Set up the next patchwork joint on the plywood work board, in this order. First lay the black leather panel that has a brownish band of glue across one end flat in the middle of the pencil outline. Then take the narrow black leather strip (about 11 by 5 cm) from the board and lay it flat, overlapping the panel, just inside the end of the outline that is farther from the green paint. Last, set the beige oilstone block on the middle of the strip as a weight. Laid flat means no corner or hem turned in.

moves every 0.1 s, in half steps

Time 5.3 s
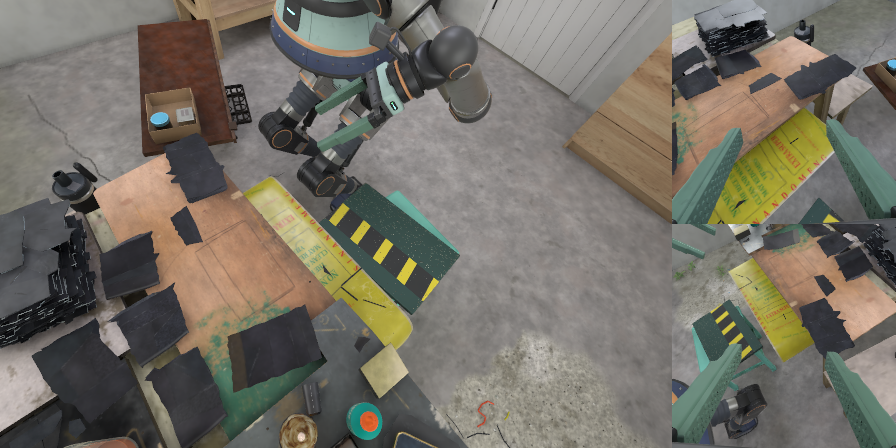C560 R426580434528568433404526487080e389589520 L497602357421561495494501600080e581615396

hold
R500504500 L500504500
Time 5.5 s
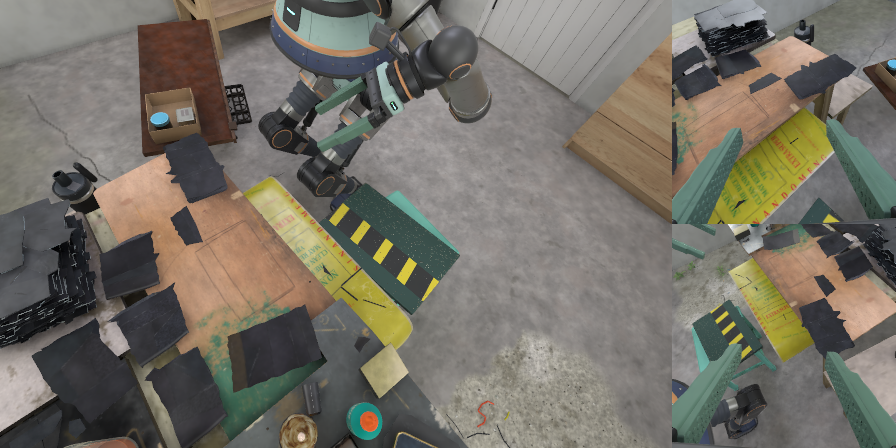C560 R426580434528568433404526487080e389589520 L497602357421561495494501600080e581615396

R500514500e500514500 L500514500e500514500
R500528500e500528500 L500528500e499528498
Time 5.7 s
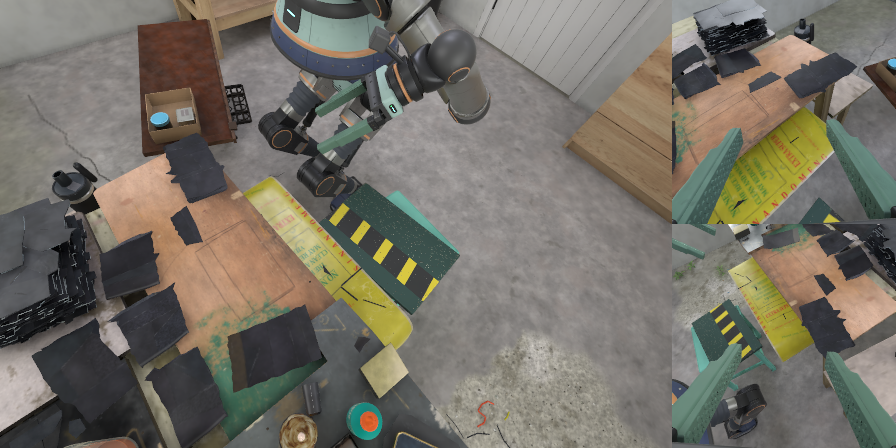C560 R426582434528568433404526486080e389590520 L497604357421561495495501600080e581617396

R500540500e500540500 L500540500e500540500
R500550500e501546502 L500548500e499546504
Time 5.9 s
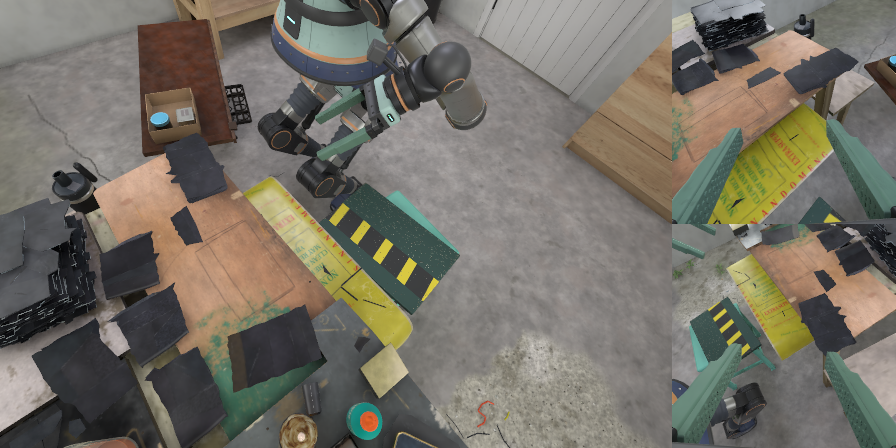C560 R426587434528568433404526486080e389595520 L497609357421561495495501600080e581621396

R500550500e501548504 L500548500e499546504
R500544500e501542502 L500544500e501542502
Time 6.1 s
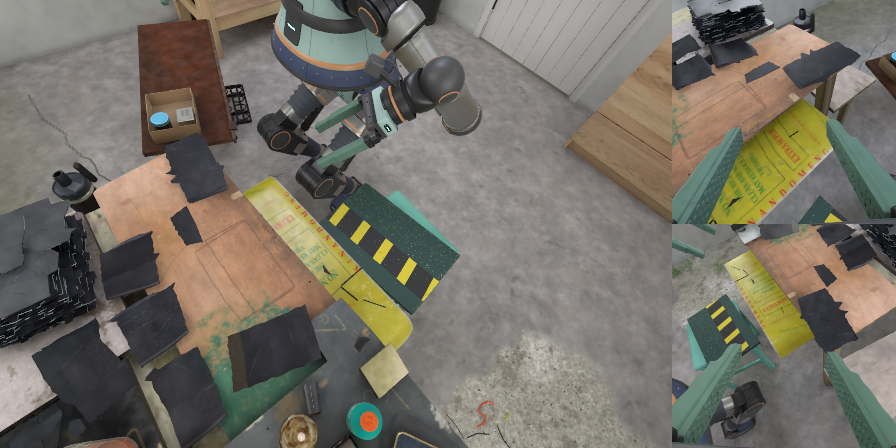C560 R426592434528568433404526486080e389600521 L497614357421561495495501600080e581626397

R500540500e500540500 L500544500e501542502
R500542500e500542500 L500544500e500542500
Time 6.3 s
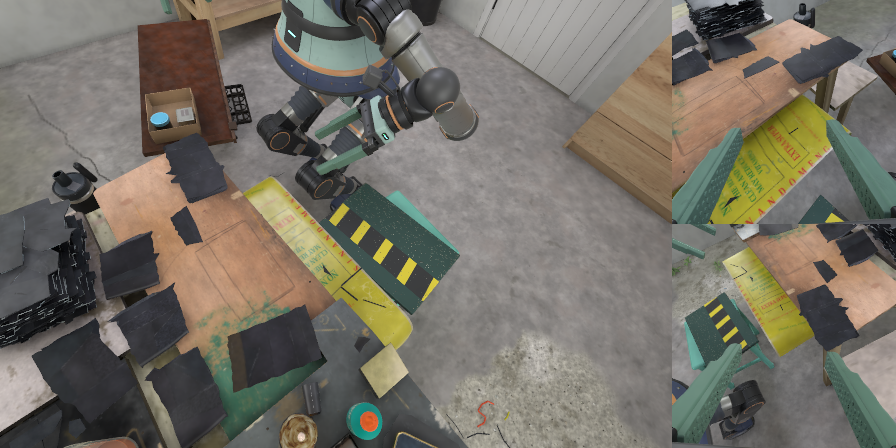C560 R426597434528568433404526486080e389604521 L497619357421561495495501600080e581631397

R500542500e500542500 L500542500e500542500
R500540500e500540500 L500538500e499540498
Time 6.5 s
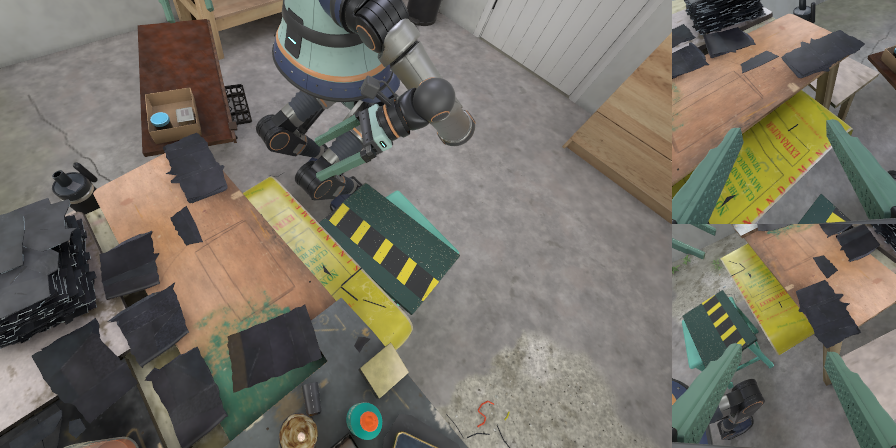C560 R426601434528568433404526486080e389609521 L497624357421561495495501600080e581635397

R500538500e499540498 L500538500e499540498
R500538500e499540498 L500538500e501540497
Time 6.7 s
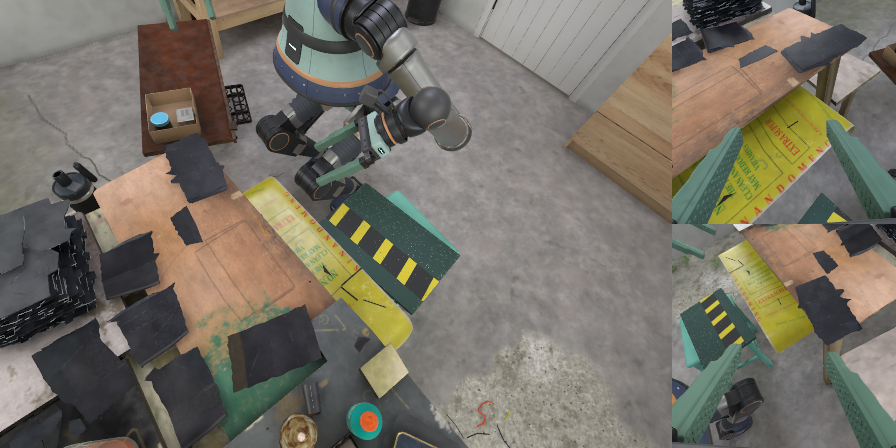C560 R426606434528568433404526486080e389613521 L497628357421561495495501600080e581640397

R500542500e500542500 L500542500e500542500
R500542500e500540500 L500542500e500540500
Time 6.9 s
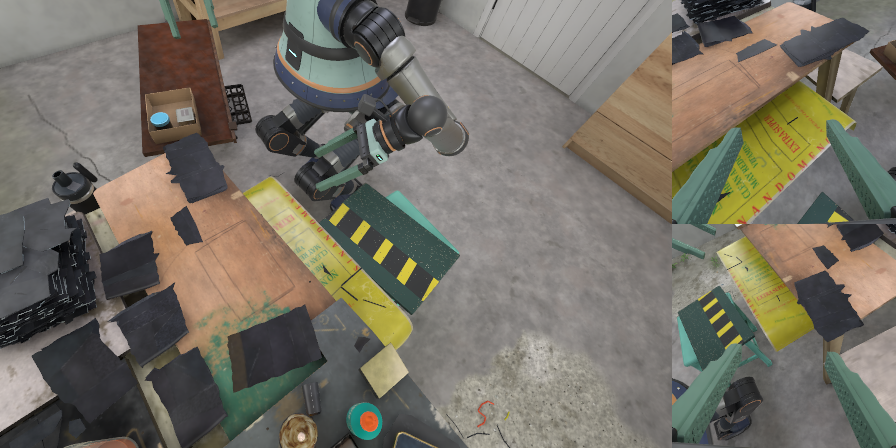C560 R426610434528568433404526486080e389618521 L497632357421561495494501600080e581644397

R500536500e499538498 L500536500e501538497
R500524500e498528494 L500524500e499530492
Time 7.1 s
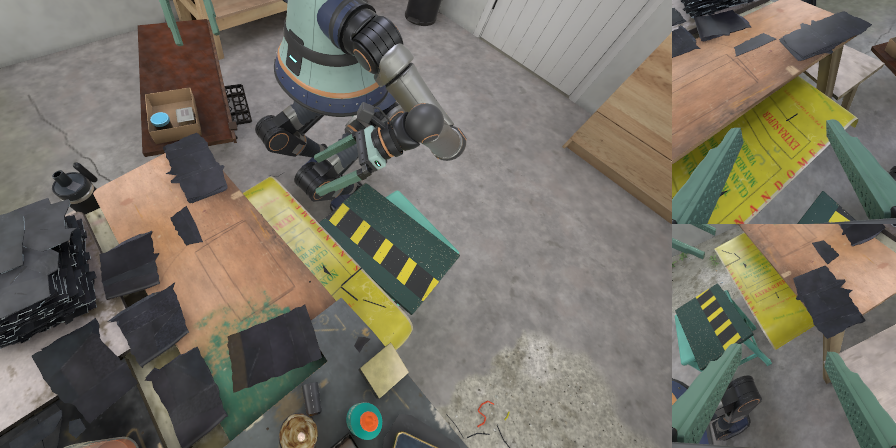C560 R426614434528568433404526487080e389622521 L497636357421561495494501600080e581648397

R500510500 L500510500
R500502500
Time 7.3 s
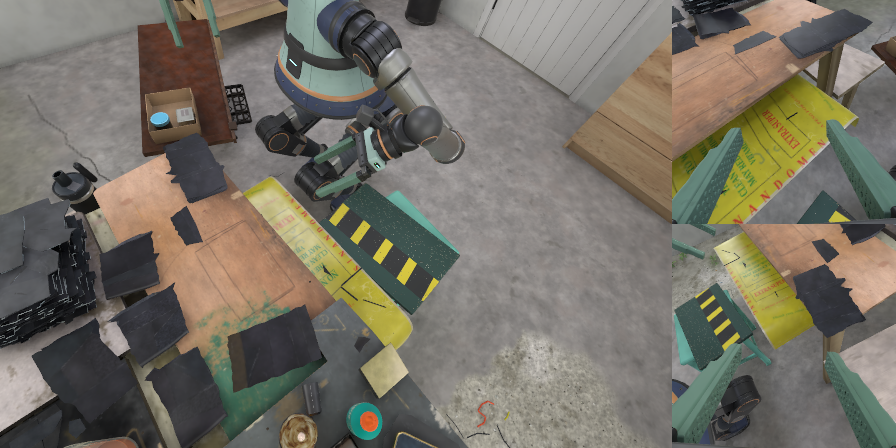C560 R426614434528568433404526487080e389624520 L497636357421561495494501600080e581650396

hold
hold
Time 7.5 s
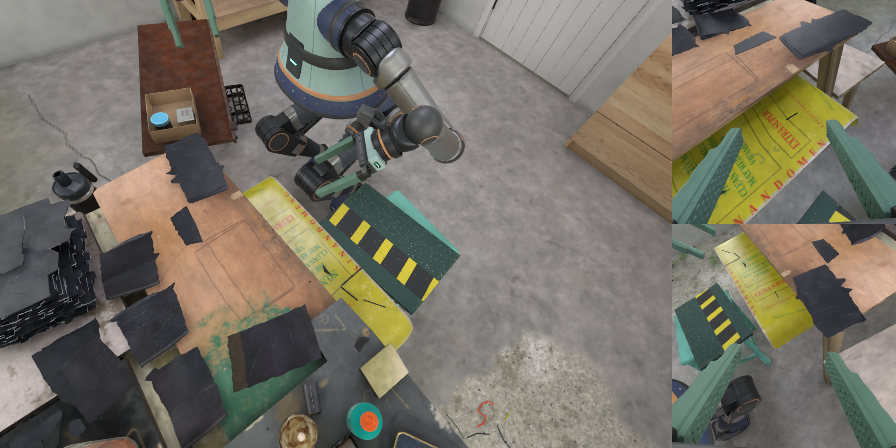C560 R426614434528568433404526486080e389624520 L497636357421561495494501600080e581650396

L500502500
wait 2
L497502497503500501500
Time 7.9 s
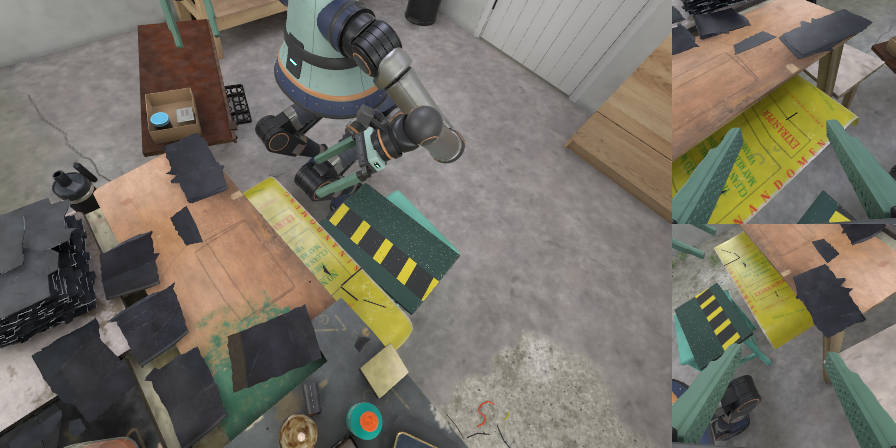C560 R426615434528568433404526486080e389624520 L497637357421561495495501600080e581650396

L494504494505498502500e494504494
L492504490509496501500e488506490
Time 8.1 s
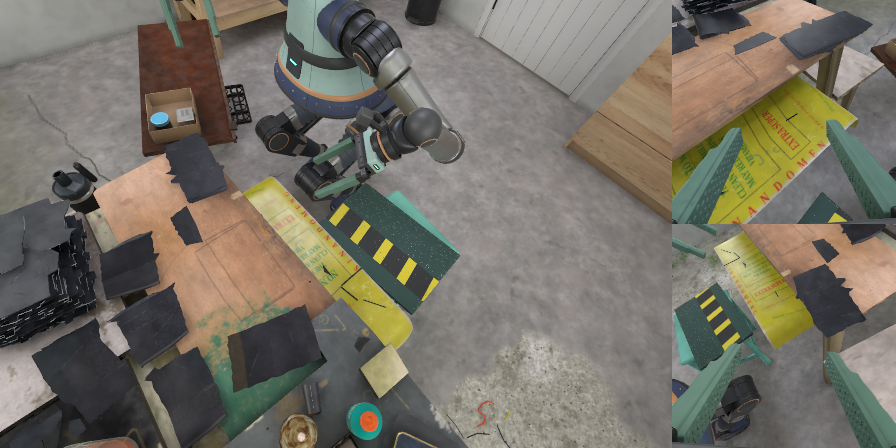C560 R426615434528568433404526486080e389624520 L496637357420560496494500600080e580650396

L489504487511496500500e484506486
L484506485513494502500e482506485
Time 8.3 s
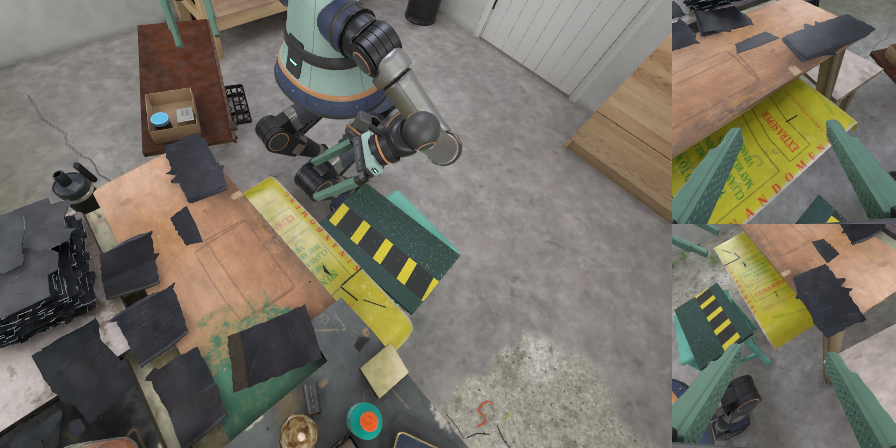C560 R426614434528568433404526486080e389624520 L495637355420560497493495600080e579651394

L481510481516494503500e479508484
L478510480518494504500e476508481
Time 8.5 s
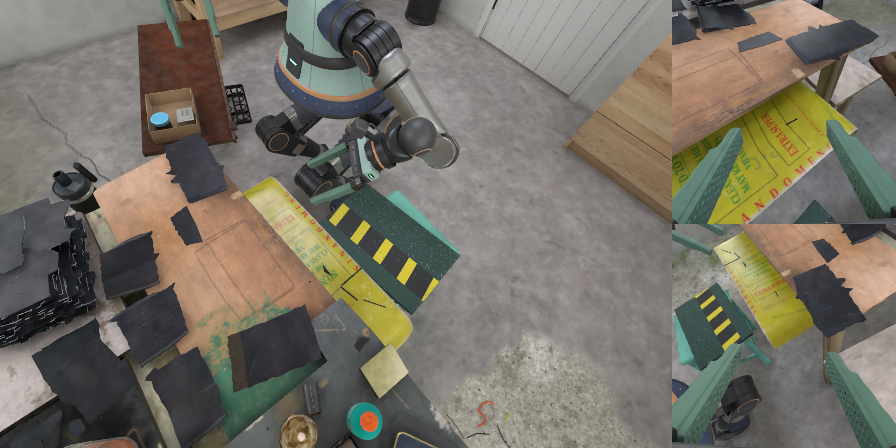C560 R426615434528568433404526486080e389624520 L493638353420560499490489599080e576652392

L475510477520492501500e472506476
L472512474522490501500e467506474
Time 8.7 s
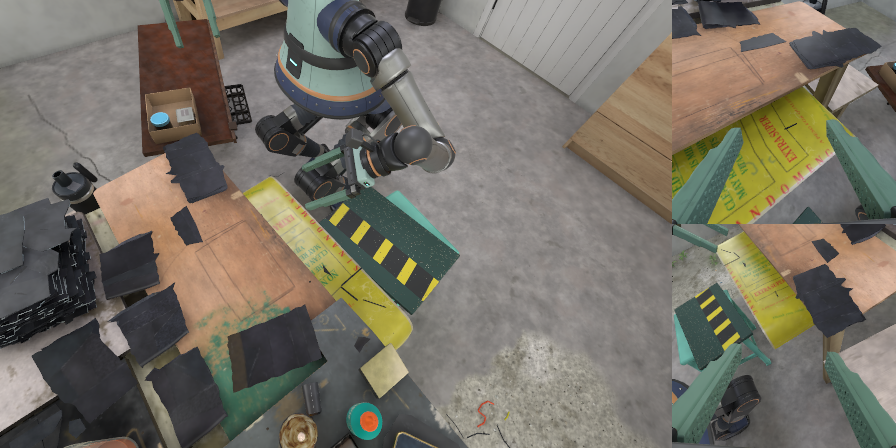C560 R426615434528568433404526487080e389624520 L490639351419559501488482598080e573652390

L467514474525490499500e464502470
L465514472526490497500e463500469
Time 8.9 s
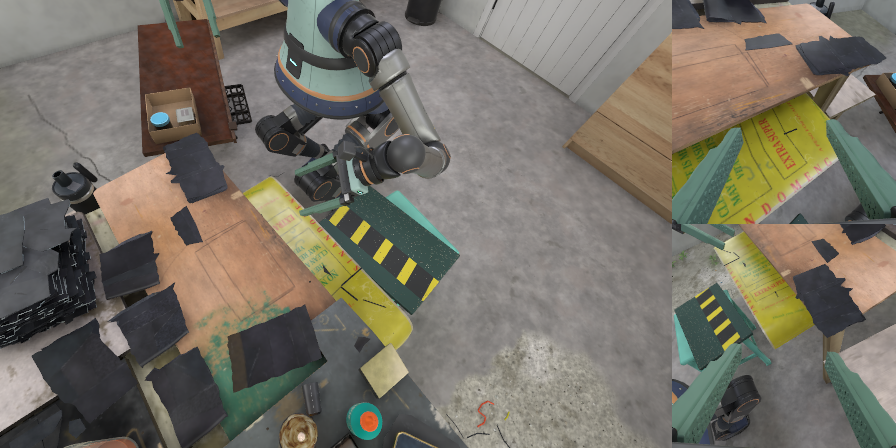C560 R426615434528568433404526487080e389624520 L487641348419559504484473595080e570653387

L462514471526490495500e461496467
L458516471525488493500e459494468
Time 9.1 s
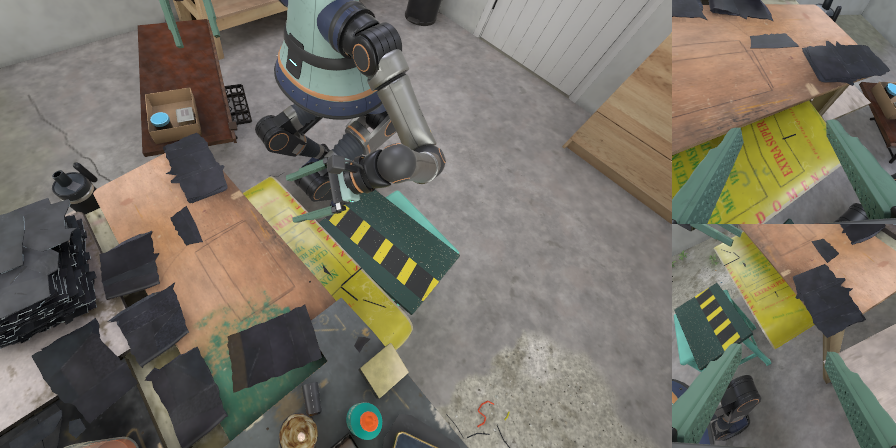C560 R426615434528568433404526487080e389624520 L483642345420560507480464591080e565652383

L458516471526488491500e458490466
L459516470526486489500e458486466
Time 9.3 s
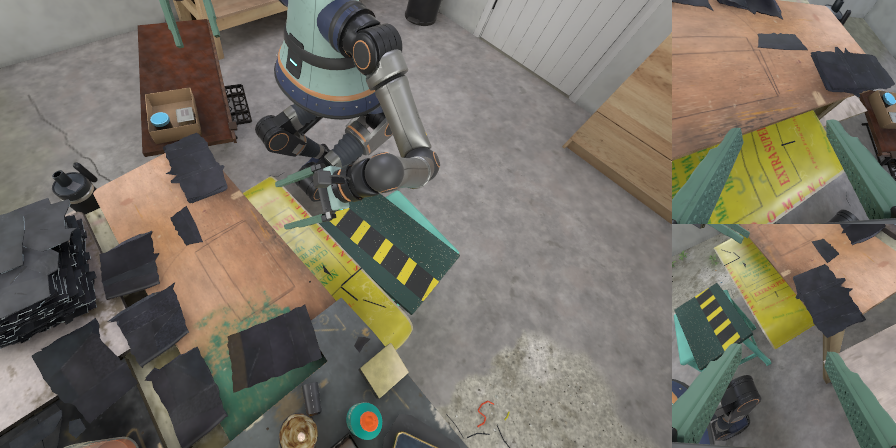C560 R426615434528568433404526487080e389624520 L478644342422562509475456586080e561651379

L461516467525484487500e459482468
L464514466524482485500e459476468
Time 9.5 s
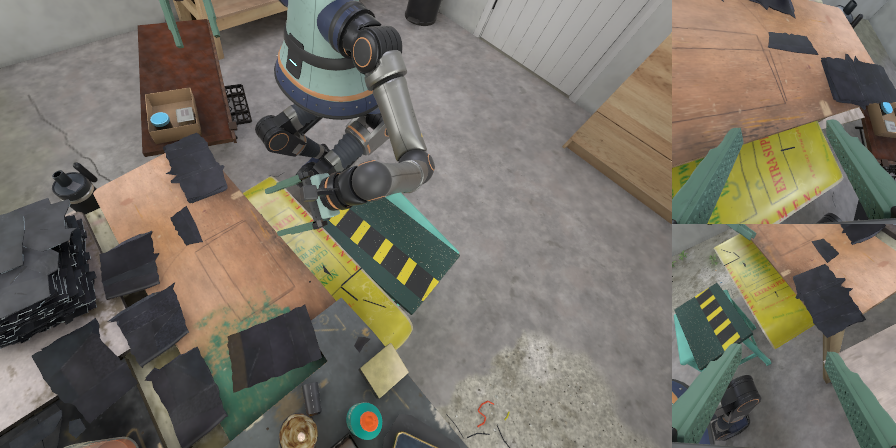C560 R426615434528568433404526487080e389624520 L474646338425565511468449580080e556649376

L468514465523480481500e461472469
L471514461520478480500
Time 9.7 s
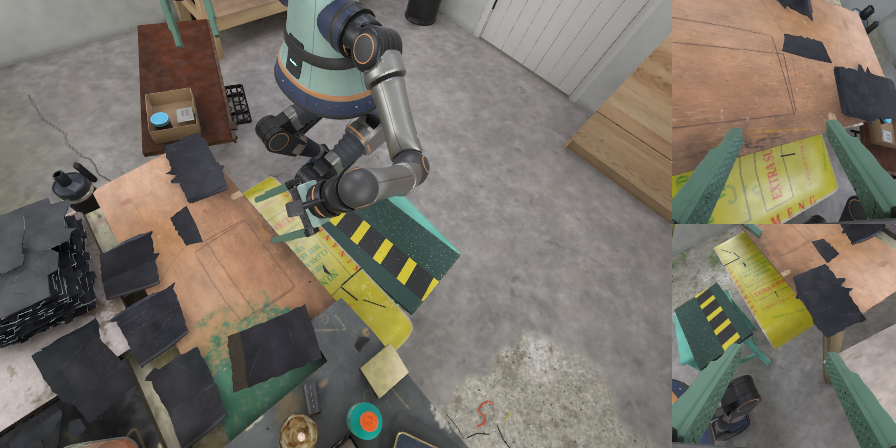C560 R426615434528568433404526487080e389624520 L470647334429569512458445572080e552646372

L477512459518474479500
L483512457517472477500e468464475
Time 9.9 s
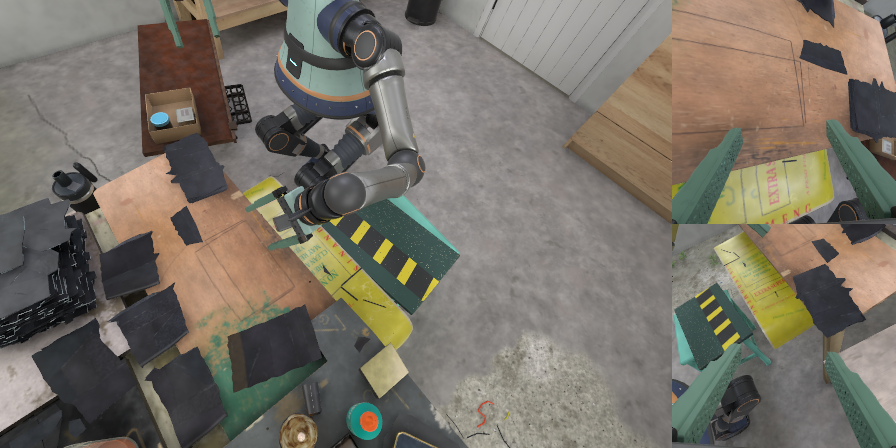C560 R426615434528568433404526487080e389624520 L468648330434574511447444564080e547642369

L490512455515470476500e468462477
L497512450512466474500e471458479
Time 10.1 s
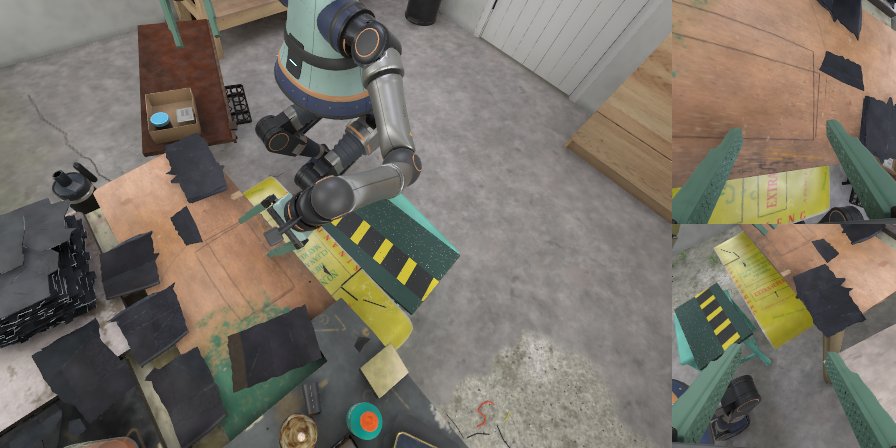C560 R426615434528568433404526487080e389624520 L466650325440580509435446554080e544638366

L503510448508464476500e474458482
L510508445506464475500e475456484
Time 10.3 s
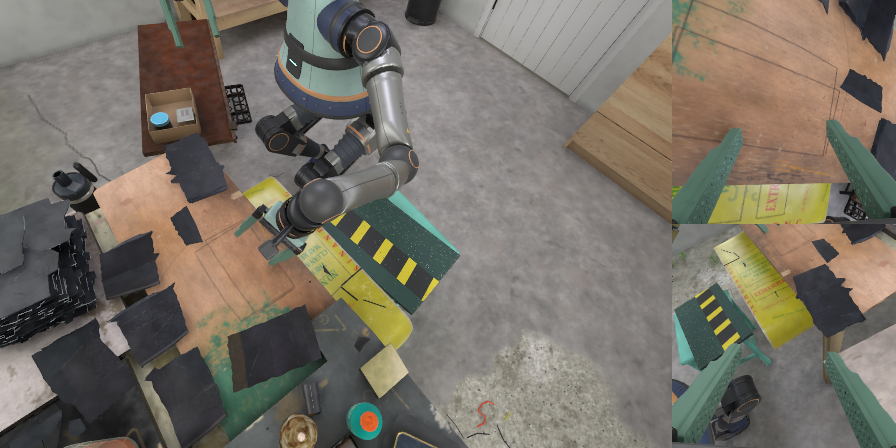C560 R426615434528568433404526487080e389624520 L467651319447585504424451542080e541633364

L514508444503464473500e474458488
L516506443499462473500e473458489
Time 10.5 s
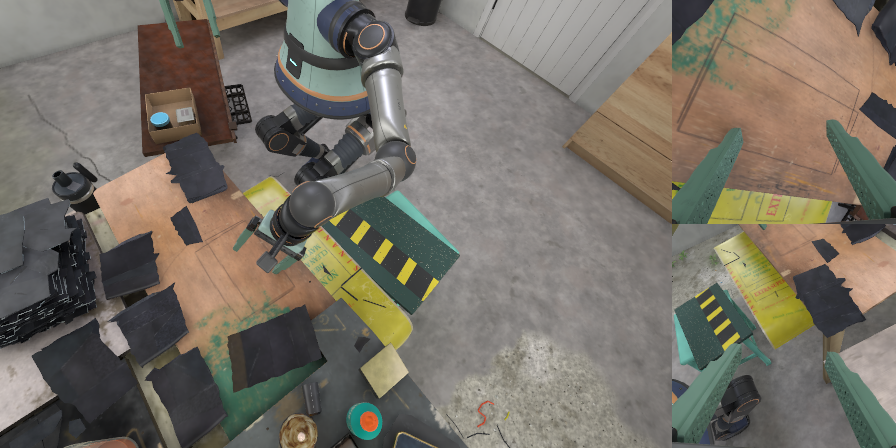C560 R426615434528568433404526487080e389624520 L468652313456590499414458531080e538628362

L518504445493462475500e478462491
L523500445489464476500e478466493
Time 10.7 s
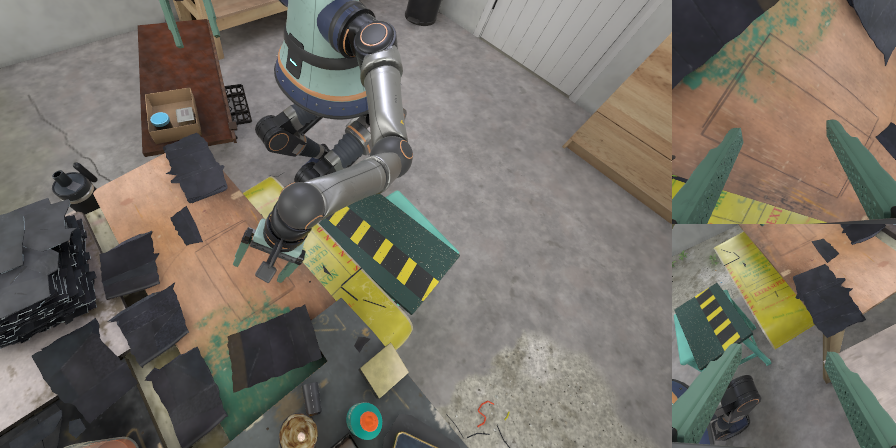C560 R426615434528568433404526487080e389624520 L470652307465593491407467518080e535624361

L523494447487468477500e475466494
L522488450486470478500e473468497
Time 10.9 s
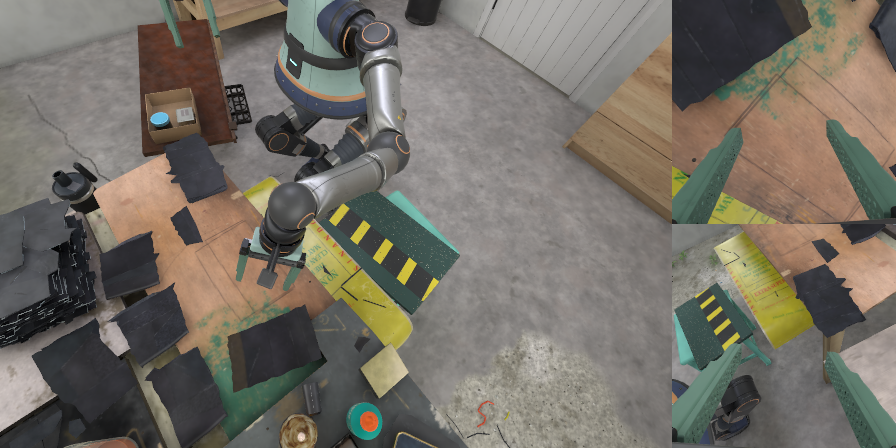C560 R426615434528568433404526487080e389624520 L473652301475595484403476508080e532620361

L521484452482472479500e475468496
L517482453480474480500e474472499
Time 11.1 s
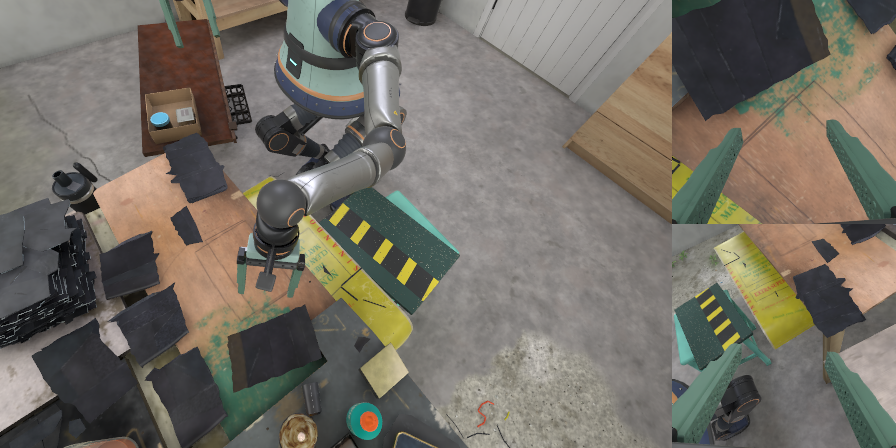C560 R426615434528568433404526487080e389624520 L475650296485596476401484498080e529617361

L514478457479478482500e477476500
L514476461479482484500e479480501
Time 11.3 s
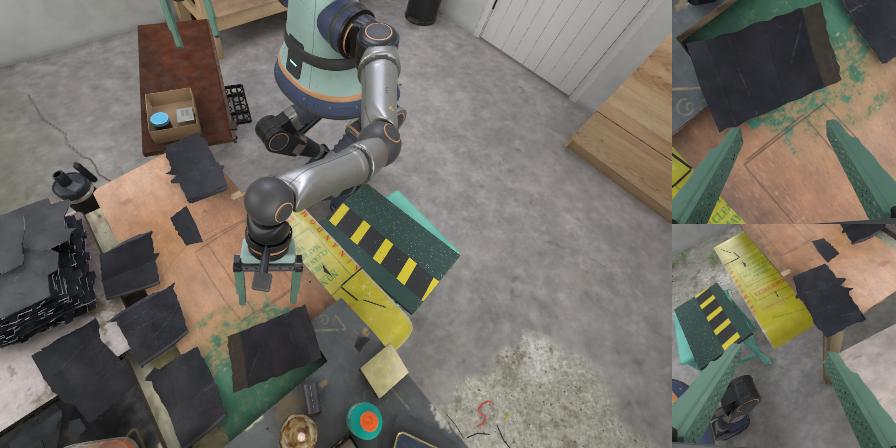C560 R426615434528568433404526487080e389624520 L477648291494594467401490491080e526614360

L511472466479486484500e478480504
L509474471480488486500e484482502
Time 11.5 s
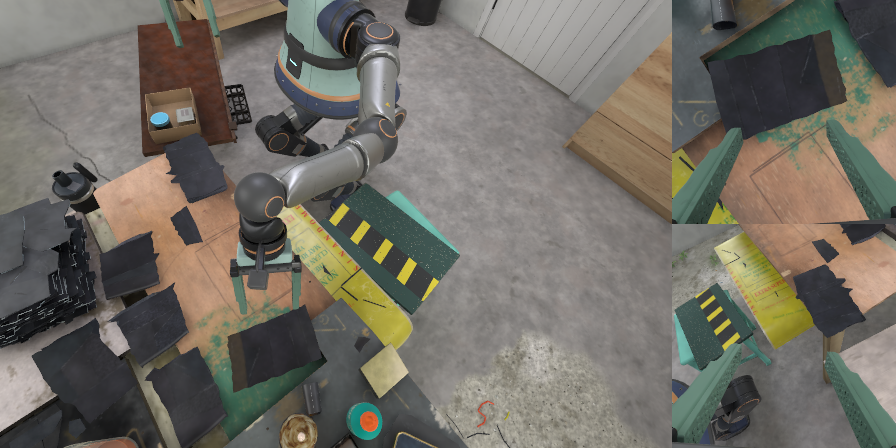C560 R426615434528568433404526486080e389624520 L478645287502592460401495485080e524612361

L507476478484490491500
L507480483489492493500
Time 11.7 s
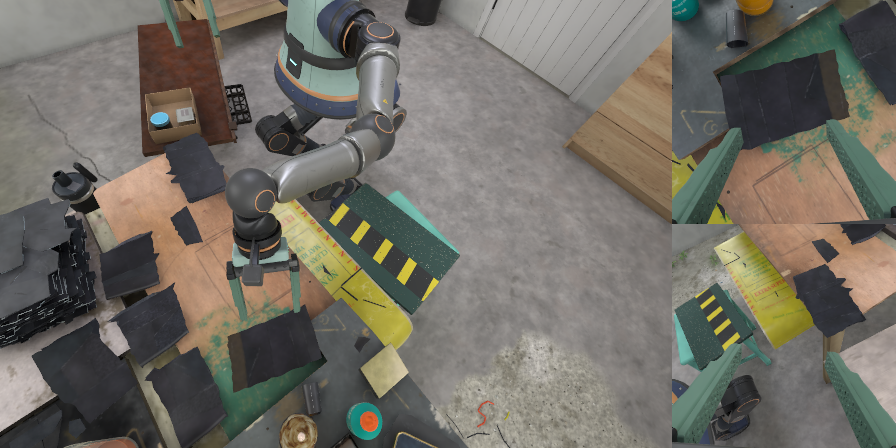C560 R426615434528568433404526486080e389624520 L479642285507589455402498482080e523610361

L504486488492496495500
L504492492494498496500
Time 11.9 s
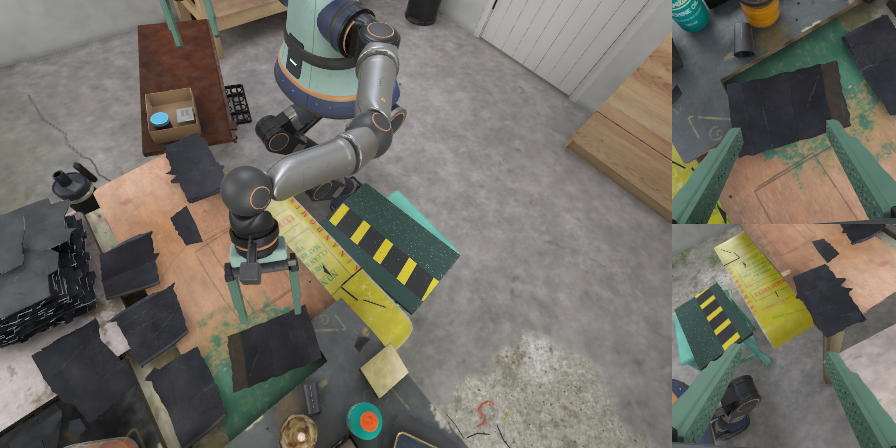C560 R426615434528568433404526486080e389624520 L479640283510587452402500480080e521609361

hold
hold
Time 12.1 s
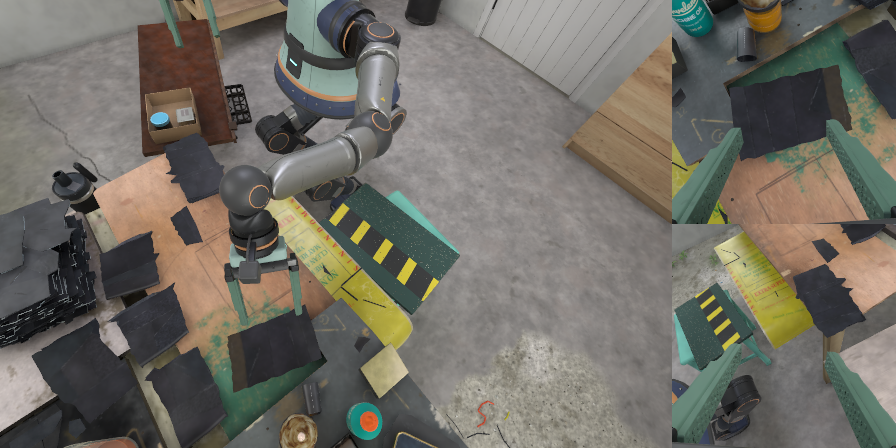C560 R426615434528568433404526486080e389624520 L480640283511587451402500479080e521609361

hold
L500508500501498502494
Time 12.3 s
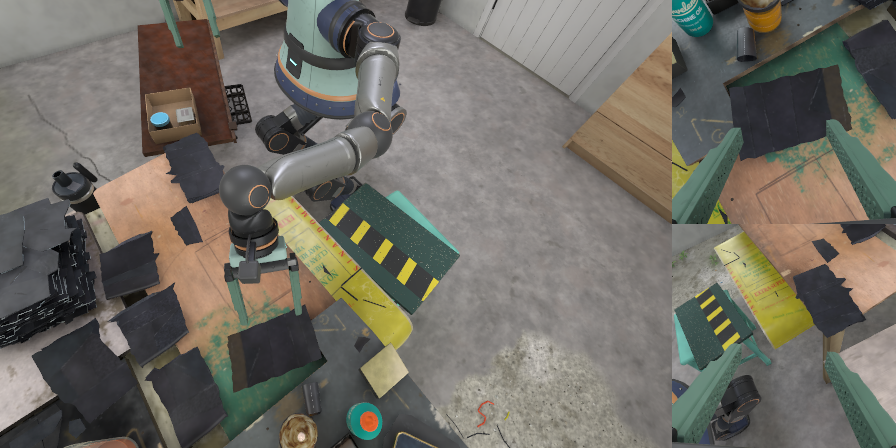C560 R426615434528568433404526486080e389624520 L480640283510587451402500479080e521609361

L499518498503496501480
L501532496506496500500
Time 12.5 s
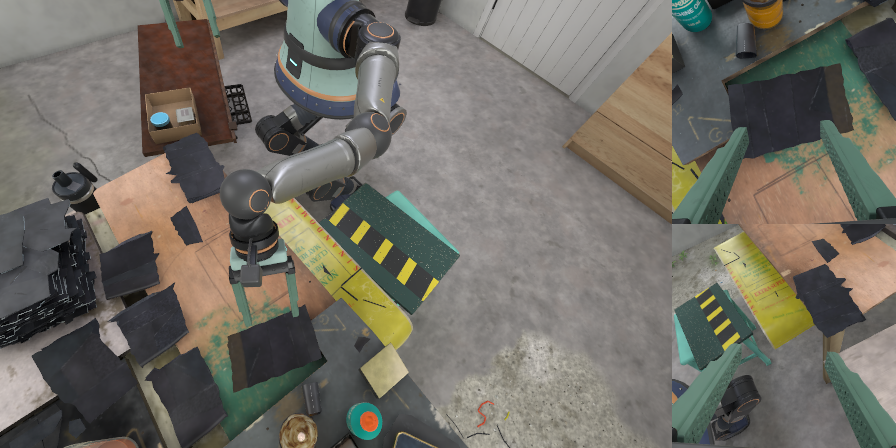C560 R426615434528568433404526487080e389624520 L480642283511587452403500478064e521610361

L500544494507494502480
L501554491507492502500
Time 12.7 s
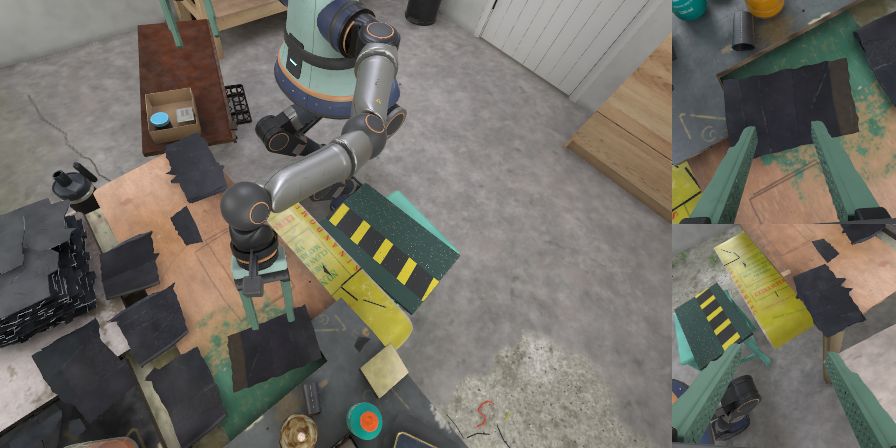C560 R426615434528568433404526487080e389624520 L480648282511589455403500475049e519611361

L501554491507494502500
L499544492
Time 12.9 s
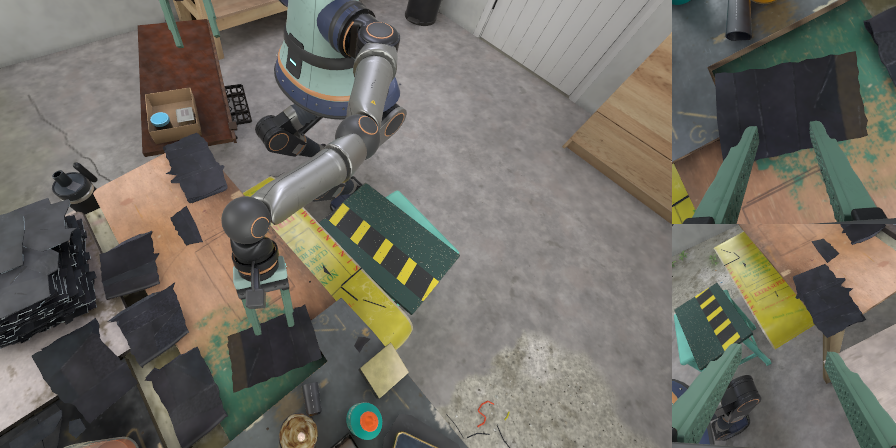C560 R426615434528568433404526487080e389624520 L480653281512590458404500473049e516612362

L502532493
L502520495
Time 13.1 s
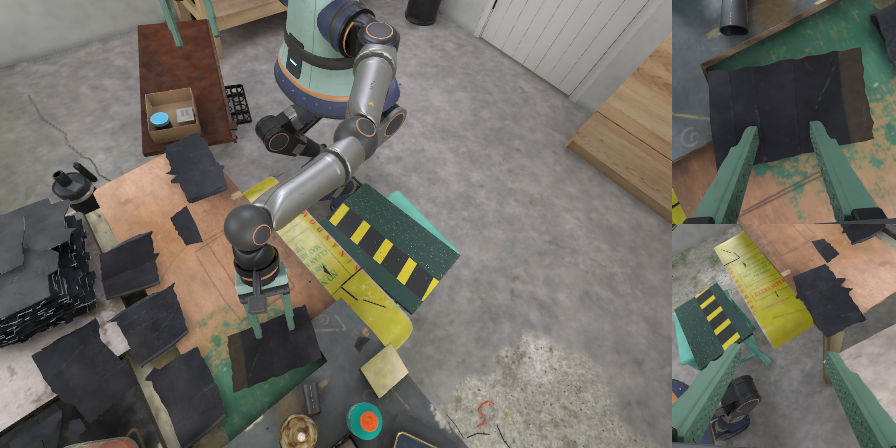C560 R426615434528568433404526486080e389624520 L480656280512590458404500473049e515613362

L501514497
L499506498
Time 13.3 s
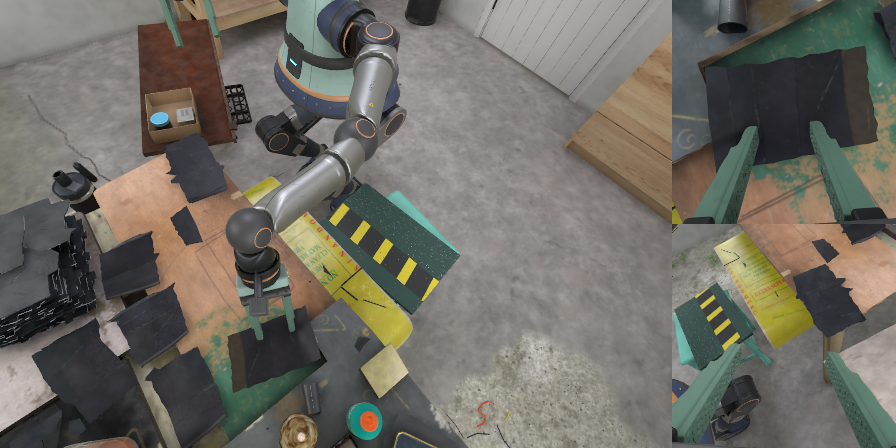C560 R426615434528568433404526486080e389624520 L480658280512590458404500473049e515614362

hold
L500500500500500500497
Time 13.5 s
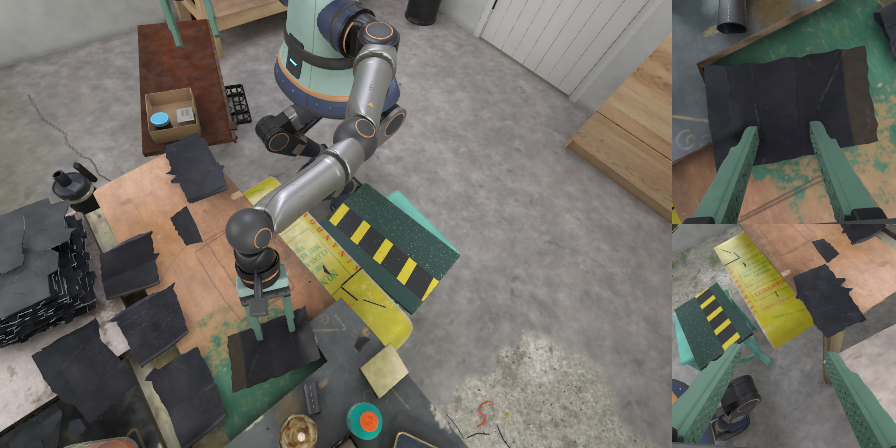C560 R426615434528568433404526486080e389624520 L480657280512590458404500473049e515614362

L500500500500500500496
L500500500500500500490
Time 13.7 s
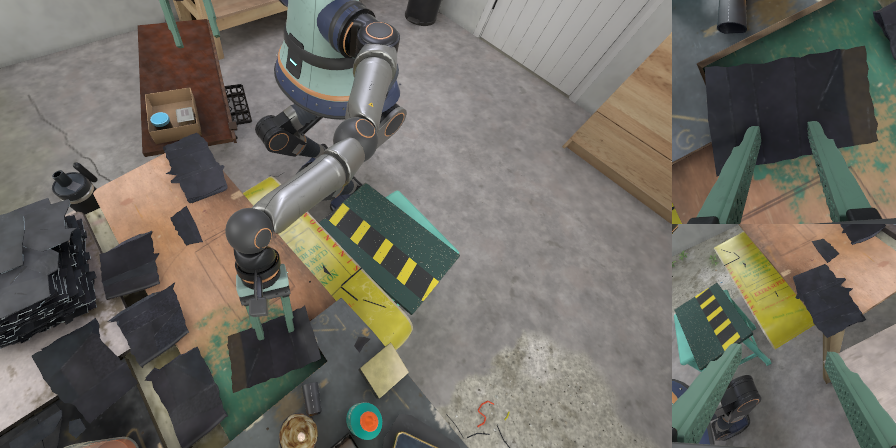C560 R426615434528568433404526486080e389624520 L480657280512590458404500473040e515614362

L500500500500500500503
hold
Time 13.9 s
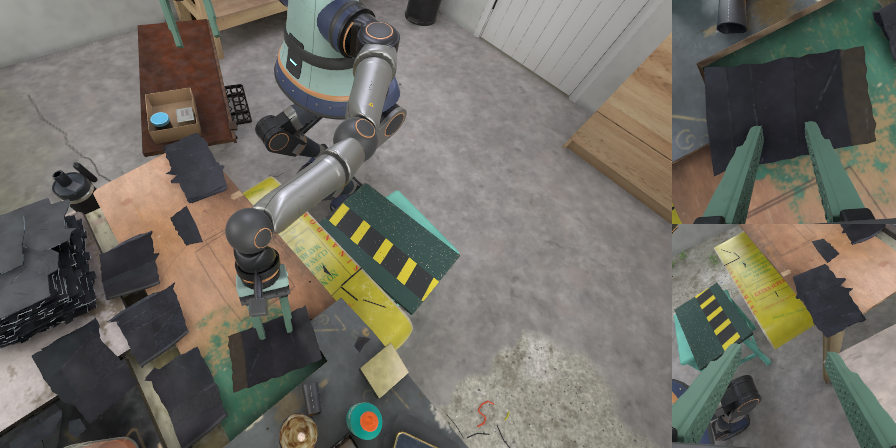C560 R426615434528568433404526486080e389624520 L480657280512590458404500473044e515614362

hold
hold
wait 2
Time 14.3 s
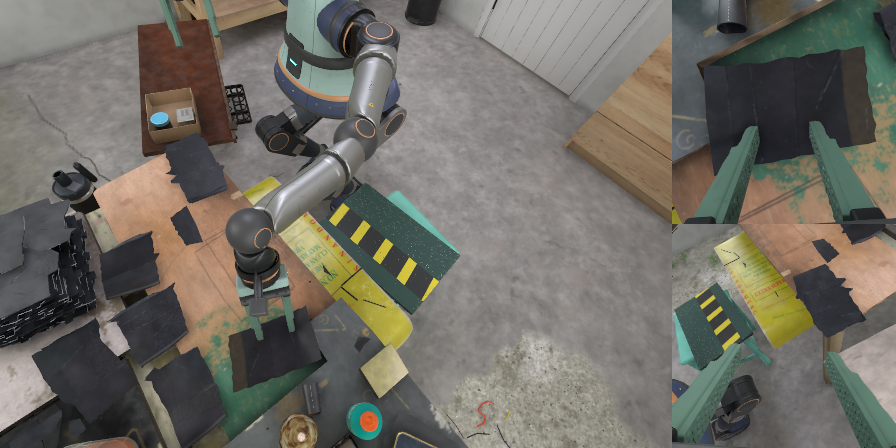C560 R426615434528568433404526486080e389624520 L480657280512590458404500473048e515614362

L500504500
L500508500
L500500500
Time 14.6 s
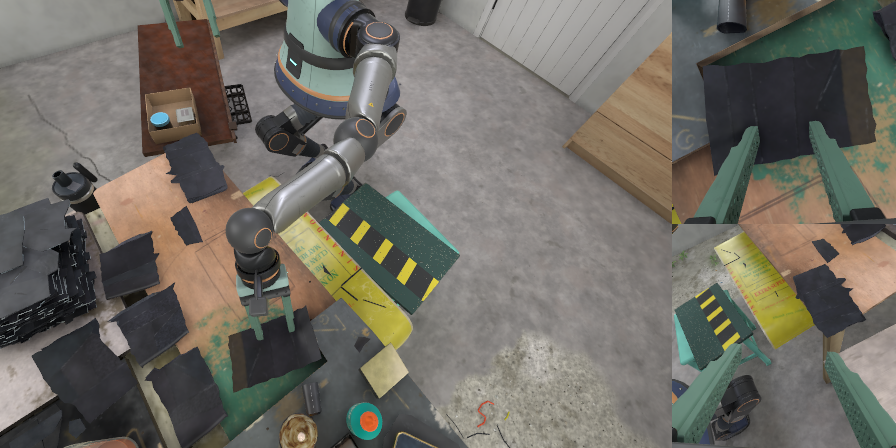C560 R426615434528568433404526486080e389624520 L480658280512590457404500473047e516614362

hold
hold
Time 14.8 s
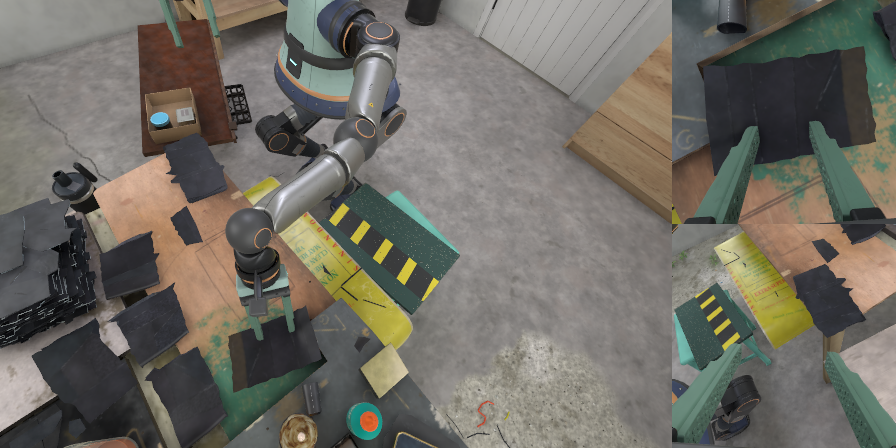C560 R426615434528568433404526486080e389624520 L480657280512590458404500473048e515614362

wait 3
L499502503500504500500
L497502510500510500500
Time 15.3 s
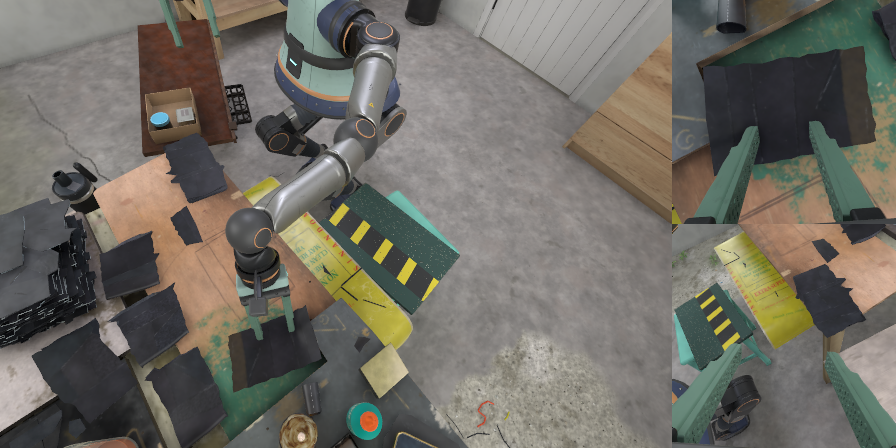C560 R426615434528568433404526486080e389624520 L480658280511590457403500474048e516614362

L493504517500518500500
L490508525500526500500
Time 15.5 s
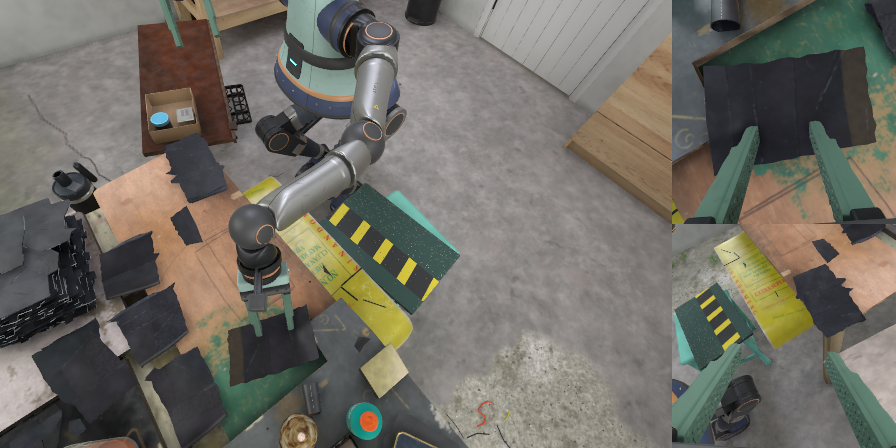C560 R426615434528568433404526486080e389624520 L479658282509590456402500481048e520616361

L487508534503536501500
L485508541503542501500
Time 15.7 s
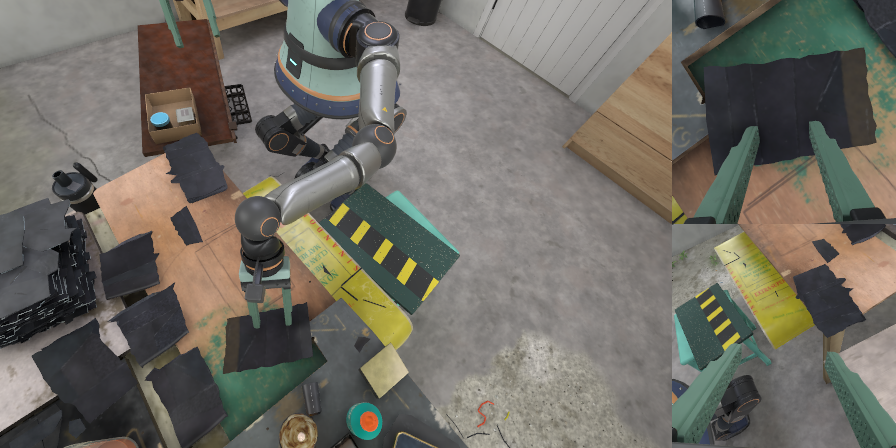C560 R426615434528568433404526486080e389624520 L478658285503590456400500493048e527617361

L483508542502544499500
L481508543502546499500
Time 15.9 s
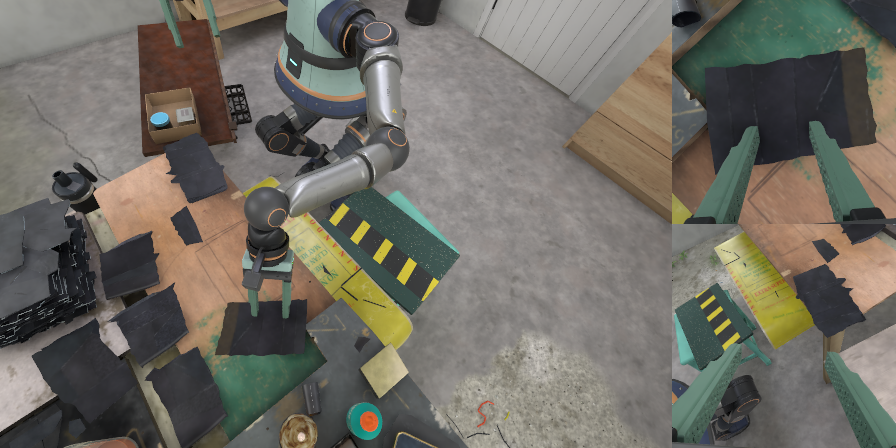C560 R426615434528568433404526486080e389624520 L476658290496589455400500509048e533618361

L481508541502546499500
L482508538502546499500
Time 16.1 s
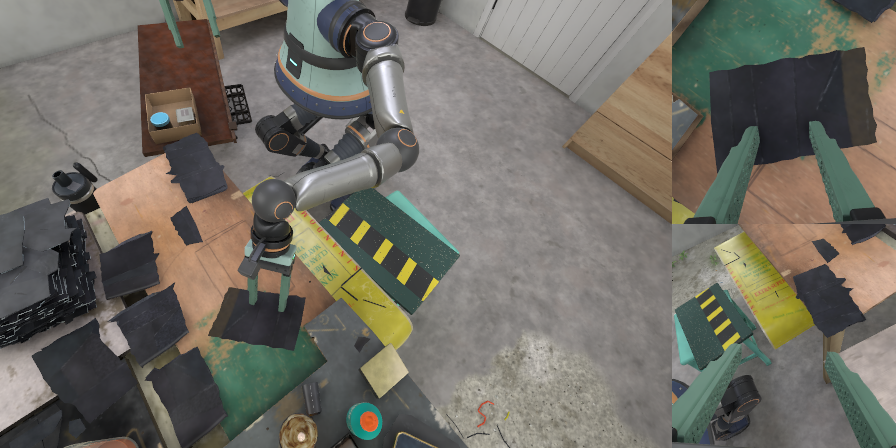C560 R426615434528568433404526486080e389624520 L474658294489589457403500526048e538619361

L480506539502546499500
L480506539502546499500
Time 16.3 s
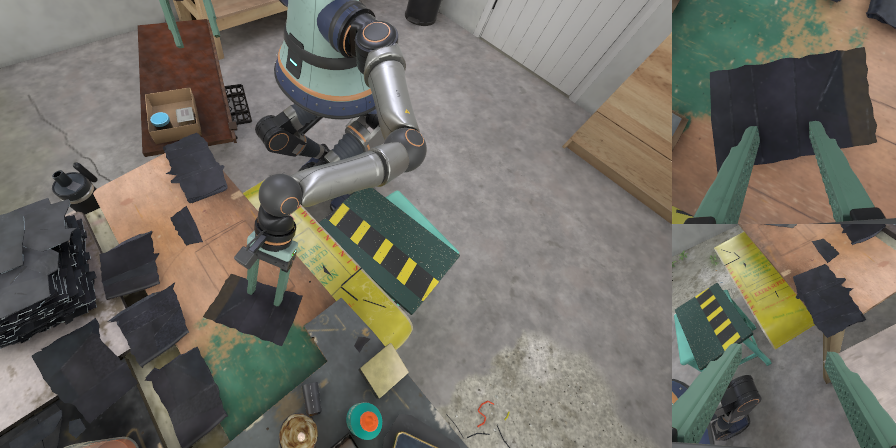C560 R426615434528568433404526486080e389624520 L473658298482589459409500542048e541619362

L479506537502546499500
L479506537502546499500
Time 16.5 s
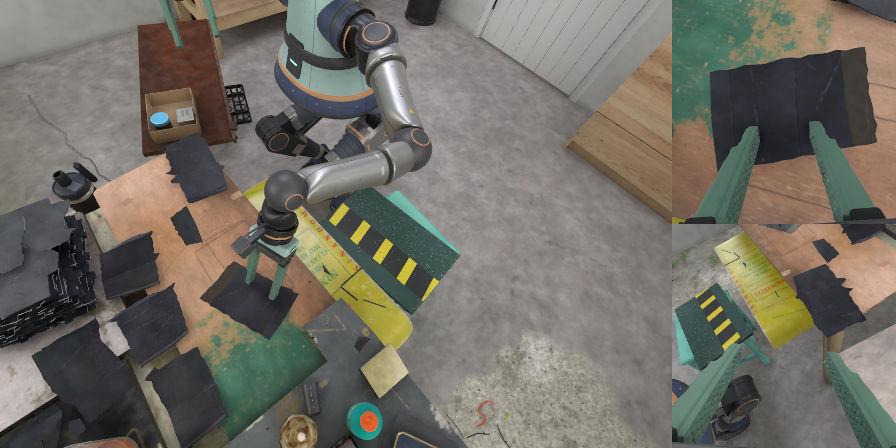C560 R426615434528568433404526486080e389624520 L470658302475589463417501556048e544619362

L477506538502546499500
L479506535502544499500
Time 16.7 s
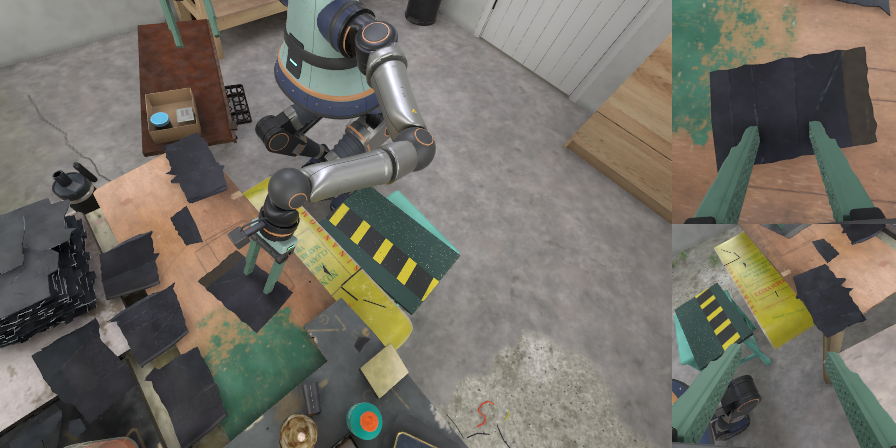C560 R426615434528568433404526486080e389624520 L468658306469590468428500569047e546619362

L479506531502540499500
L484506525502534499500
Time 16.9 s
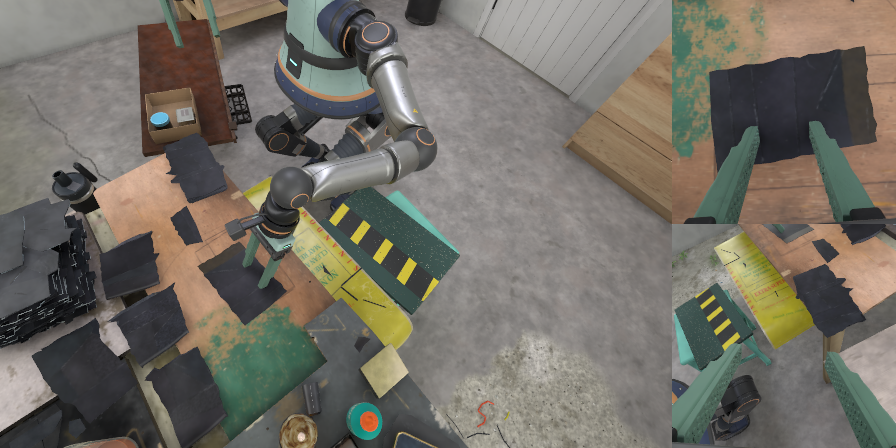C560 R426615434528568433404526486080e389624520 L466658309465590473439500579048e546619362

L488506519502524499500
L491506512502514499500
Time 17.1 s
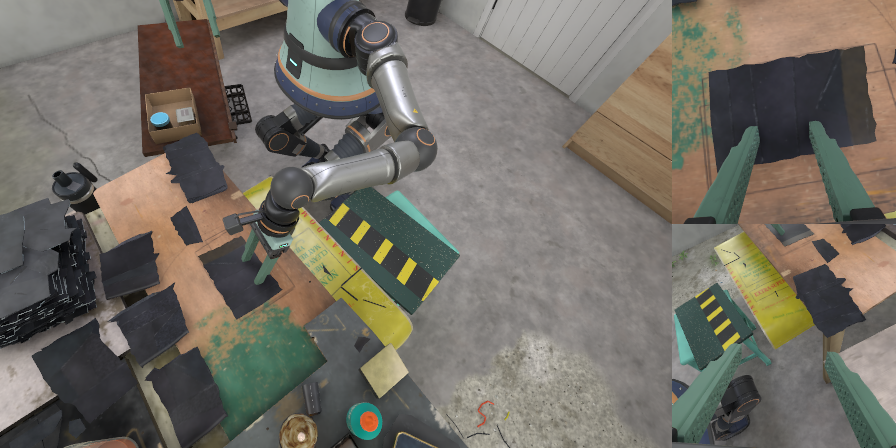C560 R426615434528568433404526486080e389624520 L465658311463590476447500585048e546619362

L496506506500508500500
hold
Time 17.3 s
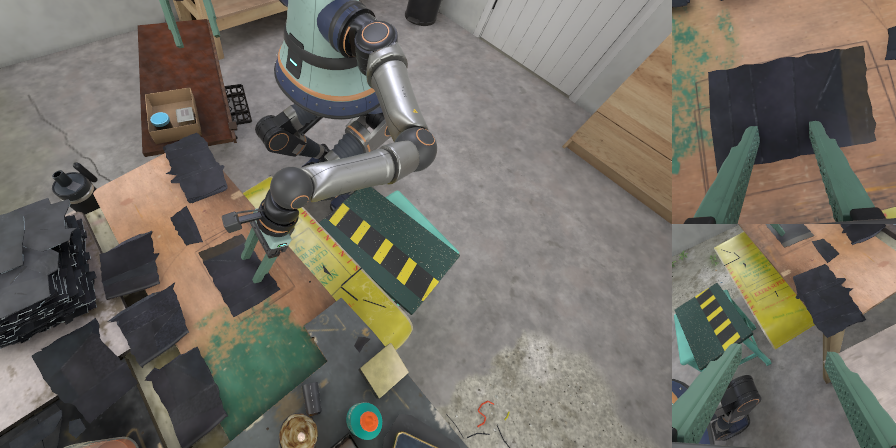C560 R426615434528568433404526486080e389624520 L464658312462590477449500586048e546619362

hold
L500494500
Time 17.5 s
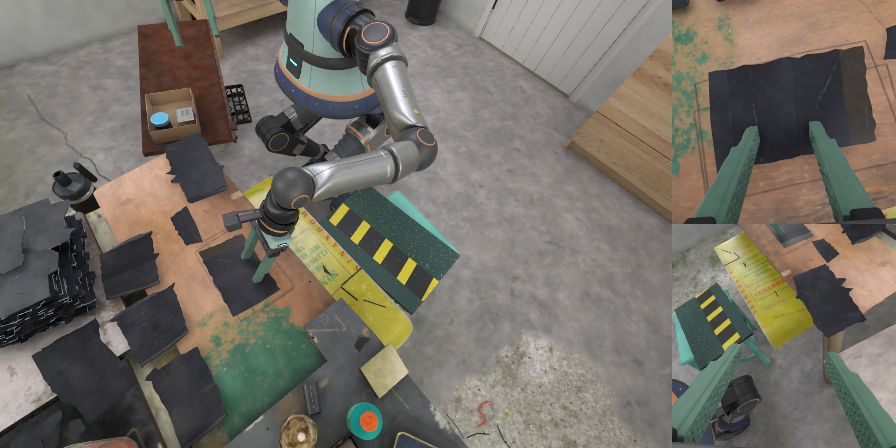C560 R426615434528568433404526486080e389624520 L464658312462589477450500586048e547619363

L496480501502498499500
L485462505500484500500
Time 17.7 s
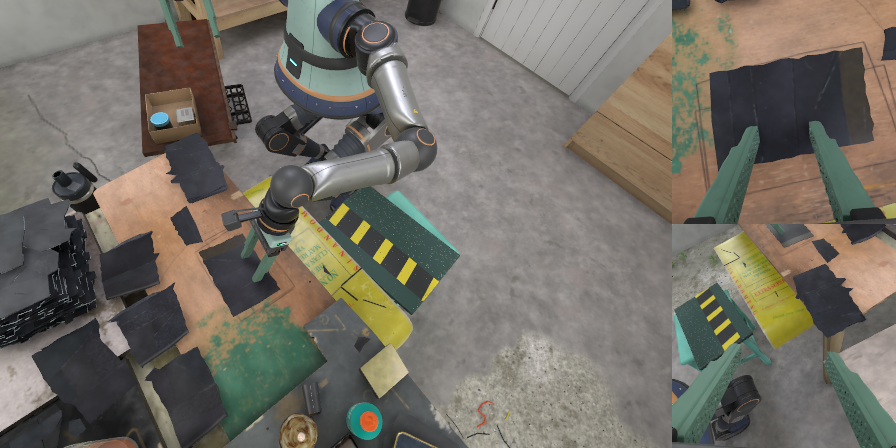C560 R426615434528568433404526487080e389624520 L464656312462590478449500586048e546619362

L473458514500470500503
L463470520500458500500
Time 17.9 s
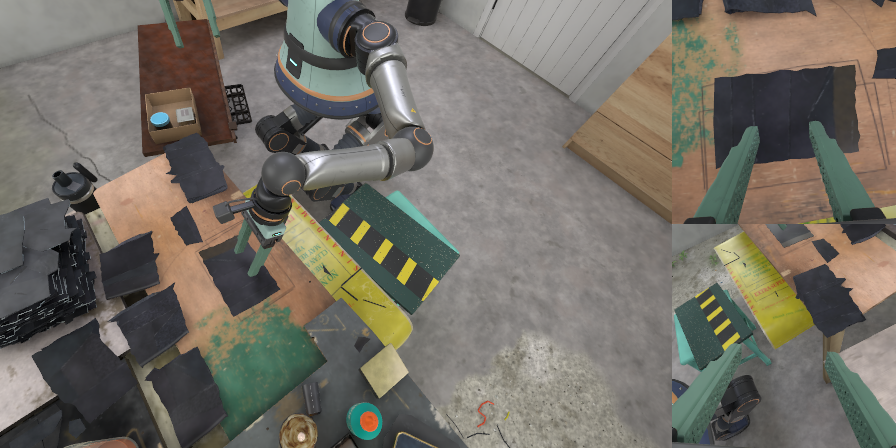C560 R426615434528568433404526487080e389624520 L462651314465590474440500580050e543618362

L455488523500448500500
L454496525500444500500
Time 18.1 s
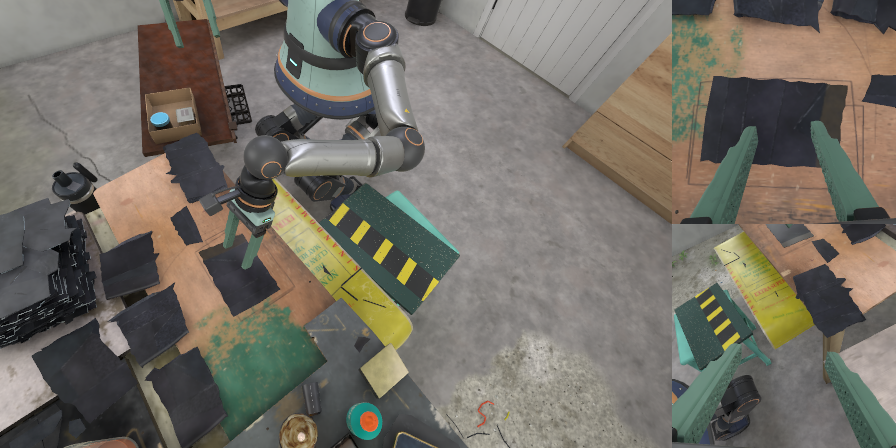C560 R426615434528568433404526487080e389624520 L457650316470590467426500568051e538618361

L453496528500444500500
L454496527500446500500
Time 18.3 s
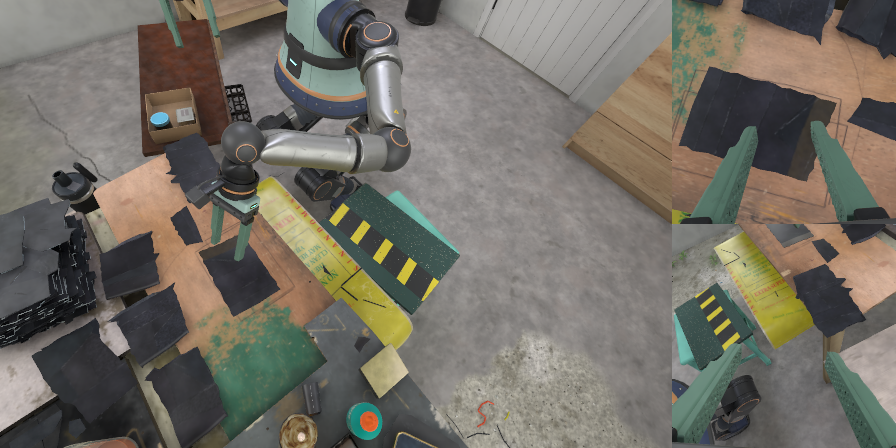C560 R426615434528568433404526487080e389624520 L452649319478590462414500551051e530618361

L454496527500446500503
L455496529500444500500
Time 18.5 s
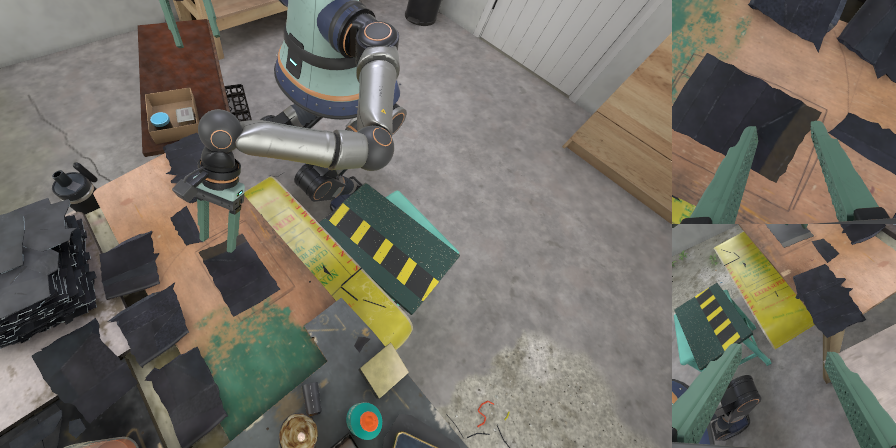C560 R426615434528568433404526487080e389624520 L447649322486590458405500533053e522618361

L455498529500444500500
L455498529500444500500
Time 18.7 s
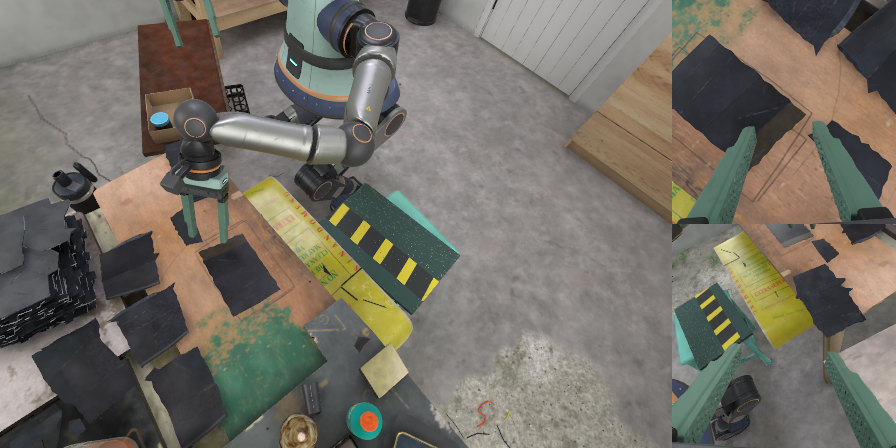C560 R426615434528568433404526487080e389624520 L442648325495590456401500512054e512617363

L456498531500444500503
L454496531501444502500
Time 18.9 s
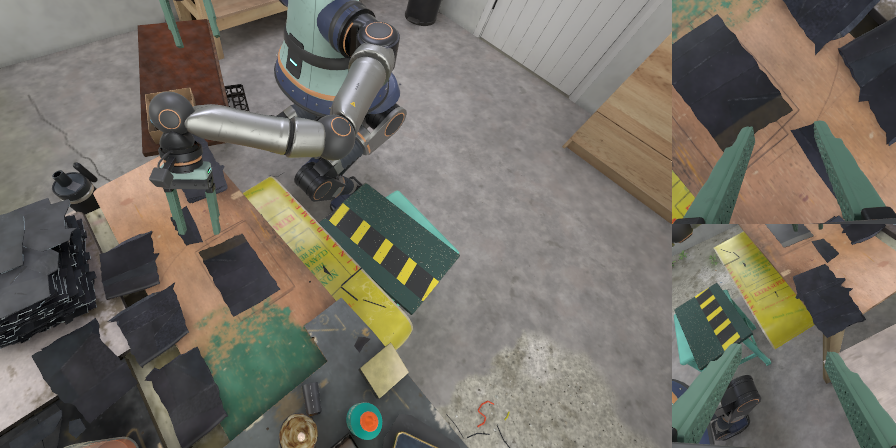C560 R426615434528568433404526487080e389624520 L437648328504590456400500491057e502616366

L456496531500446500500
L461496529500450500500
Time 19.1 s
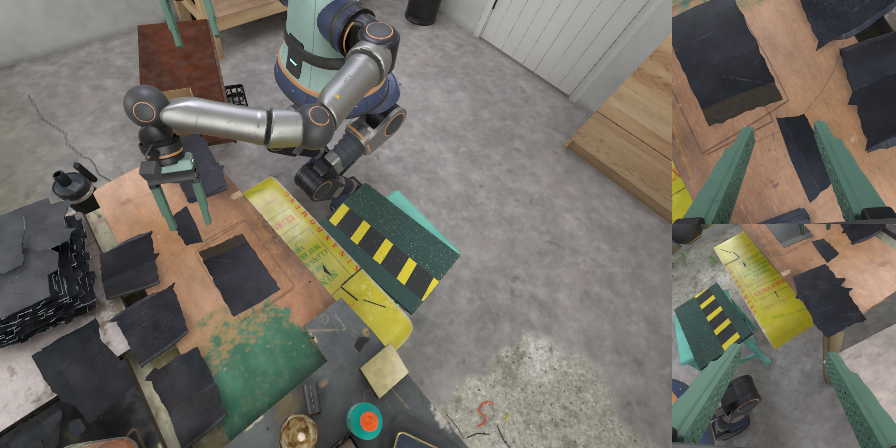C560 R426615434528568433404526487080e389624520 L432648331513590458404500471057e492613371

L465498526500458500500
L474498518500470500500
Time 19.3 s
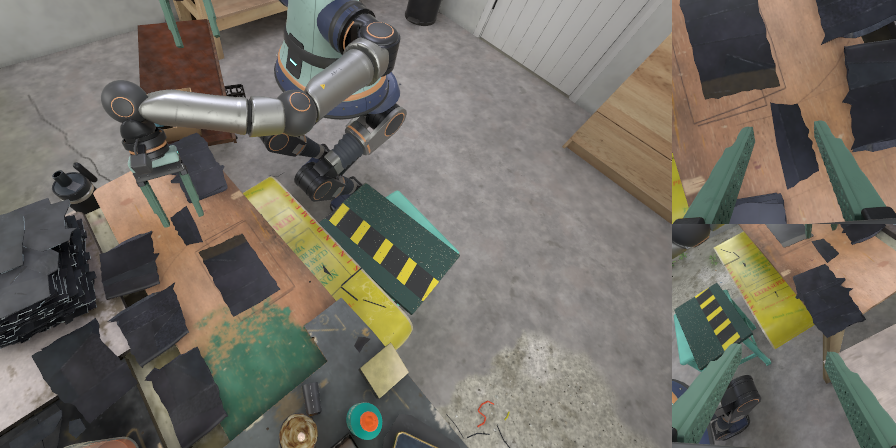C560 R426615434528568433404526487080e389624520 L428647334520590461411500455057e483611378

L485500512500482500500
L495500504500490500500
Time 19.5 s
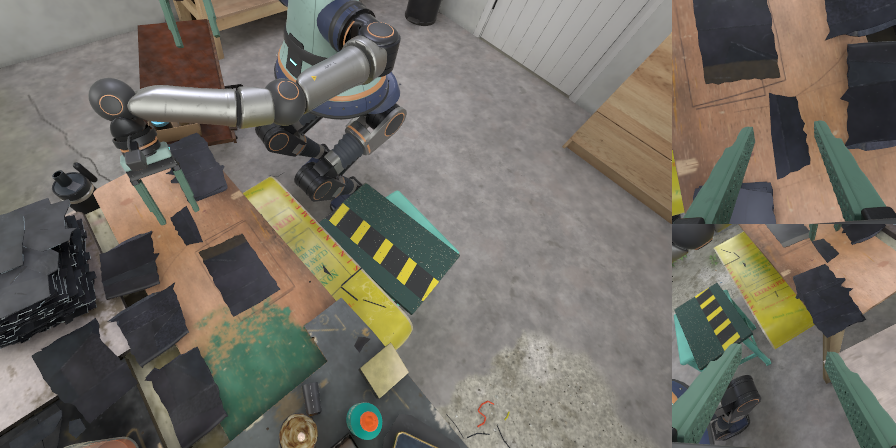C560 R426615434528568433404526487080e389624520 L427647336523590463414500449057e479609381

hold
L499500498
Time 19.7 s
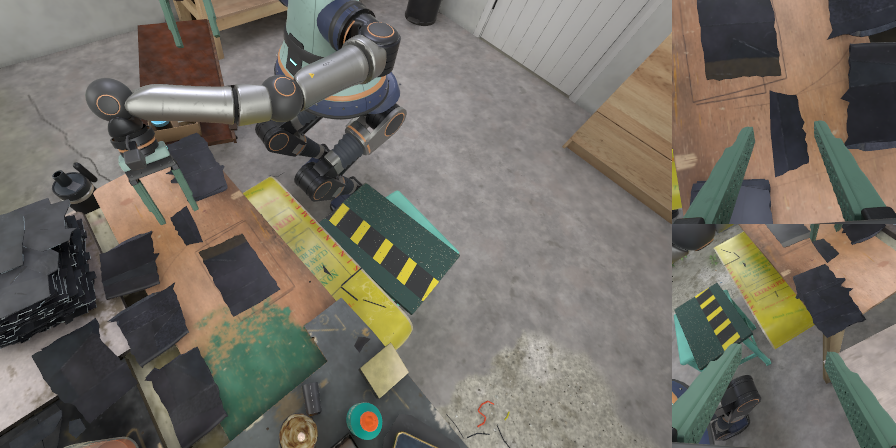C560 R426615434528568433404526486080e389624520 L426647336523590463415500447057e478609382

hold
hold
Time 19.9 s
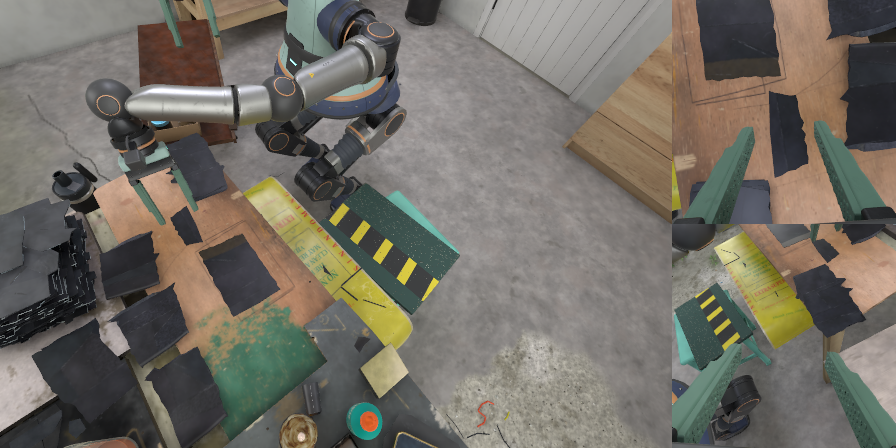C560 R426615434528568433404526486080e389624520 L426647336523590463415500447057e478609382

L501510497
L504524492500502500500
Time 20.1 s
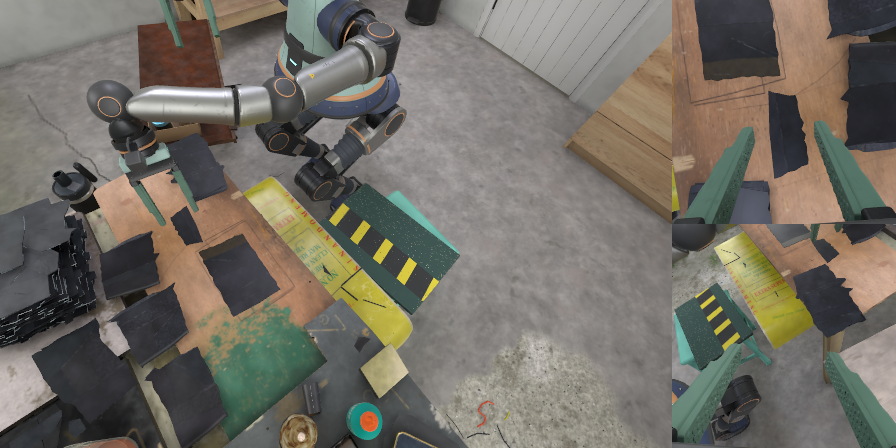C560 R426615434528568433404526486080e389624520 L426648336523590463415500448057e478609382

L504540488
L504546488500502500500
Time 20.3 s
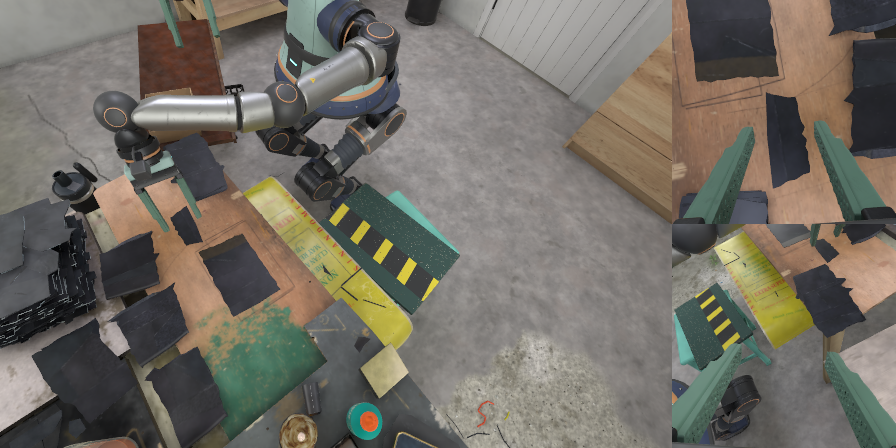C560 R426615434528568433404526486080e389624520 L427653334523590463414500448057e479611381

L504540492
L503532497500502500500
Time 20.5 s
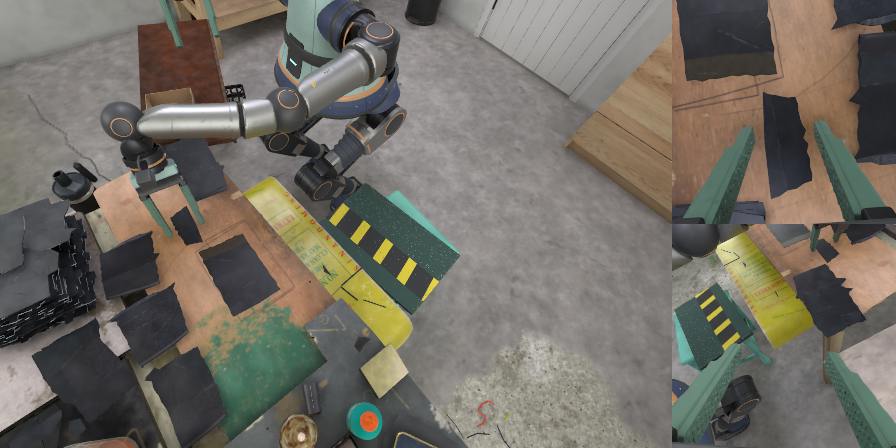C560 R426615434528568433404526487080e389624520 L427657333523590463414500449057e480614380

L501520497
L500512500
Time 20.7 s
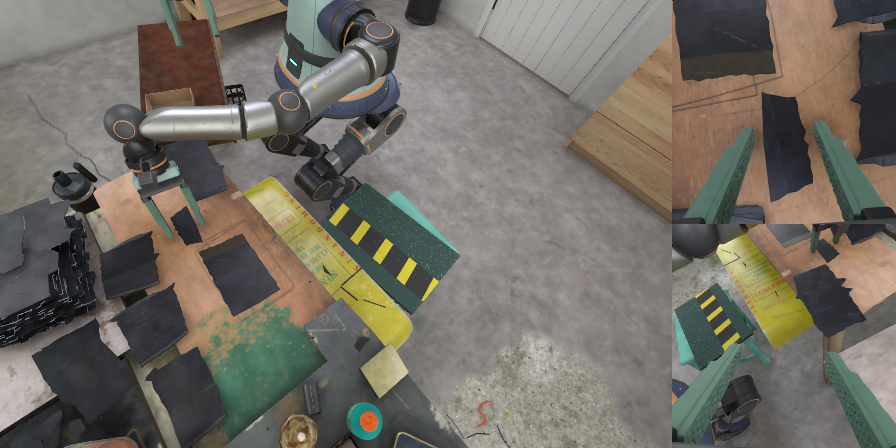C560 R426614434528568432404526486080e389624520 L427658333522590462414500449056e480615380

hold
L500512500500500500465
hold
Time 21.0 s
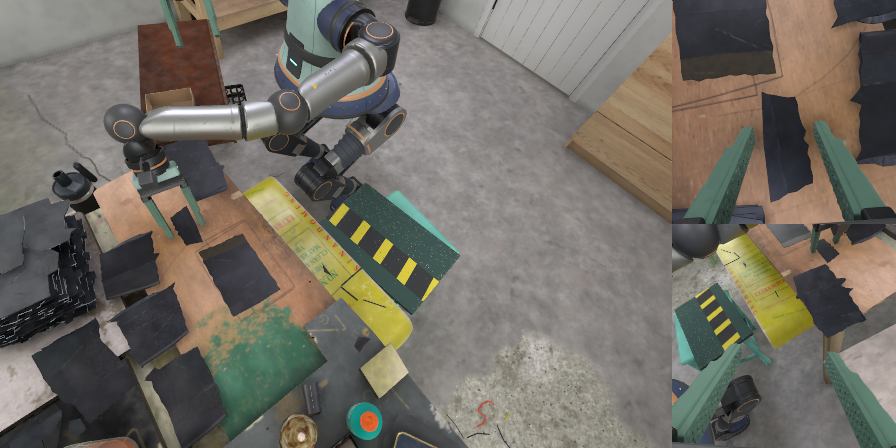C560 R426615434528568432404526486080e389624520 L428658333522590462414500449054e481615380

hold
hold
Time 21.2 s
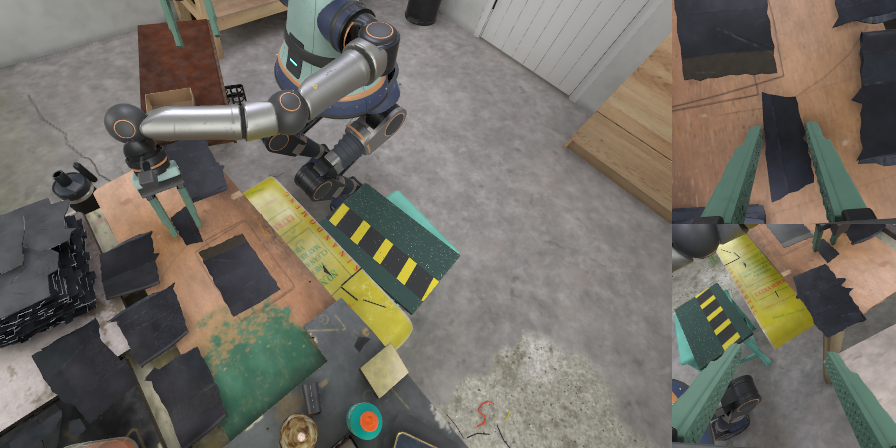C560 R426615434528568432404526486080e389624520 L428658334522590462414500449037e481615380

hold
hold
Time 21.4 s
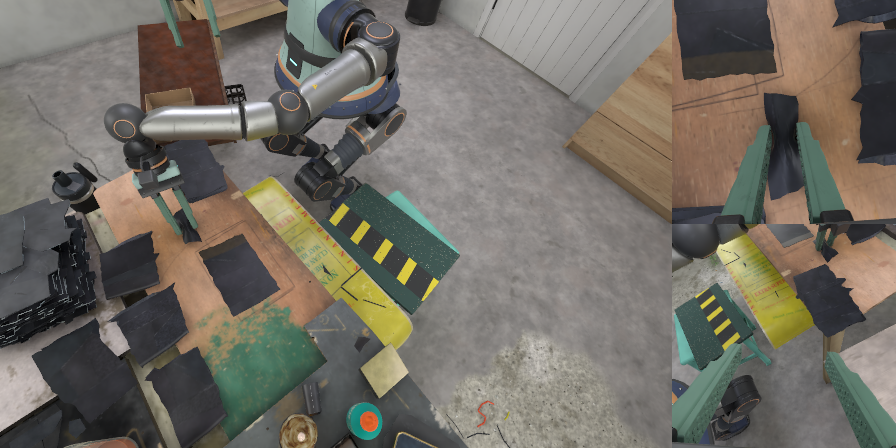C560 R426615434528568432404526486080e389624520 L427658334522590462414500449023e481615380

L499512498502500499497
hold
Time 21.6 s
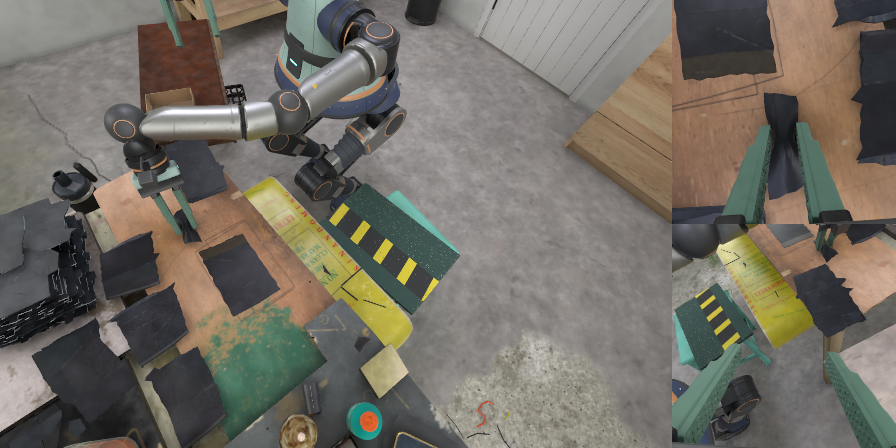C560 R426615434528568432404526486080e389624520 L427658333522590462414500449022e480615380

L501510497
L502504499
L502502499
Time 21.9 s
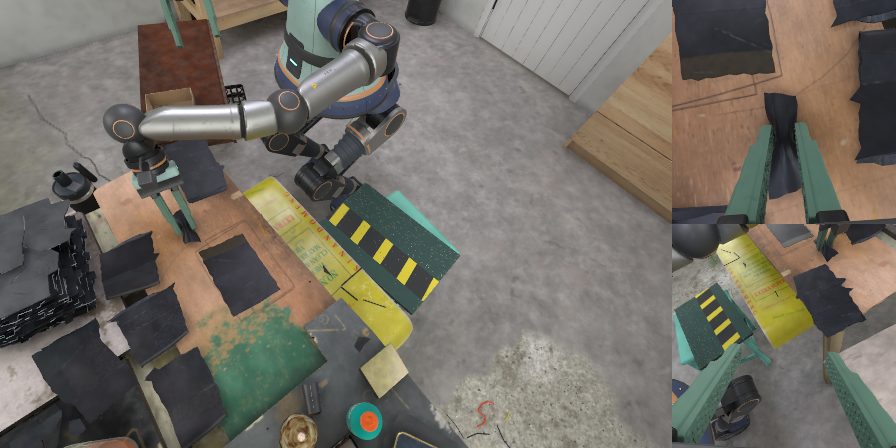C560 R426615434528568433404526486080e389624520 L427658333522590462414500449020e480615380

hold
L500500500500500500500
L500494500
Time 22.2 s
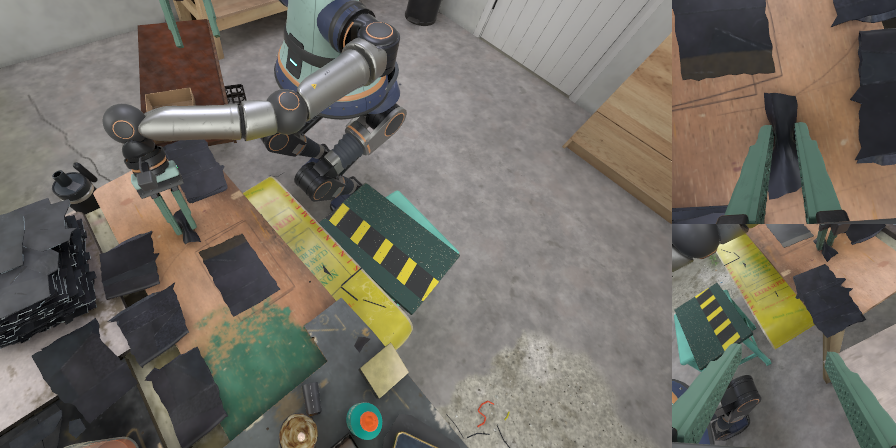C560 R426615434528568433404526486080e389624520 L427658333522590462414500449020e480615380

L500488500
L503478497500510500500
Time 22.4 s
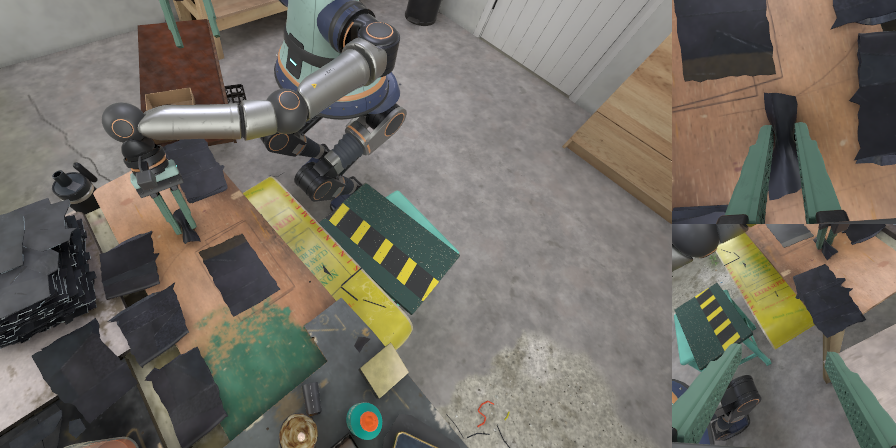C560 R426615434528568433404526486080e389624520 L427657333522590462414500449020e480614380

L509470495500522500500
L515476488500534500500
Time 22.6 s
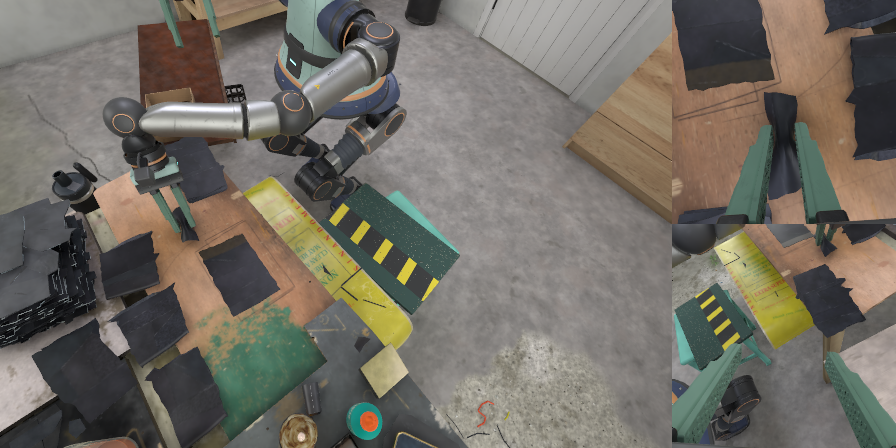C560 R426615434528568433404526486080e389624520 L428653333519590460410500456020e483614377

L519488487500544500500
L522496486500550500500
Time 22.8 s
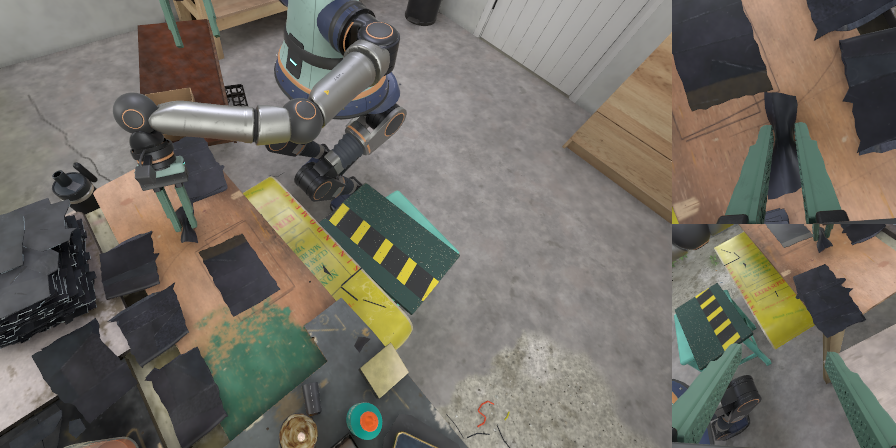C560 R426615434528568433404526486080e389624520 L430652331513590458404500471020e490615372

L522498486500550500500
L521498486502550499500
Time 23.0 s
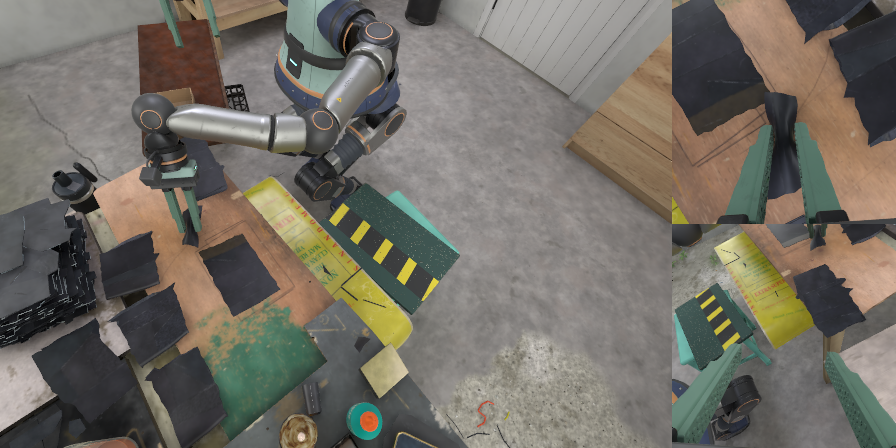C560 R426615434528568433404526486080e389624520 L433652330505590456401500490020e498616368

L521498488502550499500
L521498488501550502500
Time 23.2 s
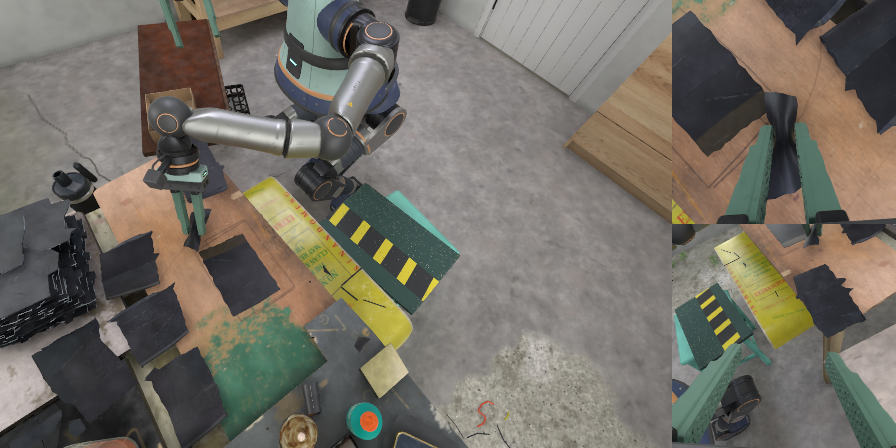C560 R426615434528568433404526486080e389624520 L435652328497590456400501509020e505617365

L521498488500550500500
L523498487500550500500
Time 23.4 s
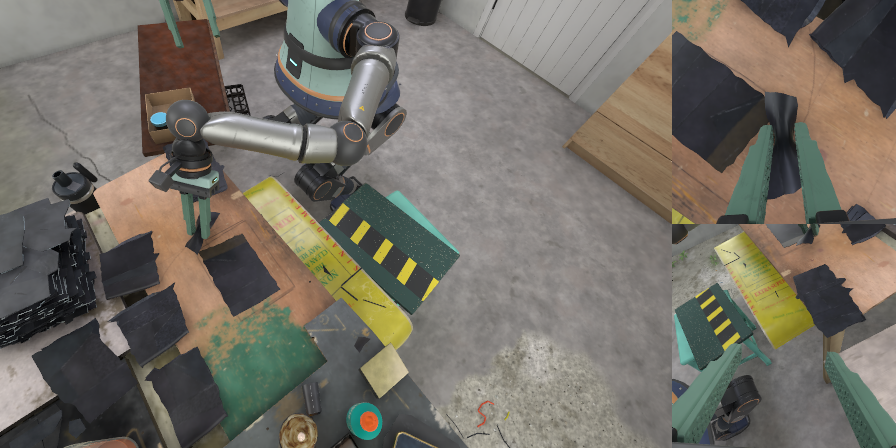C560 R426615434528568433404526486080e389624520 L437652327488590457404500527020e512618363

L522496490500550500500
L524498489500550500500
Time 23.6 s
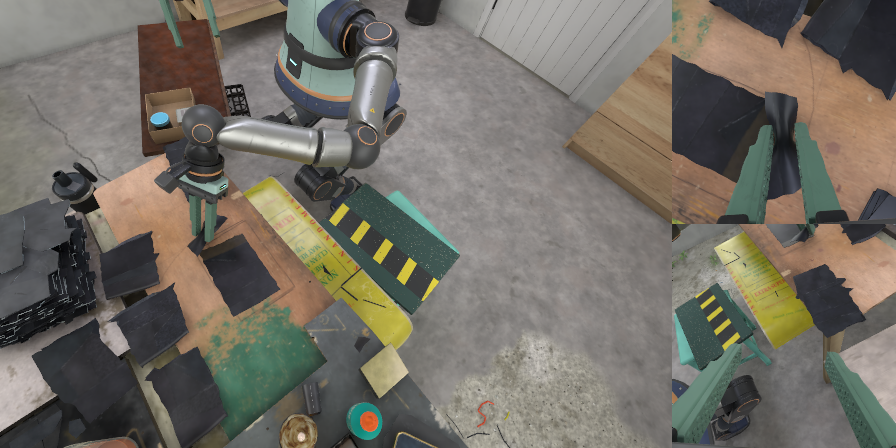C560 R426615434528568433404526486080e389624520 L440651326480590460411500545020e519618361

L522500490500550500500
L522504490500550500500
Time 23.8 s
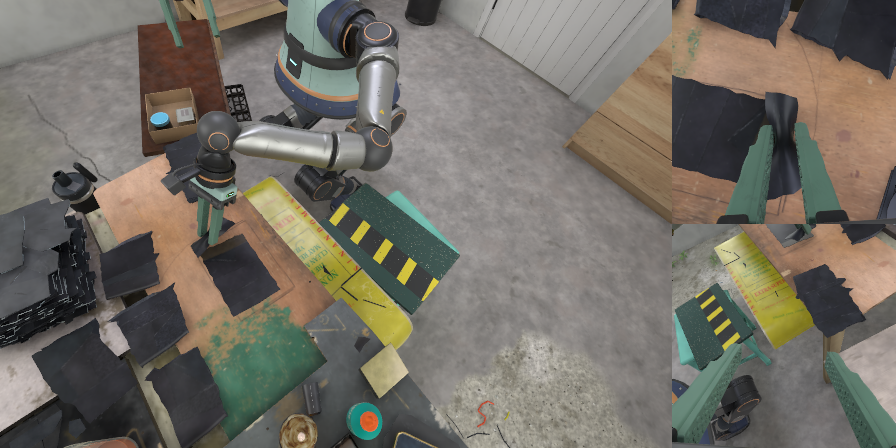C560 R426615434528568433404526486080e389624520 L442651325473590465420500561020e525618361

L524510489500550500500
L517520494500534500500
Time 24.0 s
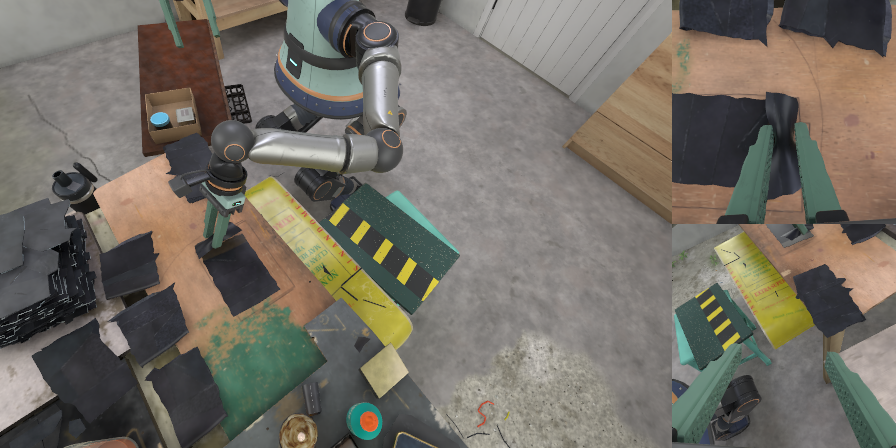C560 R426615434528568433404526486080e389624520 L445652324467590470433500575020e530619361

L508524497500516500500
L502522499
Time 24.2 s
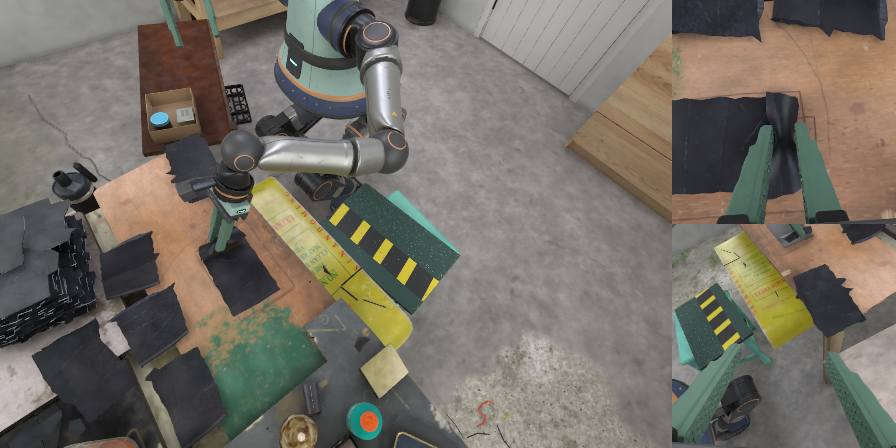C560 R426615434528568433404526486080e389624520 L446654324465590472438500578020e532620361

L502516499
hold
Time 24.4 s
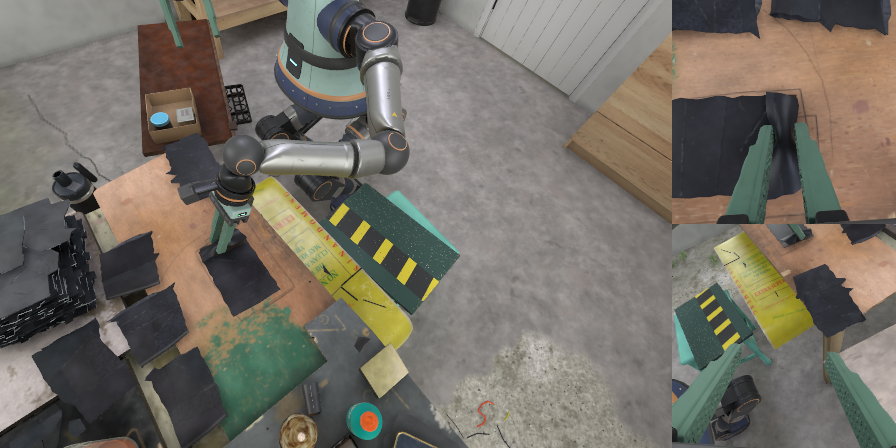C560 R426615434528568433404526486080e389624520 L446656324465590473439500579020e533620361

hold
hold
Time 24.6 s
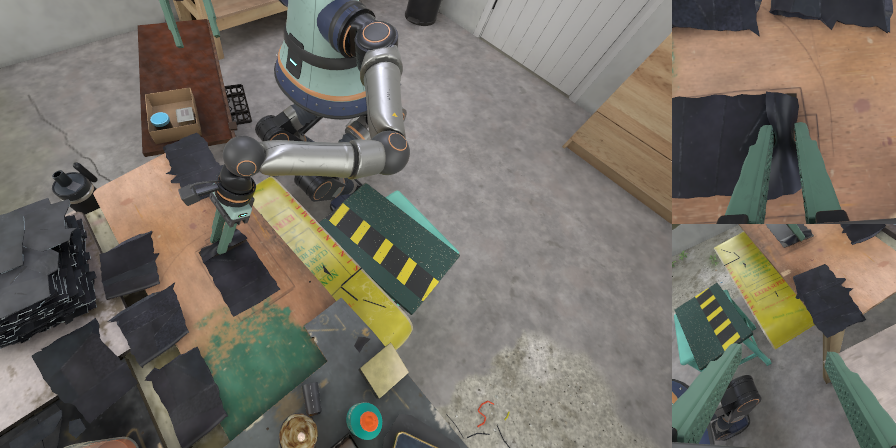C560 R426615434528568433404526486080e389624520 L446657324465590473439500579020e533621361

L498500501500500500530
hold
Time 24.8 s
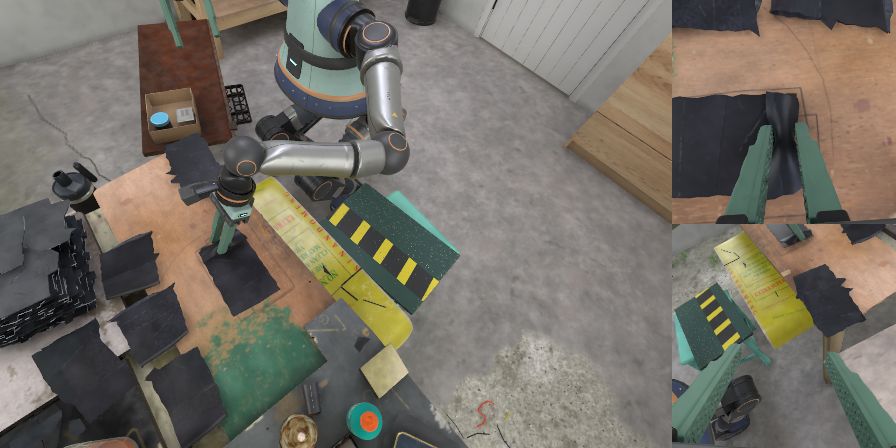C560 R426615434528568433404526486080e389624520 L446657324465590473439500579025e533621361

L500500500
hold
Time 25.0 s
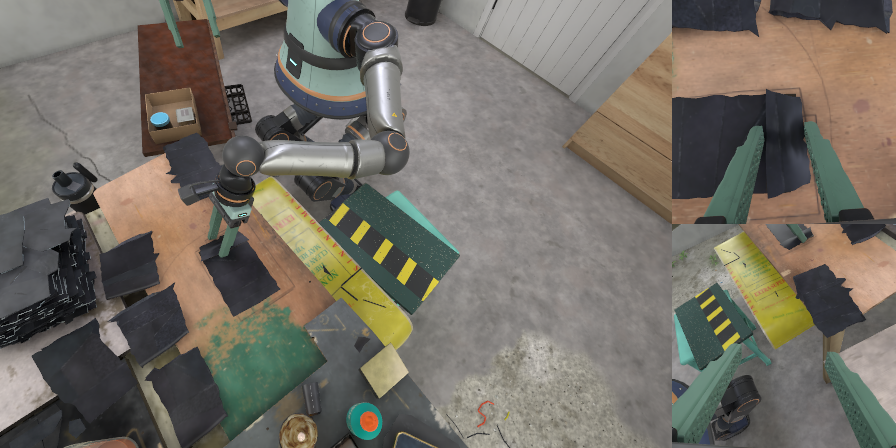C560 R426615434528568433404526486080e389624520 L446657324465590473439500579043e532621361

hold
hold
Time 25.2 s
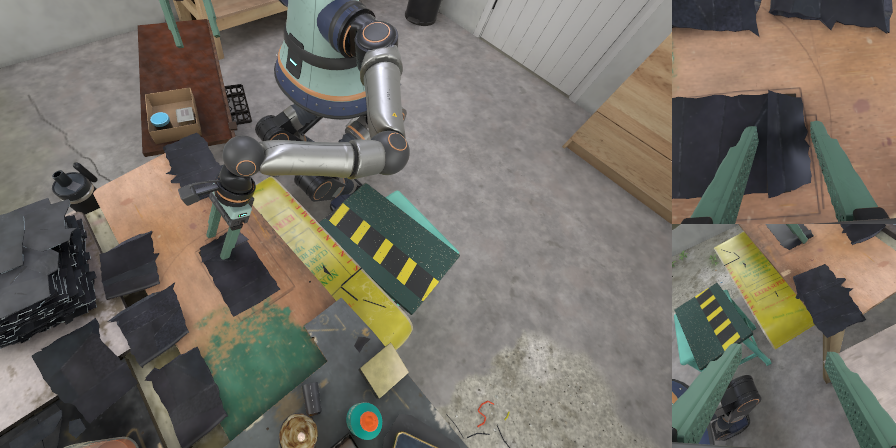C560 R426615434528568433404526486080e389624520 L446657324465590473439500579050e533621361

L500494500500500500503
L503478501
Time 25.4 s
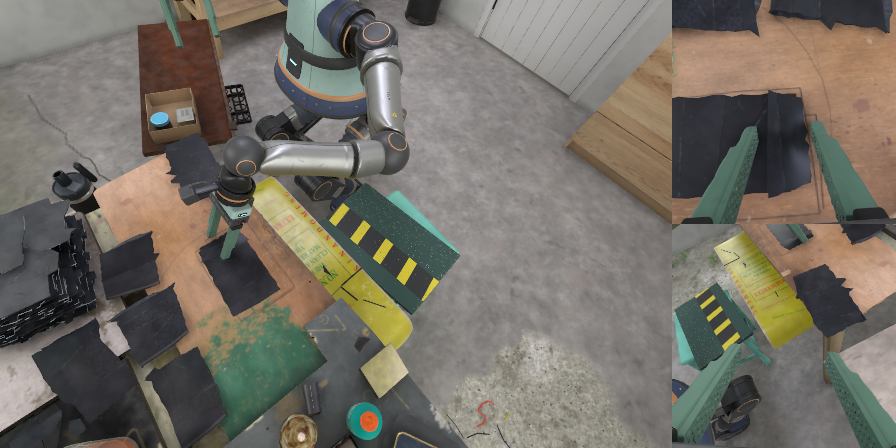C560 R426615434528568433404526486080e389624520 L446656324465590473439500579051e532620361

L511462496500500500508
L536454481497500503500
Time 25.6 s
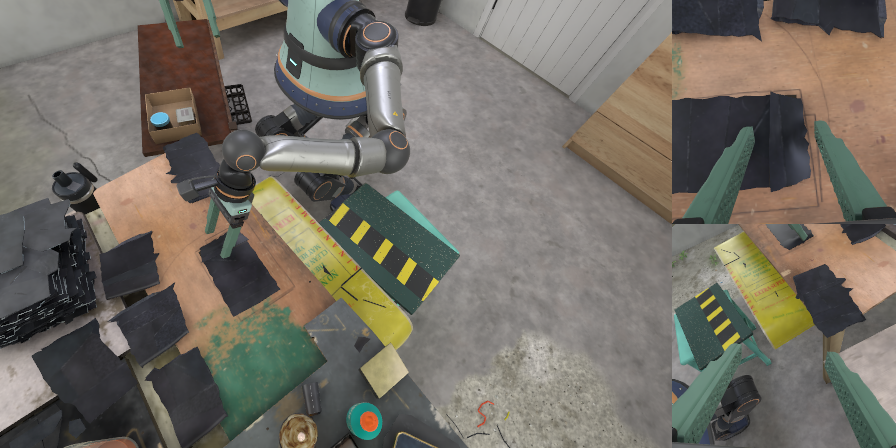C560 R426615434528568433404526486080e389624520 L447652323465590473439500579059e533619361

L561454463495498508505
L578466451493496511500
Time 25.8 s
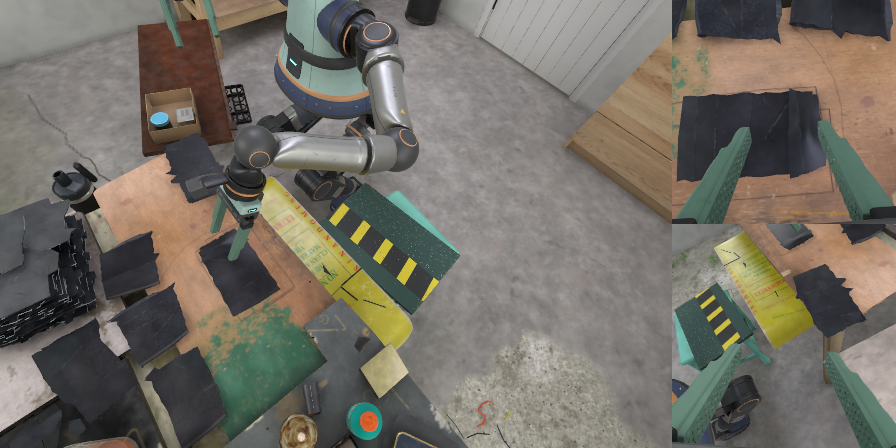C560 R426615434528568433404526486080e389624520 L453647320463588471438500579064e539618361

L587478441491496510505
L590480438491496510500
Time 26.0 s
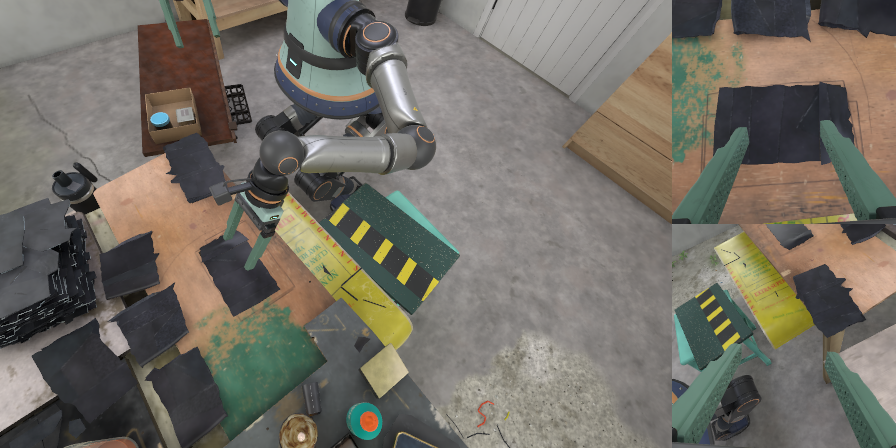C560 R426615434528568433404526486080e389624520 L462645314460586467437500578069e547617362

L591480440491496512504
L589482440490496512500
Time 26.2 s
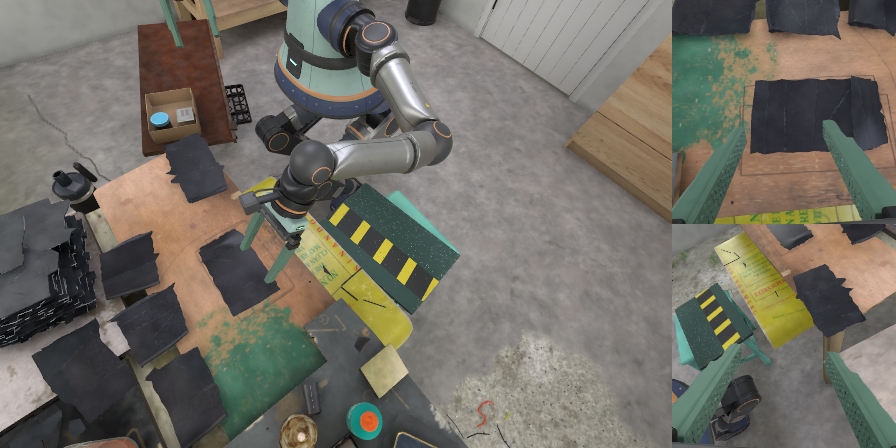C560 R426615434528568433404526486080e389624520 L472643307457583464436500577073e555615365

L591484440489496510504
L591486440491496510500
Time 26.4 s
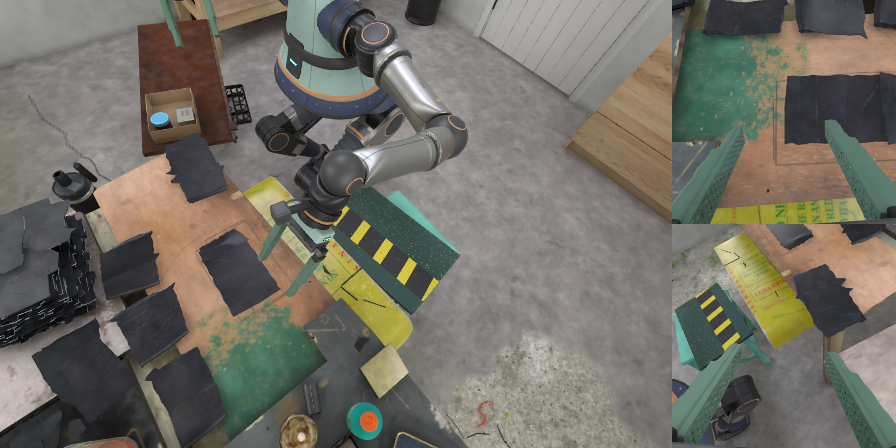C560 R426615434528568433404526486080e389624520 L482641300454579460435500576077e562614368

L590490438491496512500
L592492437490494512500
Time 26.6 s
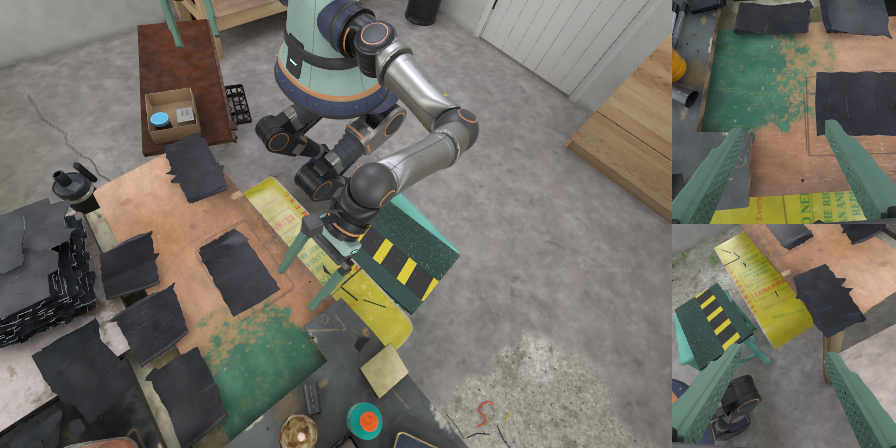C560 R426615434528568433404526486080e389624520 L492640294451576457434500575077e568612371

L593494439489494510500
L594498441491496510500
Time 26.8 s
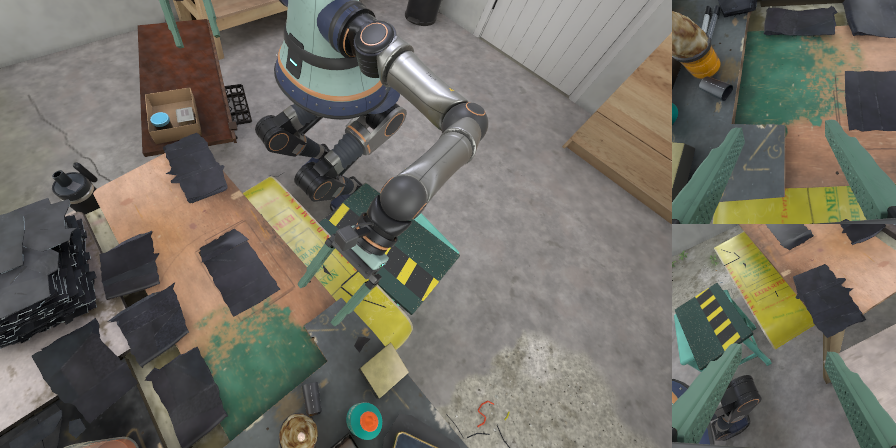C560 R426615434528568433404526486080e389624520 L502639287449572453432500574077e572610373

L594500441491496510500
L592502442489496510500
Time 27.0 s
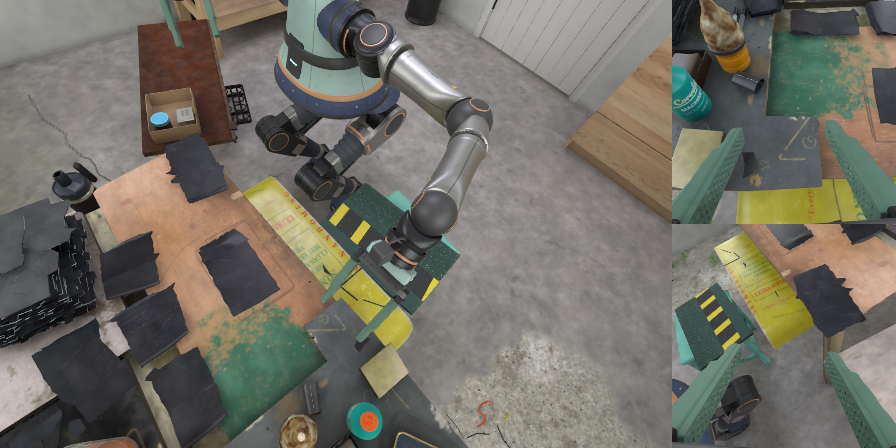C560 R426615434528568433404526486080e389624520 L512639281447568450431499573077e574609374

L590504442488496509500
L585504446490494508500
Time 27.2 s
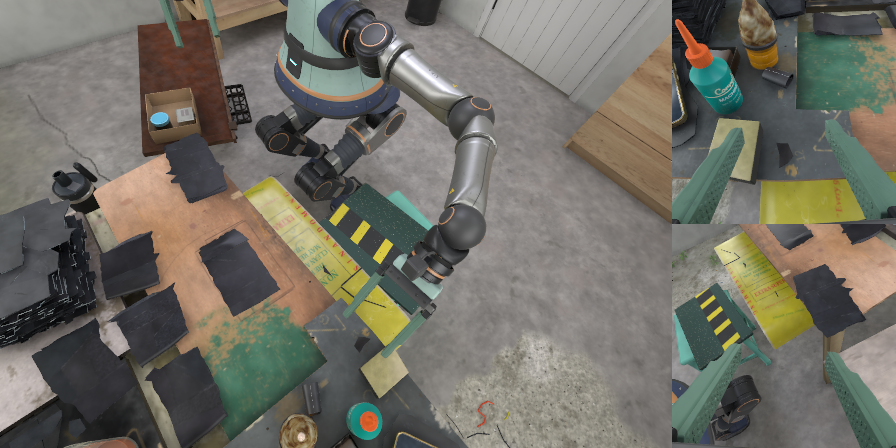C560 R426615434528568433404526486080e389624520 L522639274445564446430500572077e574609375

L571504455492496507500
L549504470493498505500
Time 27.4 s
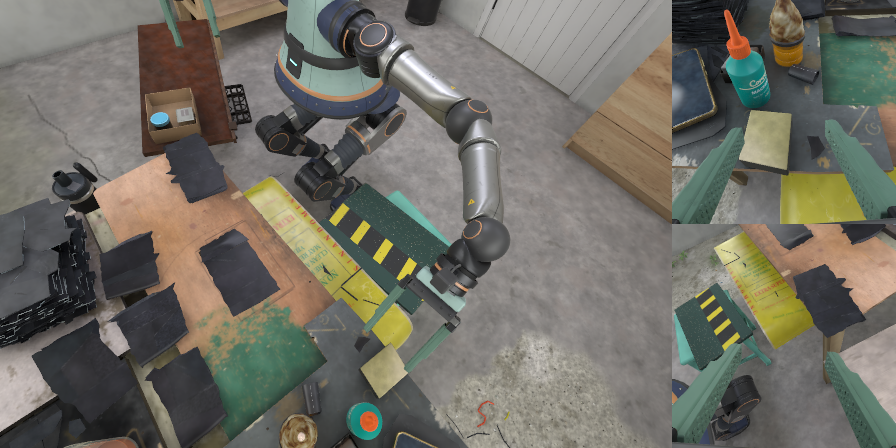C560 R426615434528568433404526486080e389624520 L530640269444561444429500570077e572610374

L527502482
L510500492
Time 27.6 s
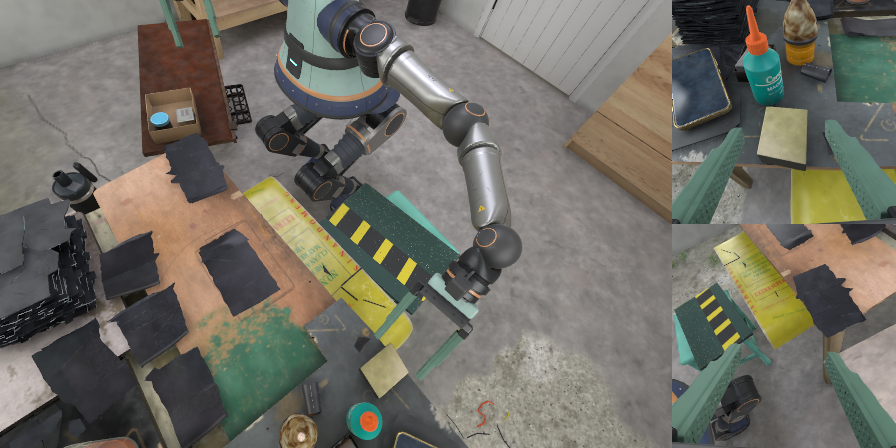C560 R426615434528568433404526486080e389624520 L533640267443559442429500570077e571611373

hold
L500500500
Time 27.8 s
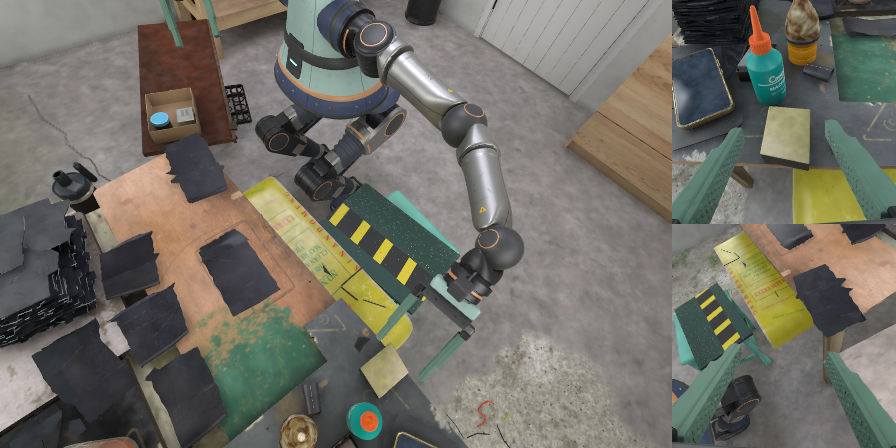C560 R426615434528568433404526486080e389624520 L533640267444559442429500570077e571611372

hold
L499506498
L497516497505498496500
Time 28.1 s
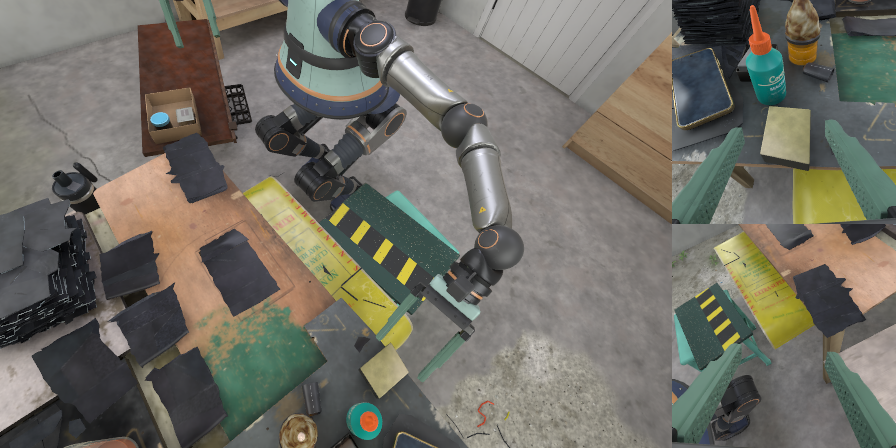C560 R426615434528568433404526487080e389624520 L533640267444559442429500570077e571611372

L489530493508496493500
L483542489509494490500
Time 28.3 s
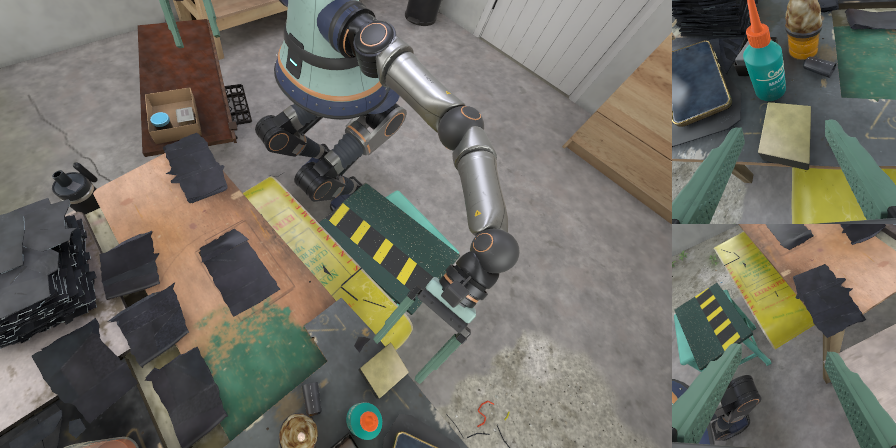C560 R426615434528568433404526487080e389624520 L532643266446562443428500569077e568612371

L482546485510494492500
L481538483507498495500
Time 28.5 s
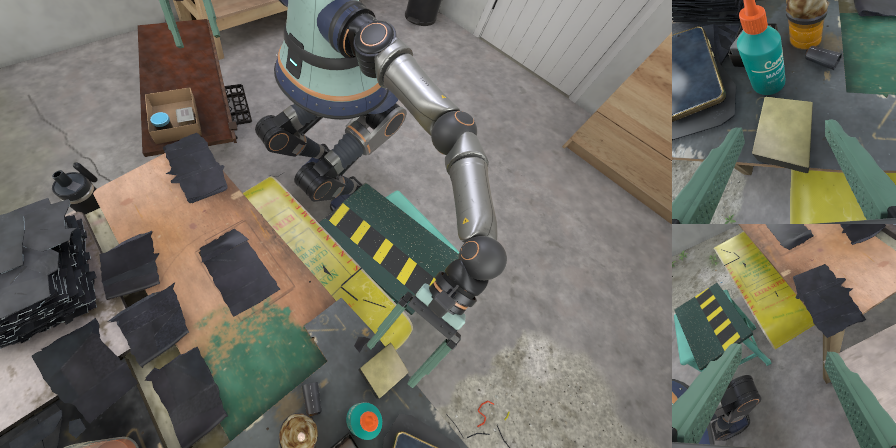C560 R426615434528568433404526486080e389624520 L530648265449566445426500568077e565614369

L484526485
L491516488
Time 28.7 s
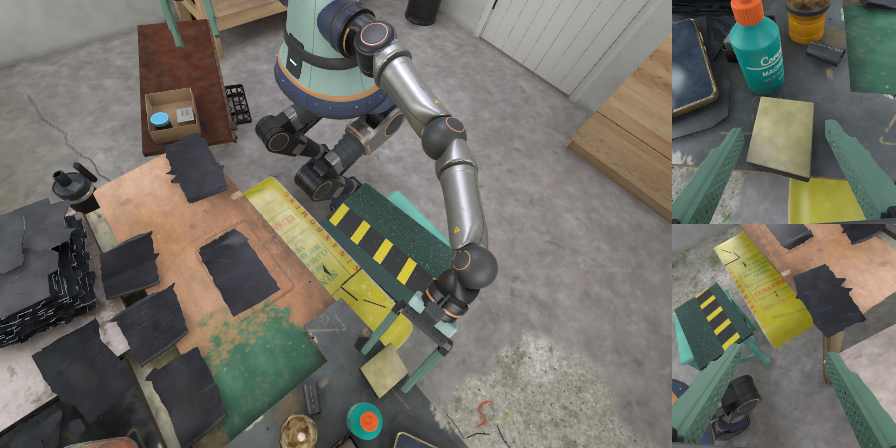C560 R426615434528568433404526486080e389624520 L528651263450567446426500568077e560616367

L495508493
hold
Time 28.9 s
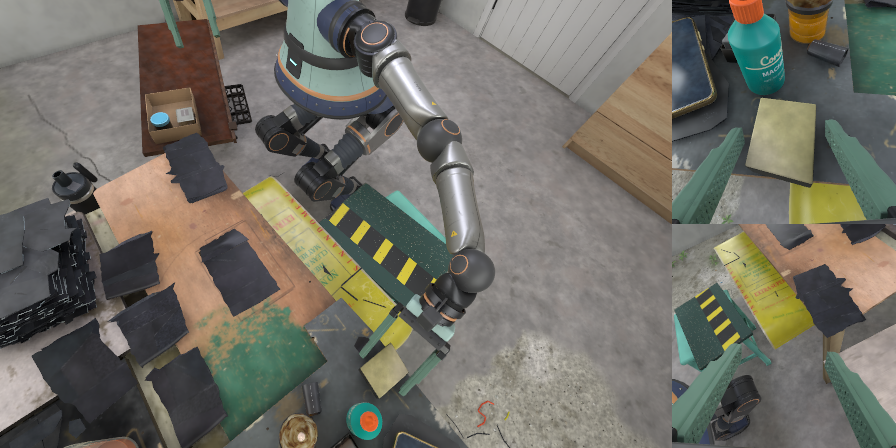C560 R426615434528568433404526486080e389624520 L528652262450567445426500568077e558616366

hold
L500500500500500500467
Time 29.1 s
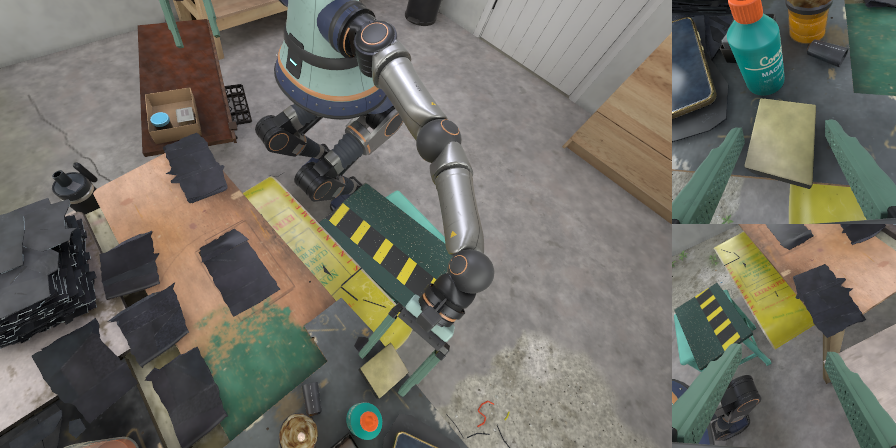C560 R426615434528568433404526486080e389624520 L528652262450567445426500568077e558616366

hold
hold
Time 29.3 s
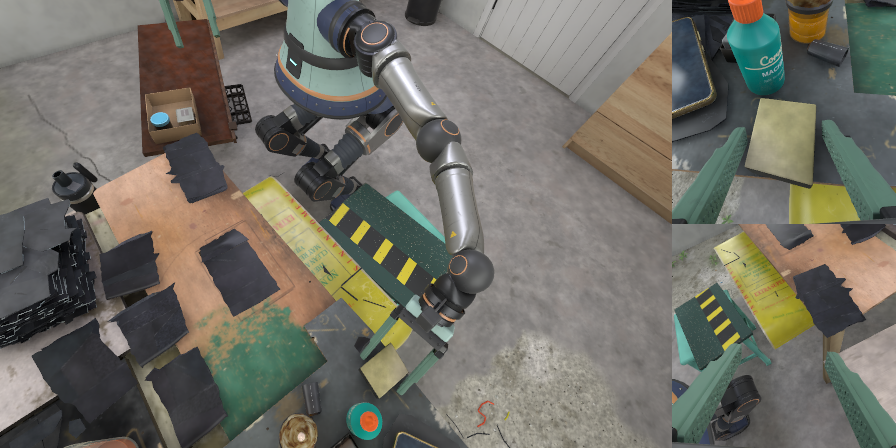C560 R426615434528568433404526487080e389624520 L528652262450567445426500568067e558616366

hold
hold
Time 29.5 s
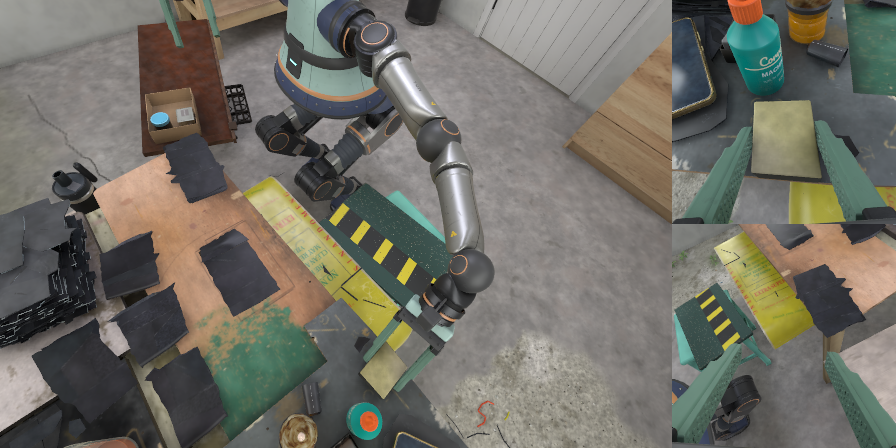C560 R426615434528568433404526486080e389624520 L528652262450567446427500568057e558616366

hold
hold
L503494501
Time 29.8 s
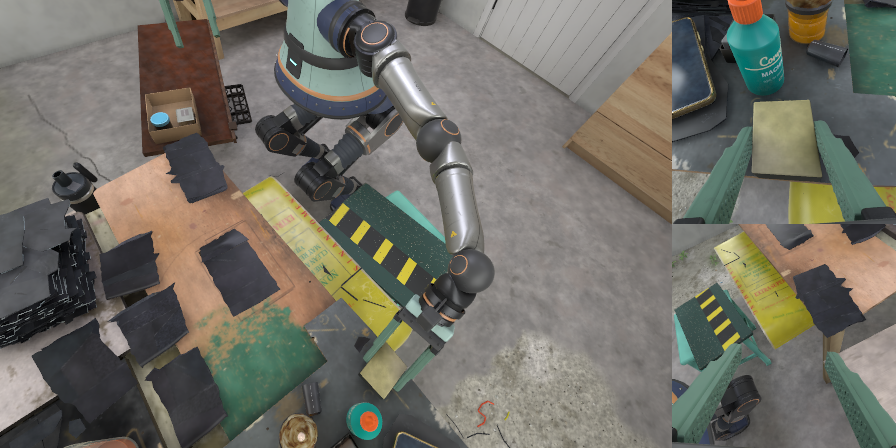C560 R426615434528568433404526486080e389624520 L528652262450567446427500568057e558616366

L503484503
L506470506
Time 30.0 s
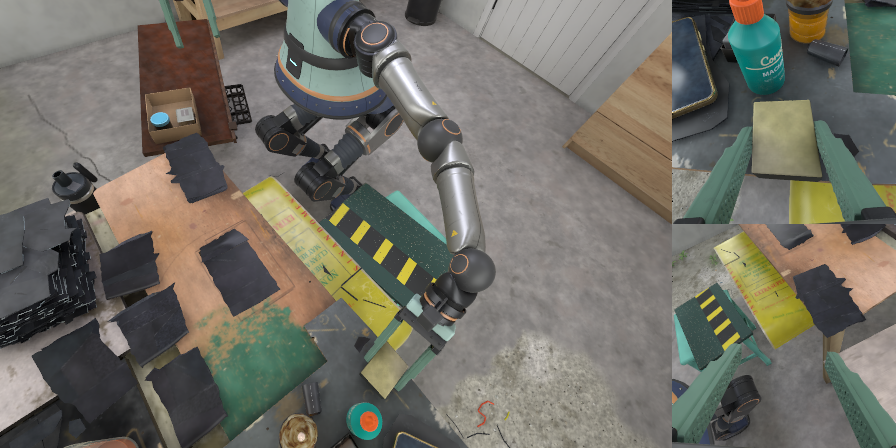C560 R426615434528568433404526487080e389624520 L528651262450567446426500568057e559616366

L506464506
L506472504
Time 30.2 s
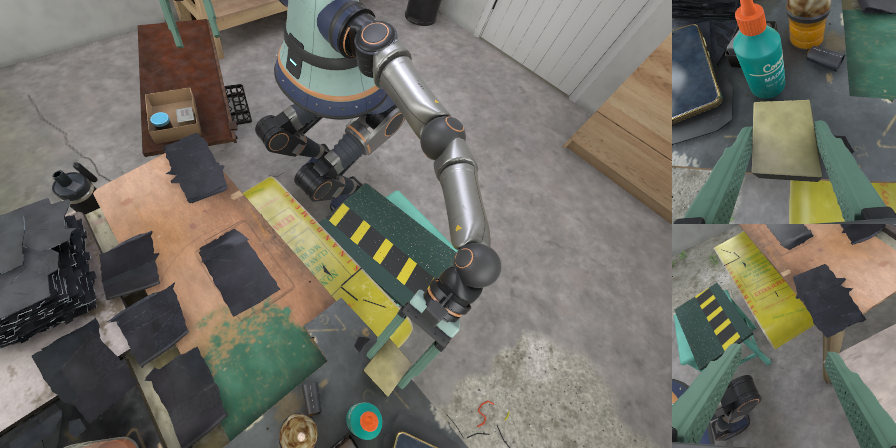C560 R426615434528568433404526487080e389624520 L529648263450567446426500568057e560615367

hold
hold
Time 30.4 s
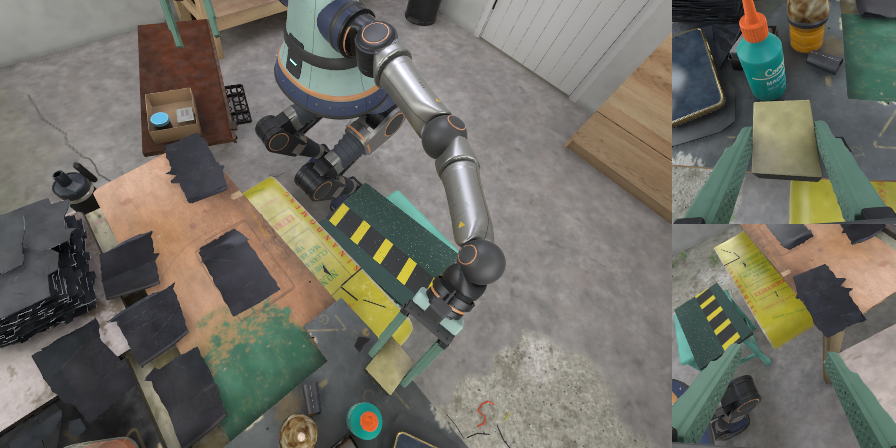C560 R426615434528568433404526487080e389624520 L529646263450567446426500568057e561614367

hold
L490498508
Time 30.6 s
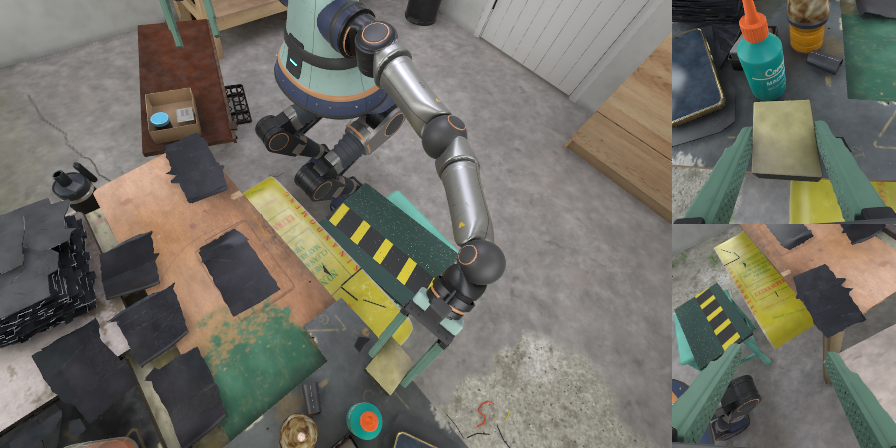C560 R426615434528568433404526486080e389624520 L529646263450567446426500568057e561614367

L476498517
L458496530498502501500
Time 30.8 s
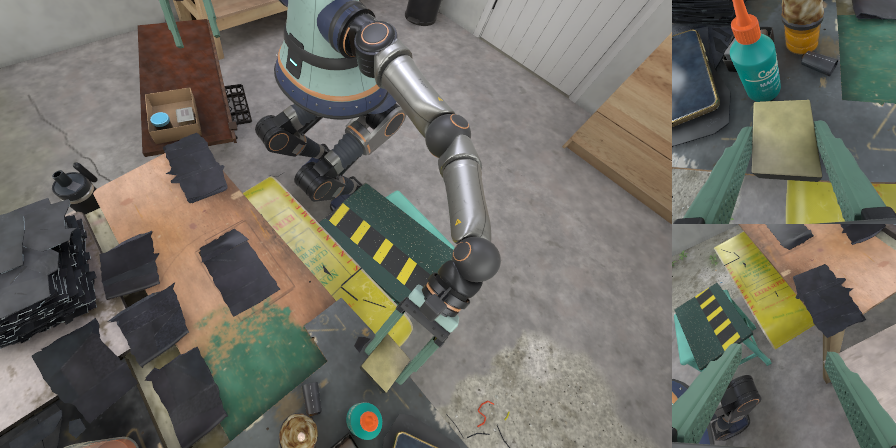C560 R426615434528568433404526486080e389624520 L527646265450567445426500568057e564614368

L439496543498504501500
L423496557500506500500
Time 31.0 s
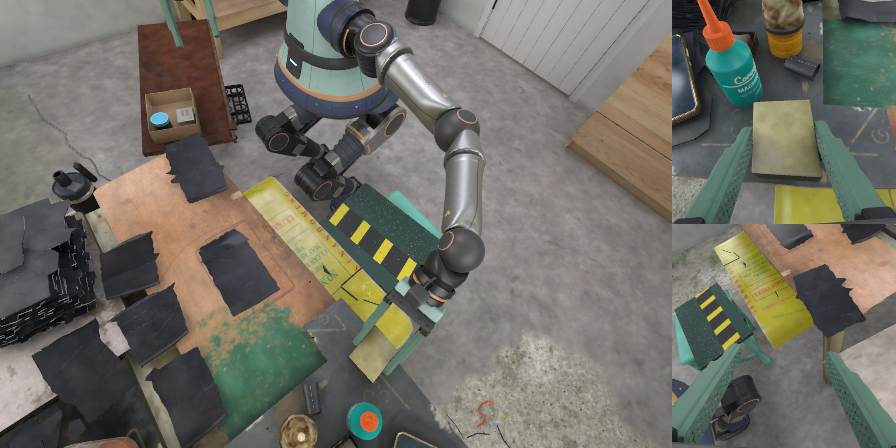C560 R426615434528568433404526486080e389624520 L521646269449567445427501568057e568613371

L413496565501506502500
L407496567501506502500
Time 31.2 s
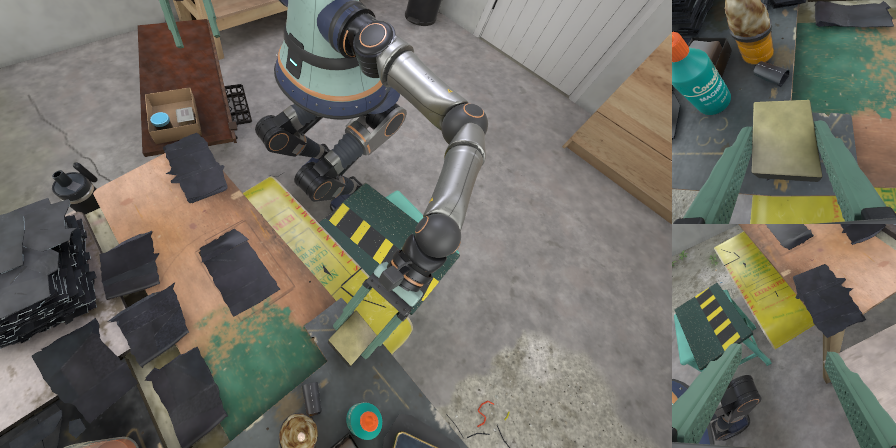C560 R426615434528568433404526486080e389624520 L511646276448567447428500570057e572611373

L407498567500508500500
L405498568500508500500
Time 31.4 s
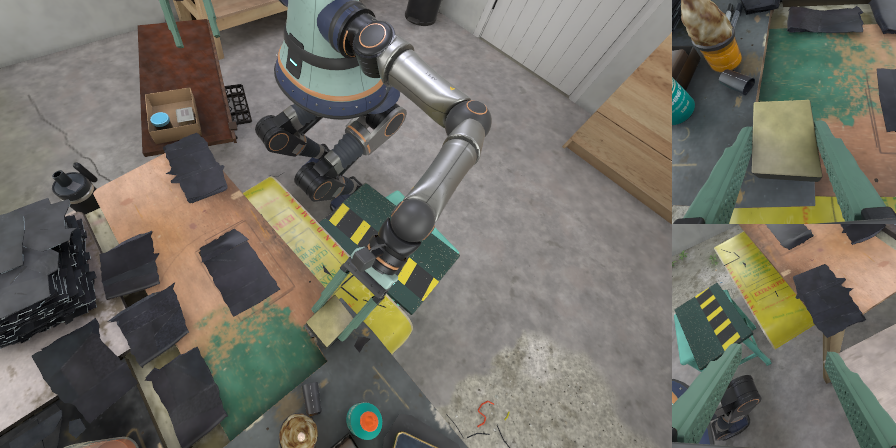C560 R426615434528568433404526486080e389624520 L502646283447567448430501572057e573610374

L407498567501506502500
L409498567501506502500
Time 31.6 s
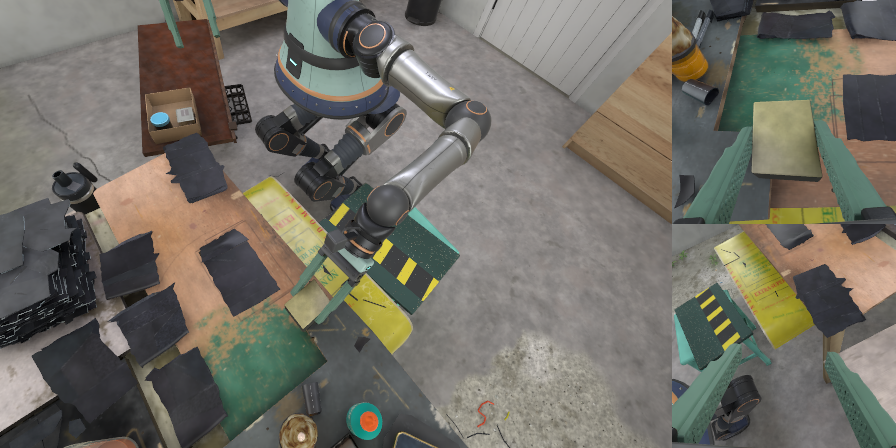C560 R426615434528568433404526486080e389624520 L491646291446567449432500573057e572610373

L409500567500506500500
L407502567500506500500
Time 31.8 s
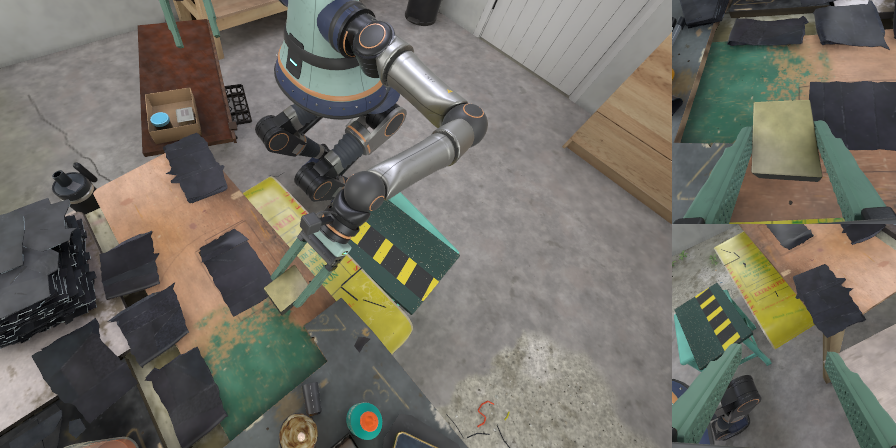C560 R426615434528568433404526486080e389624520 L482646298445567450433501574057e570612372

L409504567501506502500
Re499500498 L409502567501506502500e460514478
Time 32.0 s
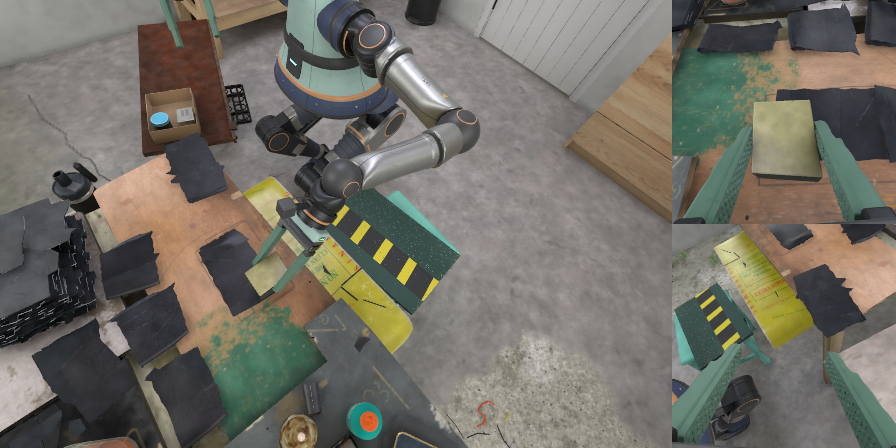C560 R426615434528568433404526487080e389624520 L472647305444567451435501576057e567614370

L409502567501506502500e453512476
L407502567501506502500
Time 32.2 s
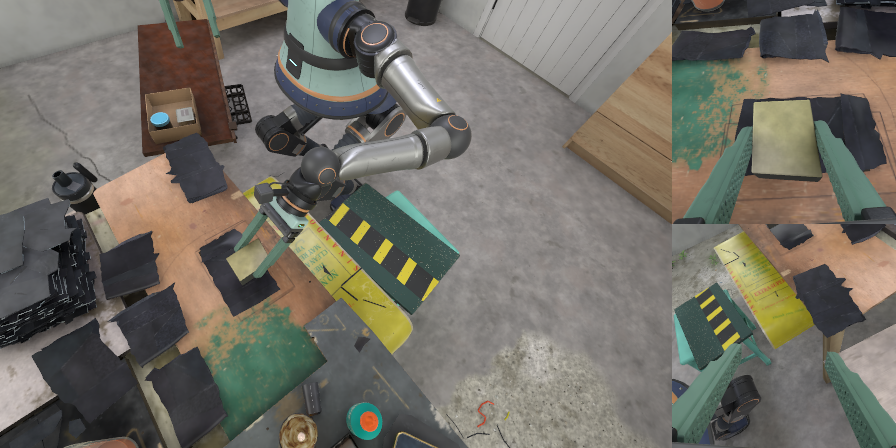C560 R426615434528568433404526487080e389624520 L462647312443567452436500577057e562615368

L413510565500506500500
L431518550500504500500
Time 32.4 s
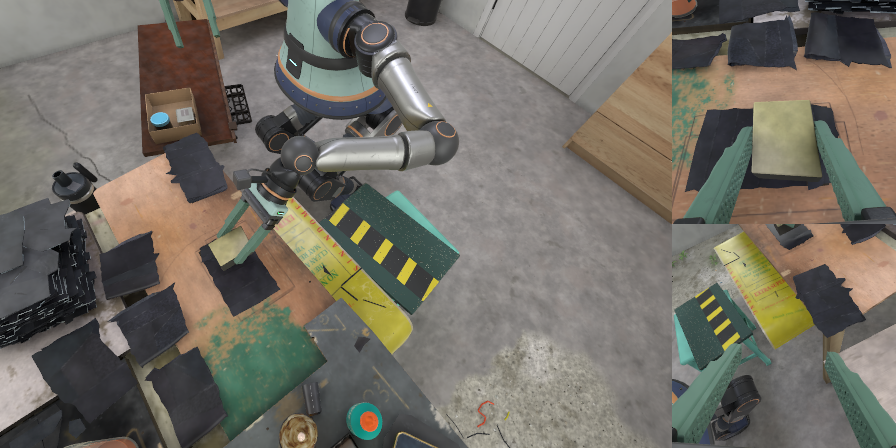C560 R426615434528568433404526487080e389624520 L452648319442567454438500578057e556617365

L455528533500504500500
L478530516
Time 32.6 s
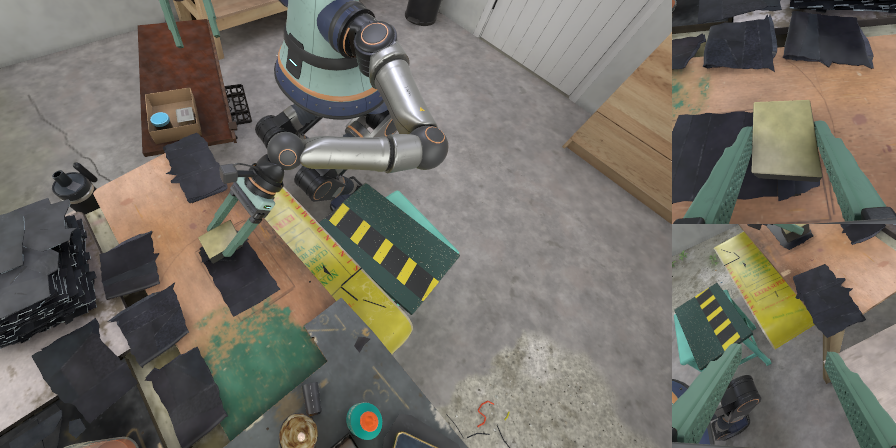C560 R426615434528568433404526487080e389624520 L447651323441567454439500579057e552619364

L494524506
L501516502
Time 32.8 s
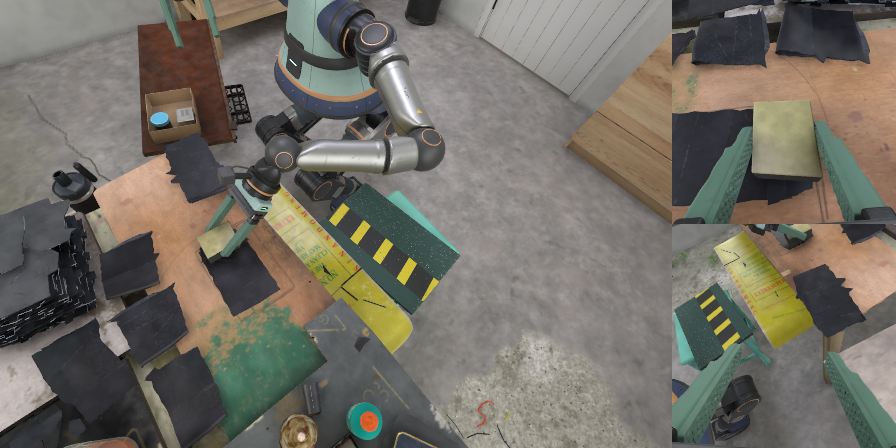C560 R426615434528568433404526487080e389624520 L446654324441567455439500579057e551620364

L502508499
hold
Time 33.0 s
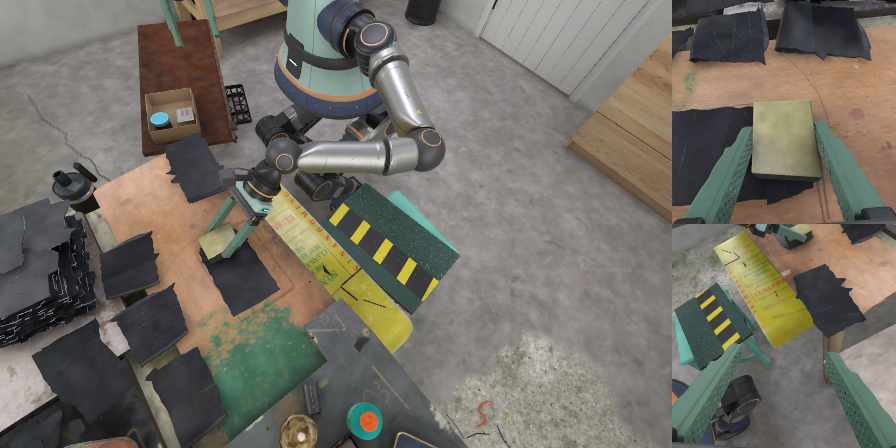C560 R426615434528568433404526486080e389624520 L446655324441567455439500579057e551620364

L502504499
hold
hold
L500500500500500500500
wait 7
L500500500500500500516
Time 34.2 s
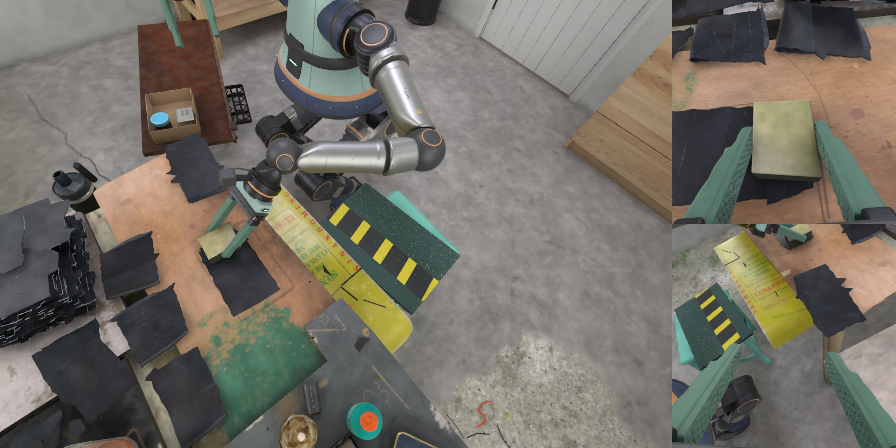C560 R426615434528568433404526486080e389624520 L446655324441567455439500579057e552620364

hold
hold
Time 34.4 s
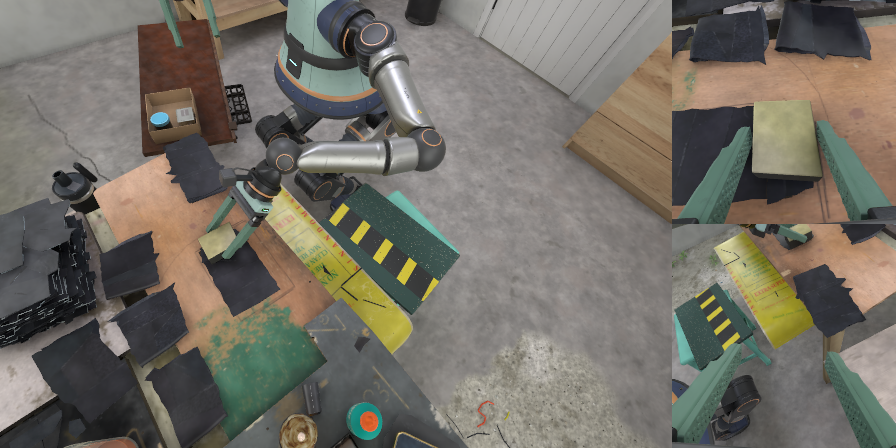C560 R426615434528568433404526486080e389624520 L446655324441567455439500579066e551620364

hold
L500498500
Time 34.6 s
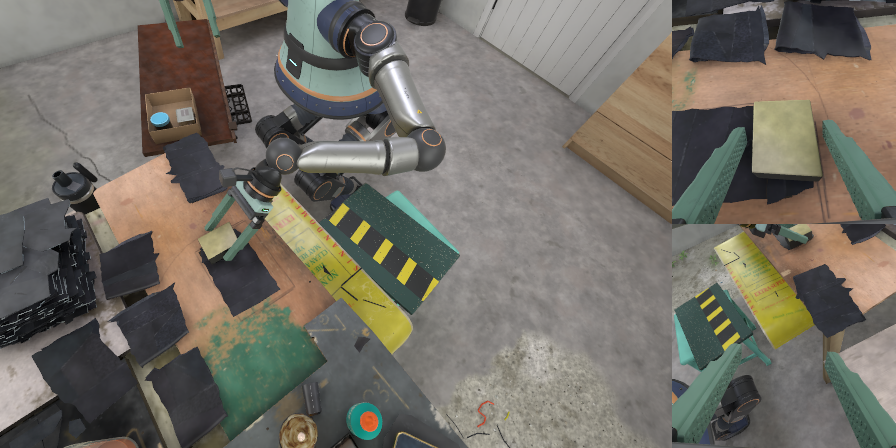C560 R426615434528568433404526486080e389624520 L446655324441567455439500579073e551620364

L506492504
L512480509502500499507
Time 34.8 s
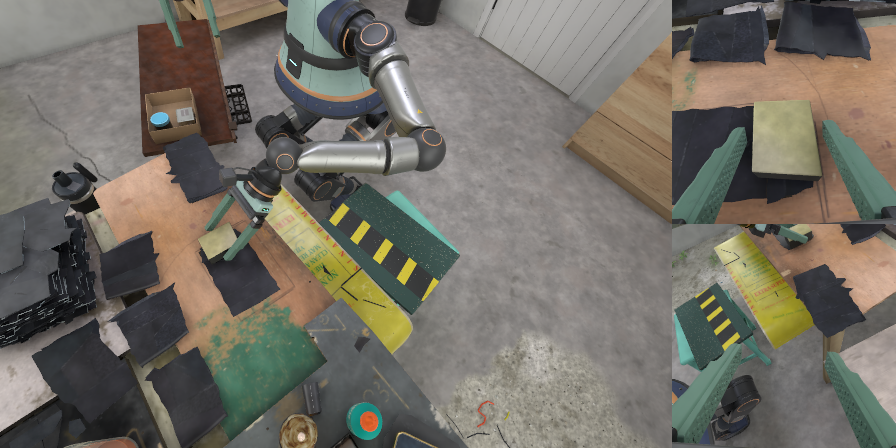C560 R426615434528568433404526486080e389624520 L447654324441567455439500579073e552620364

L520458514
L526440518503500497500
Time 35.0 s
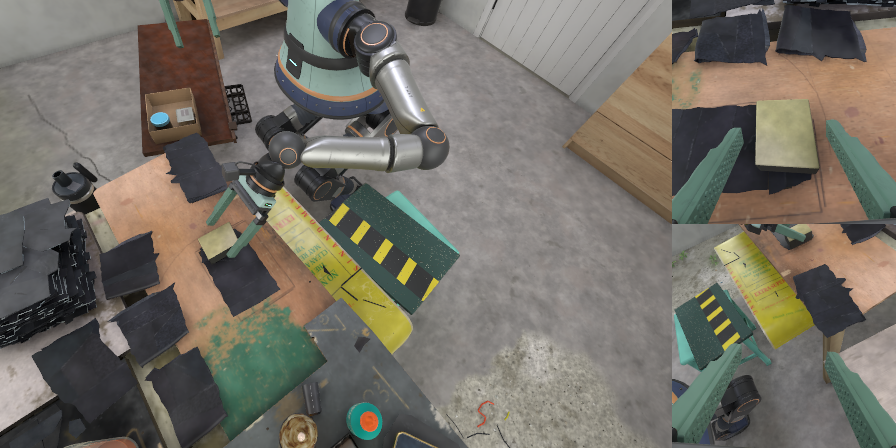C560 R426615434528568433404526486080e389624520 L449650326441567455439500579080e554619364

L530422523507500489500
L530416523513498483500
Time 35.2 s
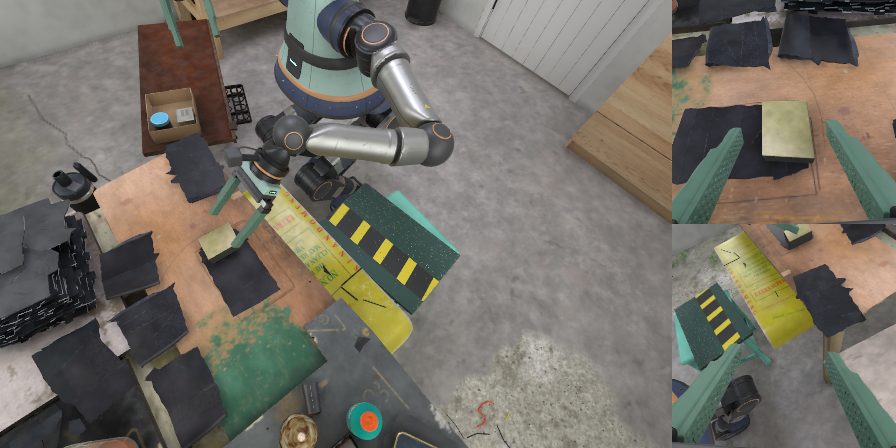C560 R426615434528568433404526486080e389624520 L452642328443570456439500579080e554617365

L525420523515500482500
L521432518513500483500
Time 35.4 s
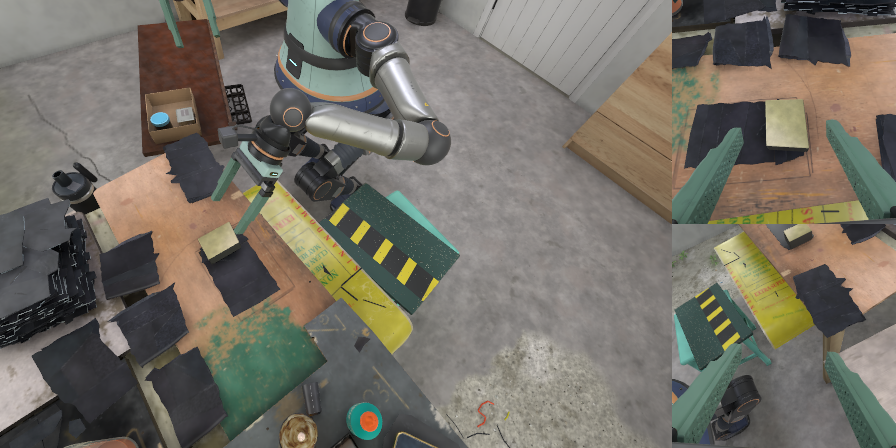C560 R426615434528568433404526486080e389624520 L455633330449576460439500579080e551615363

L516450514509500488500
L510470509506500494500
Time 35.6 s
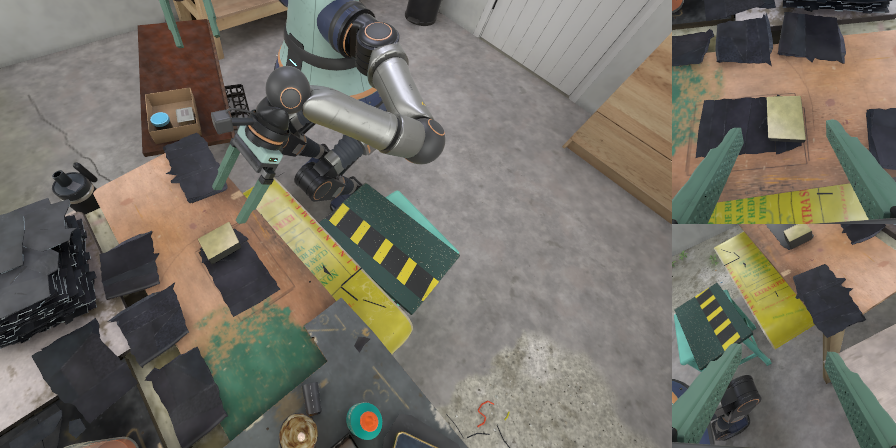C560 R426615434528568433404526486080e389624520 L457627332452580463439500579080e548613363

L505488502503500497500
hold
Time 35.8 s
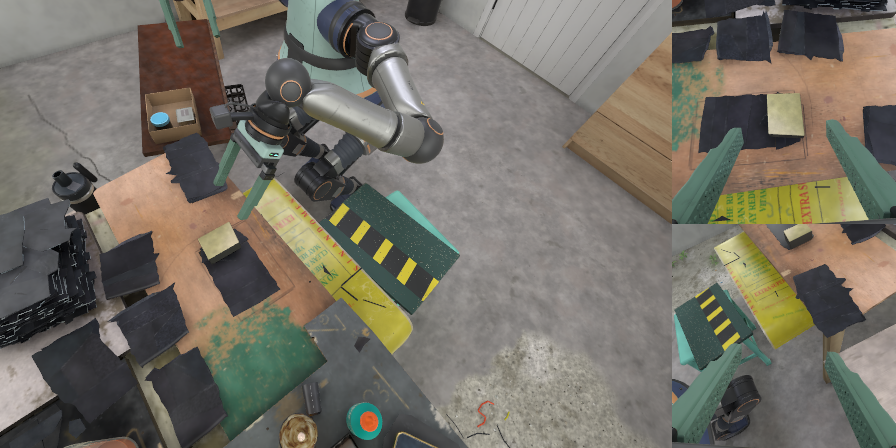C560 R426615434528568433404526486080e389624520 L457626333453581464439500579080e547612362

hold
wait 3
L501502497
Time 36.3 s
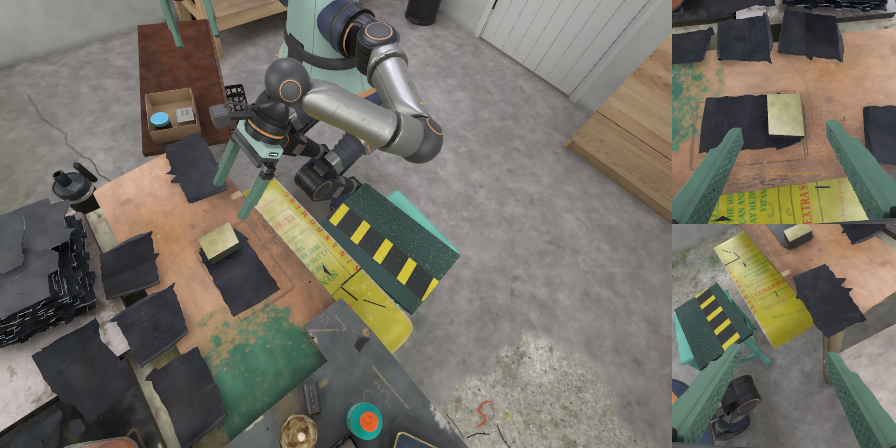C560 R426615434528568433404526486080e389624520 L457626332453581464439500579080e547612362

hold
hold
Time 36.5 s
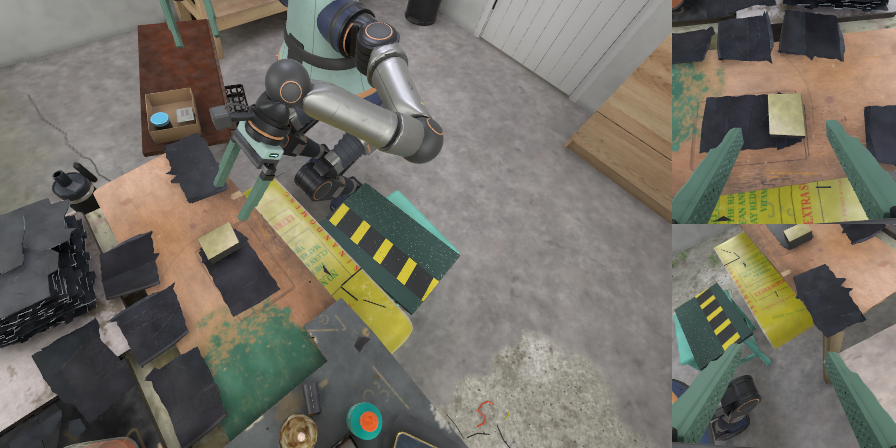C560 R426615434528568433404526487080e389624520 L457626332453581464439500579080e547612362

hold
hold
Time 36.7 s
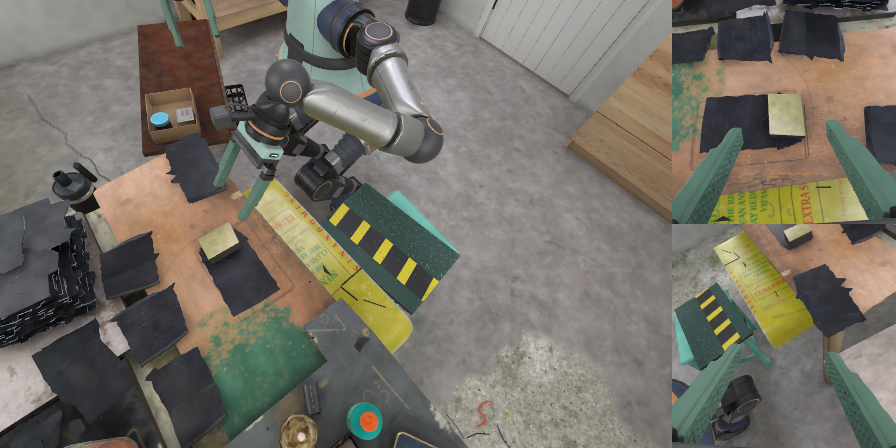C560 R426615434528568433404526487080e389624520 L457626332453581464439500579080e547612362

hold
hold
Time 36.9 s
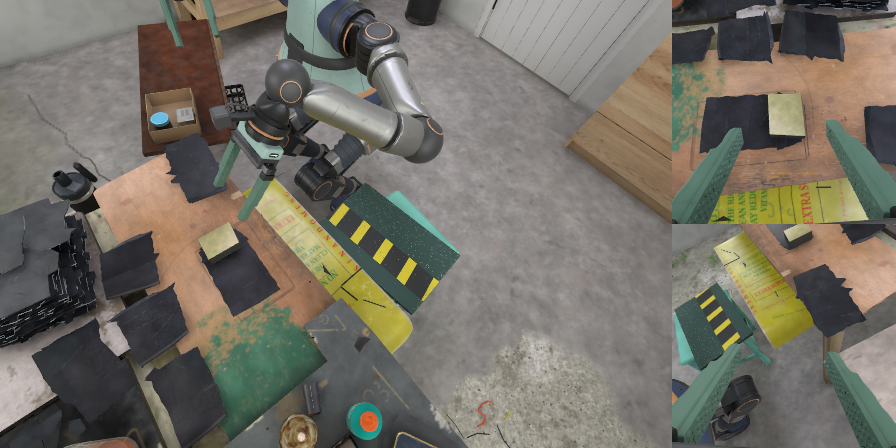C560 R426615434528568433404526486080e389624520 L457626332453581464439500579080e547612362

hold
hold
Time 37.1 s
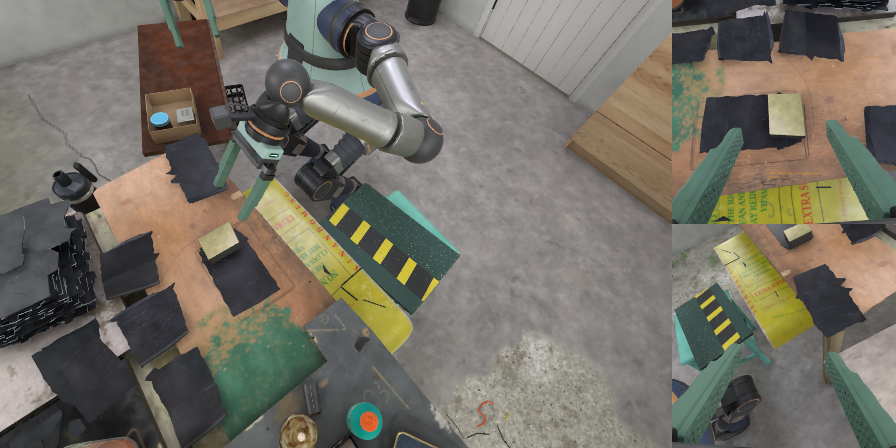C560 R426615434528568433404526486080e389624520 L457626332453581464439500579080e547612362

done
